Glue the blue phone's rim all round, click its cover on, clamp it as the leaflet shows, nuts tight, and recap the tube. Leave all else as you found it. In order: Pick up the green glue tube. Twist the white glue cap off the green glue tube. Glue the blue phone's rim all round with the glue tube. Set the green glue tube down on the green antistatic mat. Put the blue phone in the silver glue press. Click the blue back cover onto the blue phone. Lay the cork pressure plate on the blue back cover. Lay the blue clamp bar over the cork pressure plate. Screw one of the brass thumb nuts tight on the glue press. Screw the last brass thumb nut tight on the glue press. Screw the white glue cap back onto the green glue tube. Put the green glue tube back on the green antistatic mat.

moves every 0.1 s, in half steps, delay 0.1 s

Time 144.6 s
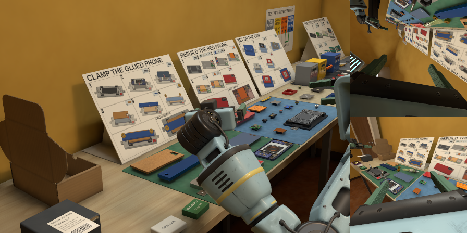C518 R617590586400510501499479598110e703647552 L529576505531507595406517530110e561618414

hold
R500494500 L500494500
R500478500e503482505 L500480500e498482501
R500460500e506464506 L502462499e498466501
R500450500501500502500e504454507 L502450499501500502500e498456501
R500448500e500454509 L500448500e496456500
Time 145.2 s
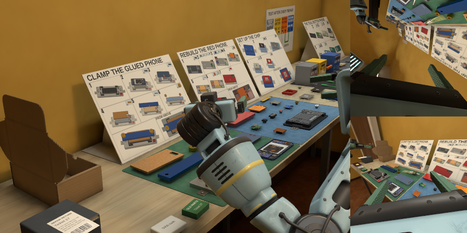C518 R617582586400509501499479598110e703641554 L529569505531506595406516530110e560612414

R500452500500500500500e499454507 L498452501e496456500
R500462500e504458500 L498460501e500458500
R500478500e514462488 L500476500499500498500e506466499
R500494500499500498500 L500494500
hold
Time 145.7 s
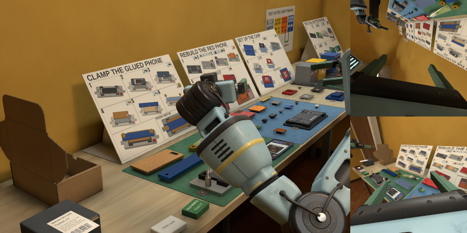C518 R617573586400509501499479598110e704632554 L529560505531506595406516530110e560603414

hold
hold
hold
hold
B501503502
B502508506
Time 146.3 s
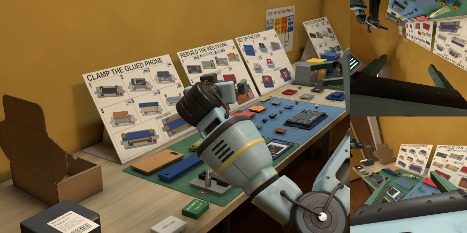C518 R617574586400510501499479598110e704631554 L529561505531507595406517530110e560603413

B504514510
B505519513
B506523516
B507527519
B508530522
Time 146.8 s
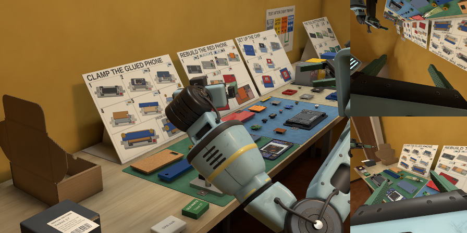C518 R603574580401510496494479598110e690631551 L519561495527507596405516525110e554603404

B509533524
B509536525
B509537526
B510537526
B510537527
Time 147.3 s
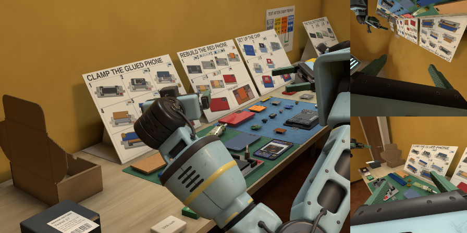C518 R579574567401510488486479597110e670631547 L502561476519507598403517517110e545603389

B510537526
B509536525
B508533523
B508530522
B507527519
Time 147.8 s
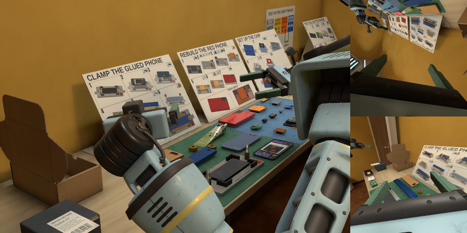C518 R550574549403510478476479595110e640631537 L482561450509506599402517507110e534603367

B506523516
B505518513
B504513510
B502508506
hold
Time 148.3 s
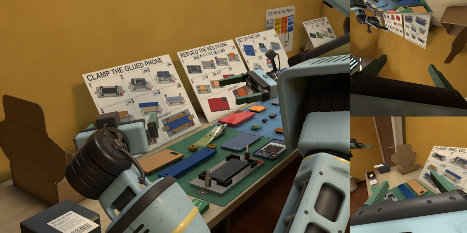C518 R536574539404510473471479594110e629631532 L474561436503506600401517502110e531603358

hold
hold
hold
hold
hold
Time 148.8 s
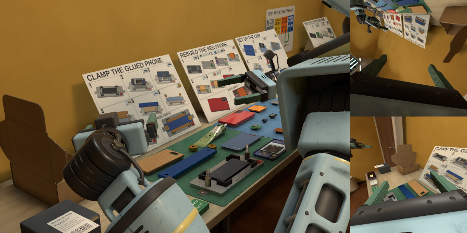C518 R536574539404510473471479593110e629631532 L474561436503506600401516502110e531603358

hold
hold
E491499
E467497
E435493
E408490
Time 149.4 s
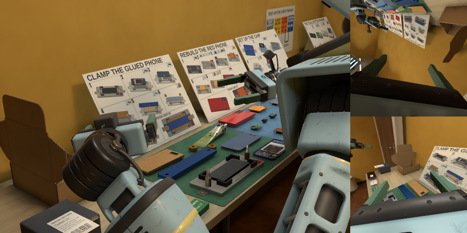C518 R536574539404510473471479593110e629631532 L474561436503506600401516502110e531603357

E399489
E412491
E443494
hold
hold
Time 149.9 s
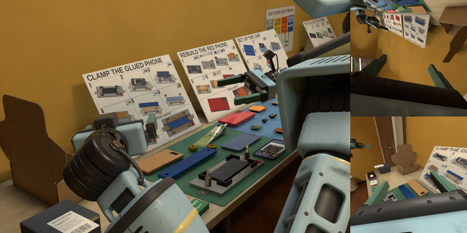C518 R536574539404510473471479593110e629631532 L474561436503506600401516502110e531603357

hold
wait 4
R499498501501500501500
R494496505504502502500
R488492511510506505500
R483484514515508508500e495494515
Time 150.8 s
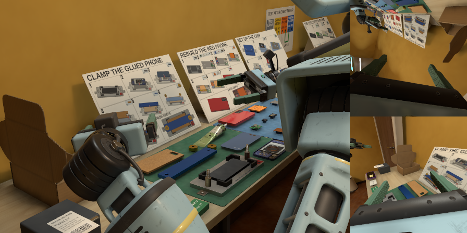C518 R535574539404510474473477593110e628631533 L474561436503506600401516502110e531603357

R477478519519510512500e495492524
R474472525525514515500e494490528
R470468526532516516500e489488529
R467458529539518518500e486482535
R467450532545520521500e486480538
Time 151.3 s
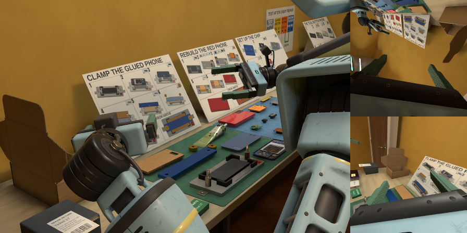C518 R528566545401502487488453587110e626627541 L474561436503506600401517502110e531603357

R468442530552522526500e486478541
R470434526557522529500e487474545
R474426519564524530500e486470549
R477418511571524532500e486466549
R483416500578526536500e487462551
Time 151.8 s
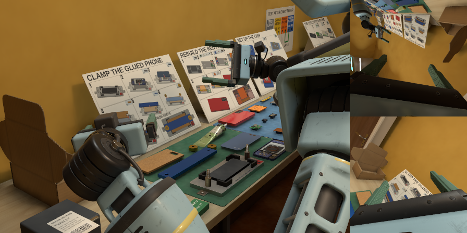C518 R520549552402479504520416550110e622620553 L474561436503507600401517502110e531603357

R489412486585526538500e489458552
R494418467591524538500e490454553
R499424452597524538500e491448555
R503440436601522540500e496446554
R506458422608520541500e497442552
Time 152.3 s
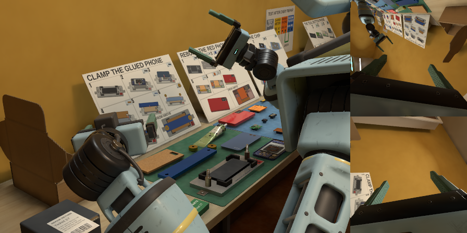C518 R518527544416446493553422467110e619607567 L474561436503506600401516502110e531602357

R511480415612518540500
R519498413613518541500
R531514419616520544500
R537528426618520546500
R539544439616518547500e524436543
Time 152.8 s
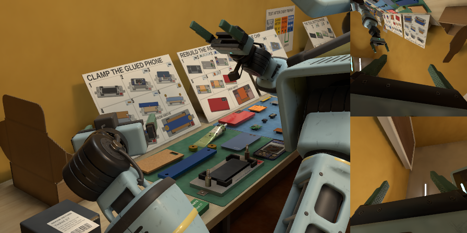C518 R523525522433448447554515417110e622590581 L474561436503506600401517502110e531603357

R534560454616514547500e526442536
R526576472615512543500e529442533
R520586495612510540500e532440531
R515592516609508534500e533442526
R512592539605506530500
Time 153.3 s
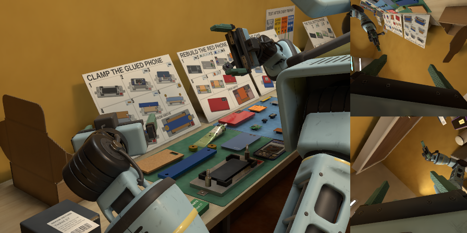C518 R530542513437490423524592469110e628578588 L474561436503506600401517502110e531603357

R510586557601504526500
R508580572597504521500
R509570585592504515500
R511558594586504510500
R513546598580502507500
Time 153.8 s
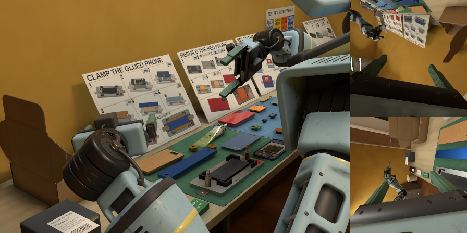C518 R533566532430546445502578562110e640563593 L474561436503506600401516502110e531602357

R516534598572502503500
R517526594564504500500
R517516588557504499500
R518510580550504497500
R518506571544504497500e524478502
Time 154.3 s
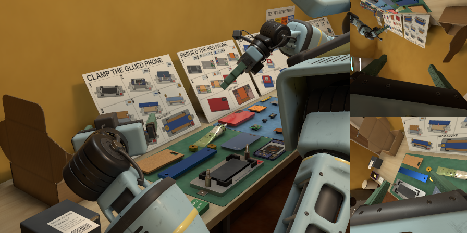C518 R537573557428567483503527596110e647557594 L474561436503506600401516502110e531602357

R517502558535504497500
R514498547527504497500
R510498534518502496500
R505500520511502497500
R503500509
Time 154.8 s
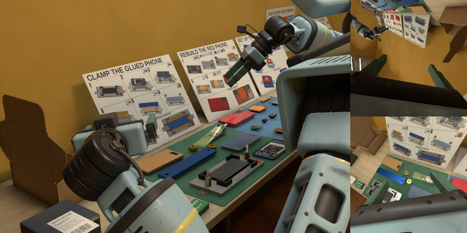C518 R541574570430571503506501600110e650554594 L474561436503506600401516502110e531603357

hold
hold
hold
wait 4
R494504503500510500500
R490512507500522500493
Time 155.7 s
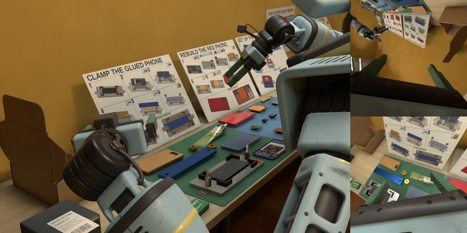C518 R541574571430571506509500600110e650554594 L474560436503506600401516502110e531603357

R484524509500542500500
R480532514500558500489
R474536516501570501500e417508493
R474540516501576501494e401508486
R477540516501578501500
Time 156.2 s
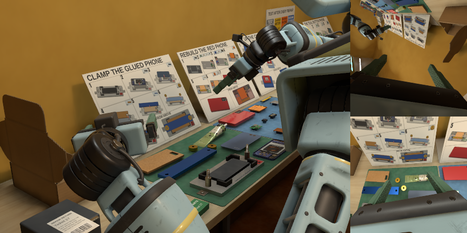C518 R536582575442571541559501581090e632556593 L474560436503507600401516502110e531602357

R478540515501578499494
R480540514501576499500e392498462
R480542511501576499494e394468455
R483540511503578500500e398452448
R483538508503578500494e404454439
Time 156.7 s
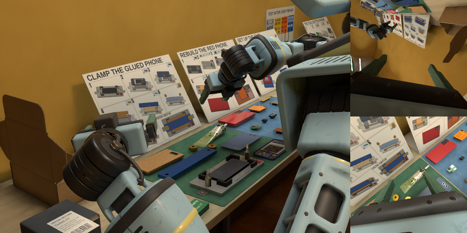C518 R530593578484570569597500523078e604553582 L474561436503507600401517502110e530603357

R483540508500576500500e411460432
R486542508500576500494e417476427
R490546510501570501500e426492427
R491550508501562501500e437512430
R497552514501554501497e451530439
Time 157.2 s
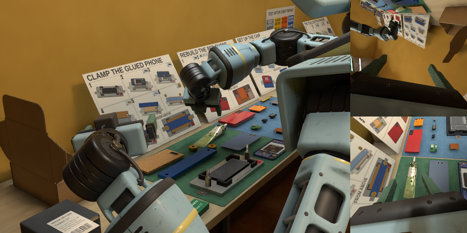C518 R527605580530569565591500458066e583548563 L474561436503507600401517502110e531602357

R505564520500542500500e466548455
R509560521500528500500
R511544517
R507522513
R504510507
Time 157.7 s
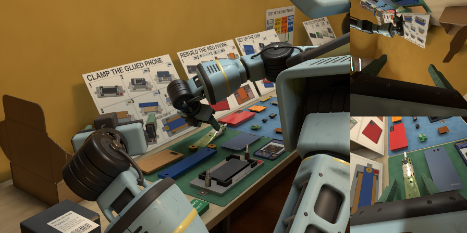C518 R528618585544569557579500439063e578557556 L474561436503506600401517502110e530603357

hold
hold
hold
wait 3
R504506504500500500495
R510514510
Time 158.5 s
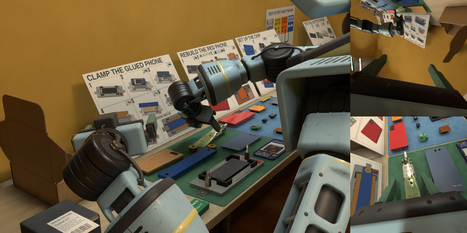C518 R529619585544569557579500439058e578558557 L474561436503506600401516502110e530603357

R514522517500500500495
R516524520
R516524520500500500496
R515522519
R511518514
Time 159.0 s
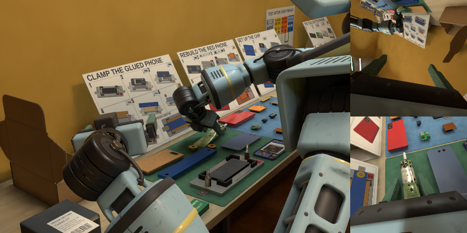C518 R532624590544569557579500439049e581560560 L474561436503506600401516502110e530603357

R510514513
R505510506
hold
R500500500
hold
hold
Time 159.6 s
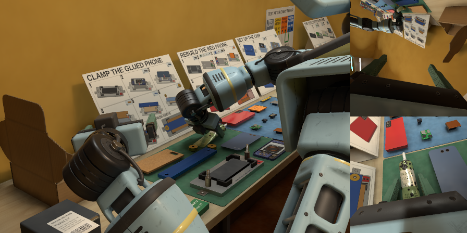C518 R534627592544569557579500439049e582562562 L474561436503506600401516502110e530603357

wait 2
R500500500500500500495
hold
R500500500500500500495
hold
R500500500500500500495
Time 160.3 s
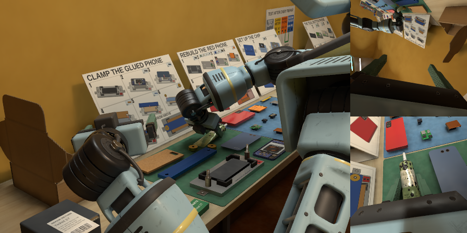C518 R534627592544569557579500439040e582562562 L474561436503506600401516502110e530603357

hold
R500500500500500500495
hold
R501494499500500500505
R504484496
R509464492499498501500 L504500504500502506500
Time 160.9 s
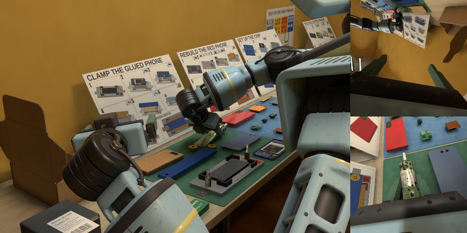C518 R534625592544569557579500439039e583560563 L474561436503506600401517502110e530603357

R515444486499494501500 L511502514498504513500
R513432482499480501500 L520502527498508521492
R511432476496460501500 L527504538499512528500
R507436469493444501500 L533506546499514537484
R501444463490426501500 L545508562498520554500
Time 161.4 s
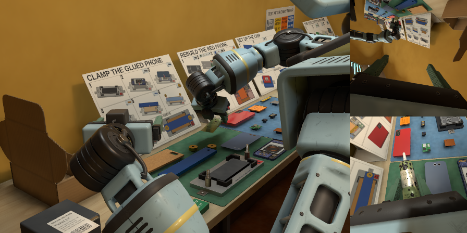C518 R537609586525572565593500463039e593545574 L480561444510509599401494510093e528604360

R497450459490412501500 L556508579500526566490
R498452455489404500500e584444545 L563510590502530575500
R497454450489402497500e588450541 L565512592506534579491
R497456445490402495500e590462537 L568512592509536582500
R497458442492402497500e592476534 L568512595513538584490
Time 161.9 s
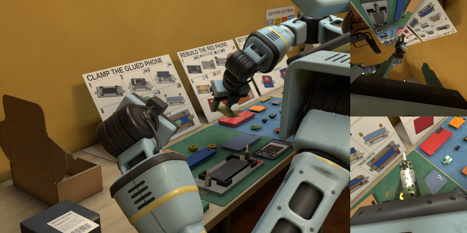C518 R537596574470578555588500548039e614532585 L496564467528519594434433533074e519605371

R500462439494400497500e591488529 L568512595516542584500
R502464438499400499500e586494524 L567510594519544584490
R503470434499402501500e577498518 L564510591523544583500
R503474434500404503500 L563510587525542579491
R506476439500414506500e555500509 L554510578525540570500
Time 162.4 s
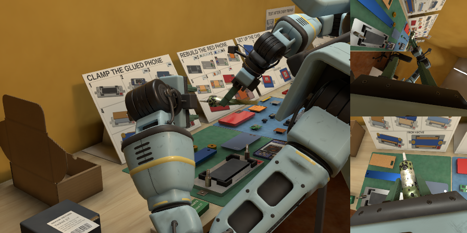C518 R538587556440579511517500599039e636530590 L514567492544531584513405528045e507606394

R507480446498424507500e541500505 L548508568525538562500
R508484451497430511500e534514507 L542508562524534554492
R508486456492436518500e534530509 L539506556524532549500
R512488461488442522500e535556514 L537506553523530545500
R515488464485444525500e532586516 L533506549523528542495
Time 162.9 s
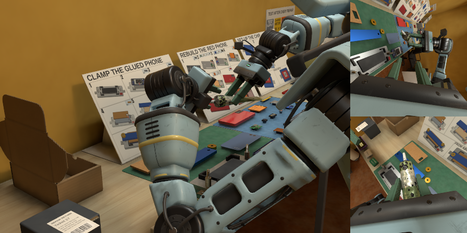C518 R541583543436570467455500589039e646536593 L525569509553537576563422495037e504605414

R518492467481446526500e528600512 L530506543522526537500
R519494471477450528500e525596506 L526504536519522532500
R518490478477462525500 L522500532516518526500
R513496485481474518500 L518506525514516520500
R506496492491484511500 L511502514510510513500
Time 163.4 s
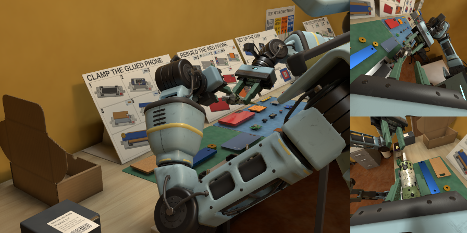C518 R545581536443549434425501566039e651555594 L532570518557540572577443471032e504604424

L504500504503504506497
L500500500501500501497
R501500499 L500500500
hold
hold
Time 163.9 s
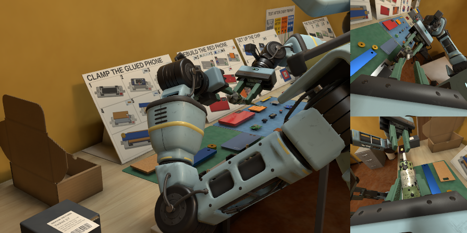C518 R546580535444545431422499562039e651558594 L533571519557541571579448467029e504604426

hold
L505504509499500499497
L511508517496498496491
L515512524496498493500
L516514529497498494497e515512524
L518512527497498494500
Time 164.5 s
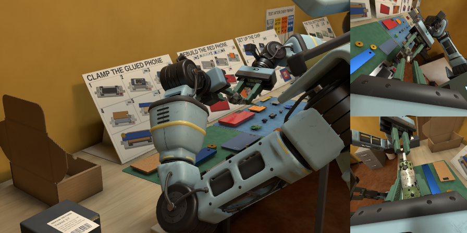C518 R546580536444546431422499562039e651558594 L535573523558540571577444469017e506605430

L514510520497498494500
L507506510
L501502504
hold
hold
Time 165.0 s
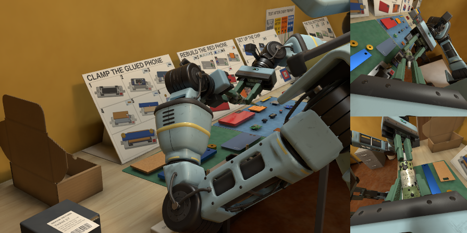C518 R546580535444546431422499562039e651558594 L537574527558539571576442470017e507606432

L500500500500500500483
hold
hold
hold
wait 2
L499500499473480468500
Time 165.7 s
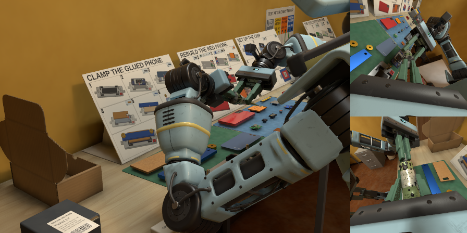C518 R546580536444546431422500563039e651558594 L537574527558539571576442470008e507606432

L499500499445462433500
R500500500499500501500 L499500499433456420500
L500500500433456417500e507506507
L500500500432454416500
L500500500430452415500
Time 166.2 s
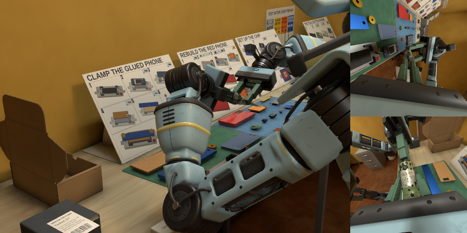C518 R546580535444545430422500562039e651559594 L537574527558540571526408530008e509607433

L500498500430452415500e507506507
L500498500430452415500
L500500500430452415500
L500498500430452415500e511506509
R500500500 L500500500429452413500
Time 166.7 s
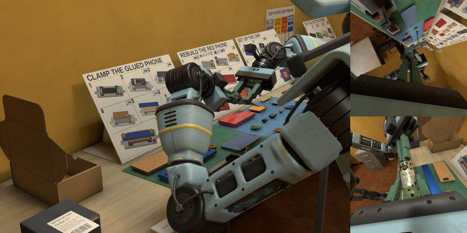C518 R546580536444545430422500563039e651559594 L537574527558540571443458570008e510609435

L500500500429452413500
L499500499432452413500
L499498499432452413500e513510507
L500498500429452413500
L500498500432454416500
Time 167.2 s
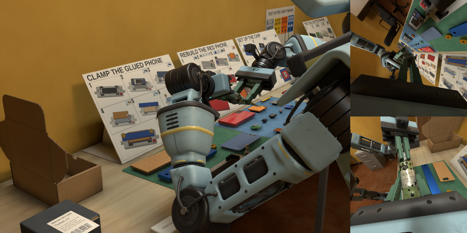C518 R545580536444545431422500563039e651558594 L537574527558540571420547539008e512610436

L499500501454468442500
L499500499481486477500
hold
hold
R501500499500498500509 L499500501529520533510e500500500
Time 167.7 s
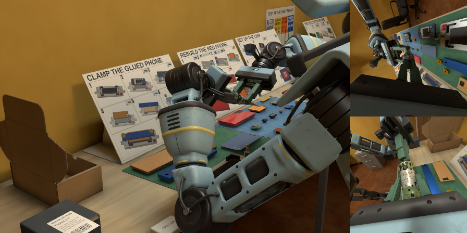C518 R545580536444545431422500563039e651558594 L537574527558540571444583499008e513611437

L499500501557540570500
L500500500568546584500
R499498501500500500509 L501500499568546584500e492496491
L500500500570546583500
L500500500570548583500
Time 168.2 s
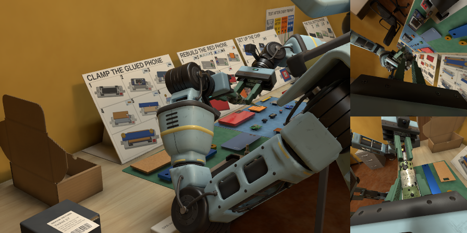C518 R546580536445545430422500562040e651558594 L537574527558540571419521554018e511609435

R500500500 L500500500568548584500
L500500500568546584500e493496496
L500500500568546584500
L501500499564544580500
L500500500541528549500
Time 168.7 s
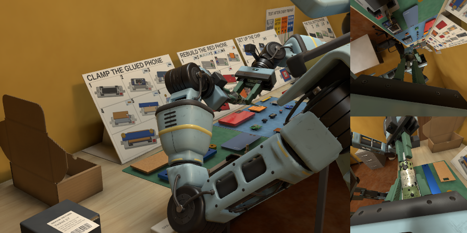C518 R546580536444545430422500562040e651559594 L537574527558540571468431565018e509608433

L500500500
hold
L500500500500500500500
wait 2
L500500500500500500482
hold
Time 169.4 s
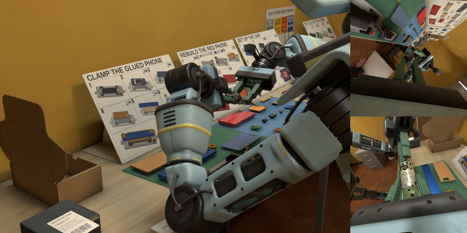C518 R546580536444545430422500562040e651559594 L537574527558540571484420558018e509607433

hold
hold
L500500500495496494500
L500500500470480465500e507504504
L500500500445462433500
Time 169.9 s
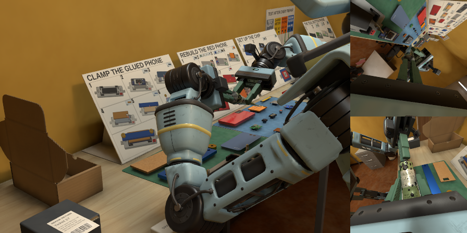C518 R546580536444545430422500562040e651559594 L537574527558540571479423560008e509608434

L500500500433454417500
L500500500430452415500
L500500500429452413500e511508509
L500500500430452415500
L500500500430452415500
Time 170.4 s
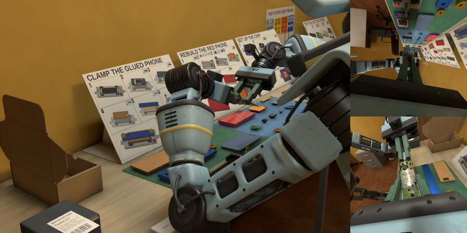C518 R545580536444545430422500562040e651558594 L537574527558540571421507561008e512609435

R501500499500500500500 L500498500430452415500
L500500500429452413500e514508512
L500500500429452413500
L500500500430452415500
R500500500 L499500499430452415500
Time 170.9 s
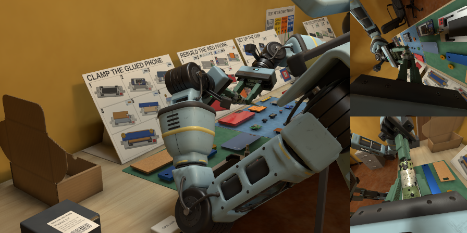C518 R546580536444545430422500563040e651558594 L537574527558540571441581502008e514611437

L499498499430452415500e515510513
L500498500430452415500
L500498500429452413500
L499500499434456419500
L496498496460472449500
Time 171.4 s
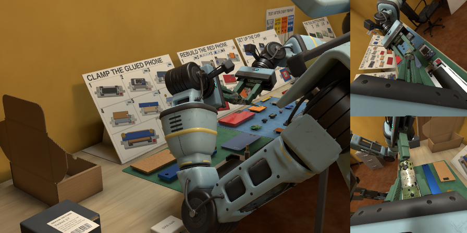C518 R546580536444545430422500562040e651558594 L537574526558540571533568435008e518613440

L492494491485490481500
L486490483
L481488477e492496494
L484490480
L490492487
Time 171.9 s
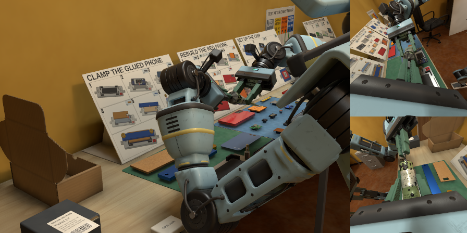C518 R546580536444545430422500562040e651558594 L534572523558540571548554431008e516612439

L495496494
hold
hold
hold
R508504509506500495500 L493496490
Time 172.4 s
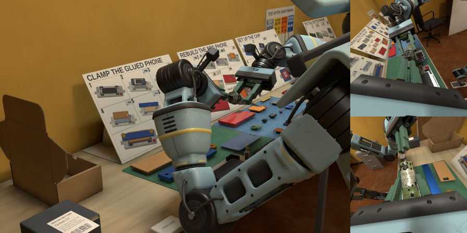C518 R546580536444545430422500562040e651558594 L533571521558540571548554431008e516612439

R519508520514500489500 L484490474499500501500
R534516539525500479500 L472486450497500503500
R551522557536500471500 L464488427497500503500
R567530577548500460500e520450498 L462496404496500504500
R581534594558500454500e517448498 L461502389494500503500e472492397
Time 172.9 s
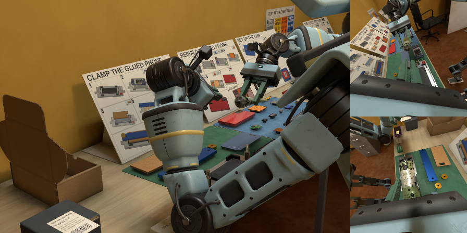C518 R554585546454568443422500562040e654553594 L526569509557542571548553430008e511610432

R589534603562500449500e510456496 L462506381494500503500e470488377
R590534604564500448500e503466497 L461508380494500503500e478482369
R590530604562500449500e496472498 L462504381496502504500e491476371
R586530600559498452500e493480498 L464504383496502504500e501470370
R571538581549500459500e492494500 L468506393494500503500e510474389
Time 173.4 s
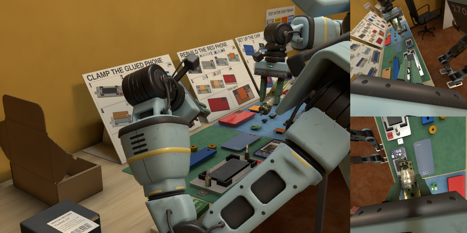C518 R580595575497600496422500562040e657542593 L515570474555547569546552428008e506605394

R553546560538500470500e490504501 L471504409494500503500e514468399
R534556539525498479500 L478502436e512474428
R521562522514498489500 L487502460
R508554509506500495500 L493502481
R503536503
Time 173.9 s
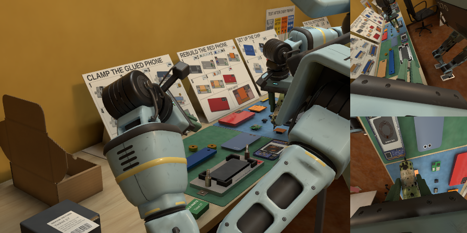C518 R588609585514598517422500562040e655545593 L510570459554550568545551427008e509601378

R500518500
R499506499
hold
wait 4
R496500490
R489500474
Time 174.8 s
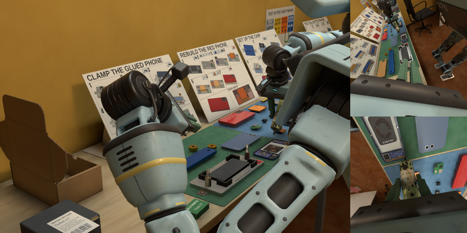C518 R588611585514598517422500562040e655546594 L510570459554550568545551427008e509601378

R477500453
R468500431e439490500
R459500413
R455500402
R459502407501500499500
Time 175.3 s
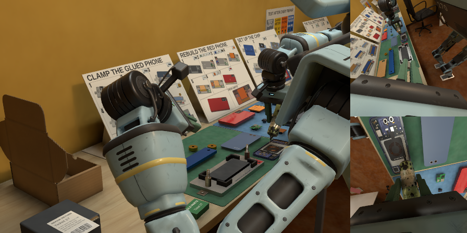C518 R580611568514598517422500562040e638545593 L510570459554550568545551427008e509601378

R464502421
R475500444e444494487
R484498466
R493498484
R499500496
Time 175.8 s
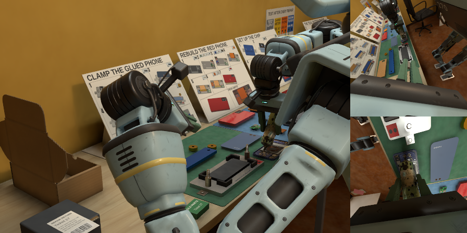C518 R573611552514597518422500562040e624544590 L510570459554550568545551427008e509601378

hold
hold
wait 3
R500504503
R500508503
R501508501
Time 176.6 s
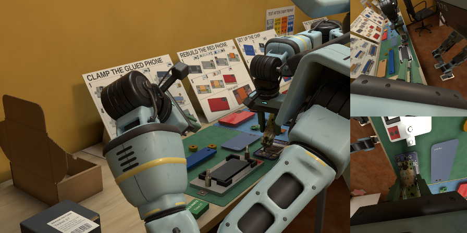C518 R573612552514597518422500562040e624545590 L510570459554550568545551427008e509601378

R500506500
R500506500
R500506500
hold
hold
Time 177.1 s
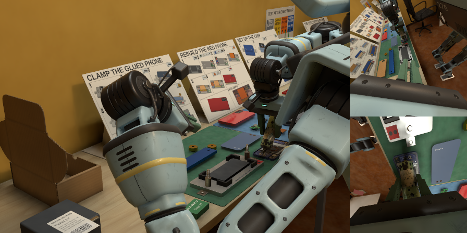C518 R573614552514597518422500562040e624546590 L510570459554550568545551427008e509601378

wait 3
R501500501
hold
R501500501
hold
hold
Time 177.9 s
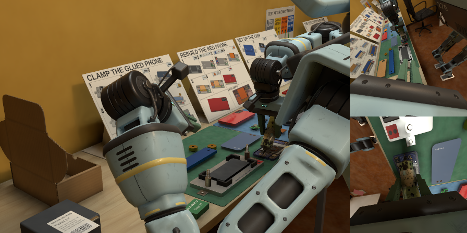C518 R573614552514597518422500562040e624546591 L510570459554550568545551427008e509601378

R500500500
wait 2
R496502504500500500504
R491502508
R488502508
R488500508
R490500510
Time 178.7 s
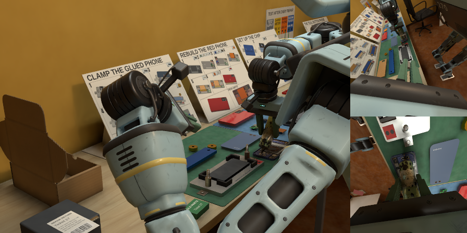C518 R572614554514597517422500562039e624546590 L510570459554550568545551427008e509601378

R488500511501500501504
R488500511
R490500510
R491500511
R491500511
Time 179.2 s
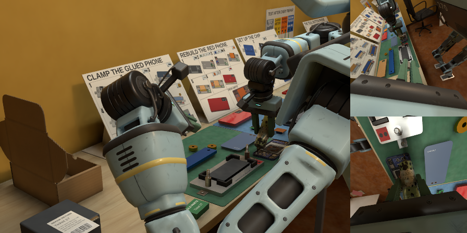C518 R569614556514598517422500562039e623546590 L510570459554550568545551427008e509601378

R494500514
R497502514
R501502516
R505500514
R508500512
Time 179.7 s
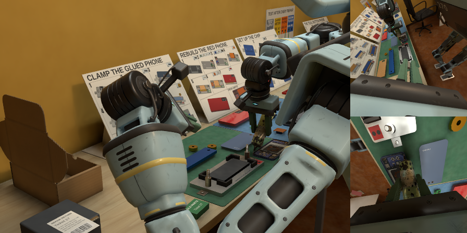C518 R568615560513598518422500562039e625547591 L510570459554550568545551427008e509601378

R510500510
R510500510
R510500513
R510500513
R510502513
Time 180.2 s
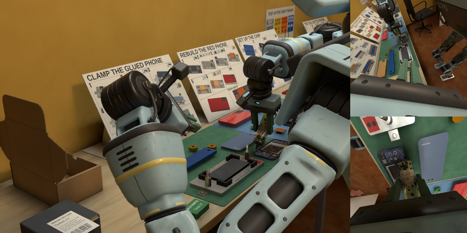C518 R570615563513597518422499562039e629547592 L510570459554550568545551427008e509601378

R510502510
R510502510
R510500513
R510500513e508490500
R508500512e510494502
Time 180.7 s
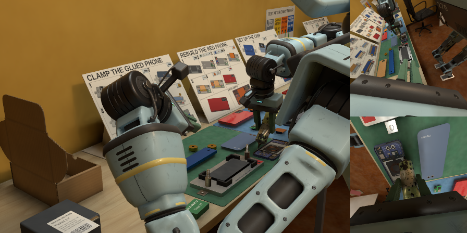C518 R573615566514598518422500562039e632546592 L510570459554550568545551427008e509601378

R510500510e508498500
R510500510
R508500512 L500500500
R508502512
R510500513
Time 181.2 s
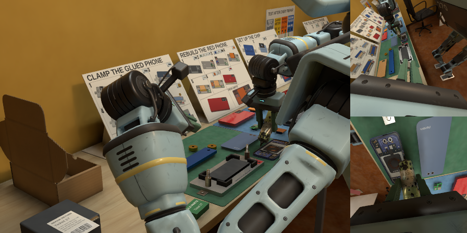C518 R575615569514597518422500562039e636546593 L510570459554550568545551427008e509601378

R511500512
R510500510
R510500510
R510500513
R510500513
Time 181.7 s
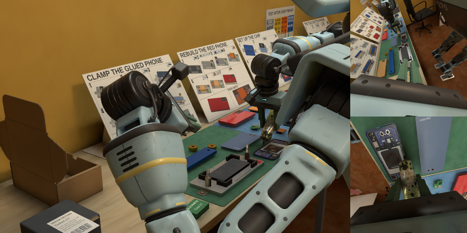C518 R578615572513597518422499562039e640546594 L510570459554550568545551427008e509601378

R508500512
R508500512
R508502512
R511502512
R511502512
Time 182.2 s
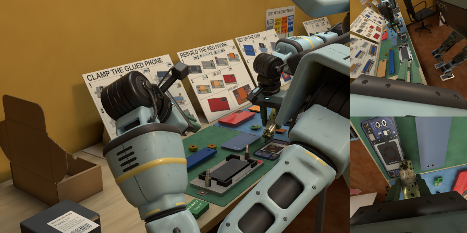C518 R580615575513598518422499562039e643547594 L510570459554550568545551427008e509601378

R510500513
R508500512
R508500512
R508500512
R510500513
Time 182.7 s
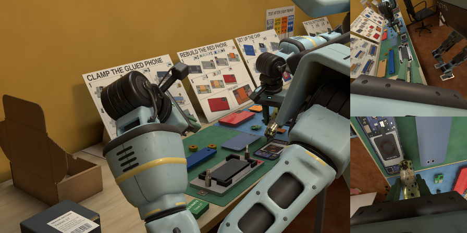C518 R582615578513597518422499562039e647547594 L510570459554550568545551427008e509601378

R511500512
R510500510
R510502510
R510502513
R510502513
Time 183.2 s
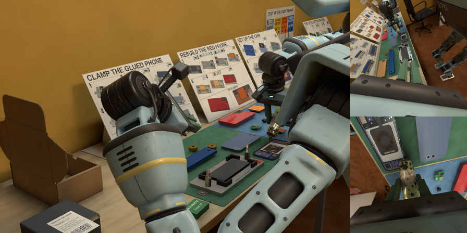C518 R585615581513598518422499562039e650547594 L510570459554550568545551427008e509601378

R508500512
R508500512
R510500513
R511500512
R510500510
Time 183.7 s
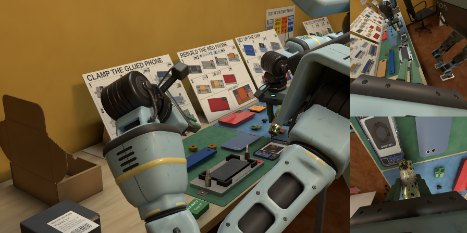C518 R587615584514598518422500562039e654548594 L510570459554550568545551427008e509601378

R508500512
R507502510
R505502509501500499509
R505502506
hold
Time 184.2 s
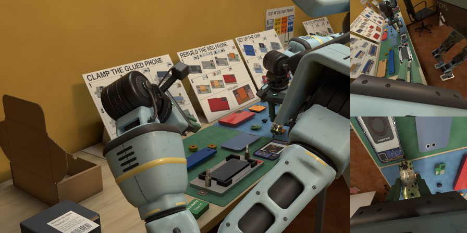C518 R589615587514597518422500562039e656548594 L510570459554550568545551427008e509601378

hold
R500500500
hold
hold
R500500500500500500509
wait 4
R504500504500500500504
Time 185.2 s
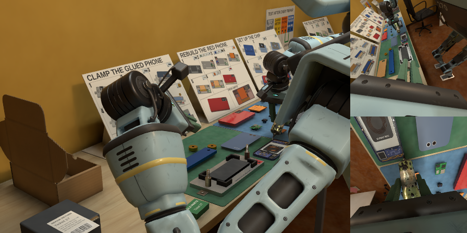C518 R590616587514597518422500562040e656548594 L510570459554550568545551427008e509601378

R507502510
R510502510
R513502507
R514500503
R516500499499500499504
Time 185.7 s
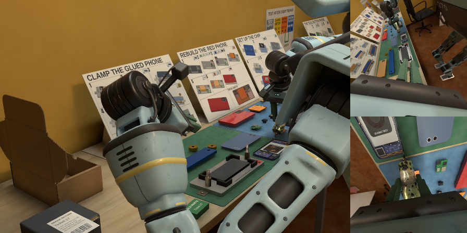C518 R592616589514597518422500562039e659549593 L510570459554550568545551427008e509601378

R513500496
R510500493
R510500490
R512500492
R512500492e510492499
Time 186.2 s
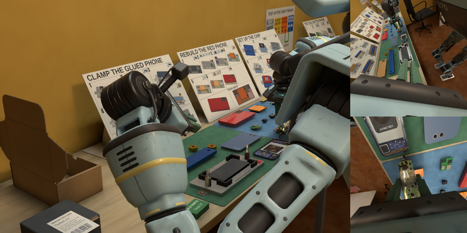C518 R595616587514597517422500562039e662549593 L510570459554550568545551427008e509601378

R512500492
R512500492
R512502492
R510502493
R507502496501500499509
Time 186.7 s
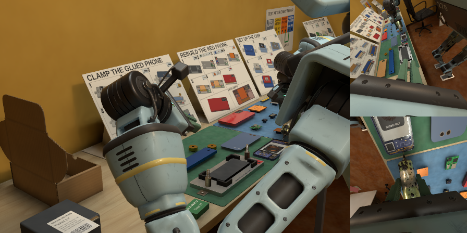C518 R598616585514598517422500562039e664548592 L510570459554550568545551427008e509601378

R504502499
hold
R501500501
hold
hold
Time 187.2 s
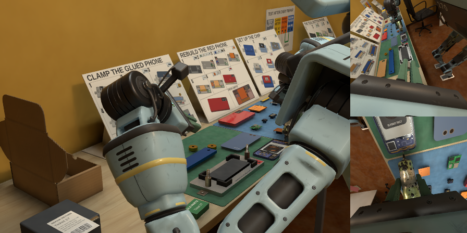C518 R599617585514597518422500562040e665549592 L510570459554550568545551427008e509601378

hold
R500500500500500500509
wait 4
R497490497
R492480494
R471480481506500497500
R450486465509500495500
R428490450510500490500
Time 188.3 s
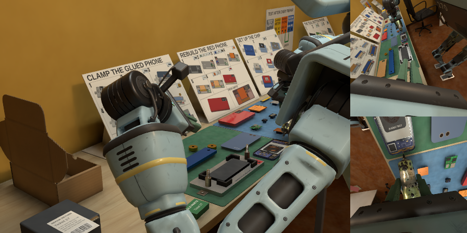C518 R595613582516597520422500562040e656547593 L510570459554550568545551427008e509601378

R417490441512500489500e361482499
R420490444513500490500e365484488
R432492451512500492500e385490480
R456500468509500495500e423496482
R475504482
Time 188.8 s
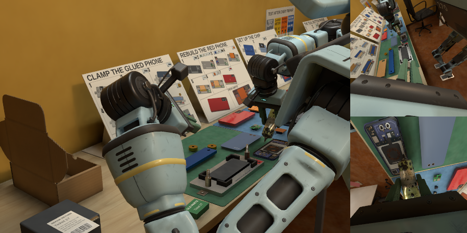C518 R575611568524592530422500563040e626544591 L510570458554550568545551427008e509601378

R490506493
hold
hold
hold
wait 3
R501504501
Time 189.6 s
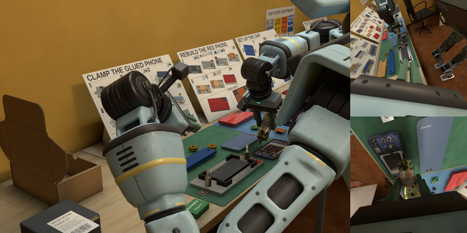C518 R574612567524592531422500563040e624544590 L510570459554550568545551427008e509601378

R503508503
R501508501
R500506500
R500506500
R500506500
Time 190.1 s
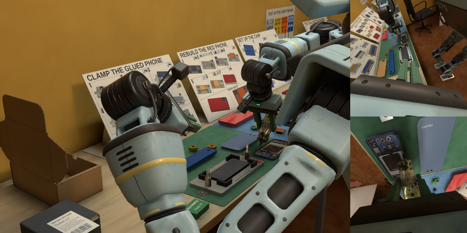C518 R574614567524592531422500563040e624545590 L510570459554550568545551427008e509601378

hold
hold
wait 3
R501500501501500499506
R503502506501500499508
R503502506
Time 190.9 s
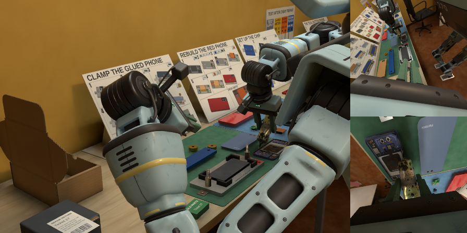C518 R574615568525592531422500562040e624545590 L510570459554550568545551427008e509601378

R503502503
hold
hold
R500500500
hold
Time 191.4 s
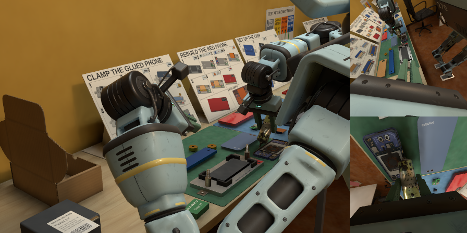C518 R574615568525592531422500563040e624546591 L510570459554550568545551427008e509601378

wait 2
R500500500500500500509
hold
R501500501
hold
R500500500
hold
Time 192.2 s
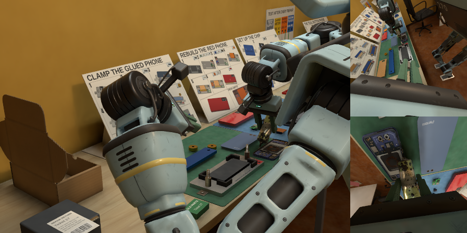C518 R574615568525592531422500563040e625546591 L510570459554550568545551427008e509601378

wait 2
R500490497
R500482492
R499482473503500497500
R497486453506500495500
R496490440507500493500e441472476
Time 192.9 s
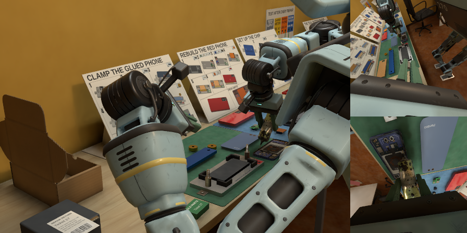C518 R574612563526591533422500562040e620544589 L510570459554550568545551427008e509601378

R497492439507500493500e440466471
R500498453e458482479
R501506475501500499500
R502508490
hold
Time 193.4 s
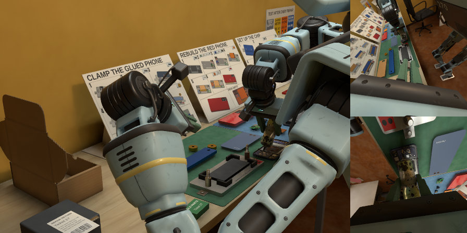C518 R574612553529588537422500562040e611541585 L510571459554550568545551427008e510601378

hold
hold
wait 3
R500504503
R501508504
R501510504
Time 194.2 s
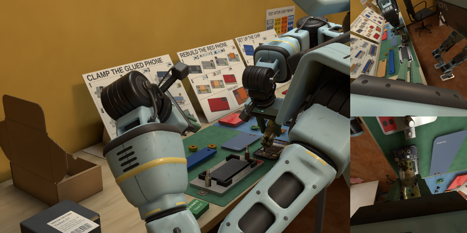C518 R574613553529588537422500562040e611541585 L510570459554550568545551427008e510600378

R500506503
R500506500
R499506499
hold
R500500500
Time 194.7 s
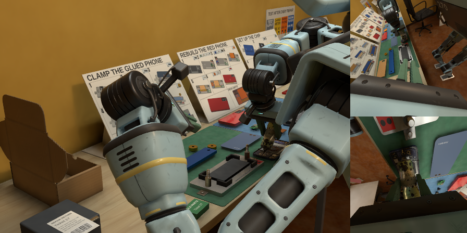C518 R574615553529589537422500562040e611542585 L510570459554550568545551427008e510600378

hold
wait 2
R501500501
R503500503
hold
hold
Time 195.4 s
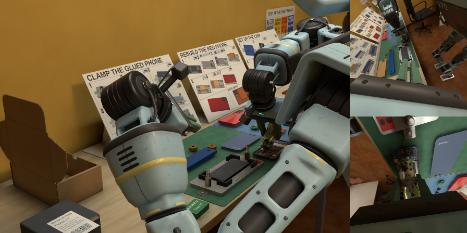C518 R574615554529589536422500562040e611542585 L510570459554550568545551427008e510600378

R500500500
hold
hold
R500502500
hold
hold
R500500500
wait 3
R501500501
hold
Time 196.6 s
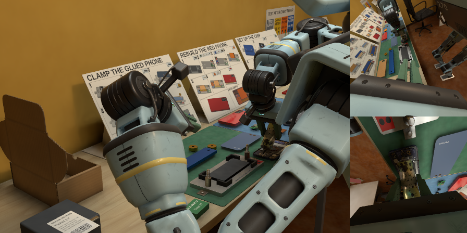C518 R574615554529589536422500562040e611542585 L510570459554550568545551427008e510600378

R501500501
hold
hold
R500500500
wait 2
R501502501
hold
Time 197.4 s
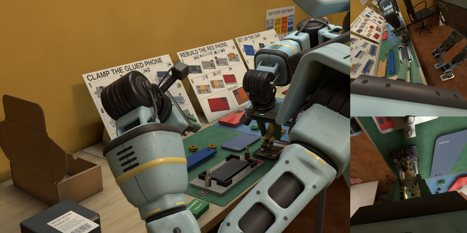C518 R575616554529589536422500562040e611543585 L510570459554550568545551427008e510600378

hold
R500500500
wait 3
R499492499503500497500
R499484496506500495500
R496480493509500492500e475480485
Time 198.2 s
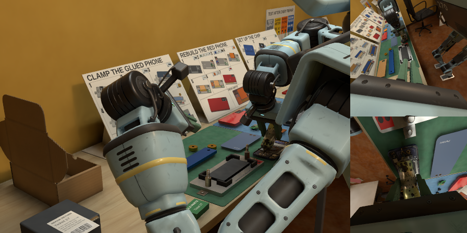C518 R575615554530588538422500562040e610542585 L510570459554550568545551427008e510600378

R496484493512500492500e468474481
R497490494
R499496499
hold
hold
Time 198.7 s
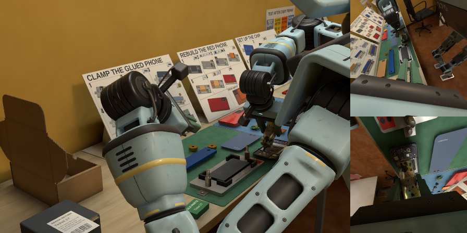C518 R574612553534584543422500562040e606539582 L510570459554550568545551427008e509601378

hold
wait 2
R501504501
R501508504
R501510504
R501508501
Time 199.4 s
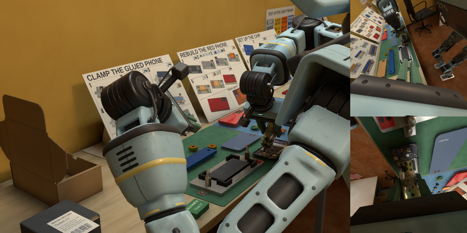C518 R574613554534584542422500562040e606540582 L510570459554550568545551427008e509601378

R500506500
R500506500
hold
hold
hold
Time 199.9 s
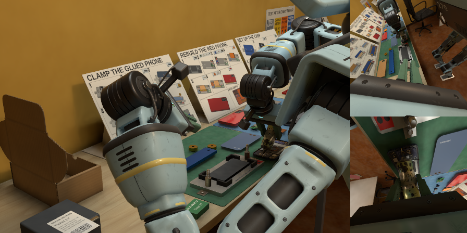C518 R575615554534584542422500562040e606540582 L510570459554550568545551427008e509601378

hold
hold
R501500501
hold
R501500501
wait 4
R501500501
R501502501
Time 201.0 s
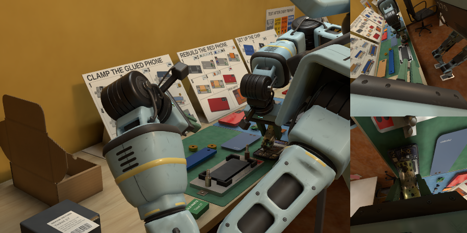C518 R575615554534584542422500562040e606540582 L510570459554550568545551427008e509601378

hold
hold
hold
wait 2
R504500496501500499504
R510502493
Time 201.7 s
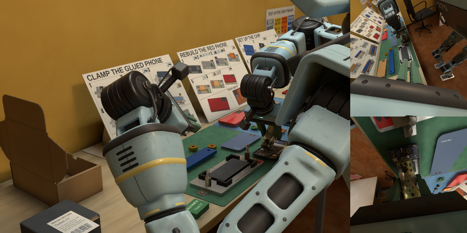C518 R575616554534584542422500562040e607541582 L510570459554550568545551427008e509601378

R513502490
R513502490
R512502492
R512500492499500499504
R512500492
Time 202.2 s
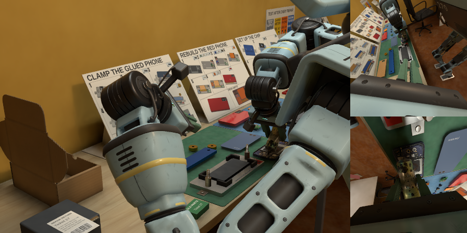C518 R579616552534584543422500562039e607541583 L510570459554550568545551427008e509601378

R512500492
R512500492
R513500493
R513500496
R514500500
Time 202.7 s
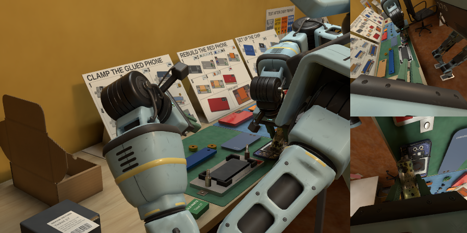C518 R582616550534584542422500562039e607541583 L510570459554550568545551427008e509601378

R513502505
R511502509
R511500512
R510500513
R508500512
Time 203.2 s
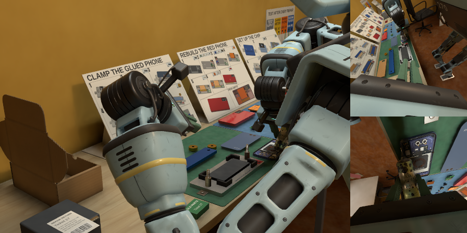C518 R585616552534584542422500562039e611541585 L510570459554550568545551427008e509601378

R510500510
R511500512
R510500513
R508500512
R508500512e510490505
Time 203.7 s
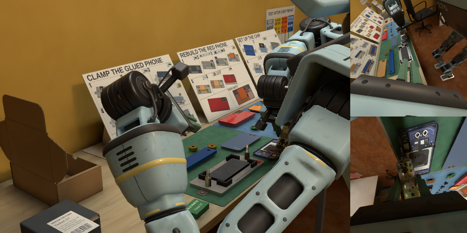C518 R587616555534584542422500562039e615541587 L510570459554550568545551427008e509601378

R508500512
R510500513
R510500513
R508500512
R510500510
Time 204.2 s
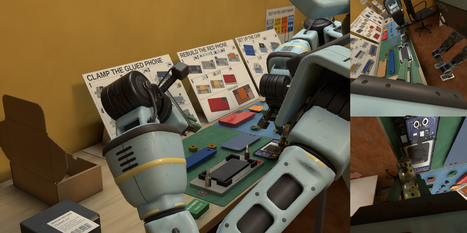C518 R589616558534584542422500562039e618540588 L510570459554550568545551427008e509601378

R510500510
R508500512
R508500512
R511500512
R511500512
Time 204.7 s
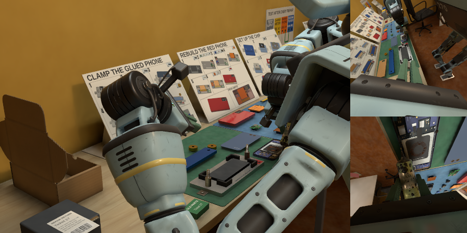C518 R592616561534584542422500562039e623540589 L510570459554550568545551427008e509601378

R508500512
R508500512
R508500512
R510500513
R510502513
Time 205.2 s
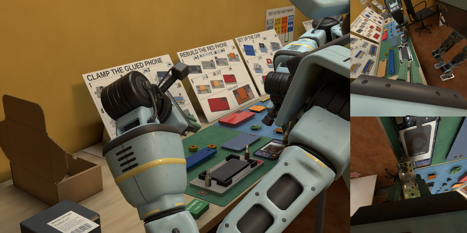C518 R594616564534584542422500562039e626540590 L510570459554550568545551427008e509601378

R510502510
R510500510
R508500512
R510500513
R511500512
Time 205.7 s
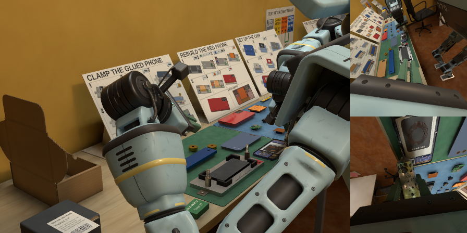C518 R597616567534584542422500562039e631540592 L510570459554550568545551427008e509601378

R510500510
R508500512
R508500512
R508500512
R508500512
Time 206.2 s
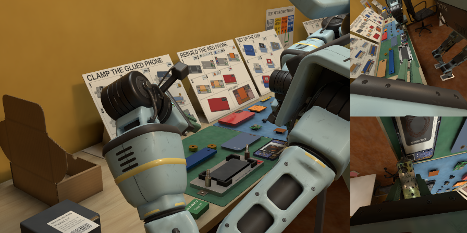C518 R599617570534584542422501562039e635541592 L510570459554550568545551427008e509601378

R508498512
R508498512
R508500512e517496503
R508500512e516494502
R508500512e516496502
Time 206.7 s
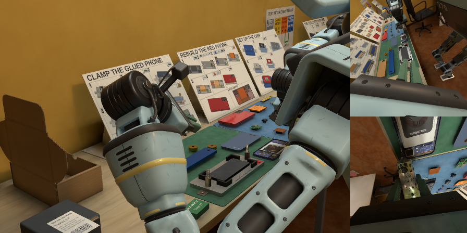C518 R602616573534584542422500562039e640540593 L510570459554550568545551427008e510600378

R510502510e516500502
R510500513
R508500512
R508500512
R508500509
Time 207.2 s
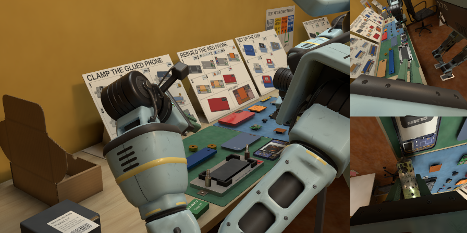C518 R604617577534584542422501562039e644540593 L510570459554550568545551427008e510600378

R507500507501500501509
R504500504
hold
R500500500
hold
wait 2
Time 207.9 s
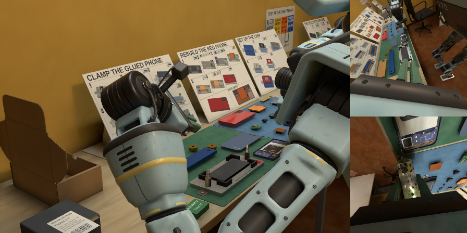C518 R605617578534584543422500562040e646541593 L510570459554550568545551427008e510600378

hold
R500500500500500500509
R501500501
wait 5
R497500500
R496498498
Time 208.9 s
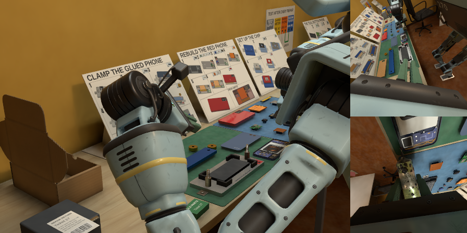C518 R605617578534584543422500562040e646541593 L510570459554550568545551427008e510600378

R496498498
R497500500500500500500
hold
R501502501
R501502501
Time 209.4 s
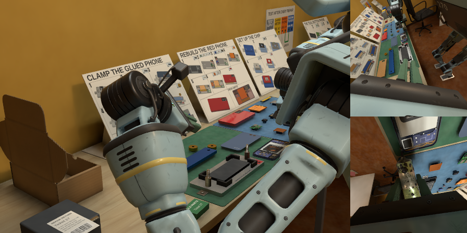C518 R605617578534584543422500562040e645541593 L510570459554550568545551427008e510600378

hold
hold
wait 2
R503500506500500500504
R505502511
R507502513
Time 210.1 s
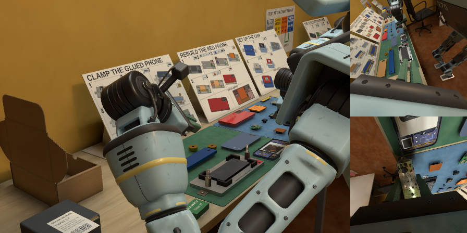C518 R605618579534584542422500562039e647541593 L510570459554550568545551427008e510600378

R504500513
R501500513500500500504
R497500514
R493500513
R490500510
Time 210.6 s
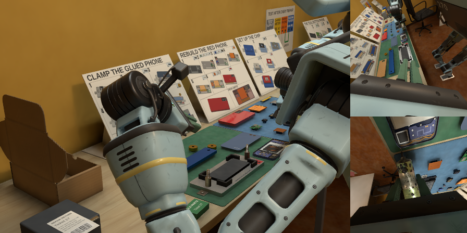C518 R606618582534584542422500562039e649541593 L510570459554550568545551427008e510600378

R488500508
R490500507
R490500507
R490500510
R490498510
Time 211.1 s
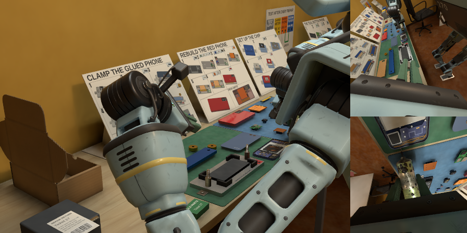C518 R603618584534584542422500562039e647541593 L510570459554550568545551427008e510600378

R488500508
R490500507
R494500505500500500509
R498500504
hold
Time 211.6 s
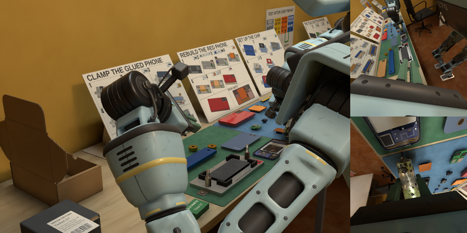C518 R600618587534584542422500562039e646541593 L510570459554550568545551427008e510600378

hold
R500500500
hold
hold
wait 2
R500500500500500500509
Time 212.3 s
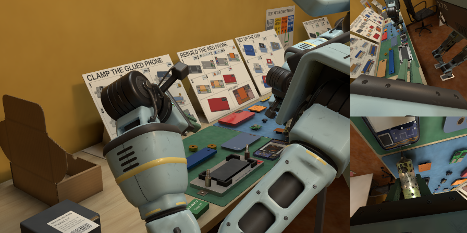C518 R601618587534584542422500562040e646541593 L510570459554550568545551427008e510600378

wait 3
R500500500
hold
hold
R500488500
R502474496501500499500
R511472476504498496500e490480495
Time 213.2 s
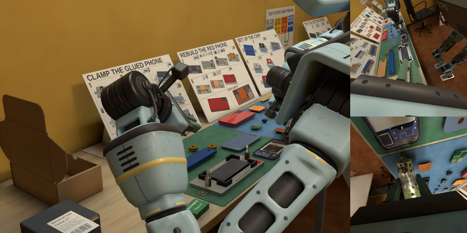C518 R601617587534584542422500562040e647540593 L510570459554550568545551427008e510600378

R520478457507498493500
R518488458507498493500
R512498472504498496500
R506506486
hold
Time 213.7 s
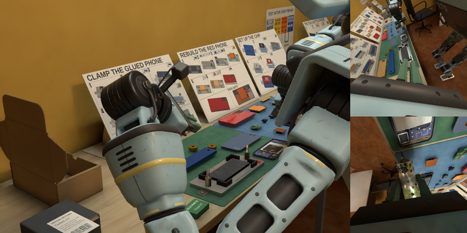C518 R604613578536580547420500561040e642538593 L510570459554550568545551427008e509601378

hold
R500498500
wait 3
R500504500
R500510500
R500510500
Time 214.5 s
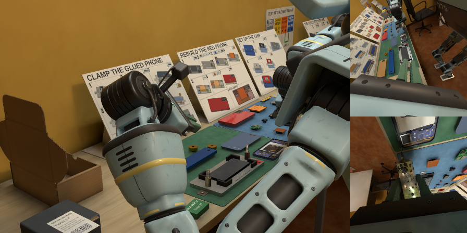C518 R604614578536580547421501561040e642539593 L510570459554550568545551427008e509601378

R499508501
hold
R500502500
hold
hold
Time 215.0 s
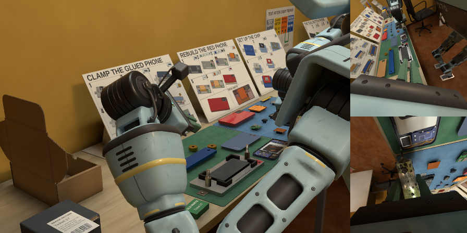C518 R604616579536580547421501561040e642540593 L510570459554550568545551427008e509601378

hold
R504500504501500499504
R505502509
R502502514
R498500516
R494500514501500501504
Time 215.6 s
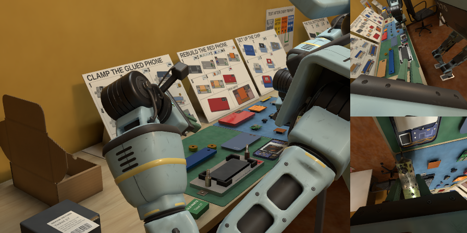C518 R605616581537580547421501561039e644540593 L510570459554550568545551427008e509601378

R490500510
R488500508500500500500
R488500508
R490500510
R490500510
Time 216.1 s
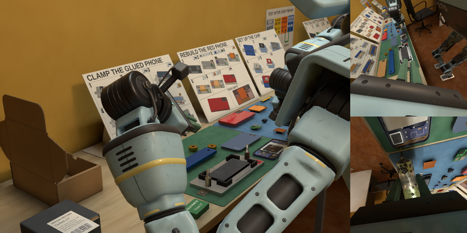C518 R602616583537580547421500561039e643540593 L510570459554550568545551427008e509601378

R490500510
R488502508
R491502508
R494500508500500500509
R497500506
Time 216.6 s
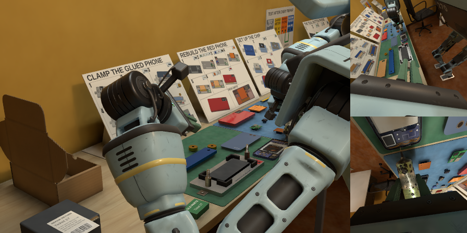C518 R600616586537580547421501561039e642540593 L510570459554550568545551427008e509601378

R500502503
hold
hold
hold
R500500500500500500509
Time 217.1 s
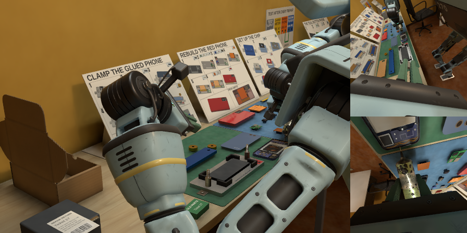C518 R600617586536580547421500561040e642540593 L510570459554550568545551427008e509601378

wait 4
R500490500
R496480496
R484482477501500499500
R469490458e442488491
R451496439503500497500
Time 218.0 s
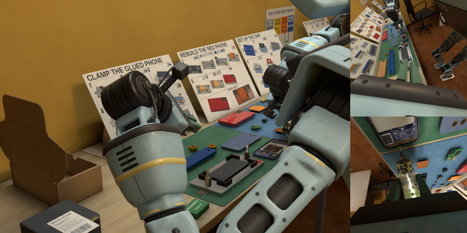C518 R597614583537580547421500561040e636538592 L510570459554550568545551427008e509601378

R440496425504500499500
R436498418
R436498418501500499500e394490457
R444498426503500497500e400474449
R454498439e419486452
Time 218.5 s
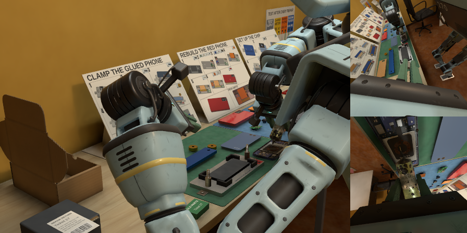C518 R582613563538578550420500561040e608536582 L510571459554550568545550426008e509601378

R469502461e454498472
R484510480
R495506491500500500500
hold
R500500500
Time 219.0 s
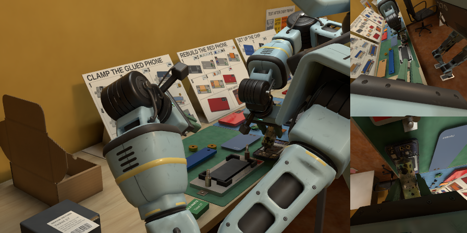C518 R576614555538577550420500561040e601537578 L510570459554550568545551427008e509601378

hold
hold
hold
hold
R500504500
R500508503
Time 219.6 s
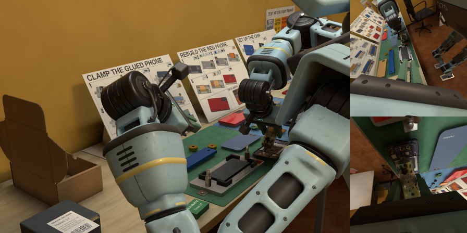C518 R576615555538577550420500561040e601537578 L510570459554550568545551427008e509601378

R499510501
R500508500
hold
hold
hold
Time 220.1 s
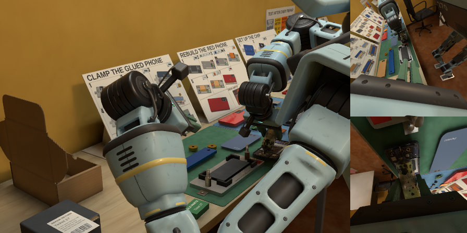C518 R576616555538577550420500561040e601538578 L510570459554550568545551427008e509601378

hold
hold
R500500500500500500506
R500502500500500500508
R501502501
R501502501
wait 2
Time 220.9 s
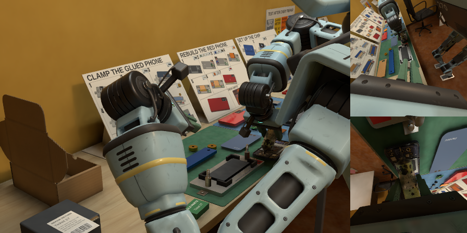C518 R576617556538577550420500561040e601538578 L510570459554550568545551427008e509601378

hold
hold
R500500500500500500509
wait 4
R506498497
R509498495
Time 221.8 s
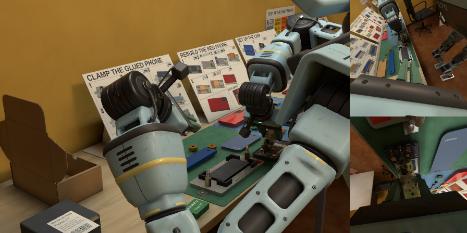C518 R576617556538577550420500561040e601538579 L510570459554550568545551427008e509601378

R512498489
R515498486
R510500490
R506504497
hold
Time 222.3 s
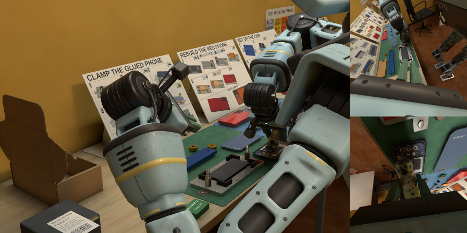C518 R579617553538577550420500561040e601538579 L510570459554550568545551427008e509601378

hold
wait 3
R500500500500500500506
R501502501500500500508
hold
R501502501
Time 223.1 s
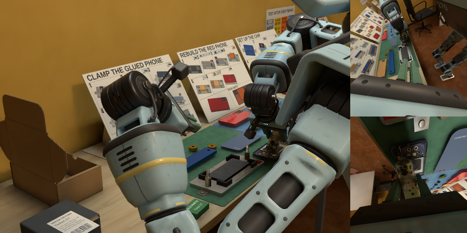C518 R579617554538578550420500561040e601539579 L510570459554550568545551427008e509601378

hold
hold
hold
hold
hold
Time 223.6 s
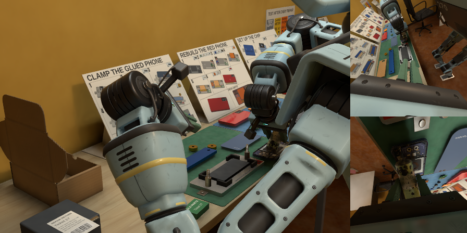C518 R579618554538578550420500561040e602539579 L510570459554550568545551427008e509601378

R501500501501500499509
hold
R500500500500500500500
hold
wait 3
R500488500
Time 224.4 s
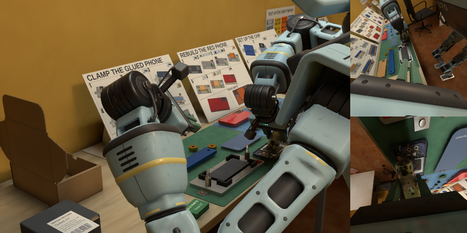C518 R579618554538577550420500561040e601539579 L510570459554550568545551427008e509601378

R497476503499500501500
R481466512494500505500
R461464526487500510500
R434476543477502516500
R413494557470502523500
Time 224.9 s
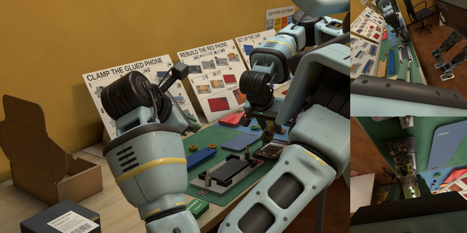C518 R571610559533584542421500561040e608535582 L510570458554550568545551427008e509601378

R403506564465500527500e539516524
R402510565467498529500e528520518
R402514565467500529500e515528510
R402518562467500529500
R402522562467500529500
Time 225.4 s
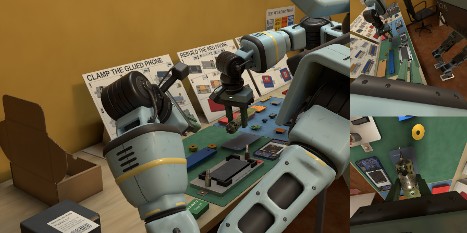C518 R546613576510599512421501561040e613542586 L510570459554550568545551427008e509601378

R408526560470500526500
R428542546475500521500
R454556527485500514500
R478554512494500508500
R493540501
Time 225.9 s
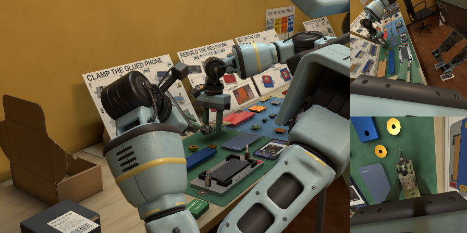C518 R530623586495600494421500561040e609552585 L510571459554550568545551427008e509601378

R499526499
R500518500
R500508500
R501504499
hold
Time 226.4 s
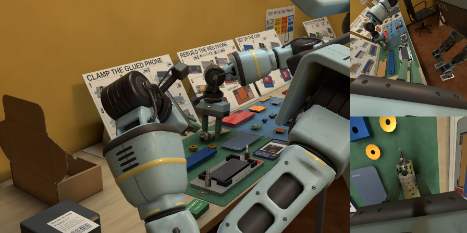C518 R530628586494600493421500561040e608556584 L510570459554550568545551427008e509601378

hold
R500500500499500499514
hold
hold
hold
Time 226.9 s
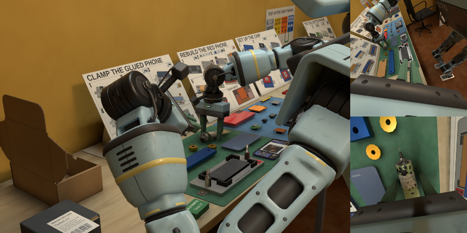C518 R530628586495600493421500561054e607557584 L510570459554550568545551427008e509601378

R500498500
R500492500
R500484500
R501472501
R501462501
R500464503
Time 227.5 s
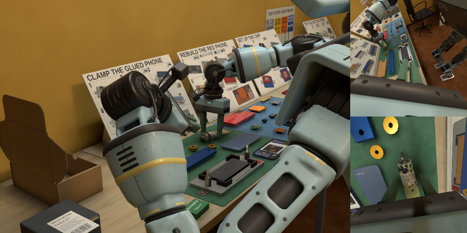C518 R530624586495600493421500561054e608555584 L510570459554550568545551427008e509601378

R501476501
R500476500
R501472499500506500500
R510466493500526500500e514470506
R523466487501550499505
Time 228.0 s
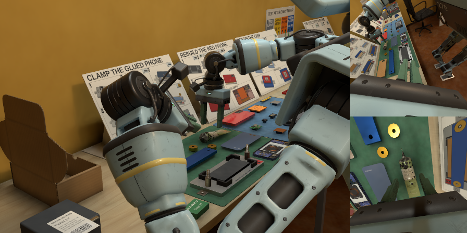C518 R530616586495600493423500564054e609551585 L510570459554550568545551427008e509601378

R534476481501572499500
R543490476501586499509 L500500500499500501500
R547496472501592499500 L500500500
R549498470500594497506
R552500470499596496500e534480509
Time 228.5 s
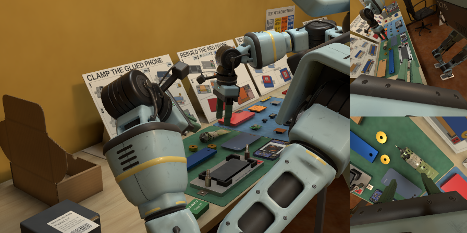C518 R542612579493600500494500600071e621543589 L510570458554550567545550426008e509600378

R550500472497594497500
R550500469499596499507
R553500469499598499500
R555500468497600497506
R556502466496602496500e528488504
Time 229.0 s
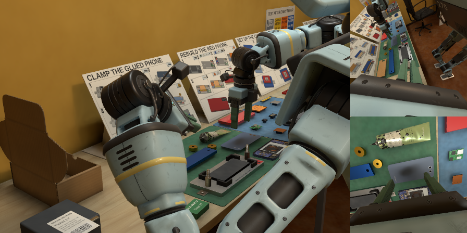C518 R555612572496600503567500574084e628540591 L510570458554550567545551426008e509600378

R555500465497604497507e528488504
R555498465496604498500e531494504
R556500466496604498506e534494504
R556502466497604500500
R553506466497602500500
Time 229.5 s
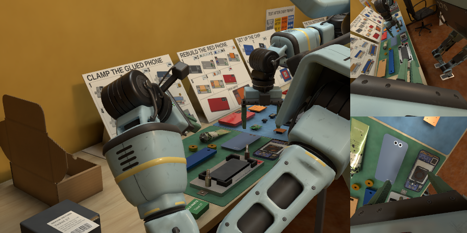C518 R569612563500600502599500488097e637538592 L510570458554550567545551426008e509600378

R543526473497582500500
R527550482497552500500
R513554490499526499500e496518504
R503540497500510500503
R500522500500502500500
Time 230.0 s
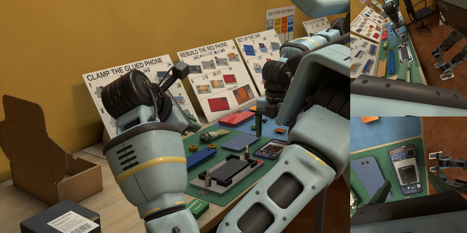C518 R577622558500600500579500438100e641543593 L510570459554550567545551426008e509600378

hold
hold
hold
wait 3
R499512501500498500495
R499524501
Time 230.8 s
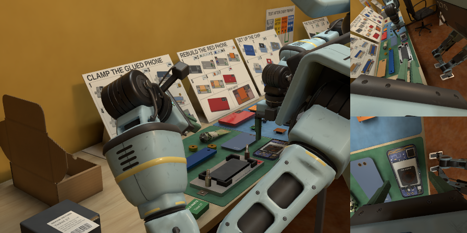C518 R578624558500600500579500439095e641544593 L510570458554550567545551426008e509600378

R499530501500500500495
R497526500
R500516500500500500495
hold
R500500500
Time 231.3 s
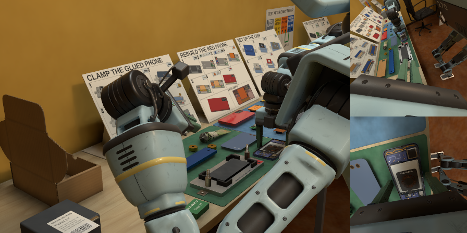C518 R577629558500600500579500439085e640546594 L510570459554550567545551426008e509600378

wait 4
R500500500500500500495
hold
R500500500500500500495
hold
R500500500500500500495
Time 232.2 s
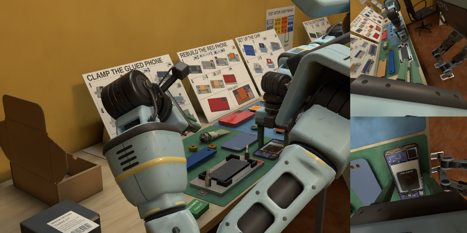C518 R577629558500600500579500439075e640547594 L510570458554550567545551426008e509600378

hold
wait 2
R500492500500498500500
R500480500
R497464497500484500500
R493448493500460500500e501470499
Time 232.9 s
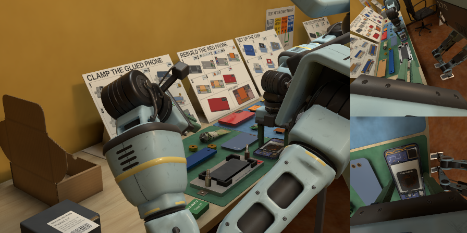C518 R577626558500600500580500441074e641545593 L510570459554550567545550426008e509600378

R489440488500440500500e496468496
R485442487500428500500e489470494
R479454481500420500500e476474492
R471466472500414500500e461482490
R459478459500404500500e447486490
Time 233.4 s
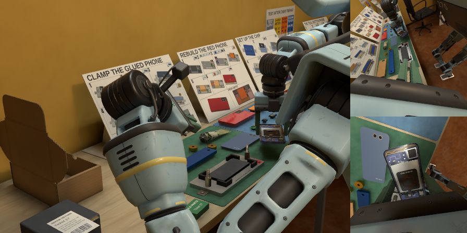C518 R573613554500600500600500499074e636538592 L510571459554550567545550426008e509600378

R448490448500396500500e427490484
R441498440500392500500e416496478
R439500439500388500500e413504472
R439500439499388501500e419506469
R441500437499390501500e425504467
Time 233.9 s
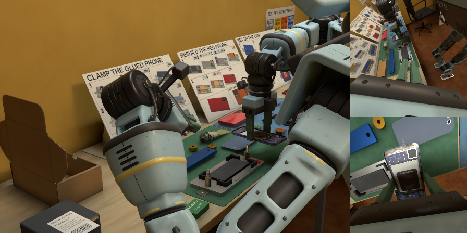C518 R560611541501600501564499577074e619537587 L510571459554550567545550426008e509600378

R441498437499388501500
R439498439500388500500
R438498440500388500500
R441502440500390500500e432512451
R451514448499404501500e445514456
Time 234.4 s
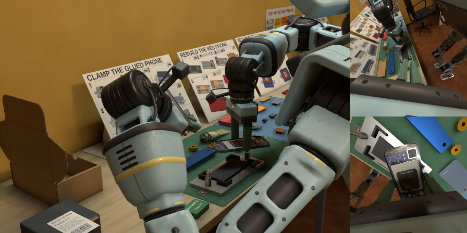C518 R543611523501600500457500590074e595540574 L510570459554550567545551426008e509601378

R464536462499430501500
R478546480499460501500
R493546493500484500500
R499526499
hold
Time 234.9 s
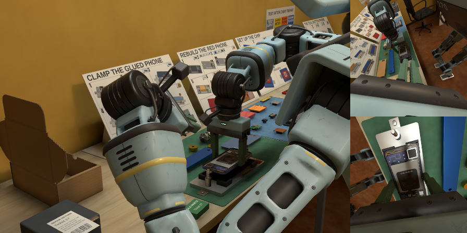C518 R536620516501600500422500563074e588546569 L510571459554550567545550426008e509600378

R500502500
hold
hold
R501498501500498500500
hold
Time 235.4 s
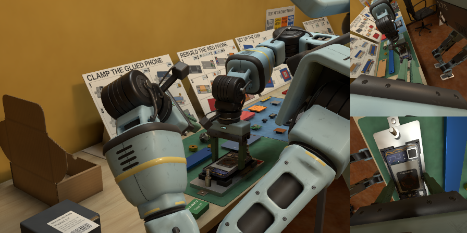C518 R536621516500600500422500563074e588547569 L510570459554550567545551426008e509600378

R500498500
hold
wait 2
R503504500
R504510499
R503512500
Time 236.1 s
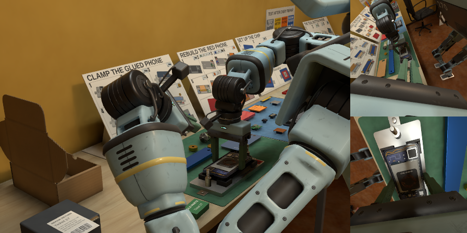C518 R536622516500600500422500562074e588547569 L510570458554550567545551426008e509600378

R500510500
R500508500
R500506500
R500504500
hold
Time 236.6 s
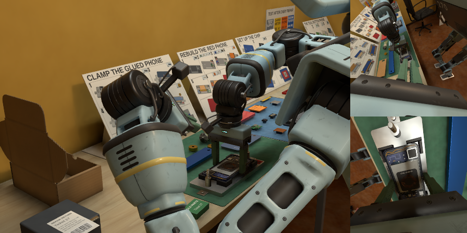C518 R536624516500600500422500562074e588548569 L510570459554550567545551426008e509600378

hold
R500502500500502500514
hold
hold
hold
R500494500
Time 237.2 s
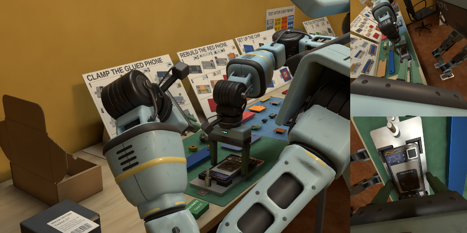C518 R536624516500600500422500563088e588549569 L510570458554550567545551426008e509600378

R500482500
R503464506497500503500
R507444516493500507500
R513444540486498511500
R522462570480498514500
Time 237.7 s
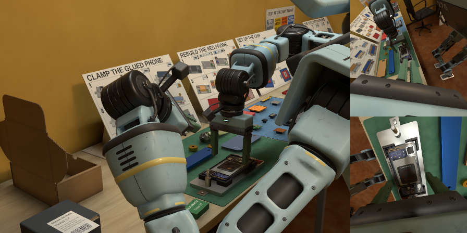C518 R537614520495600495422500562088e595544575 L510570458554550568545551426008e509600378

R531482594477500516504e617510577
R534494600477500519500e625522569
R535498601477500519505e626528555
R535500601475500518500e625532542
R534496603477500519500e617528527
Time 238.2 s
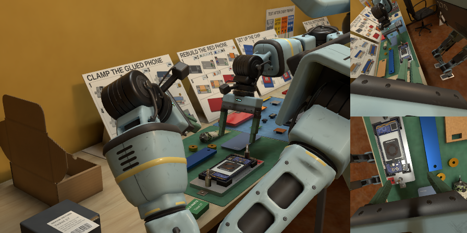C518 R546611546479594473422500562094e628550592 L510570458554550568545551426008e509600378

R535500604477500516500
R534496603478500518504
R534498603477500519500
R529508589480500516500
R522530564486500511500
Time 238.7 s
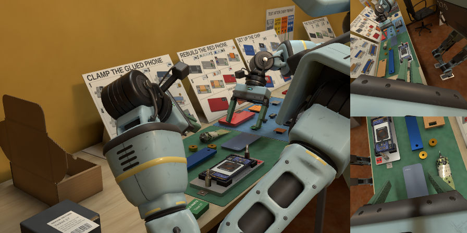C518 R555611573464582455422500562098e652558594 L510570459554550568545551426008e509600378

R513540537493500507500
R504536516497500503500
R500522503
R501510499
hold
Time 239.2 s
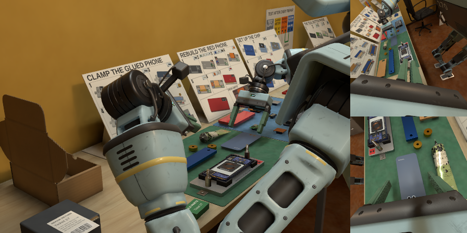C518 R557618578462579452422500562098e653562593 L510570458554550567545550426008e509600378

R500502500
hold
hold
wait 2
R495510494500500500497
R489520488
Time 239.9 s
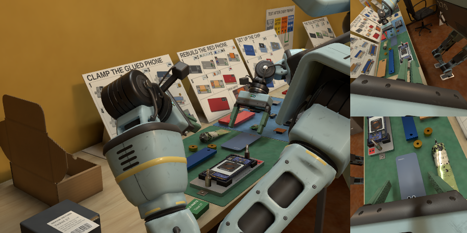C518 R557619577462579452422500562095e653562593 L510570458554550567545551426008e509600378

R488528484500500500497
R488528484e484504501
R488526484500500500497
R490520487
R495512494500500500497
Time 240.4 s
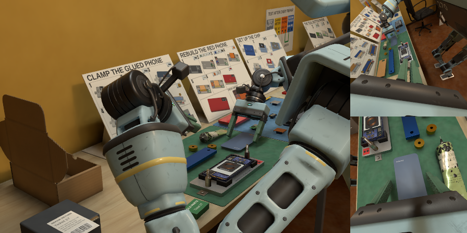C518 R553626573462579452421500562089e649564593 L510570458554550567545550426008e509600378

R499504499
hold
hold
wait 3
R500500500500500500497
hold
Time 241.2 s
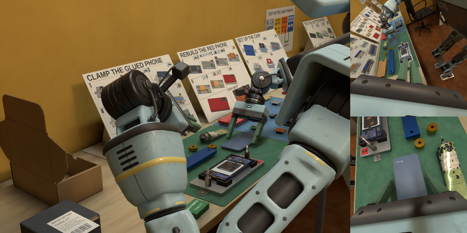C518 R553627573462579452421500562083e649564593 L510570458554550567545551426008e509600378

R500500500500500500497
hold
R500500500500500500497
hold
R500500500500500500497
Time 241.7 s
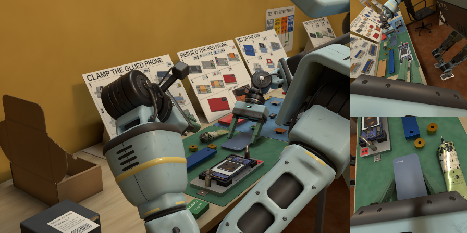C518 R553627573462579452421500562077e649564593 L510570458554550567545551426008e509600378

hold
R500500500500500500497
hold
R500494500
R500482500
R497458494
R495432483
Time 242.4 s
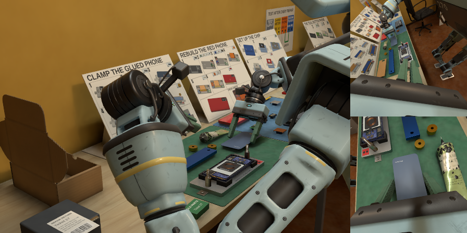C518 R553624573462579452422500562074e649563593 L510570459554550567545551426008e509600378

R487428457
R474446423
R466470397e459482500
R464488386
R464496383
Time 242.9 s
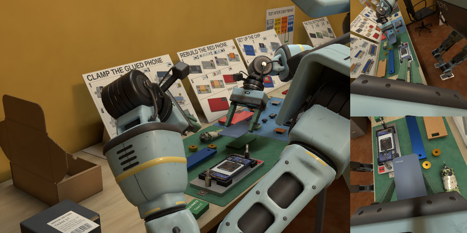C518 R548611558462579452422500562074e645558594 L510570458554550567545551426008e509600378

R465502382
R464498383e423492488
R465500382e414488482
R469510394e417496476
R476528416e436512478
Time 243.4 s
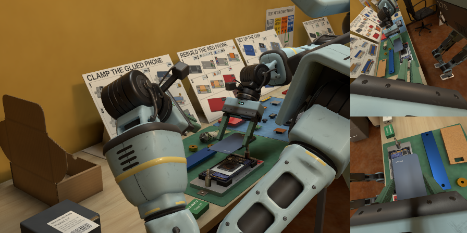C518 R538611523462579452421500562074e621556590 L510571458554550567545550426008e509600378

R485538446e455518482
R494536479
R500524497
R501512501
hold
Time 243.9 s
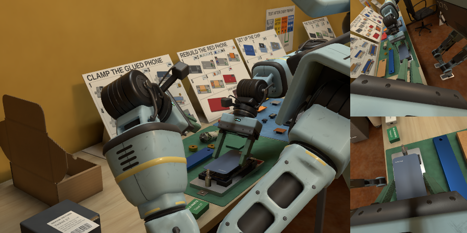C518 R535619514462579452422500562074e615560587 L510570459554550567545551426008e509600378

R499500501
hold
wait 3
R500506500
R499512501
R499514501
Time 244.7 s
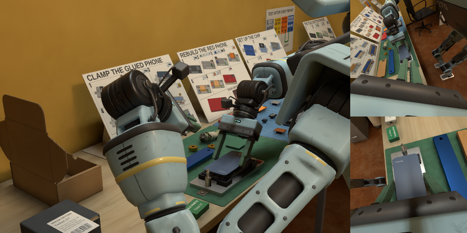C518 R535619514462579452422500562074e615560587 L510570458554550567545551426008e509600378

R500512500
hold
R500504500
hold
hold
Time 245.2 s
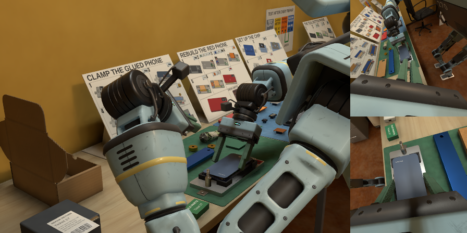C518 R535621514462579452422500562074e615561587 L510570458554550567545551426008e509600378

R500504500500500500514
hold
hold
R500500500
R500496500
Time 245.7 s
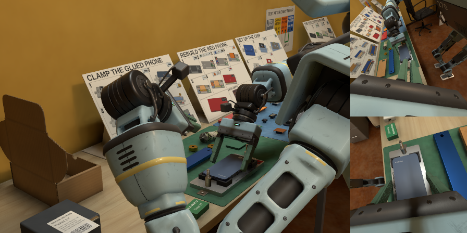C518 R535622514462579451422501562088e615562587 L510570458554550567545550426008e509600378

R500490500
R500486500
R501486501
R501490501
hold
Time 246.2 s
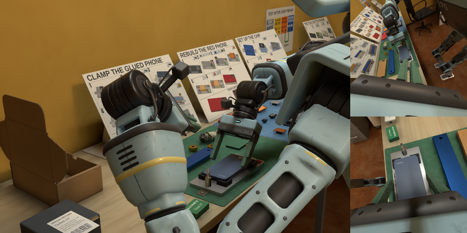C518 R535619514462579452422500562088e616560587 L510570458554550567545551426008e509600378

hold
R500500500500500500462
hold
hold
hold
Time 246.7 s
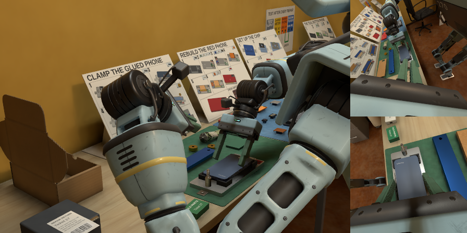C518 R535618514462579452422500562057e616560587 L510570458554550567545551426008e509600378

hold
hold
R500502500
R500508500
R500516500
R500518500
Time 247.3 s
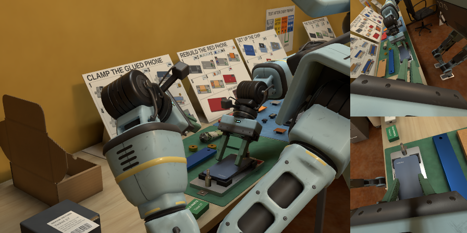C518 R535620514462579452422500562050e616561587 L510570458554550567545551426008e509600378

R500518500
R500524500
R500528500
R500530500
R500528500
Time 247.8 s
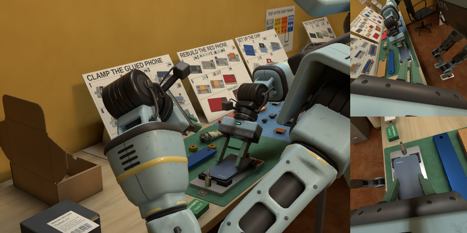C518 R535620514461578451422500562050e616562587 L510570458554550567545551426008e509600378

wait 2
R500520500
R500512500
R500504500e493492498
R499496499e494488500
R499484499e493484498
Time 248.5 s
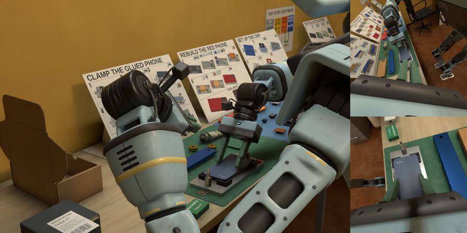C518 R535620514462579451422500562050e615561587 L510571458554550567545550426008e509600378

R496470501500500500503
R477456513
R453450528499502501513
R424466545497504503500
R404488558497504503513
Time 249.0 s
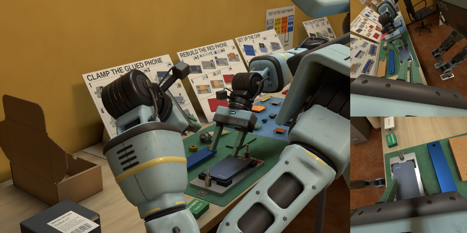C518 R528611518461578451422500563066e612557586 L510570458554550567545551426008e509600378

R395500563497504503500
R394502562497506503513
R396500562498506504500
R398502561498506504506
R414518551
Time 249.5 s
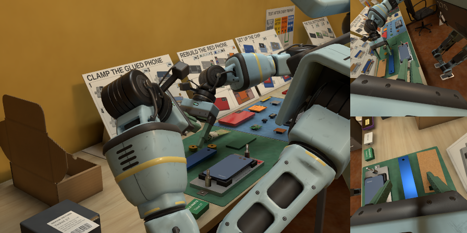C518 R503610533458576450424501566092e601563579 L510570459554550567545550426008e509600378

R435536539500504503500
R464540523
R487534510
R497520503
R500508500
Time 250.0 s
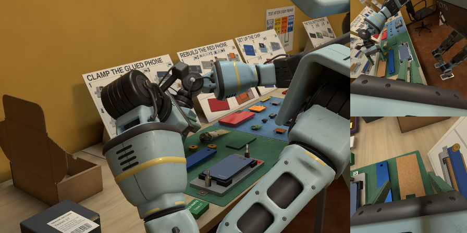C518 R488618542455575451426500567099e590569569 L510570458554550567545551426008e509600378

hold
R500502500
hold
hold
hold
R495508491500500500495
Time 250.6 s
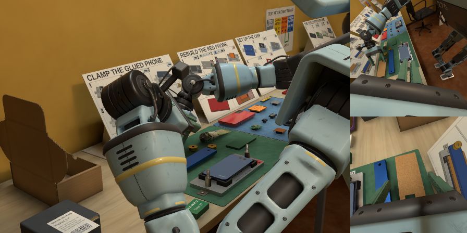C518 R488618542455575451426500568099e590569569 L510570458554550567545551426008e509600378

R491518484
R486526480500500500495
R485526481
R485524484500500500497
R488520487
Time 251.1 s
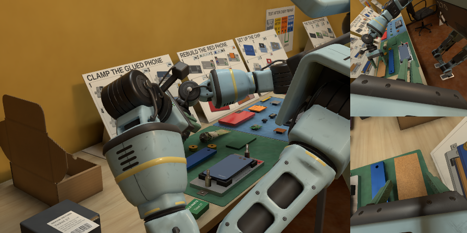C518 R485624537455575451426500567085e586572564 L510570458554550567545550426008e509600378

R493512493
hold
R500500500
hold
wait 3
R500500500500500500495
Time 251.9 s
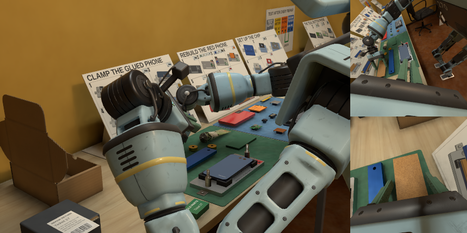C518 R484626536455575451426500567085e585573562 L510570458554550567545551426008e509600378

hold
R500500500500500500495
hold
R500500500500500500495
hold
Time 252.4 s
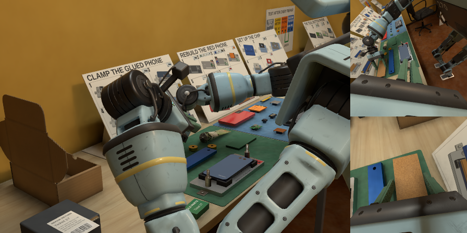C518 R484626536455575451426500567074e585573562 L510570458554550567545551426008e509600378

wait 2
R500494500500500500495
R500484500
R504462499
R511440495e512462527
R532432487500498500500e530456543
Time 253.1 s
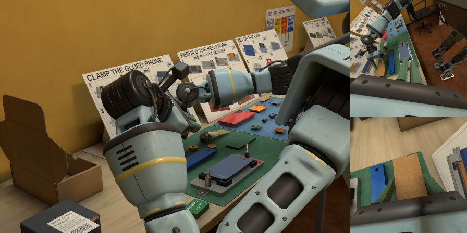C518 R485620536455575451426500568074e587568566 L510571458554550567545551426008e509600378

R559444475499496499500e547462555
R583462463497494500500
R599482456
R606496452499496499500
R608500451499494499500
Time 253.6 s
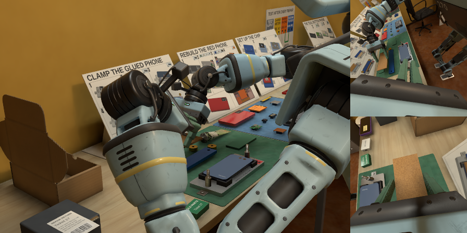C518 R501609529456574450425499566074e599562578 L510570458554550568545551426008e509600378

R606500452
R607500454499496499500e561480533
R597508458499496499500e550484524
R575526465500496500500
R547538477500496500500
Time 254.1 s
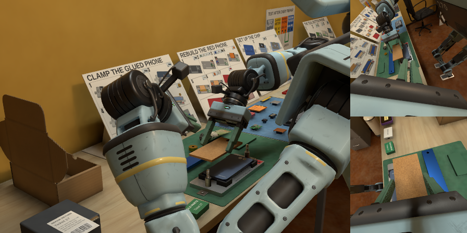C518 R531610516458574448422500563074e617558588 L510570458554550568545551426008e509600378

R523536489
R506524497
R500512500
hold
hold
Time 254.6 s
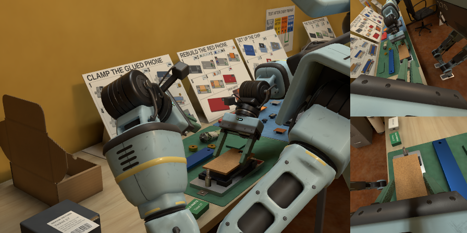C518 R535617514459574447422500562074e618561588 L510570459554550567545550426008e509600378

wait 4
R499504501
R497510503
R497512503
R499512501
R500510500
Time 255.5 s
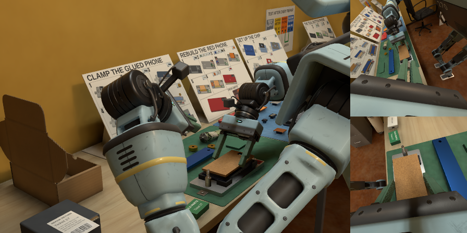C518 R535619514459574447421500562074e618562588 L510570459554550567545551426008e509600378

R500508500
hold
R501502501
hold
hold
R500502500500500500514
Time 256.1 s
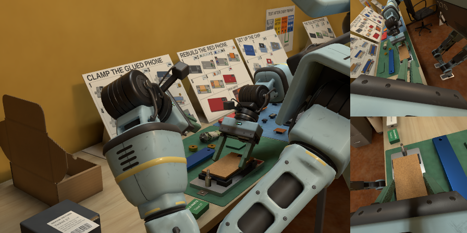C518 R535620514458574447422500562074e618563588 L510570458554550567545551426008e509600378

hold
hold
hold
R500498500
R500490500
R499476501
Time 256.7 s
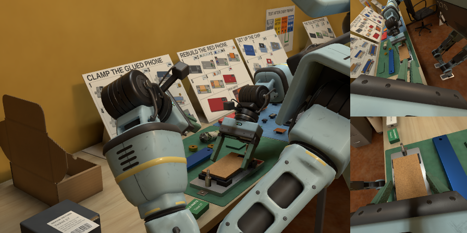C518 R535620514458574447422500562088e618563588 L510570458554550567545551426008e509600378

R490458510
R475448521500500500492
R452460542e486480497
R433480560500500500490
R422492571
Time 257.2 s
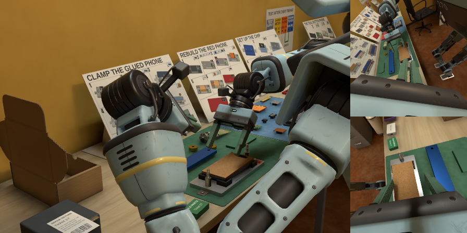C518 R530611519458574447422500562080e617559588 L510570458554550567545551426008e509600378

R423502567500500500497
R440520553
R461538537
R480538519
R494528505
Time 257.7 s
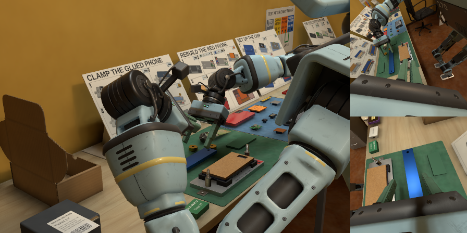C518 R512615535459574447421501562068e609565583 L510570458554550567545550426008e509600378

R500514500
hold
hold
hold
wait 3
R495510491500500500493
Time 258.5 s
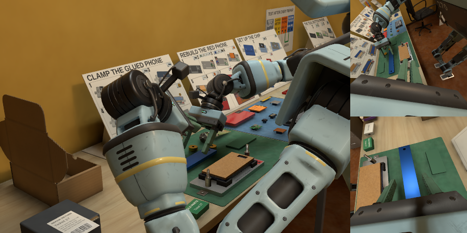C518 R512617535458574447422500562068e609566583 L510570458554550567545551426008e509600378

R488522484
R485528478
R485528478500500500493
R485526481
R488520484
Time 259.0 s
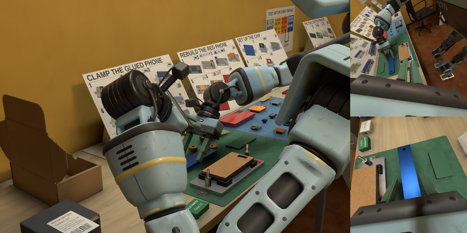C518 R508623531459574447422500562054e605569581 L510570458554550567545550426008e509600378

R495512491
hold
hold
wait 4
R500500500500500500493
hold
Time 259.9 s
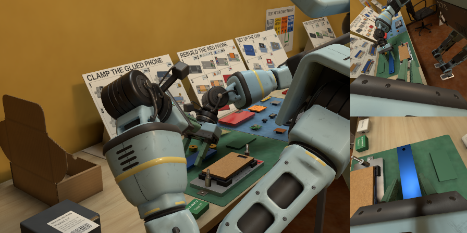C518 R507625529458574447422500562054e603571579 L510570458554550567545551426008e509600378

R500500500500500500493
hold
R500500500500500500493
hold
hold
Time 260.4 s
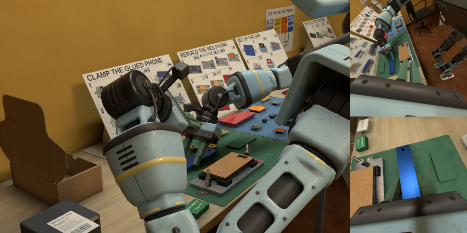C518 R507625529458574447422500562043e603571579 L510570458554550567545551426008e509600378

hold
R500494500
R500486500
R501466499
R507444496e505460511
R523432487e514454517
R547436472e528456523
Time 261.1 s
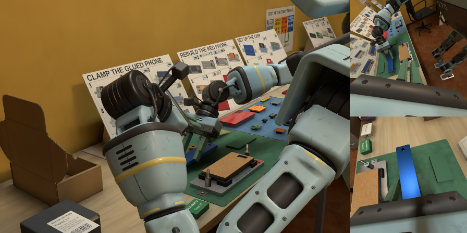C518 R508617529458574448422500562043e605564581 L510570459554550567545551426008e509600378

R569456460e539462527
R583480451
R585498453
R573502458
R555502468
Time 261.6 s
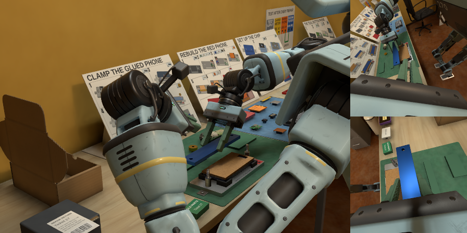C518 R528610517458574448422500562043e616557588 L510570458554550568545551426008e509600378

R536502480
R520500489
R507498496
R501498499
hold
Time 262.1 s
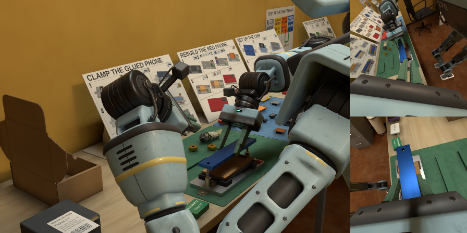C518 R535610513458574448422500562043e618557589 L510570459554550567545551426008e509600378

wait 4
R500504503
R500510506
R501514504
R501516501
R500520500
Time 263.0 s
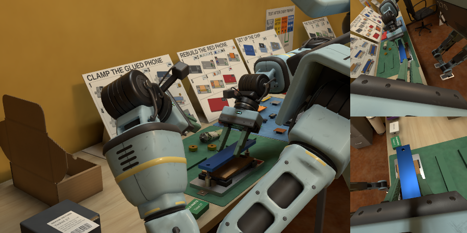C518 R535613514458574448422500562043e618558589 L510570459554550567545550426008e509600378

R500522500
R500522500e494504497
R500518500
R500510500
hold
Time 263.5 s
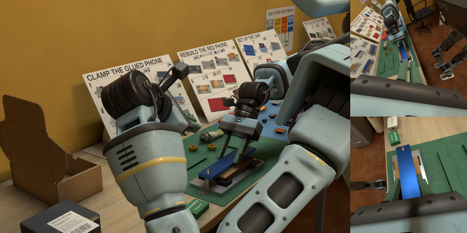C518 R534618514458574448422500562043e617560588 L510571459554550567545550426008e509600378

hold
hold
R500500500500500500510
hold
hold
hold
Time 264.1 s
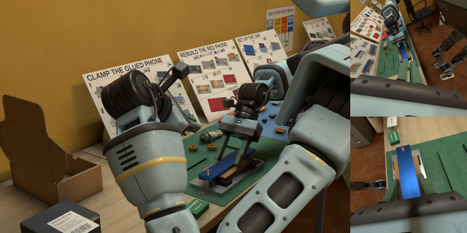C518 R534619514458574448422500562053e617560588 L510570458554550567545551426008e509600378

R501492501
R500480500
R495466510506494497500
R488454528513480490500
R477460555524462485500
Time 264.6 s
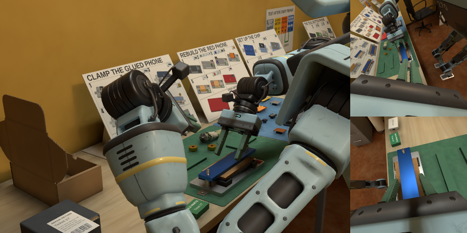C518 R534613516461576448420499559053e617558588 L510570458554550567545551426008e509600378

R465484582537444481500
R456500605544434483500
R451504615547430486500
R448504620553430492500
R444504621555430500500
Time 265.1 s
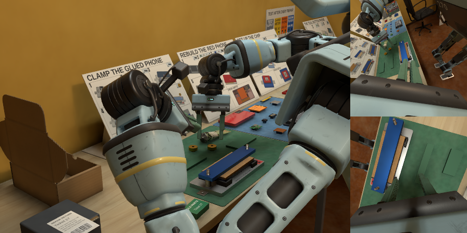C518 R523610540497595469400499508053e601550580 L510571459554550567545550426008e509600378

R447514607548438504500e448480453
R462540580535456505500e466502469
R476554547521474505500
R490552521
R496534507
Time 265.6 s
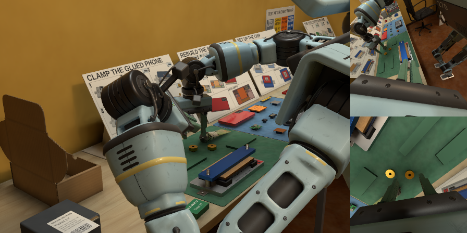C518 R513619561501600499406500467053e589551570 L510571459554550567545550426008e509600378

hold
R500504500501500501500
hold
hold
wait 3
R500508500500498500494
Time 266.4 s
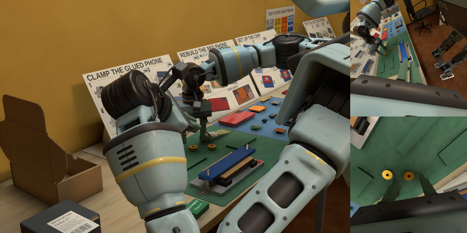C518 R513621561500600500406500467053e589552570 L510570458554550567545551426008e509600378

R499516499
R499524499500500500492
R499524499500500500494
R500522500
R500518500
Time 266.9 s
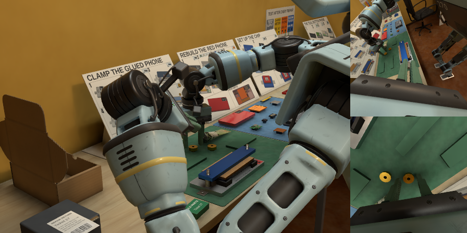C518 R513626561500600500406500466041e588555569 L510570458554550567545550426008e509600378

R500510500
hold
R500500500
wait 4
R500500500500500500493
hold
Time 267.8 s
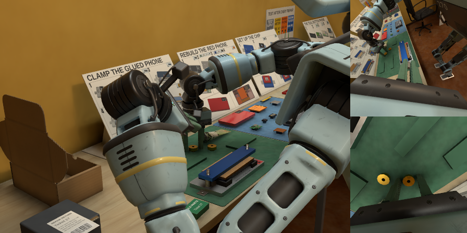C518 R513628561500600500406500466041e588555569 L510570458554550567545551426008e509600378

R500500500500500500493
R500500500500500500493
hold
R500500500500500500493
hold
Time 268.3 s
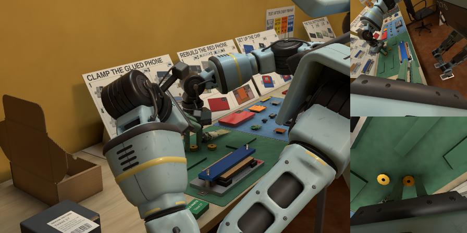C518 R513628561500600500406500466028e588555569 L510570458554550567545551426008e509600378

R500500500500500500493
R499492499
R500480497500498500500
R500462486500486500500
R502448468500468500500
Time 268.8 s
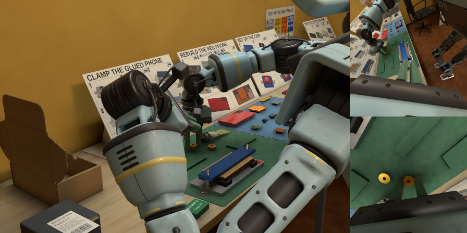C518 R513624560500600500407500462028e588553569 L510570459554550567545550426008e509600378

R503440439500448500500
R504436417500430500500
R504444397501416499500
R506464384500410497500
R508484377499410499500e467486462
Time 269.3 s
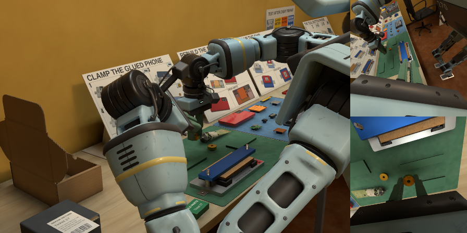C518 R514609537500600501450501413028e585545566 L510570458554550567545551426008e509600378

R506496376499412499500
R506500376500414500500
R506502376500416500500
R506502387500422500500
R505502407499434499500
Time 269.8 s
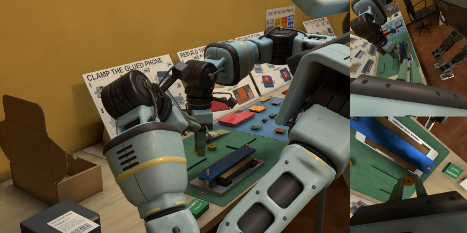C518 R516609507500600501520501402028e577545555 L510570458554550567545550426008e509600378

R505502429497450500500
R503502453499468501500
R502500476500482500500
R500500492
hold
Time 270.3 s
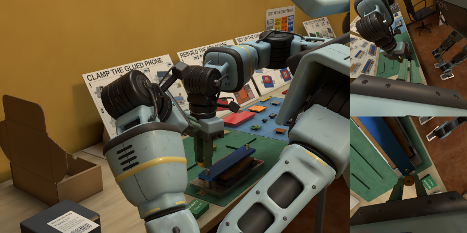C518 R517610493500600500552500415028e572546546 L510570458554550567545551426008e509600378

hold
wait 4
R507504504500498500500
R511508509
R514510512500496500500
R515512510
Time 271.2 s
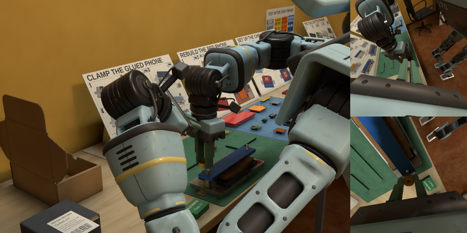C518 R518611494500600500553500415028e573547548 L510570458554550567545551426008e509600378

R511512506500498500500
R506512503
R500510500
R500510500
R500506500
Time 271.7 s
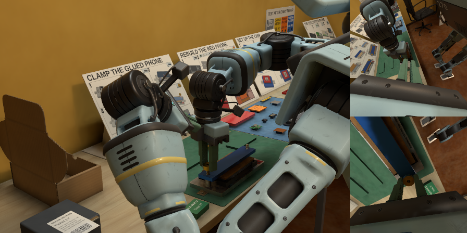C518 R520614496500600500554500416028e574548550 L510570458554550567545551426008e509600378

hold
hold
R500506500500500500490
R500512500500508500500
R500510500500548500500
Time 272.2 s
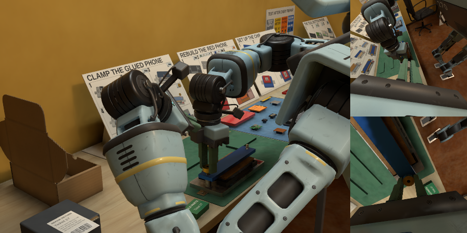C518 R520615496500600500552500415028e574549550 L510570458554550567545551426008e509600378

R500506500500592500500e499494499
R500506500500616500500
R500506500500620500500
R500506500500620500500
R500506500500620500500e500490497
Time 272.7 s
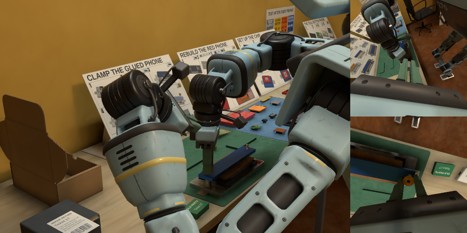C518 R520615495500600500459500409027e574547549 L510570458554550567545551426008e509601378

R499506501500622500500
R499506501500622500500
R499506501500622500500
R500506500500620500500
R500506500500620500500e499488496
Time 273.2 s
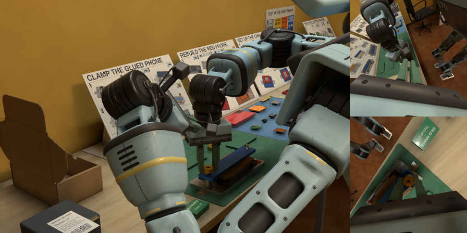C518 R520616495500600500400500496027e574545549 L510570458554550567545551426008e509600378

R500506500500620500500
R500506500500622500500
R500506500500622500500
R500506500500620500500
R500506500500620500500
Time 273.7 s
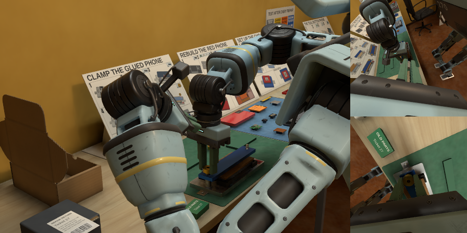C518 R520616495500600500452500588027e574542548 L510570458554550567545551426008e509600378

R500506500500622500500e499484493
R500506500500622500500
R500506500500620500500
R500506500500620500500
R500506500500620500500
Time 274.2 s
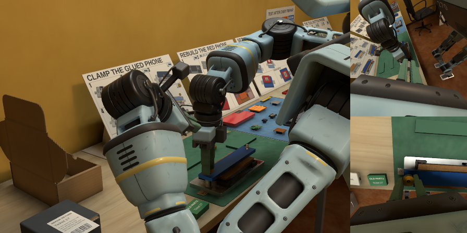C518 R520616495500600500547500588027e573539547 L510570458554550567545551426008e509600378

R500506500500622500500e498478486
R500506500500622500500
R500506500500622500500
R500504500500620500500
R500504500500612500500
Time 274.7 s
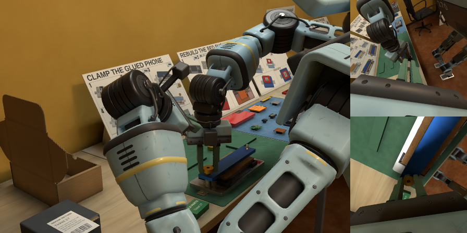C518 R520616495500600500599500486027e573532543 L510570458554550567545551426008e509600378

R499504501500572500500
R499504501500528500500
hold
hold
R500504500500452500510
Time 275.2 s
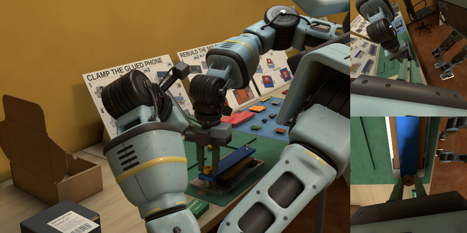C518 R520616495500600500590500456027e573531542 L510570458554550567545551426008e509600378

R500504500500402500509
R500504500500380500500
R500500500500378500500
R500500500500380500500
R500500500500380500500e500514506
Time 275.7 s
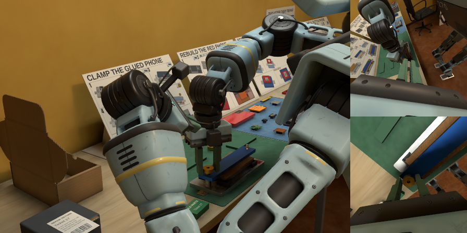C518 R520616495500600500590500544036e573536545 L510570458554550567545551426008e509600378

R500500500500380500500
R499500501500378500500
R500500500500378500500
R500500500500380500500
R500500500500380500500
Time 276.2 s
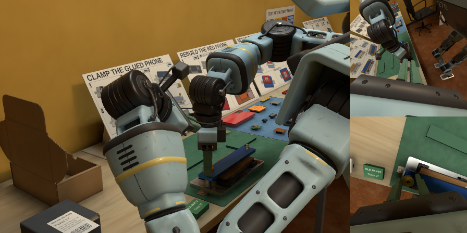C518 R520616496500600500488500599036e573541547 L510570459554550567545551426008e509600378

R500500500500380500500
R501500499500378500500e501508504
R500500500500378500500
R500500500500378500500
R500500500500380500500
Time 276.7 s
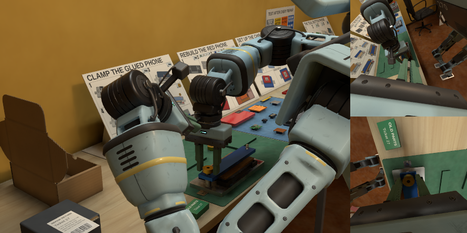C518 R520616496500600500406500533036e574544549 L510570458554550567545551426008e509600378

R500500500500382500500
R500500500500384500500
R500500500500384500500e497502497
R500500500500384500500
R499500499500386500500
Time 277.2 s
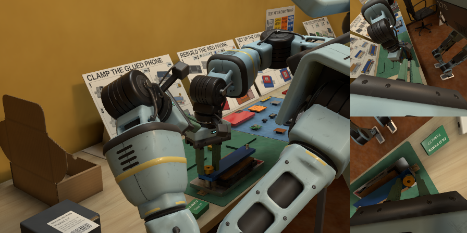C518 R520616496500600500427500432036e574546549 L510570458554550567545551426008e509600378

R500502500501386499500
R500500500501384499500
R500500500500384500482
R500500500500444500500
R500500500500536500500
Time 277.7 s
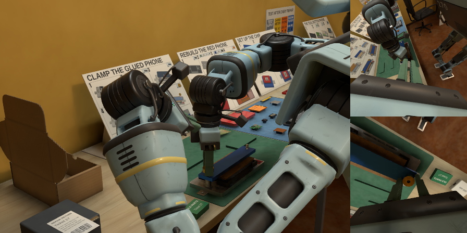C518 R520616495500600500509500400029e574548550 L510570458554550567545551426008e509600378

R500500500500596500500
R500500500500614500500e499486496
R500500500500616500500
R500500500500616500500
R500500500500616500500
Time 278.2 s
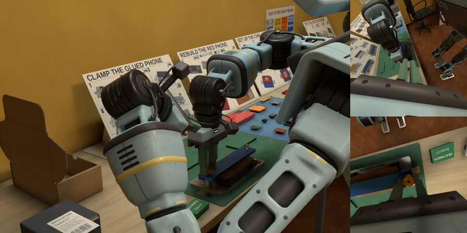C518 R520616496500600500422500438028e574546549 L510570458554550567545551426008e510600378

R500500500500616500500
R500500500500616500500
R500500500500618500500e499484496
R500500500500620500500
R500500500500620500500
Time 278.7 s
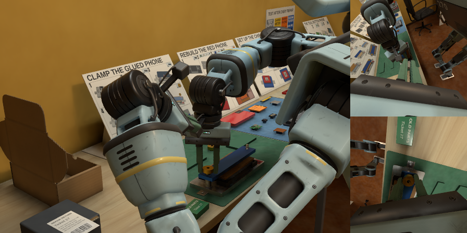C518 R520616495500600500409500540028e573544548 L510571458554550567545550426008e509600378

R500500500500620500500
R500500500500622500500
R500500500500622500500
R500500500501622501500
R499500501500622500500e499482493
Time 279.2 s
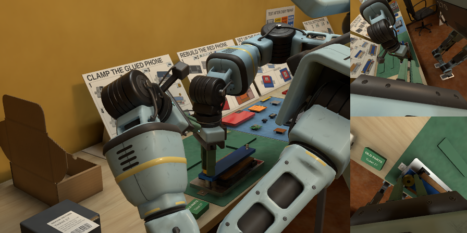C518 R520616495500600500485500599028e573542548 L510570458554550567545551426008e509600378

R499500501500620500500
R499500501500620500500
R499500501500622500500
R499500501501622501500
R499500501501622501500e500476489
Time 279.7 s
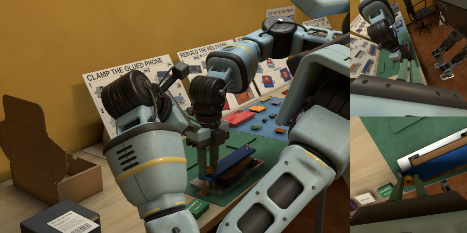C518 R520616495500600500588500547028e573537546 L510570458554550567545551426008e509600378

R499500501500622500500
R499500501500620500500
R499500501500606500500
R499500501500562500500
hold
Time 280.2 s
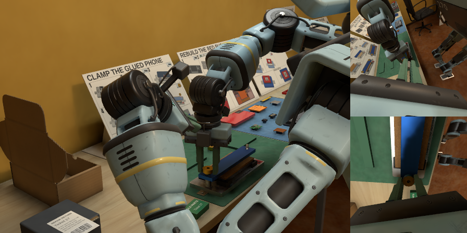C518 R520617495500600500590500457028e573532543 L510570458554550567545551426008e509600378

R499500501500502500500
hold
R499500501500486500510
R499500501500440500507
R499500501500398500500
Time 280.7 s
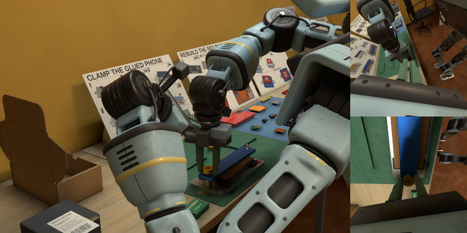C518 R520616495500600500593500464037e573532543 L510570458554550567545551426008e509600378

R501500499500382500500e498516507
R501500499500380500500
R501500499500378500500
R500502500500378500500
R500500500500378500500
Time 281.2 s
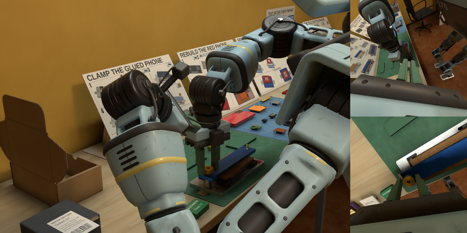C518 R520616495500600500567500574035e573538546 L510570458554550567545551426008e509600378

R500500500500380500500
R500500500500380500500
R500500500500380500500
R500500500500378500500e500508503
R500500500500378500500
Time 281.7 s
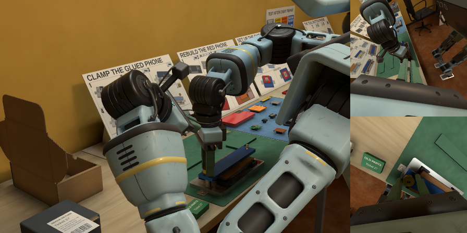C518 R520616496501600500463500593035e573542548 L510571459554550567545551426008e509600378

R500500500500378500500
R500500500500380500500
R500500500500380500500
R500500500500380500500
R500500500500382500500e500502500
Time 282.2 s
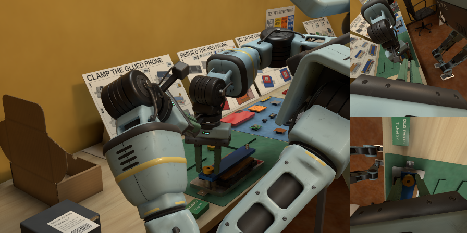C518 R520616495500600500400500507035e574546549 L510570458554550567545551426008e509600378

R500500500500384500500
R500500500500384500500
R501502501500384500500
R500500500500386500500
R500500500501384499500
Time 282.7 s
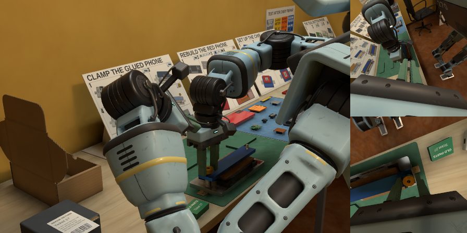C518 R520616496500600500438500422035e574547549 L510571458554550567545551426008e509600378

R500500500501384499500
R500500500500392500482
R500500500500462500500
R500500500500550500500
R500500500500602500500e499490499
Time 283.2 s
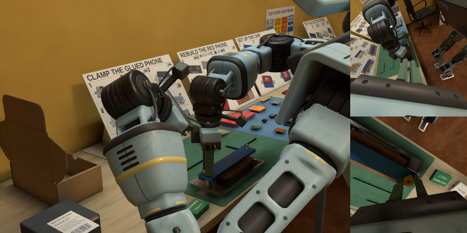C518 R520616495500600500501500400028e574549550 L510570458554550567545551426008e509600378

R500500500500616500500
R500500500500616500500
R500500500500616500500
R500500500500616500500
R500500500500616500500e501488499
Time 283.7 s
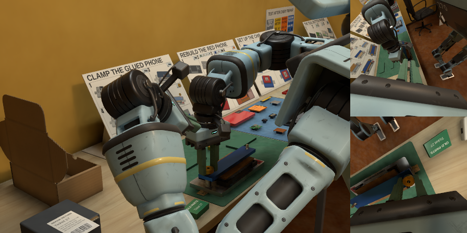C518 R520616495500600500413500450028e574547549 L510570459554550567545551426008e509601378

R500500500500616500500
R500500500500618500500
R500500500500620500500
R500500500500622500500e500486497
R500500500500622500500
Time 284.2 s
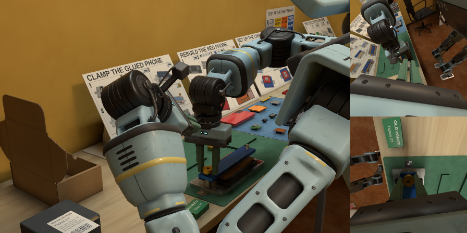C518 R520616495500600500423500563028e573544548 L510571458554550567545550426008e509601378

R500500500500620500500
R500500500501620501500
R500500500500622500500
R500500500500622500500e500482494
R500500500500620500500
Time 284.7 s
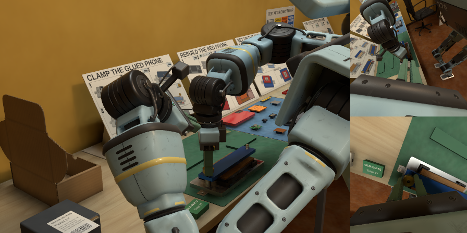C518 R520617495500600500523500597028e573540547 L510570459554550567545551426008e509601378

R500500500500622500500
R500500500500620500500
R499500501500622500500
R499500501500622500500e499476487
R499500501500622500500
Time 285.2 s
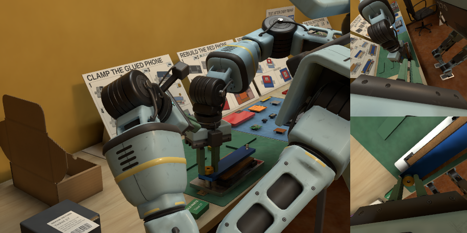C518 R520617495500600500595500532028e573537546 L510570458554550567545551426008e509601378

R499500501500620500500
R499500501500598500500
R499500501500552500500
hold
R499500501500502500500
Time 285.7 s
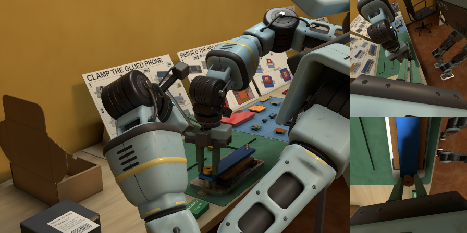C518 R520617495500600500590500456028e573532543 L510570458554550567545551426008e509600378

hold
hold
R499500501500450500510
R499500501500400500508
R500500500500380500500
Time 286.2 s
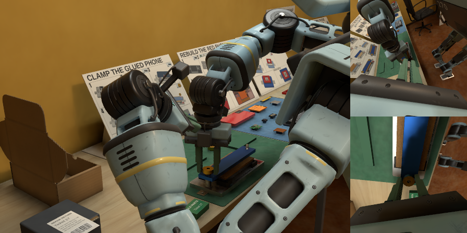C518 R520617496500600500598500479038e573533544 L510570458554550567545551426008e509600378

R501500499500380500500
R501500499501378499500
R500500500500378500500
R500502500500380500500e501514507
R500500500500380500500
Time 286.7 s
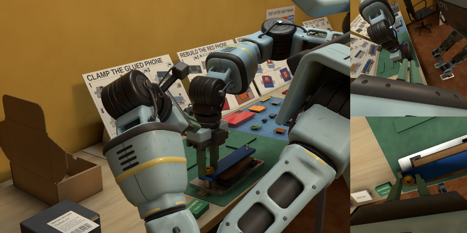C518 R520617495500600500553500585036e573540547 L510571458554550567545550426008e509600378

R500500500500378500500
R500500500500378500500
R500500500500380500500
R500500500500380500500e500510503
R500500500500378500500
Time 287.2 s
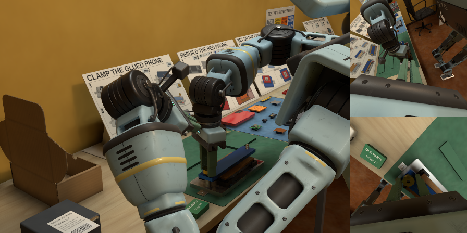C518 R520617496500600500447500585036e573543548 L510570458554550567545551426008e509600378

R500500500500378500500
R500502500500380500500
R500500500500380500500
R500500500500382500500e500502500
R500500500499384499500
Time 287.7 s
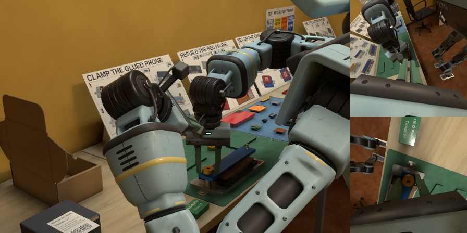C518 R520617496500600500400500500036e574546549 L510570459554550567545550426008e509600378

R500500500500384500500
R500502500500384500500
R500500500500384500500
R500500500500386500500
R500500500501386499500
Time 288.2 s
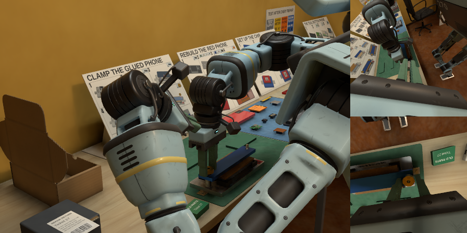C518 R520617496500600500461500408036e574548550 L510570458554550567545551426008e510600378

R500500500501386499482
R500500500500444500500
R500500500500534500500
R500500500500596500500e499490499
R500500500500614500500
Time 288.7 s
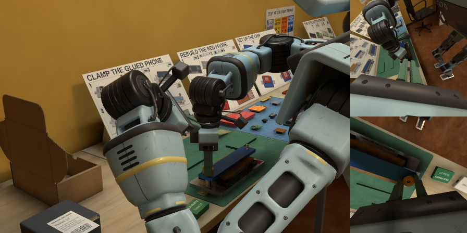C518 R520617495500600500485500401028e574549549 L510570458554550567545551426008e509600378

R500500500500616500500
R500500500500616500500
R500500500500616500500
R500500500500614500500e500486497
R500500500501616501500
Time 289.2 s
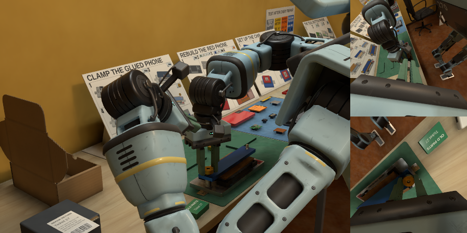C518 R520617496500600500403500476028e574546549 L510570458554550567545551426008e509600378

R500500500501618501500
R500500500500620500500
R500500500500620500500
R500500500500622500500
R500500500500622500500e500486497
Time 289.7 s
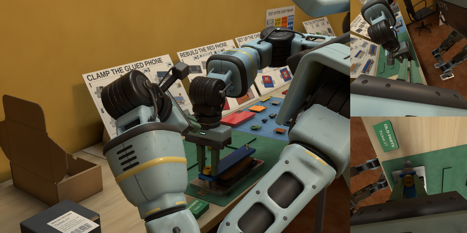C518 R520617495500600500435500576028e573544548 L510570458554550567545551426008e509600378

R500500500501622501500
R500500500501620501500
R499500501500620500500
R499500501500622500500e500484494
R499500501500622500500
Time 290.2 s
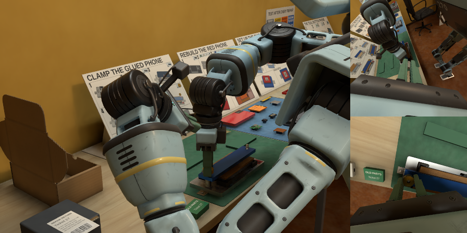C518 R520617495500600500529500596027e573541547 L510570458554550567545551426008e509600378

R500500500500622500500
R500500500500620500500e497480491
R500500500500620500500
R500500500500622500500
R500500500500622500500
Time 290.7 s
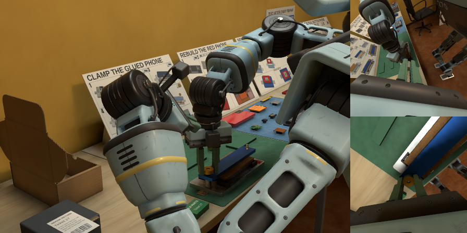C518 R520617495500600500599500515027e573536545 L510570458554550567545551426008e509600378

R500500500500606500500
R499500501500562500500
hold
hold
R500500500500452500510
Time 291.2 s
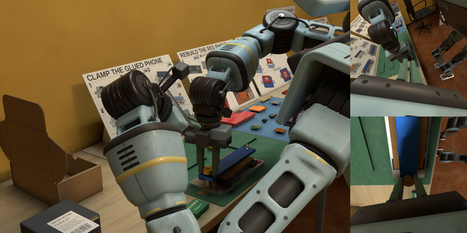C518 R520617495500600500590500456027e573534544 L510570458554550567545551426008e510600378

R500500500500402500509
R500500500500380500500
R500500500500378500500e503514506
R500500500500378500500
R500500500500378500500
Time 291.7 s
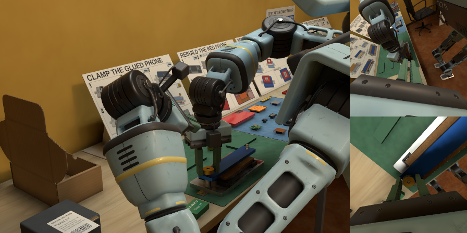C518 R520617495500600500584500554036e573538546 L510571458554550567545550426008e509600378

R500500500500380500500
R500500500500380500500
R500500500500380500500
R500500500500378500500
R500502500500378500500
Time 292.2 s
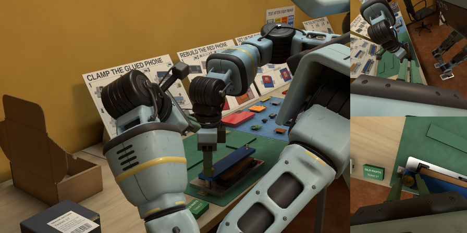C518 R520617496500600500500500600036e573542548 L510570458554550567545551426008e509600378

R500500500500378500500e500508503
R500500500500380500500
R501500499500380500500
R500500500500378500500
R500500500500378500500
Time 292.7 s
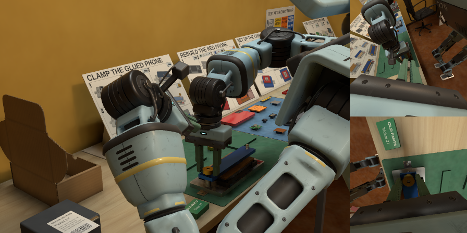C518 R520617495500600500406500533036e573546549 L510570458554550567545551426008e509600378

R500500500500382500500e499502499
R500500500500384500500
R500500500500384500500
R500502500501386499500
R500500500500386500500
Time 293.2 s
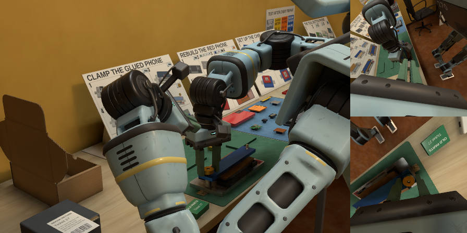C518 R520617496500600500427500432036e574547549 L510571459554550567545550426008e509600378

R500500500499384499500
R500500500500384500500
R500500500500386500482
R500500500500444500500
R500500500500536500500e497494497
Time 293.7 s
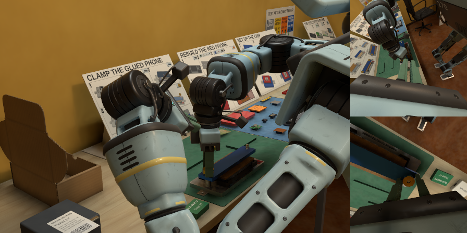C518 R520617495500600500508500400029e574550550 L510570458554550567545551426008e509600378

R500500500500596500500
R500500500500614500500
R500500500501616499500
R500500500500616500500
R500500500500616500500e500488497
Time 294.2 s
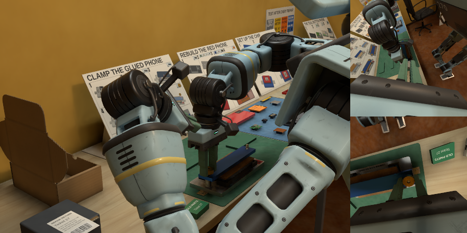C518 R520617495500600500429500430029e574548550 L510570459554550567545551426008e509601378

R500500500500616500500
R500500500500616500500
R500500500500614500500
R500500500500616500500e499488496
R500500500500616500500
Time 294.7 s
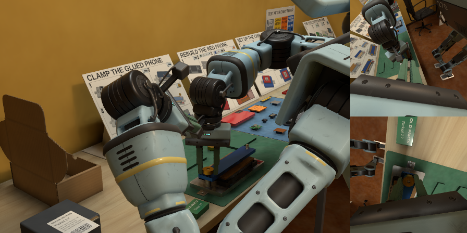C518 R520617495500600500408500539029e573545549 L510570458554550567545550426008e509600378

R500500500500616500500
R500500500500616500500
R500500500500616500500
R500500500500616500500e499482493
R500500500500616500500
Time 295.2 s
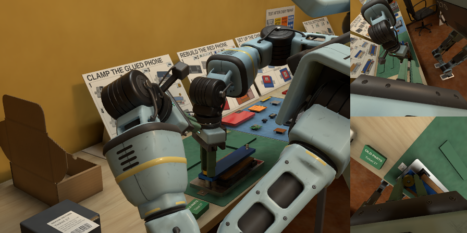C518 R520617495500600500490500599029e573542548 L510570458554550567545551426008e509600378

R500500500500614500500
R500500500500614500500
R500500500500616500500
R500500500500586500500
R500500500500540500500
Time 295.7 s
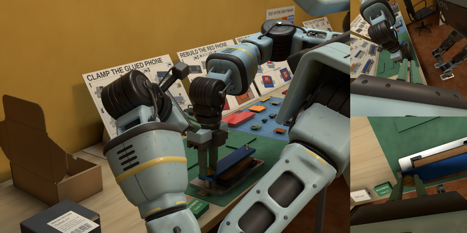C518 R520617495500600500577500564029e573539546 L510570459554550567545551426008e510600378

hold
hold
R500500500500544500500
R500500500500586500500e499482493
R500500500500604500500
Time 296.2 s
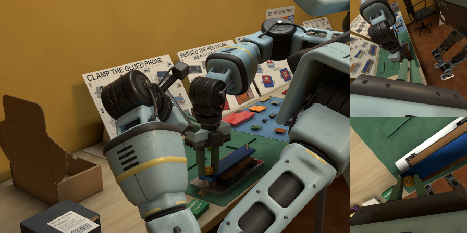C518 R520617495500600500594500535029e573538546 L510570459554550567545551426008e510600378

R500500500500606500500
R500498500500604500500
R500498500500596500500
R499498501500564500500
R499500501500526500500
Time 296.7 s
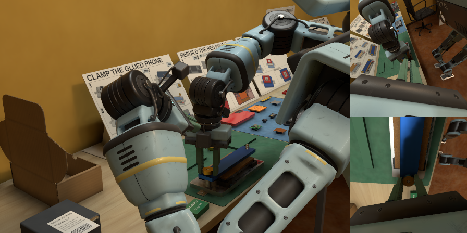C518 R520617495500600500591500457029e573534544 L510570458554550567545551426008e510600378

hold
hold
R499500501500502500511
hold
hold
R501500499500502500500
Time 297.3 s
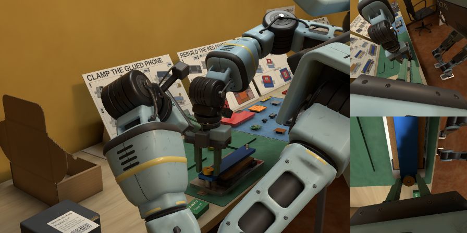C518 R520617496500600500588500453040e573534544 L510570459554550567545551426008e510600378

R501498499
R500486500
R500474503500496500500
R502470517500474500500
R505472534500448500503
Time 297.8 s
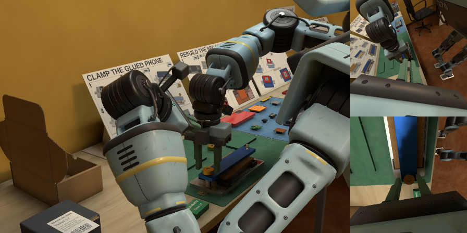C518 R520614496500600500589500455040e574532545 L510570458554550567545551426008e510600378

R507482554500422500500
R509494568500404500500
R509500574500396500500
R509500574501394499503e531544562
R511502572501396499500e531570562
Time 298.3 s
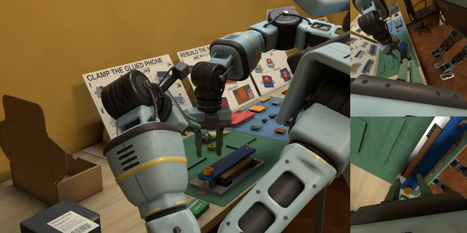C518 R522610512500600500594500533046e582536560 L510570459554550568545551426008e509600378

R511502572500398500500
R508498572500398500500
R508500570500398500500
R508502570500398500504
R508502570500402500500
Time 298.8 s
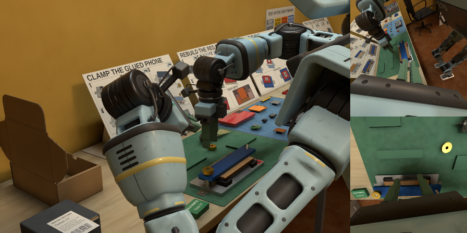C518 R524610532500600500528500596050e591545572 L510570458554550568545551426008e509601378

R508500570500402500500
R509498568500402500500
R509500568500402500503e529502522
R508502567500404500500e526502519
R508502567500404500500e525504518
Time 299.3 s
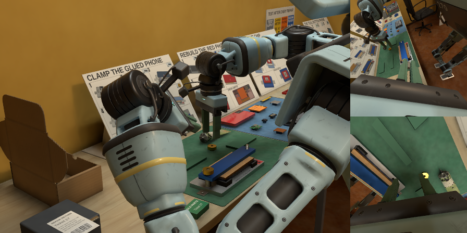C518 R527610550500600500442500581053e599546578 L510570458554550568545551426008e509600378

R507520557501418499500
R504542543501440501500
R504552524500464500500
R501542510
R499524501
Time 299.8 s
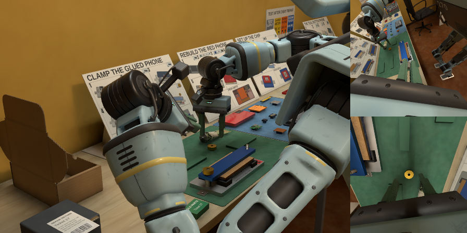C518 R528619562500600500407501538053e602552581 L510571459554550567545550426008e509600378

R500510500501500501500
R500502500
hold
hold
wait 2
R500508500500500500495
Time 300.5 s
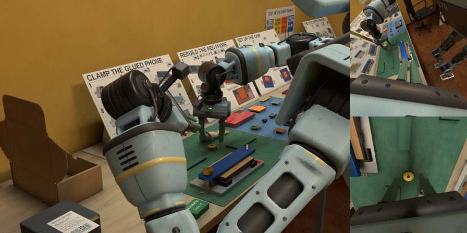C518 R528621562500600500407500538053e602553581 L510570458554550567545551426008e509600378

R500516500
R503524500500500500493
R503526500500500500494
R501524501
R499518501
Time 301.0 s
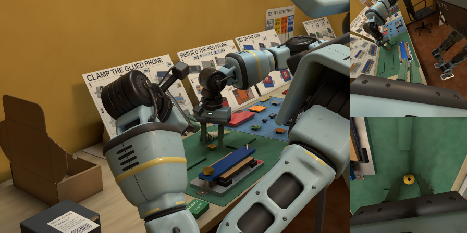C518 R528626562500600500407500538042e602556580 L510570459554550567545551426008e509600378

R500510500
hold
hold
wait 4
R500500500500500500493
hold
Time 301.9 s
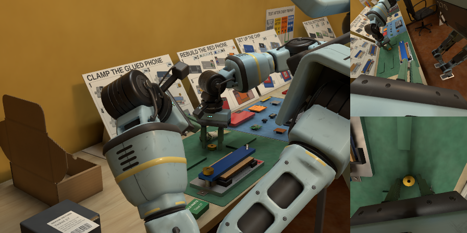C518 R528628562500600500407500538042e602556580 L510570458554550567545551426008e509600378

R500500500500500500493
hold
R500500500500500500493
hold
R500500500500500500493
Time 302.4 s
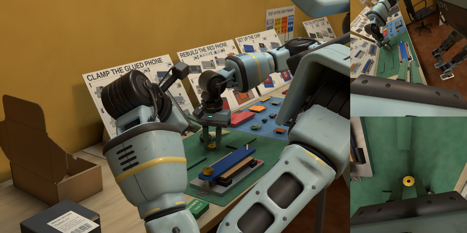C518 R528628562500600500407500538028e602556580 L510570458554550567545551426008e509600378

hold
R500496500
R501484499500498500500
R502470496500486500500
R505458490500466500500
R510450485500440500500
R516448479500418497500
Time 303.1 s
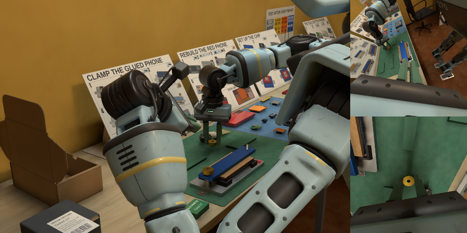C518 R529621560500600500402499521028e603552581 L510570459554550567545551426008e509600378

R519452474500404497500e510470505
R524458470499400499500e511476506
R528468465500398500500e511482506
R531480460499398499500e511490506
R531486457499400499500e510490505
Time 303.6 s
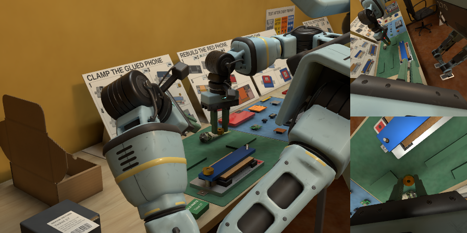C518 R535610552500600501423500436028e606547583 L510570459554550567545551426008e509600378

R534496454499400499500
R537500452500398500500
R538504450500398500500
R534502454500408500500
R528502463499422499500
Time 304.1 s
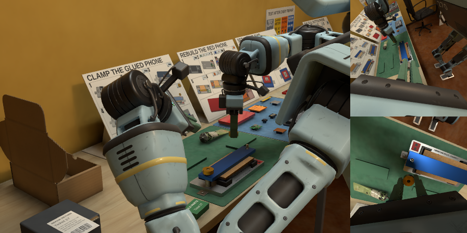C518 R545609540500600500505500400028e608547584 L510570458554550567545551426008e509600378

R522502471499440499500e500494500
R515500481500462500500e500494500
R507500490500480500500
hold
R500500500
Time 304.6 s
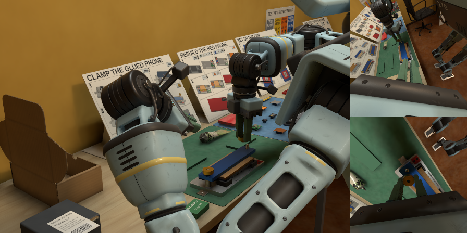C518 R549610534500600500544500410028e608547584 L510570458554550567545551426008e509600378

R500498500500500500500
hold
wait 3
R506504503500498500500
R511508506500494500500
R515512510500492500500
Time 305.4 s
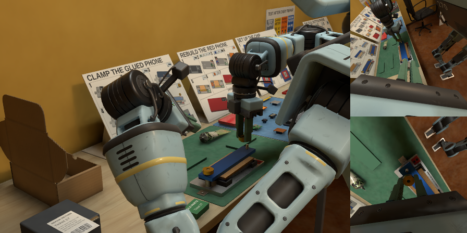C518 R550610535500600500545500411028e609547584 L510570458554550567545551426008e509600378

R515512510500492500500
R510512507
R503512503
R500512500
R501510499
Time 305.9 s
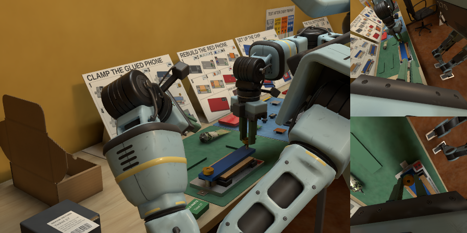C518 R552613536500600500549500413028e611549586 L510570458554550567545551426008e509600378

hold
R500502500
hold
hold
R500504500500500500490
R500510500500508500500
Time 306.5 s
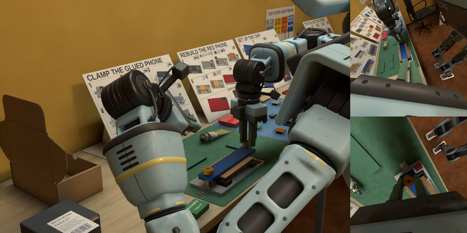C518 R552615536500600500549500413028e611550586 L510570458554550567545551426008e509600378

R500510500500548500500
R500506500500594500500e500500500
R500506500500616500500
R500506500500620500500
R500506500500622500500
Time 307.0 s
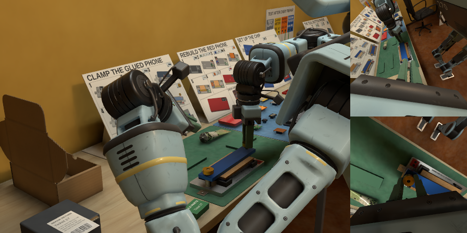C518 R553615536500600500484500401027e611551586 L510570458554550567545551426008e509600378

R500506500500622500500e500502500
R499506501500622500500
R499506501500622500500
R500506503500622500500e500504500
R501506501500622500500
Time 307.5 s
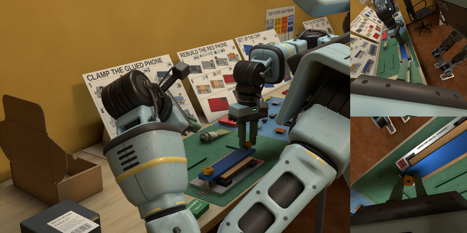C518 R552615536500600500405500470027e611551586 L510570458554550567545551426008e509600378

R500506500500622500500
R500506500500620500500e501502501
R500506500500622500500
R501506501500622500500
R501506501500622500500e500504500
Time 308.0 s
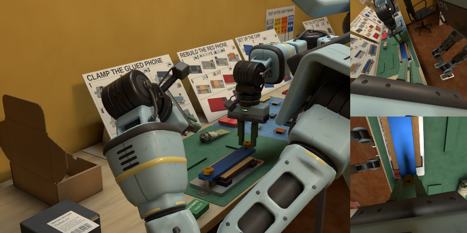C518 R552615536500600500423500564027e611551586 L510570458554550567545551426008e509600378

R501506501500622500500
R500506500500622500500
R500506500500622500500e500504500
R500506500500622500500
R500506500500622500500
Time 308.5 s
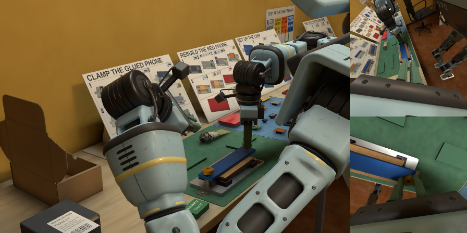C518 R552615536500600500535500594027e611552586 L510570458554550567545551426008e509600378

R500506500500620500500e500504500
R500506500500622500500
R500506500500622500500
R500506500500622500500e500506500
R500506500500622500500
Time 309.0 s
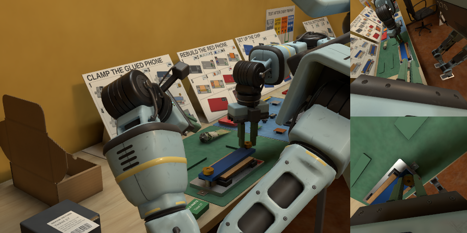C518 R552616536500600500599500511027e611553586 L510570458554550567545551426008e509600378

R500506500500612500500
R500506500500572500500
R500506500500528500500
hold
hold
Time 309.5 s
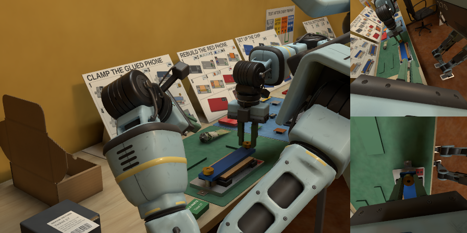C518 R552616536500600500586500448027e611554586 L510570458554550567545551426008e509600378

R500506500500454500510e501494501
R500506500500406500509
R500504500500386500500
R500500500500384500500
R500498500500384500500e501492501
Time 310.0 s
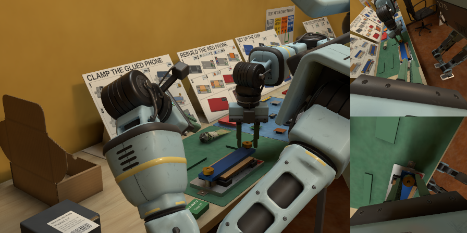C518 R552616536500600500599500511036e611554586 L510570459554550567545551426008e509600378

R500500500500384500500
R500500500500386500500
R500500500500384500500
R500500500500384500500e500492500
R500500500500384500500
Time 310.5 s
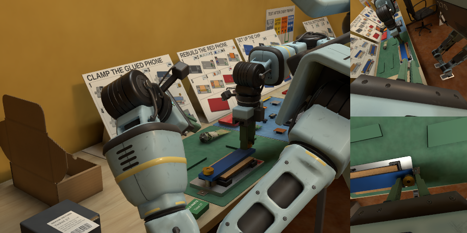C518 R552616536500600500538500592036e611553586 L510570458554550567545551426008e509600378

R500500500500386500500
R500500500500386500500
R500500500500384500500e501494501
R500500500499384499500
R500500500499386499500
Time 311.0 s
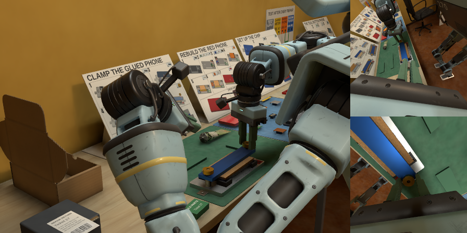C518 R552616536500600501438500578036e611552586 L510571459554550567545550426008e509600378

R500498500500386500500
R500500500500384500500e501494501
R500500500500384500500
R500500500499384499500
R500500500499386499500
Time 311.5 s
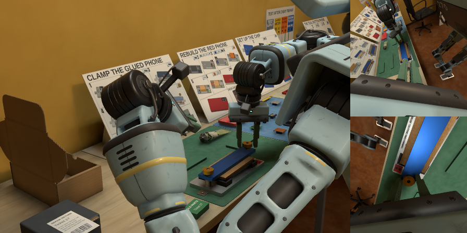C518 R552616536500600501400500494036e611551586 L510570458554550567545551426008e509600378

R500500500500386500500e500494500
R500500500500384500500
R500500500500384500500
R500500500500384500500
R500500500500392500482e500494500
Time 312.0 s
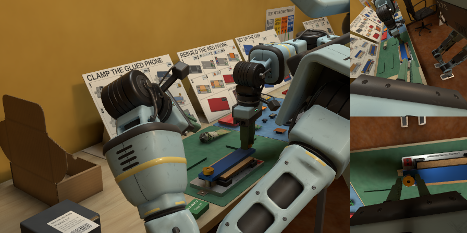C518 R552616536500600500467500406036e611551586 L510570458554550567545551426008e509600378

R500500500500462500500
R500500500500552500500
R500500500500602500500
R500500500500614500500e500500500
R500500500500616500500
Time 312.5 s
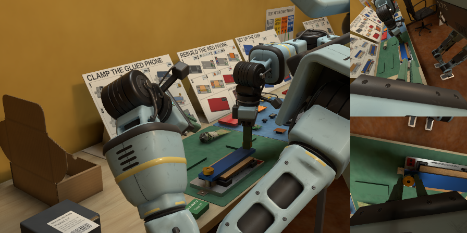C518 R552616536500600500453500412029e611551586 L510570458554550567545551426008e509600378

R500500500500616500500
R500500500500616500500e500500500
R500500500500616500500
R500500500500616500500
R501500501500616500500
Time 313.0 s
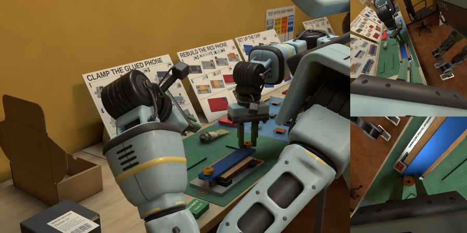C518 R552616536500600500400500499029e611552586 L510570458554550567545551426008e509600378

R501500501500616500500e499498499
R501500501500614500500
R500500500500616500500
R501500501500616500500
R501500501500614500500e500498500
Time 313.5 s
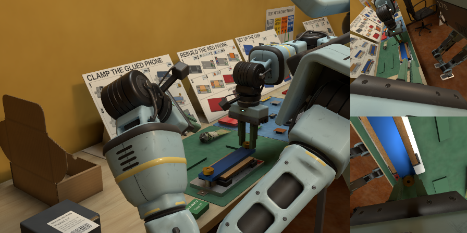C518 R552616536500600500451500587029e611553586 L510570458554550567545550426008e509600378

R501500501501614499500
R500500500501616499500
R500500500500616500500
R500500500500616500500e500498500
R501500501501616499500
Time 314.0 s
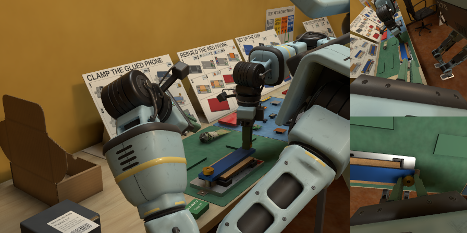C518 R552616536500600500543500590029e611553586 L510570459554550567545551426008e509600378

R500500500500616500500
R500500500500614500500
R500500500501614499500e496500498
R500500500500616500500
R500500500500616500500
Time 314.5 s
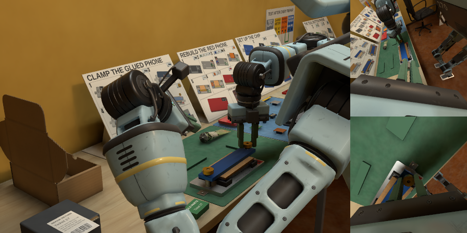C518 R552616536500600500600500506029e611554586 L510570459554550567545551426008e509600378

R500500500500586500500
R500500500500540500500
hold
hold
R500500500500452500510e499492499
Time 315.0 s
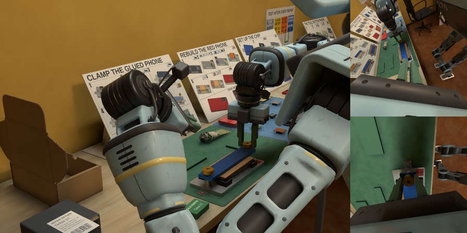C518 R552616536500600500585500448029e611555586 L510570458554550567545551426008e509600378

R500500500500406500507
R500500500500386500500
R500500500500384500500
R500500500500386500500e500492500
R500500500500386500500
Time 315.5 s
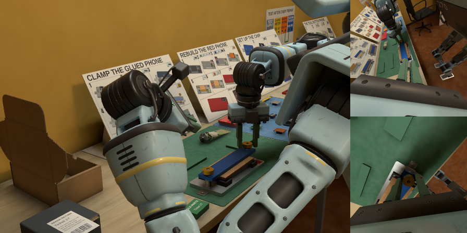C518 R552616536500600500598500522036e611554586 L510571458554550567545550426008e509600378

R500500500500384500500
R500500500500384500500
R500500500500384500500e501494501
R500500500500384500500
R500500500500386500500
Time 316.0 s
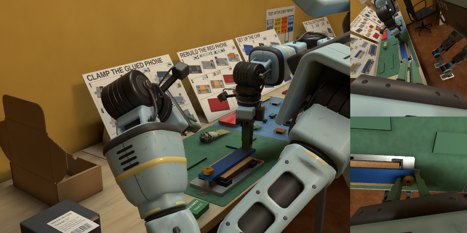C518 R552616536500600500518500598036e611552586 L510571459554550567545550426008e509600378

R500500500500386500500
R500500500500384500500e501494501
R500500500500384500500
R500500500500386500500
R500500500500384500500
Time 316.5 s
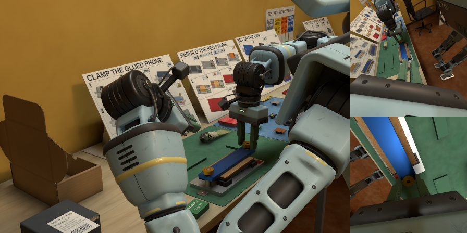C518 R552616536500600500430500571036e611552586 L510571458554550567545550426008e509600378

R500500500500384500500e500494500
R500500500499386499500
R500498500499386499500
R500500500500384500500
R500500500500384500500e501494501
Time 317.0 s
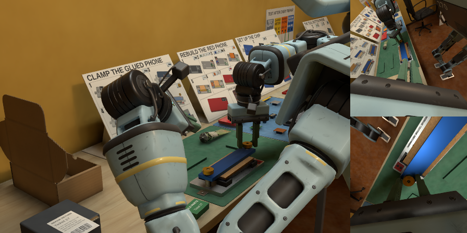C518 R552616536500600500407500463036e611552586 L510570458554550567545551426008e509600378

R500500500500386500500
R500500500500386500500
R500500500500386500500
R500500500500390500482e500494500
R500500500500460500500
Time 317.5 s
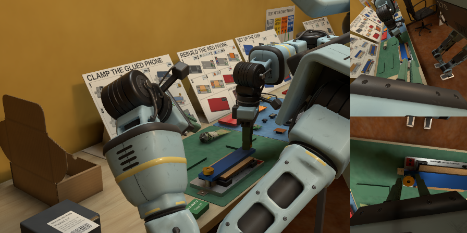C518 R552616536500600500487500401036e611551586 L510570459554550567545551426008e509600378

R500500500500552500500
R500500500500604500500
R500500500500616500500e500500500
R500500500500616500500
R500500500500616500500
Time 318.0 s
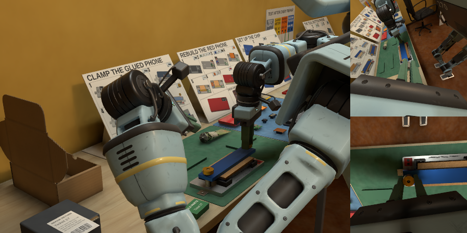C518 R552616536500600500435500424027e611551586 L510570458554550567545551426008e509600378

R500500500500616500500e501500501
R500500500500614500500
R500500500500614500500
R500500500500616500500e500500500
R500500500500616500500
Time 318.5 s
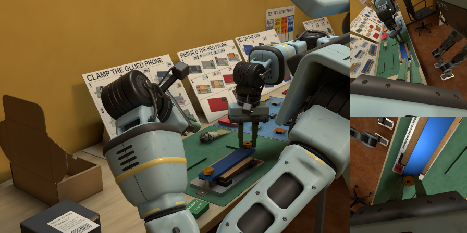C518 R552616536500600500402500520027e611552586 L510570459554550567545550426008e509600378

R500500500500616500500
R500500500500616500500
R500500500500616500500e500498500
R500500500500614500500
R500500500500614500500
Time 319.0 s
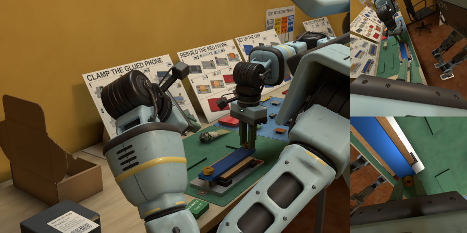C518 R552616536500600500461500592027e611552586 L510570458554550567545551426008e509600378

R500500500500616500500
R500500500500616500500e500500500
R500500500500616500500
R500500500500616500500
R500500500500616500500e500502500
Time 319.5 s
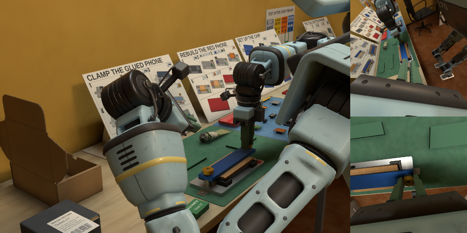C518 R552616536500600500570500572027e611553586 L510570458554550567545551426008e509600378

R500500500500616500500
R500500500500614500500
R500500500500614500500e500502500
R500500500500616500500
R500500500500586500500
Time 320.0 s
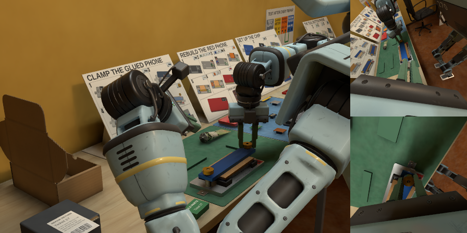C518 R552616536500600500597500474027e611554586 L510570459554550567545551426008e509600378

R500500500500540500500
hold
hold
R500500500500454500510
R500500500500406500509e500492500
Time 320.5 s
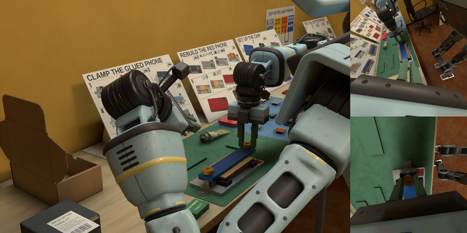C518 R552616536500600500587500451027e611555586 L510570458554550567545551426008e509600378

R500500500500386500500
R500500500500384500500
R500500500500384500500
R500500500500386500500e496492498
R500500500500384500500
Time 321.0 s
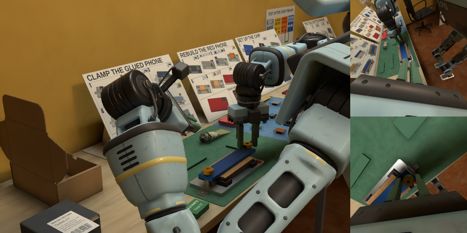C518 R552616536500600500586500551036e611553586 L510570459554550567545551426008e509600378

R500500500500384500500
R500500500500386500500
R500500500500386500500e500494500
R500500500500384500500
R500500500500384500500
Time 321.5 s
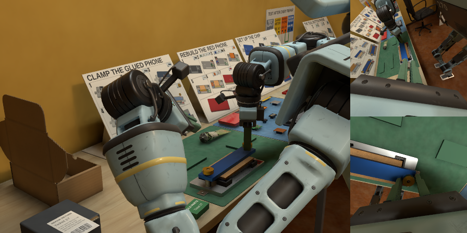C518 R552617536500600500508500600036e611553586 L510570459554550567545551426008e509600378

R500500500500384500500
R500500500500386500500e501494501
R500500500500384500500
R500500500499384499500
R500500500499384499500e500496500
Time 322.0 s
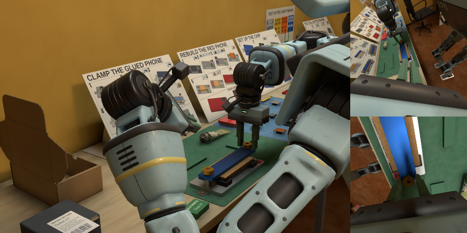C518 R552617536500600501416500555036e611552586 L510571458554550567545550426008e509600378

R500500500500386500500
R500498500500384500500
R500500500500384500500
R500500500499386499500e501494501
R500500500499386499500
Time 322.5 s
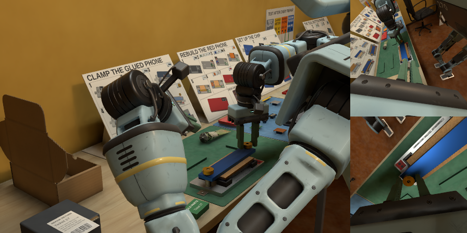C518 R552617536500600500417500444036e611551586 L510570458554550567545551426008e509600378

R500500500500384500500
R500500500500384500500
R501500501500392500482e499494499
R500500500500462500500
R500500500500550500500
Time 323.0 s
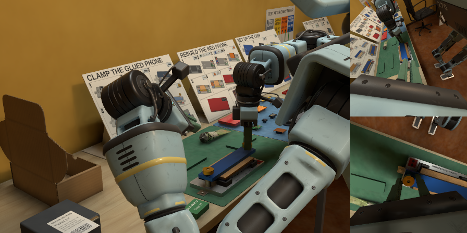C518 R552616536500600500501500400029e611550586 L510570459554550567545551426008e509600378

R499500501500602500500
R499500501500616500500e500500500
R499500501500616500500
R499500501500616500500
R499500501500616500500
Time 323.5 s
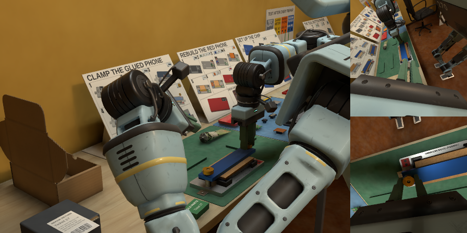C518 R552617536500600500420500440029e611552586 L510570458554550567545551426008e509600378

R500500503500616500500e499498499
R500500503500616500500
R500500503500614500500
R501500501501616499500
R501500501501616499500e500498500
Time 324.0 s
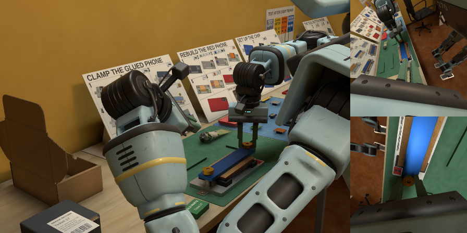C518 R552617536500600500409500541029e611552586 L510570458554550568545551426008e509600378

R501500501500616500500
R501500501500614500500
R501500501501614499500e501500501
R501500501501616499500
R501500501500616500500
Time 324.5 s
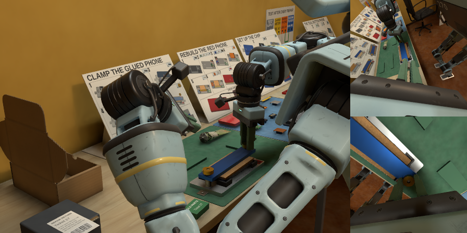C518 R552617536500600500492500600029e611553586 L510570458554550567545551426008e509600378

R501500501500614500500e500502500
R501500501500614500500
R500500500500616500500
R500500500500616500500e500500500
R501500499500616500500
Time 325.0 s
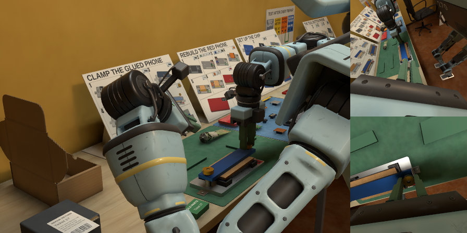C518 R552617536500600500583500555029e611554586 L510570458554550567545551426008e509600378

R500500500500614500500
R500500500500616500500e500502500
R500500500500616500500
R500500500500586500500
R500500500500540500500
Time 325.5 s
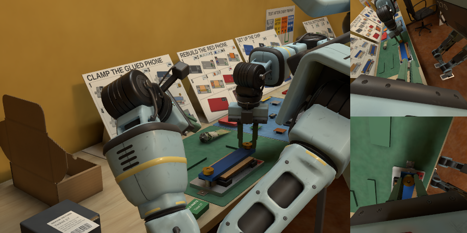C518 R552617536500600500590500456029e611555586 L510570458554550567545551426008e509600378

hold
hold
R500500500500452500510
R500500500500404500507e501496501
R500500500500386500500
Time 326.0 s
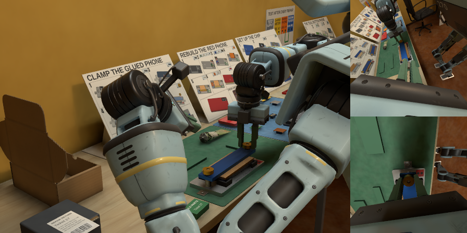C518 R552617536500600500595500469038e611554586 L510570458554550567545551426008e509600378

R500500500500386500500
R500500500500384500500e500492500
R500500500500384500500
R500500500500384500500
R500500500500386500500
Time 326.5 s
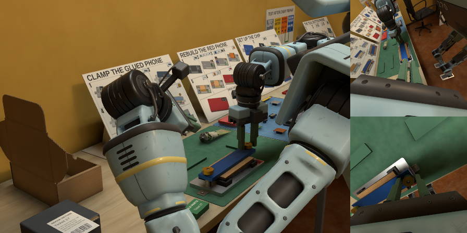C518 R552617536500600500573500568036e611553586 L510570458554550567545551426008e509600378

R500500500500386500500e500492500
R500500500500384500500
R499500499500384500500
R500500500500386500500
R500500500500386500500
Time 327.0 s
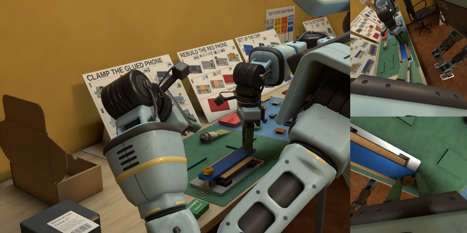C518 R552617536500600500475500597036e611553586 L510570458554550567545551426008e509600378

R500500500500386500500e501492501
R500500500500384500500
R500500500500384500500
R500500500500386500500
R500500500500386500500e501494501
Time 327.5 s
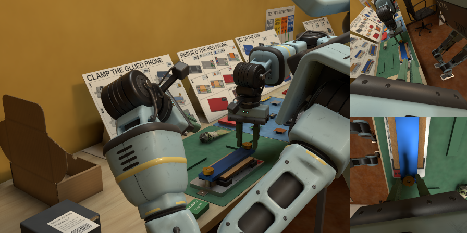C518 R552617536500600500403500526036e611552586 L510570458554550567545551426008e509600378

R500500500500384500500
R500500500500384500500
R500500500499384499500
R500500500500386500500e500494500
R500500500500386500500
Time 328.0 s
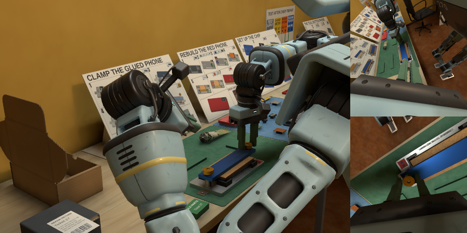C518 R552617536500600500431500428036e611551586 L510570458554550567545551426008e509600378

R500500500500384500500
R500500500500390500482
R500500500500462500500
R500500500501552499500e496494498
R500500500501602499500
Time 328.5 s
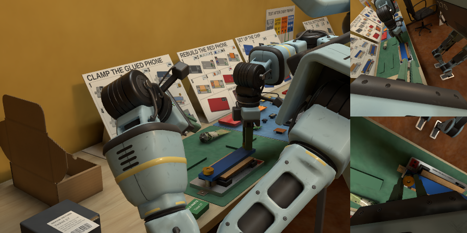C518 R552617536500600500491500400027e611551586 L510570458554550567545551426008e509600378

R500500500500614500500
R500500500500614500500
R500500500500614500500e499498499
R500500500500616500500
R500500500500614500500
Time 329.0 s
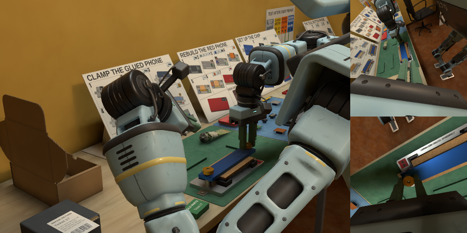C518 R552617536500600500410500457027e611551586 L510570458554550567545551426008e509600378

R500500500500614500500
R501500501500614500500e499500499
R501500501500614500500
R501500501500614500500
R500500500500614500500e500500500
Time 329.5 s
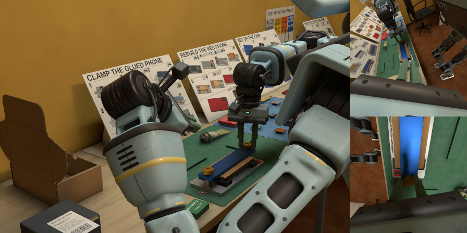C518 R552617536500600500418500558027e611552586 L510571458554550567545551426008e509600378

R500500500500616500500
R500500500500614500500
R501500501500614500500
R501500501500616500500e500500500
R501500501500616500500
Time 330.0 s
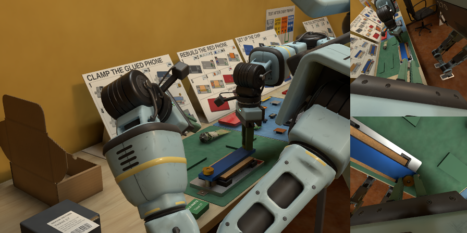C518 R552617536500600500511500599027e611553586 L510571458554550567545551426008e509600378

R500500500500614500500
R500500500500612500500e500500500
R500500500500576500500
R500500500500532500500
hold
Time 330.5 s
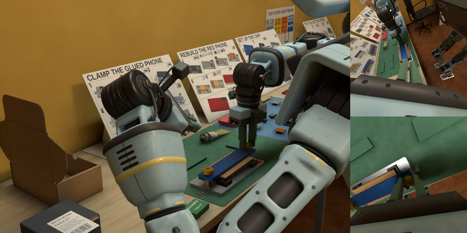C518 R552617536500600500583500556027e611553586 L510570458554550567545551426008e509600378

hold
R500500500500542500500
R500500500500584500500
R500500500500602500500
R500500500500604500500e500500500
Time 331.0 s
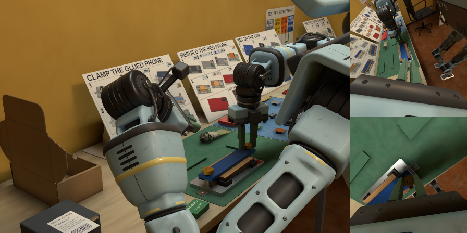C518 R552617536500600500598500520027e611555586 L510570459554550567545550426008e509600378

R500500500500606500500
R500500500500600500500
R500500500500566500500
hold
hold
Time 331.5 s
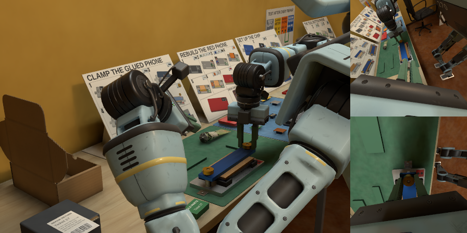C518 R552617536500600500586500449029e611555586 L510570459554550567545551426008e509600378

R500500500
R500500500500494500510
R500500500500454500508
R500500500500410500500e501492501
R500500500500388500500
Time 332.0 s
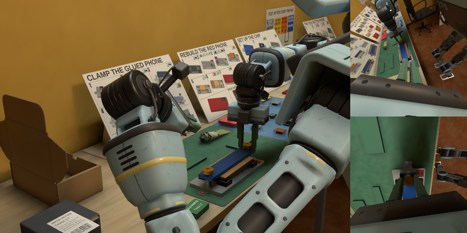C518 R552617536500600500595500468029e611555586 L510570458554550567545551426008e509600378

R500500500500384500500
R500500500499386499500
R500500500500386500500e500492500
R500500500500386500500
R500498500500386500500
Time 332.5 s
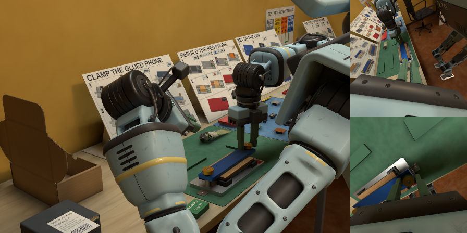C518 R552617536500600500574500567036e611553586 L510570459554550567545551426008e509600378

R500500500500386500500
R500500500500386500500e501494501
R500500500500386500500
R500500500500400500482
R500500500500476500500
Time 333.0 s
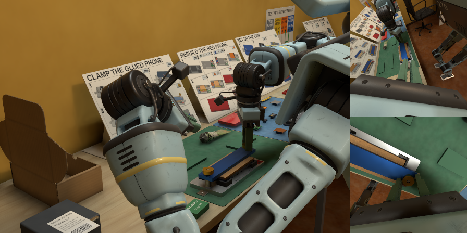C518 R552617536500600500480500598036e611553586 L510570458554550567545551426008e509600378

R500500500500558500500e501498501
R500500500500600500500
R500500500500608500500
R500500500500608500500e500500500
R500500500500604500500
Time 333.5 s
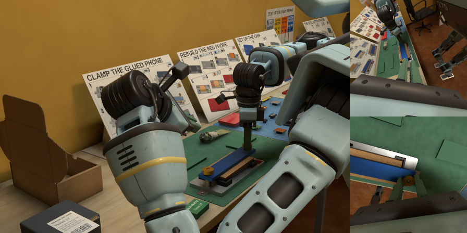C518 R552617536500600500537500593030e611553586 L510570459554550567545550426008e509600378

R500500500500566500500
R500500500500526500500
hold
hold
R499500501500544500500
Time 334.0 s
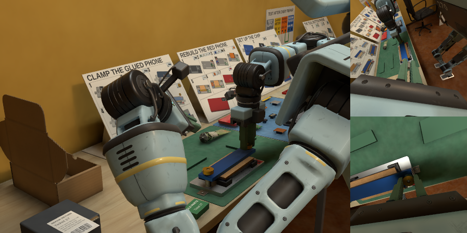C518 R552617536500600500570500572027e611553586 L510570458554550567545551426008e509600378

R499500501500588500500
R500500500500610500500e500500500
R500500500501612499500
R500500500501610499500
R500500500500602500500
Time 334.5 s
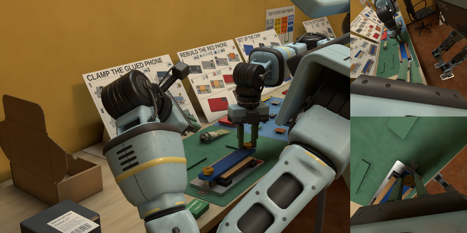C518 R552617536500600500600500500028e611554586 L510570458554550567545551426008e509600378

R501500501500566500500
R500500500500528500500
R500500500
hold
R500500500500502500511
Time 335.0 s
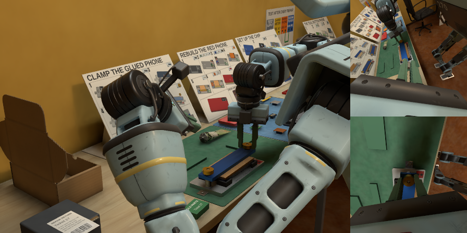C518 R552617536500600500593500462029e611555586 L510570458554550567545551426008e509600378

hold
hold
hold
R500498500
R500488500500498500500
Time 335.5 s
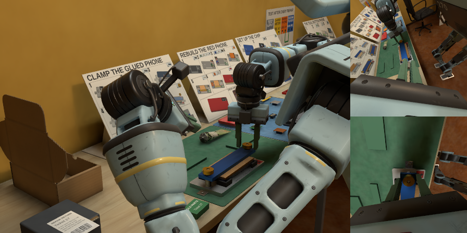C518 R552617536500600500592500461040e611555586 L510570458554550567545551426008e509600378

R498476504501492499500
R495474524509470497500e500472500
R490480545516442496504
R484488565523418498500
R479496577527404502506
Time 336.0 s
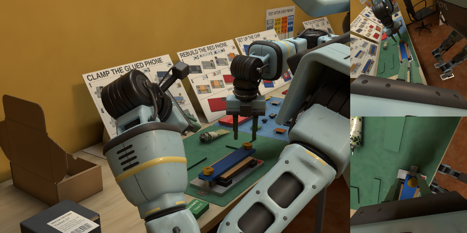C518 R550612545500599510600500500044e612550586 L510571458554550567545551426008e509600378

R475498584529396508500e532484514
R474498583528392512503e553486521
R472498576525396518500e566496523
R471496571521400522504e576490522
R476498562515410522500e579486519
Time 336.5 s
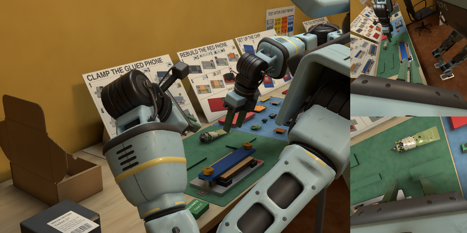C518 R543611566470593521558500581055e626547591 L510570458554550568545551426008e509600378

R477496552509420521500e572494515
R480498546508426520503e566510512
R483498541504434518500e551506507
R485496534501444516500e534504504
R489500529500450514500e525516504
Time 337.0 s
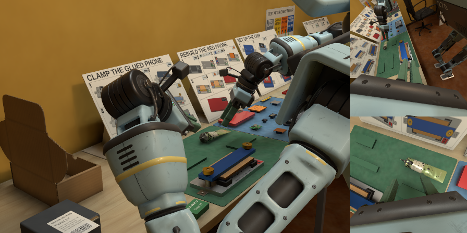C518 R538610578448585498497500600058e641547594 L510571459554550567545551426008e509600378

R489498529498450516500e516522502
R489498529497450514504e510532502
R488496528497452514500e500548500
R492504527494450511500e487562498
R492496527495450513500e476558495
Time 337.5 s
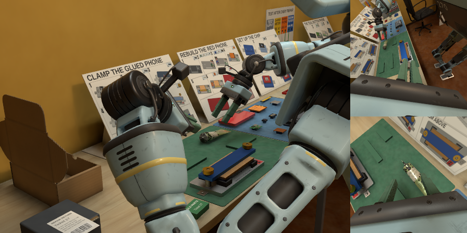C518 R535610586445578470454501589062e642557594 L510570458554550568545551426008e509600378

R494502525493450513500e463556490
R495516527491450511500e445548486
R495532527491452511500
R497536517494466508500
R498532507
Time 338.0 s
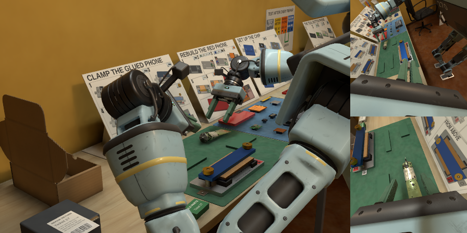C518 R534614592455570445423500564062e631568591 L510571459554550567545550426008e509600378

R501520501
R500510500
hold
R500500500
hold
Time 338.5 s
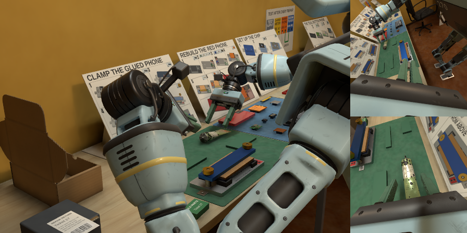C518 R534618592456569443421500561062e627570590 L510570458554550567545551426008e509600378

hold
hold
R496508496500500500497
R492516488500500500496
R488522481
R485524478500500500497
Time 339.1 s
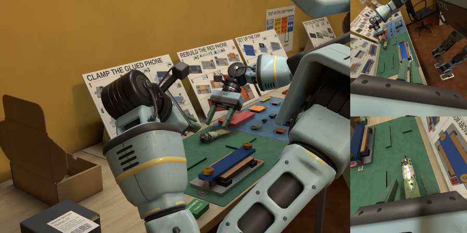C518 R533619591456569443421500561058e627571589 L510570458554550567545551426008e509600378

R485526478
R486524480500500500497
R489520486
R492516488500500500497
R495510494
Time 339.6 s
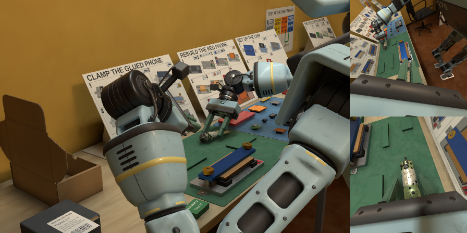C518 R530625586456569443421500561052e624574588 L510570458554550567545551426008e509600378

R497504497
hold
hold
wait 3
R500500500500500500497
R500500500500500500496
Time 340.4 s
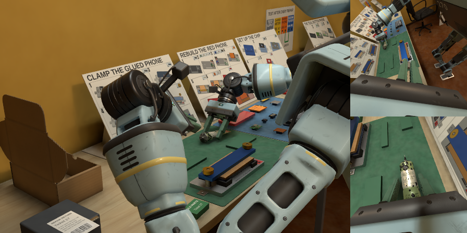C518 R529627585456569443421500561049e624575587 L510570458554550567545551426008e509600378

hold
R500500500500500500497
hold
R500500500500500500497
hold
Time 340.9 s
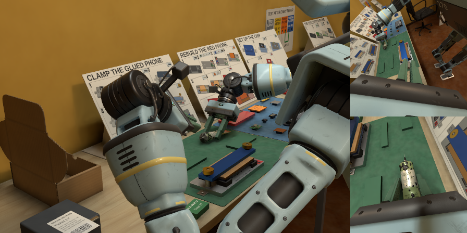C518 R529627585456569443421500561040e624575587 L510570458554550567545551426008e509600378

hold
R501494499
R504482496
R509462492 L503500506
R516440485 L507500519501500499500
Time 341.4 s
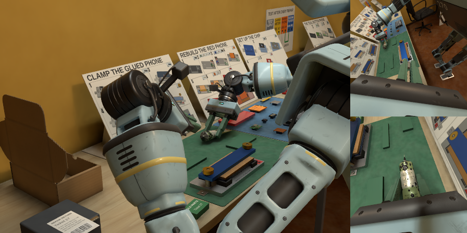C518 R530624584456569443421500561040e625574588 L510571459554550567545550426008e509600378

R518424475499500501500 L516500540
R518418464496500504500 L525500564503500497500
R518416447491500505500e541470514 L532498586504500499500e480510560
R518414431487500510500e544472511 L537498603506500497500e479514580
R518416417486500511500 L541498613504498496500e480514590
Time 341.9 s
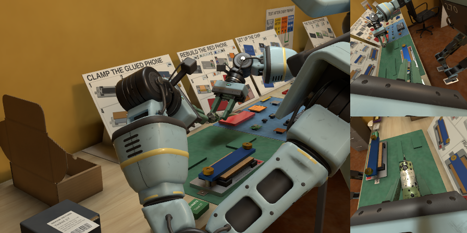C518 R534604574454566441421500562040e635567592 L516570475555548568545552427008e506601387

R521422409486500511500 L541500616504498496500e486512596
R525430405486500511500 L542500617506498497500e492510599
R530440400484500512500 L542498614506498497500e500508599
R531452402486500511500 L539498609504500496500
R529464412487500510500 L534498597504500496500
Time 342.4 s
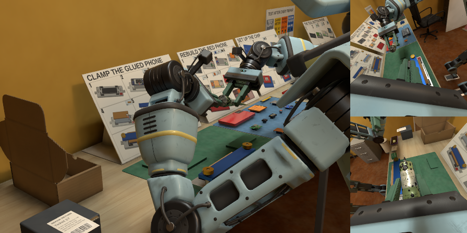C518 R542584546446551433422500562040e647562593 L528570508557543570547553429008e503604417

R523476431490500507500 L526500577
R515484455493500504500 L518500551503498500500
R508490476 L509500527
R502496490499500501500 L504502510501498499500
R500500497
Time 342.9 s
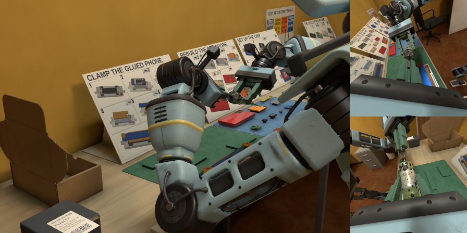C518 R546580535444546431422500563040e650563593 L532570520557541571548554431008e504604427

L500500500
hold
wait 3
L504502504499500499500
L510506510
L512508513499500499500
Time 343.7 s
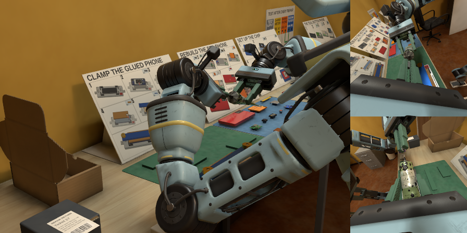C518 R545580535444546431422500563040e650563593 L533571521557541571549553431008e505604428

L512508513499500499500
L511506512
L508506512
L508506512
L510506513
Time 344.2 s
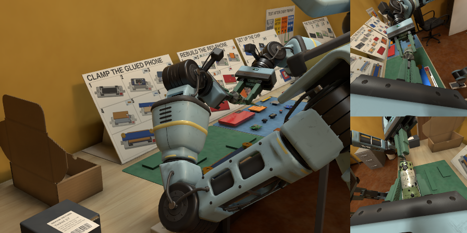C518 R546580535444546431422500562040e650563593 L536573524557541571549552430008e506605431

L510506510
L508506509
hold
L501502501
hold
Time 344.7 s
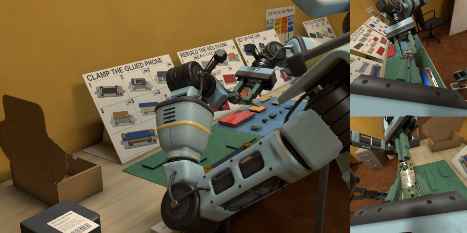C518 R546580535444546431422500563040e650563593 L538574526557541571549552430008e507605432

hold
L501500501525520532500
L501500501553538565500
L501500501564546577500
L500500500564546580500e500500500
L501500501564546580500
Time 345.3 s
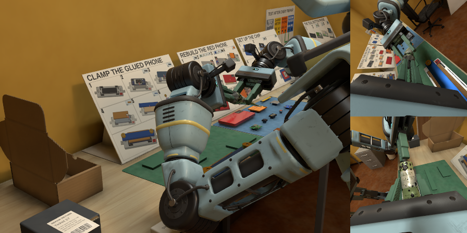C518 R546580535444546431422500563040e650563593 L538574527558541571500586449008e506604431

L501500501566546578500
L501500501566546578500
L500500500564544580500
L501500499564546580500
L501500499563546578500
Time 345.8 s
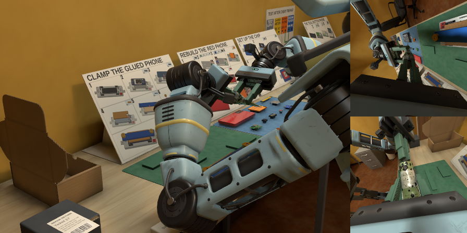C518 R546580535444546431422500562040e650563593 L538574527557541571429569516008e505603430

L501502501564546577500
L501500501566546578500
L501500501564546580500e501502501
L500500500564546580500
L500500500564546580500
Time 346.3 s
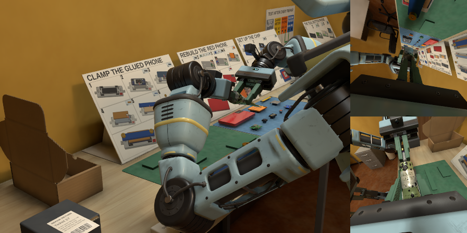C518 R546580535445546431422500562040e650563593 L538574527557541571428484567008e504603430

L500500500564546580500
L501500501564546580500
L501500501566548578500
L500500500564546577500
L500500500564546580500
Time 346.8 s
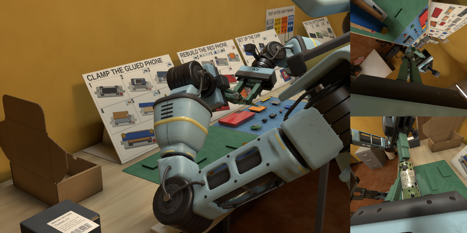C518 R546580535444546431422500562040e650563593 L538574527558541571497415552008e503602429

L501500499564546580500e501502501
L503500500566546578500
L501502501566546578500
L500500500559542574500
L500500500538528546500
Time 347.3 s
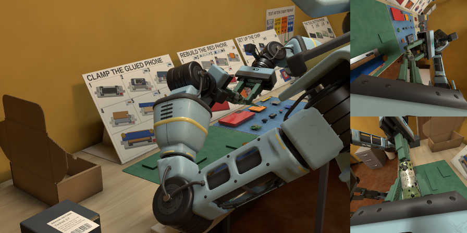C518 R546580535445546431422500562040e650563593 L538574527557541571568428486008e503601429

L500500500514510517500
L501500501503502503500
hold
hold
R500500500499500501496 L500500500473480465510
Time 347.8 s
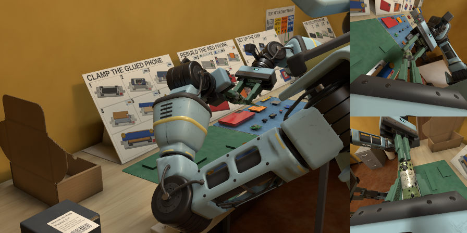C518 R546580535444546431422500563040e650563593 L538574527557541571576441473008e502601429

L500500500445462433500
R500500500500500500496 L500500500434454419500
L500500500434452419500
L500500500434452419500e506508503
L500500500433454417500
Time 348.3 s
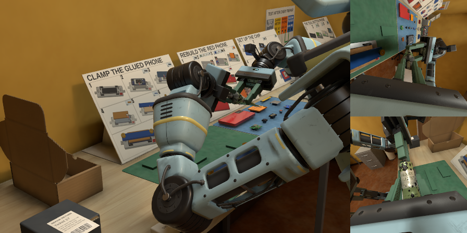C518 R546580535444545430422500563039e650563593 L538574527557541571534409525018e503601429

L500500500433454417500
L500500500433452417500
L500500500434452419500
L500500500434454419500
L500500500434454419500e505506506
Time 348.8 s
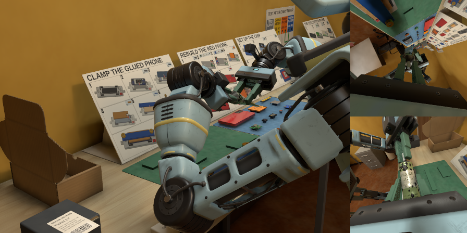C518 R546580535444545430422500562039e650563593 L538574527557541571444456570018e504602429

L500500500434454419500
L500500500445462433500
L500500500470480465500
L500500500490494490482
hold
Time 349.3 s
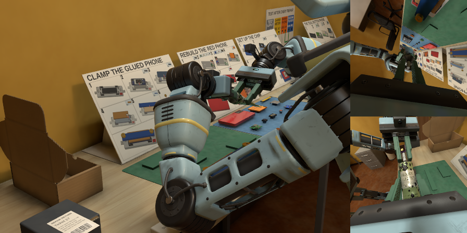C518 R546580535444545430422500562039e650563593 L538574527558541571418523553018e504603430

hold
L500500500501500501500
L500500500512508516500
L500500500538526546500
L500500500559542571500
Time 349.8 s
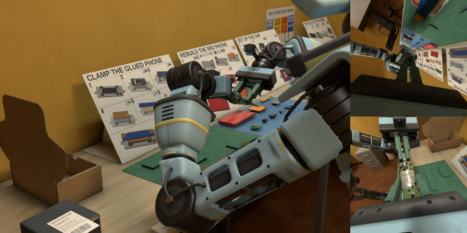C518 R546580535444545430422500563039e650563593 L538574527557541571419512558008e504603430

L500500500566548581500
L500500500567548583500
L500500500568546581500e501502499
L500500500568546581500
L500500500566546581500
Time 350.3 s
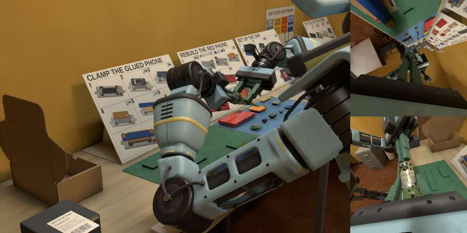C518 R546580535444546431422500563039e650563593 L538574527557541571473427563008e503602429

L500500500566548581500
L500500500567548583500
L500500500567548583500
R500498500499498499500 L501500499567548583500
L500500500564546580500
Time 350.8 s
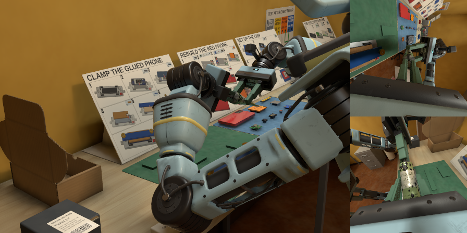C518 R546580535444545431422500563039e650563593 L538574527558541571555416504008e502601429

L500500500547532555500e504504502
R501500499
L500500500504502504500
L500500500
L500500500501500501522
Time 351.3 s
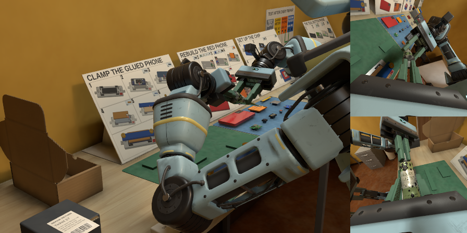C518 R546580535444545430422500562039e650563593 L538574527557541571576440473008e503601429

hold
hold
hold
hold
L495496494
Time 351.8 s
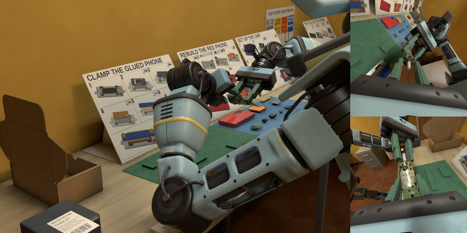C518 R546580535445545430422500562039e650563593 L538574527557541571576441473030e503602429

L489490486
L481486474499500499500
R500500500500502500500 L474482467497498497500
R497502506501508499500 L466478455490494490500
R493506513504518496500 L463478444481488482500
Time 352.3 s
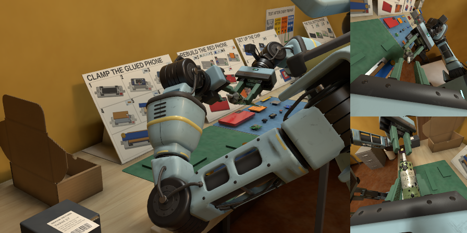C518 R545581536443546432423500564039e651563593 L532570519557541571574438476030e500599423

R488514522507530493500e517466503 L465486434477486478500
R486520529510542490500e517454503 L470496427477486478500
R486520535509548489500e513456502 L474502426478486477500
R488520534507548487500 L478502433481486480500
R489520535506548486500 L480502441482488484500
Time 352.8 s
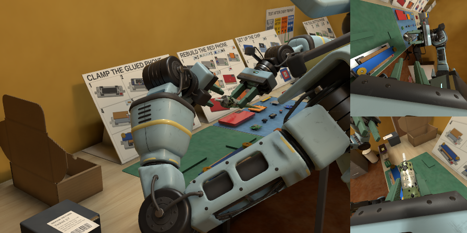C518 R542586543428556460451500587039e653553594 L524568501556544570562421500030e498597405

R488522536506548486500e484482501 L483504447482490484500
R488524539506552486500e473492501 L482502446484490483500
R487526545503562483500e459502500 L476502434481486480500
R487532553501574480500e442508500 L473504421477484478500
R487534559499584479500e418508495 L470504410474482475500
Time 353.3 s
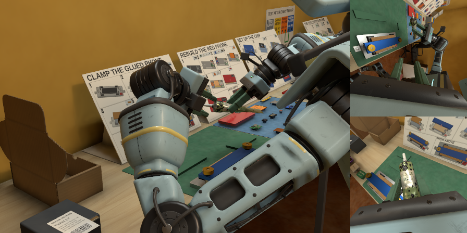C518 R539593555427568502503501600039e645552594 L518569484555547569546414522030e500592387

R488538566498594480500e405510490 L467506401471478472500
R490540568496600484500e400512484 L469504406474478472500
R491540566495604489500e399518477 L473502419477482475500
R492540565496604493500e399524469 L479504440481488482500
R492538565499604499500e405526463 L486502461488492490500
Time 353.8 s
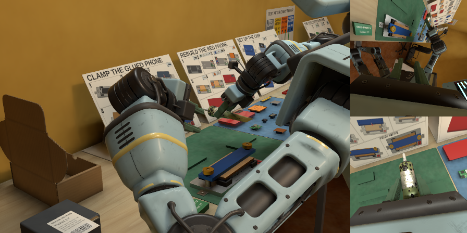C518 R536602571457577548575500567039e624555591 L511570462554549568521414546030e507585366

R495540562503604500500e408520458 L494502479495496494500
R498540557507604499500e407492451 L497500491497498497500
R499534551510596499500e405468444
R500526544510584499500e415468442
R500524538509576497500e427486440
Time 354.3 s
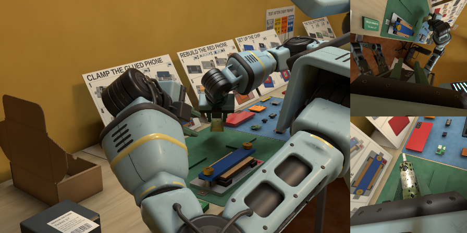C518 R535612586513573567598500481039e600555579 L510570458554550568517415550030e509583362

R498534530507566499500e435518440
R497552523504552499500e446546443
R500558514503532497500
R500546506
R500532500
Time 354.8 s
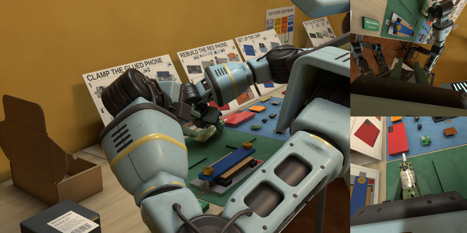C518 R534624593545569556579499438039e583562563 L510570459554550568517415550030e509583362

R501520499
R501512499
hold
hold
R500504500500500500515
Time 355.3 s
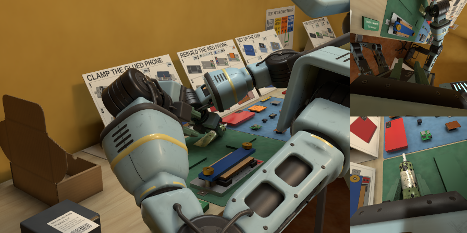C518 R534627592544569557579500439039e583564563 L510570458554550568517415550030e509583362

hold
hold
hold
R499498499
R497492497
R495484494
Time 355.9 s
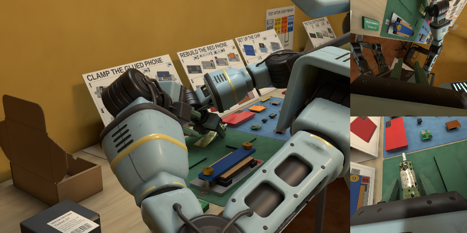C518 R534627592544569557579500439054e583564563 L510570458554550568517415550030e509583362

R492474488
R490468487
R493474490
R497480494
R506478497
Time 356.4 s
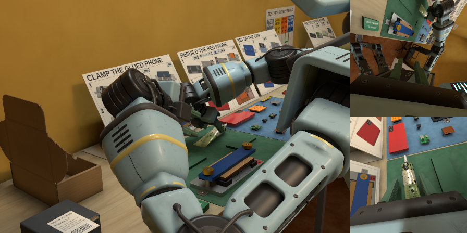C518 R532621590544569557579500439054e582561562 L510570458554550568517415550030e509583362

R517466500e515462522
R534442501e526428533
R548420501e539402538
R554412502e542398532
R550422500e540410522 Le500500500
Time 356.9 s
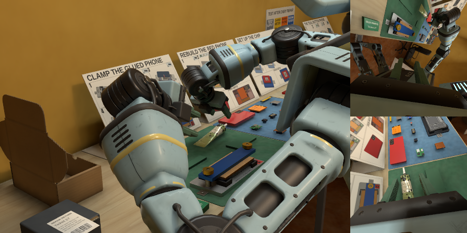C518 R542604590544569557579501439054e590541570 L510570458554550568517415550030e509583362

R537442501e532438514
R521464502
hold
R501496499
hold
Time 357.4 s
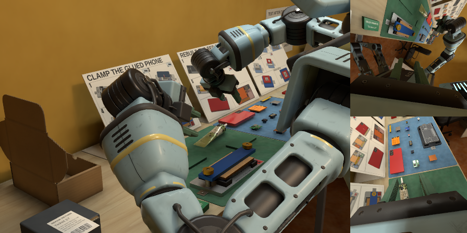C518 R547595590544569557579500439054e595532572 L510570458554550568517415550030e509583362

hold
hold
hold
hold
hold
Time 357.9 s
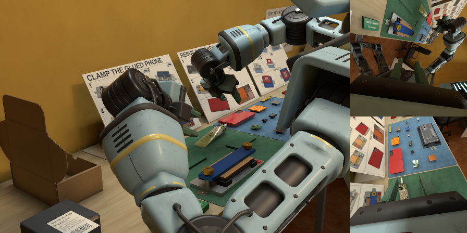C518 R547595590544569557579500439054e595532572 L510570458554550568517415550030e509583362

hold
hold
hold
hold
hold
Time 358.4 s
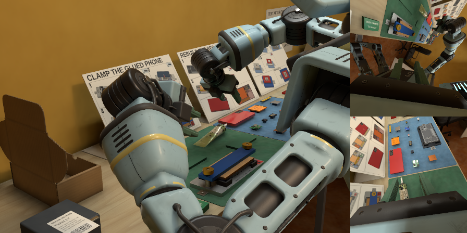C518 R547595590544569557579500439054e595532572 L510570458554550568517415550030e509583362

done
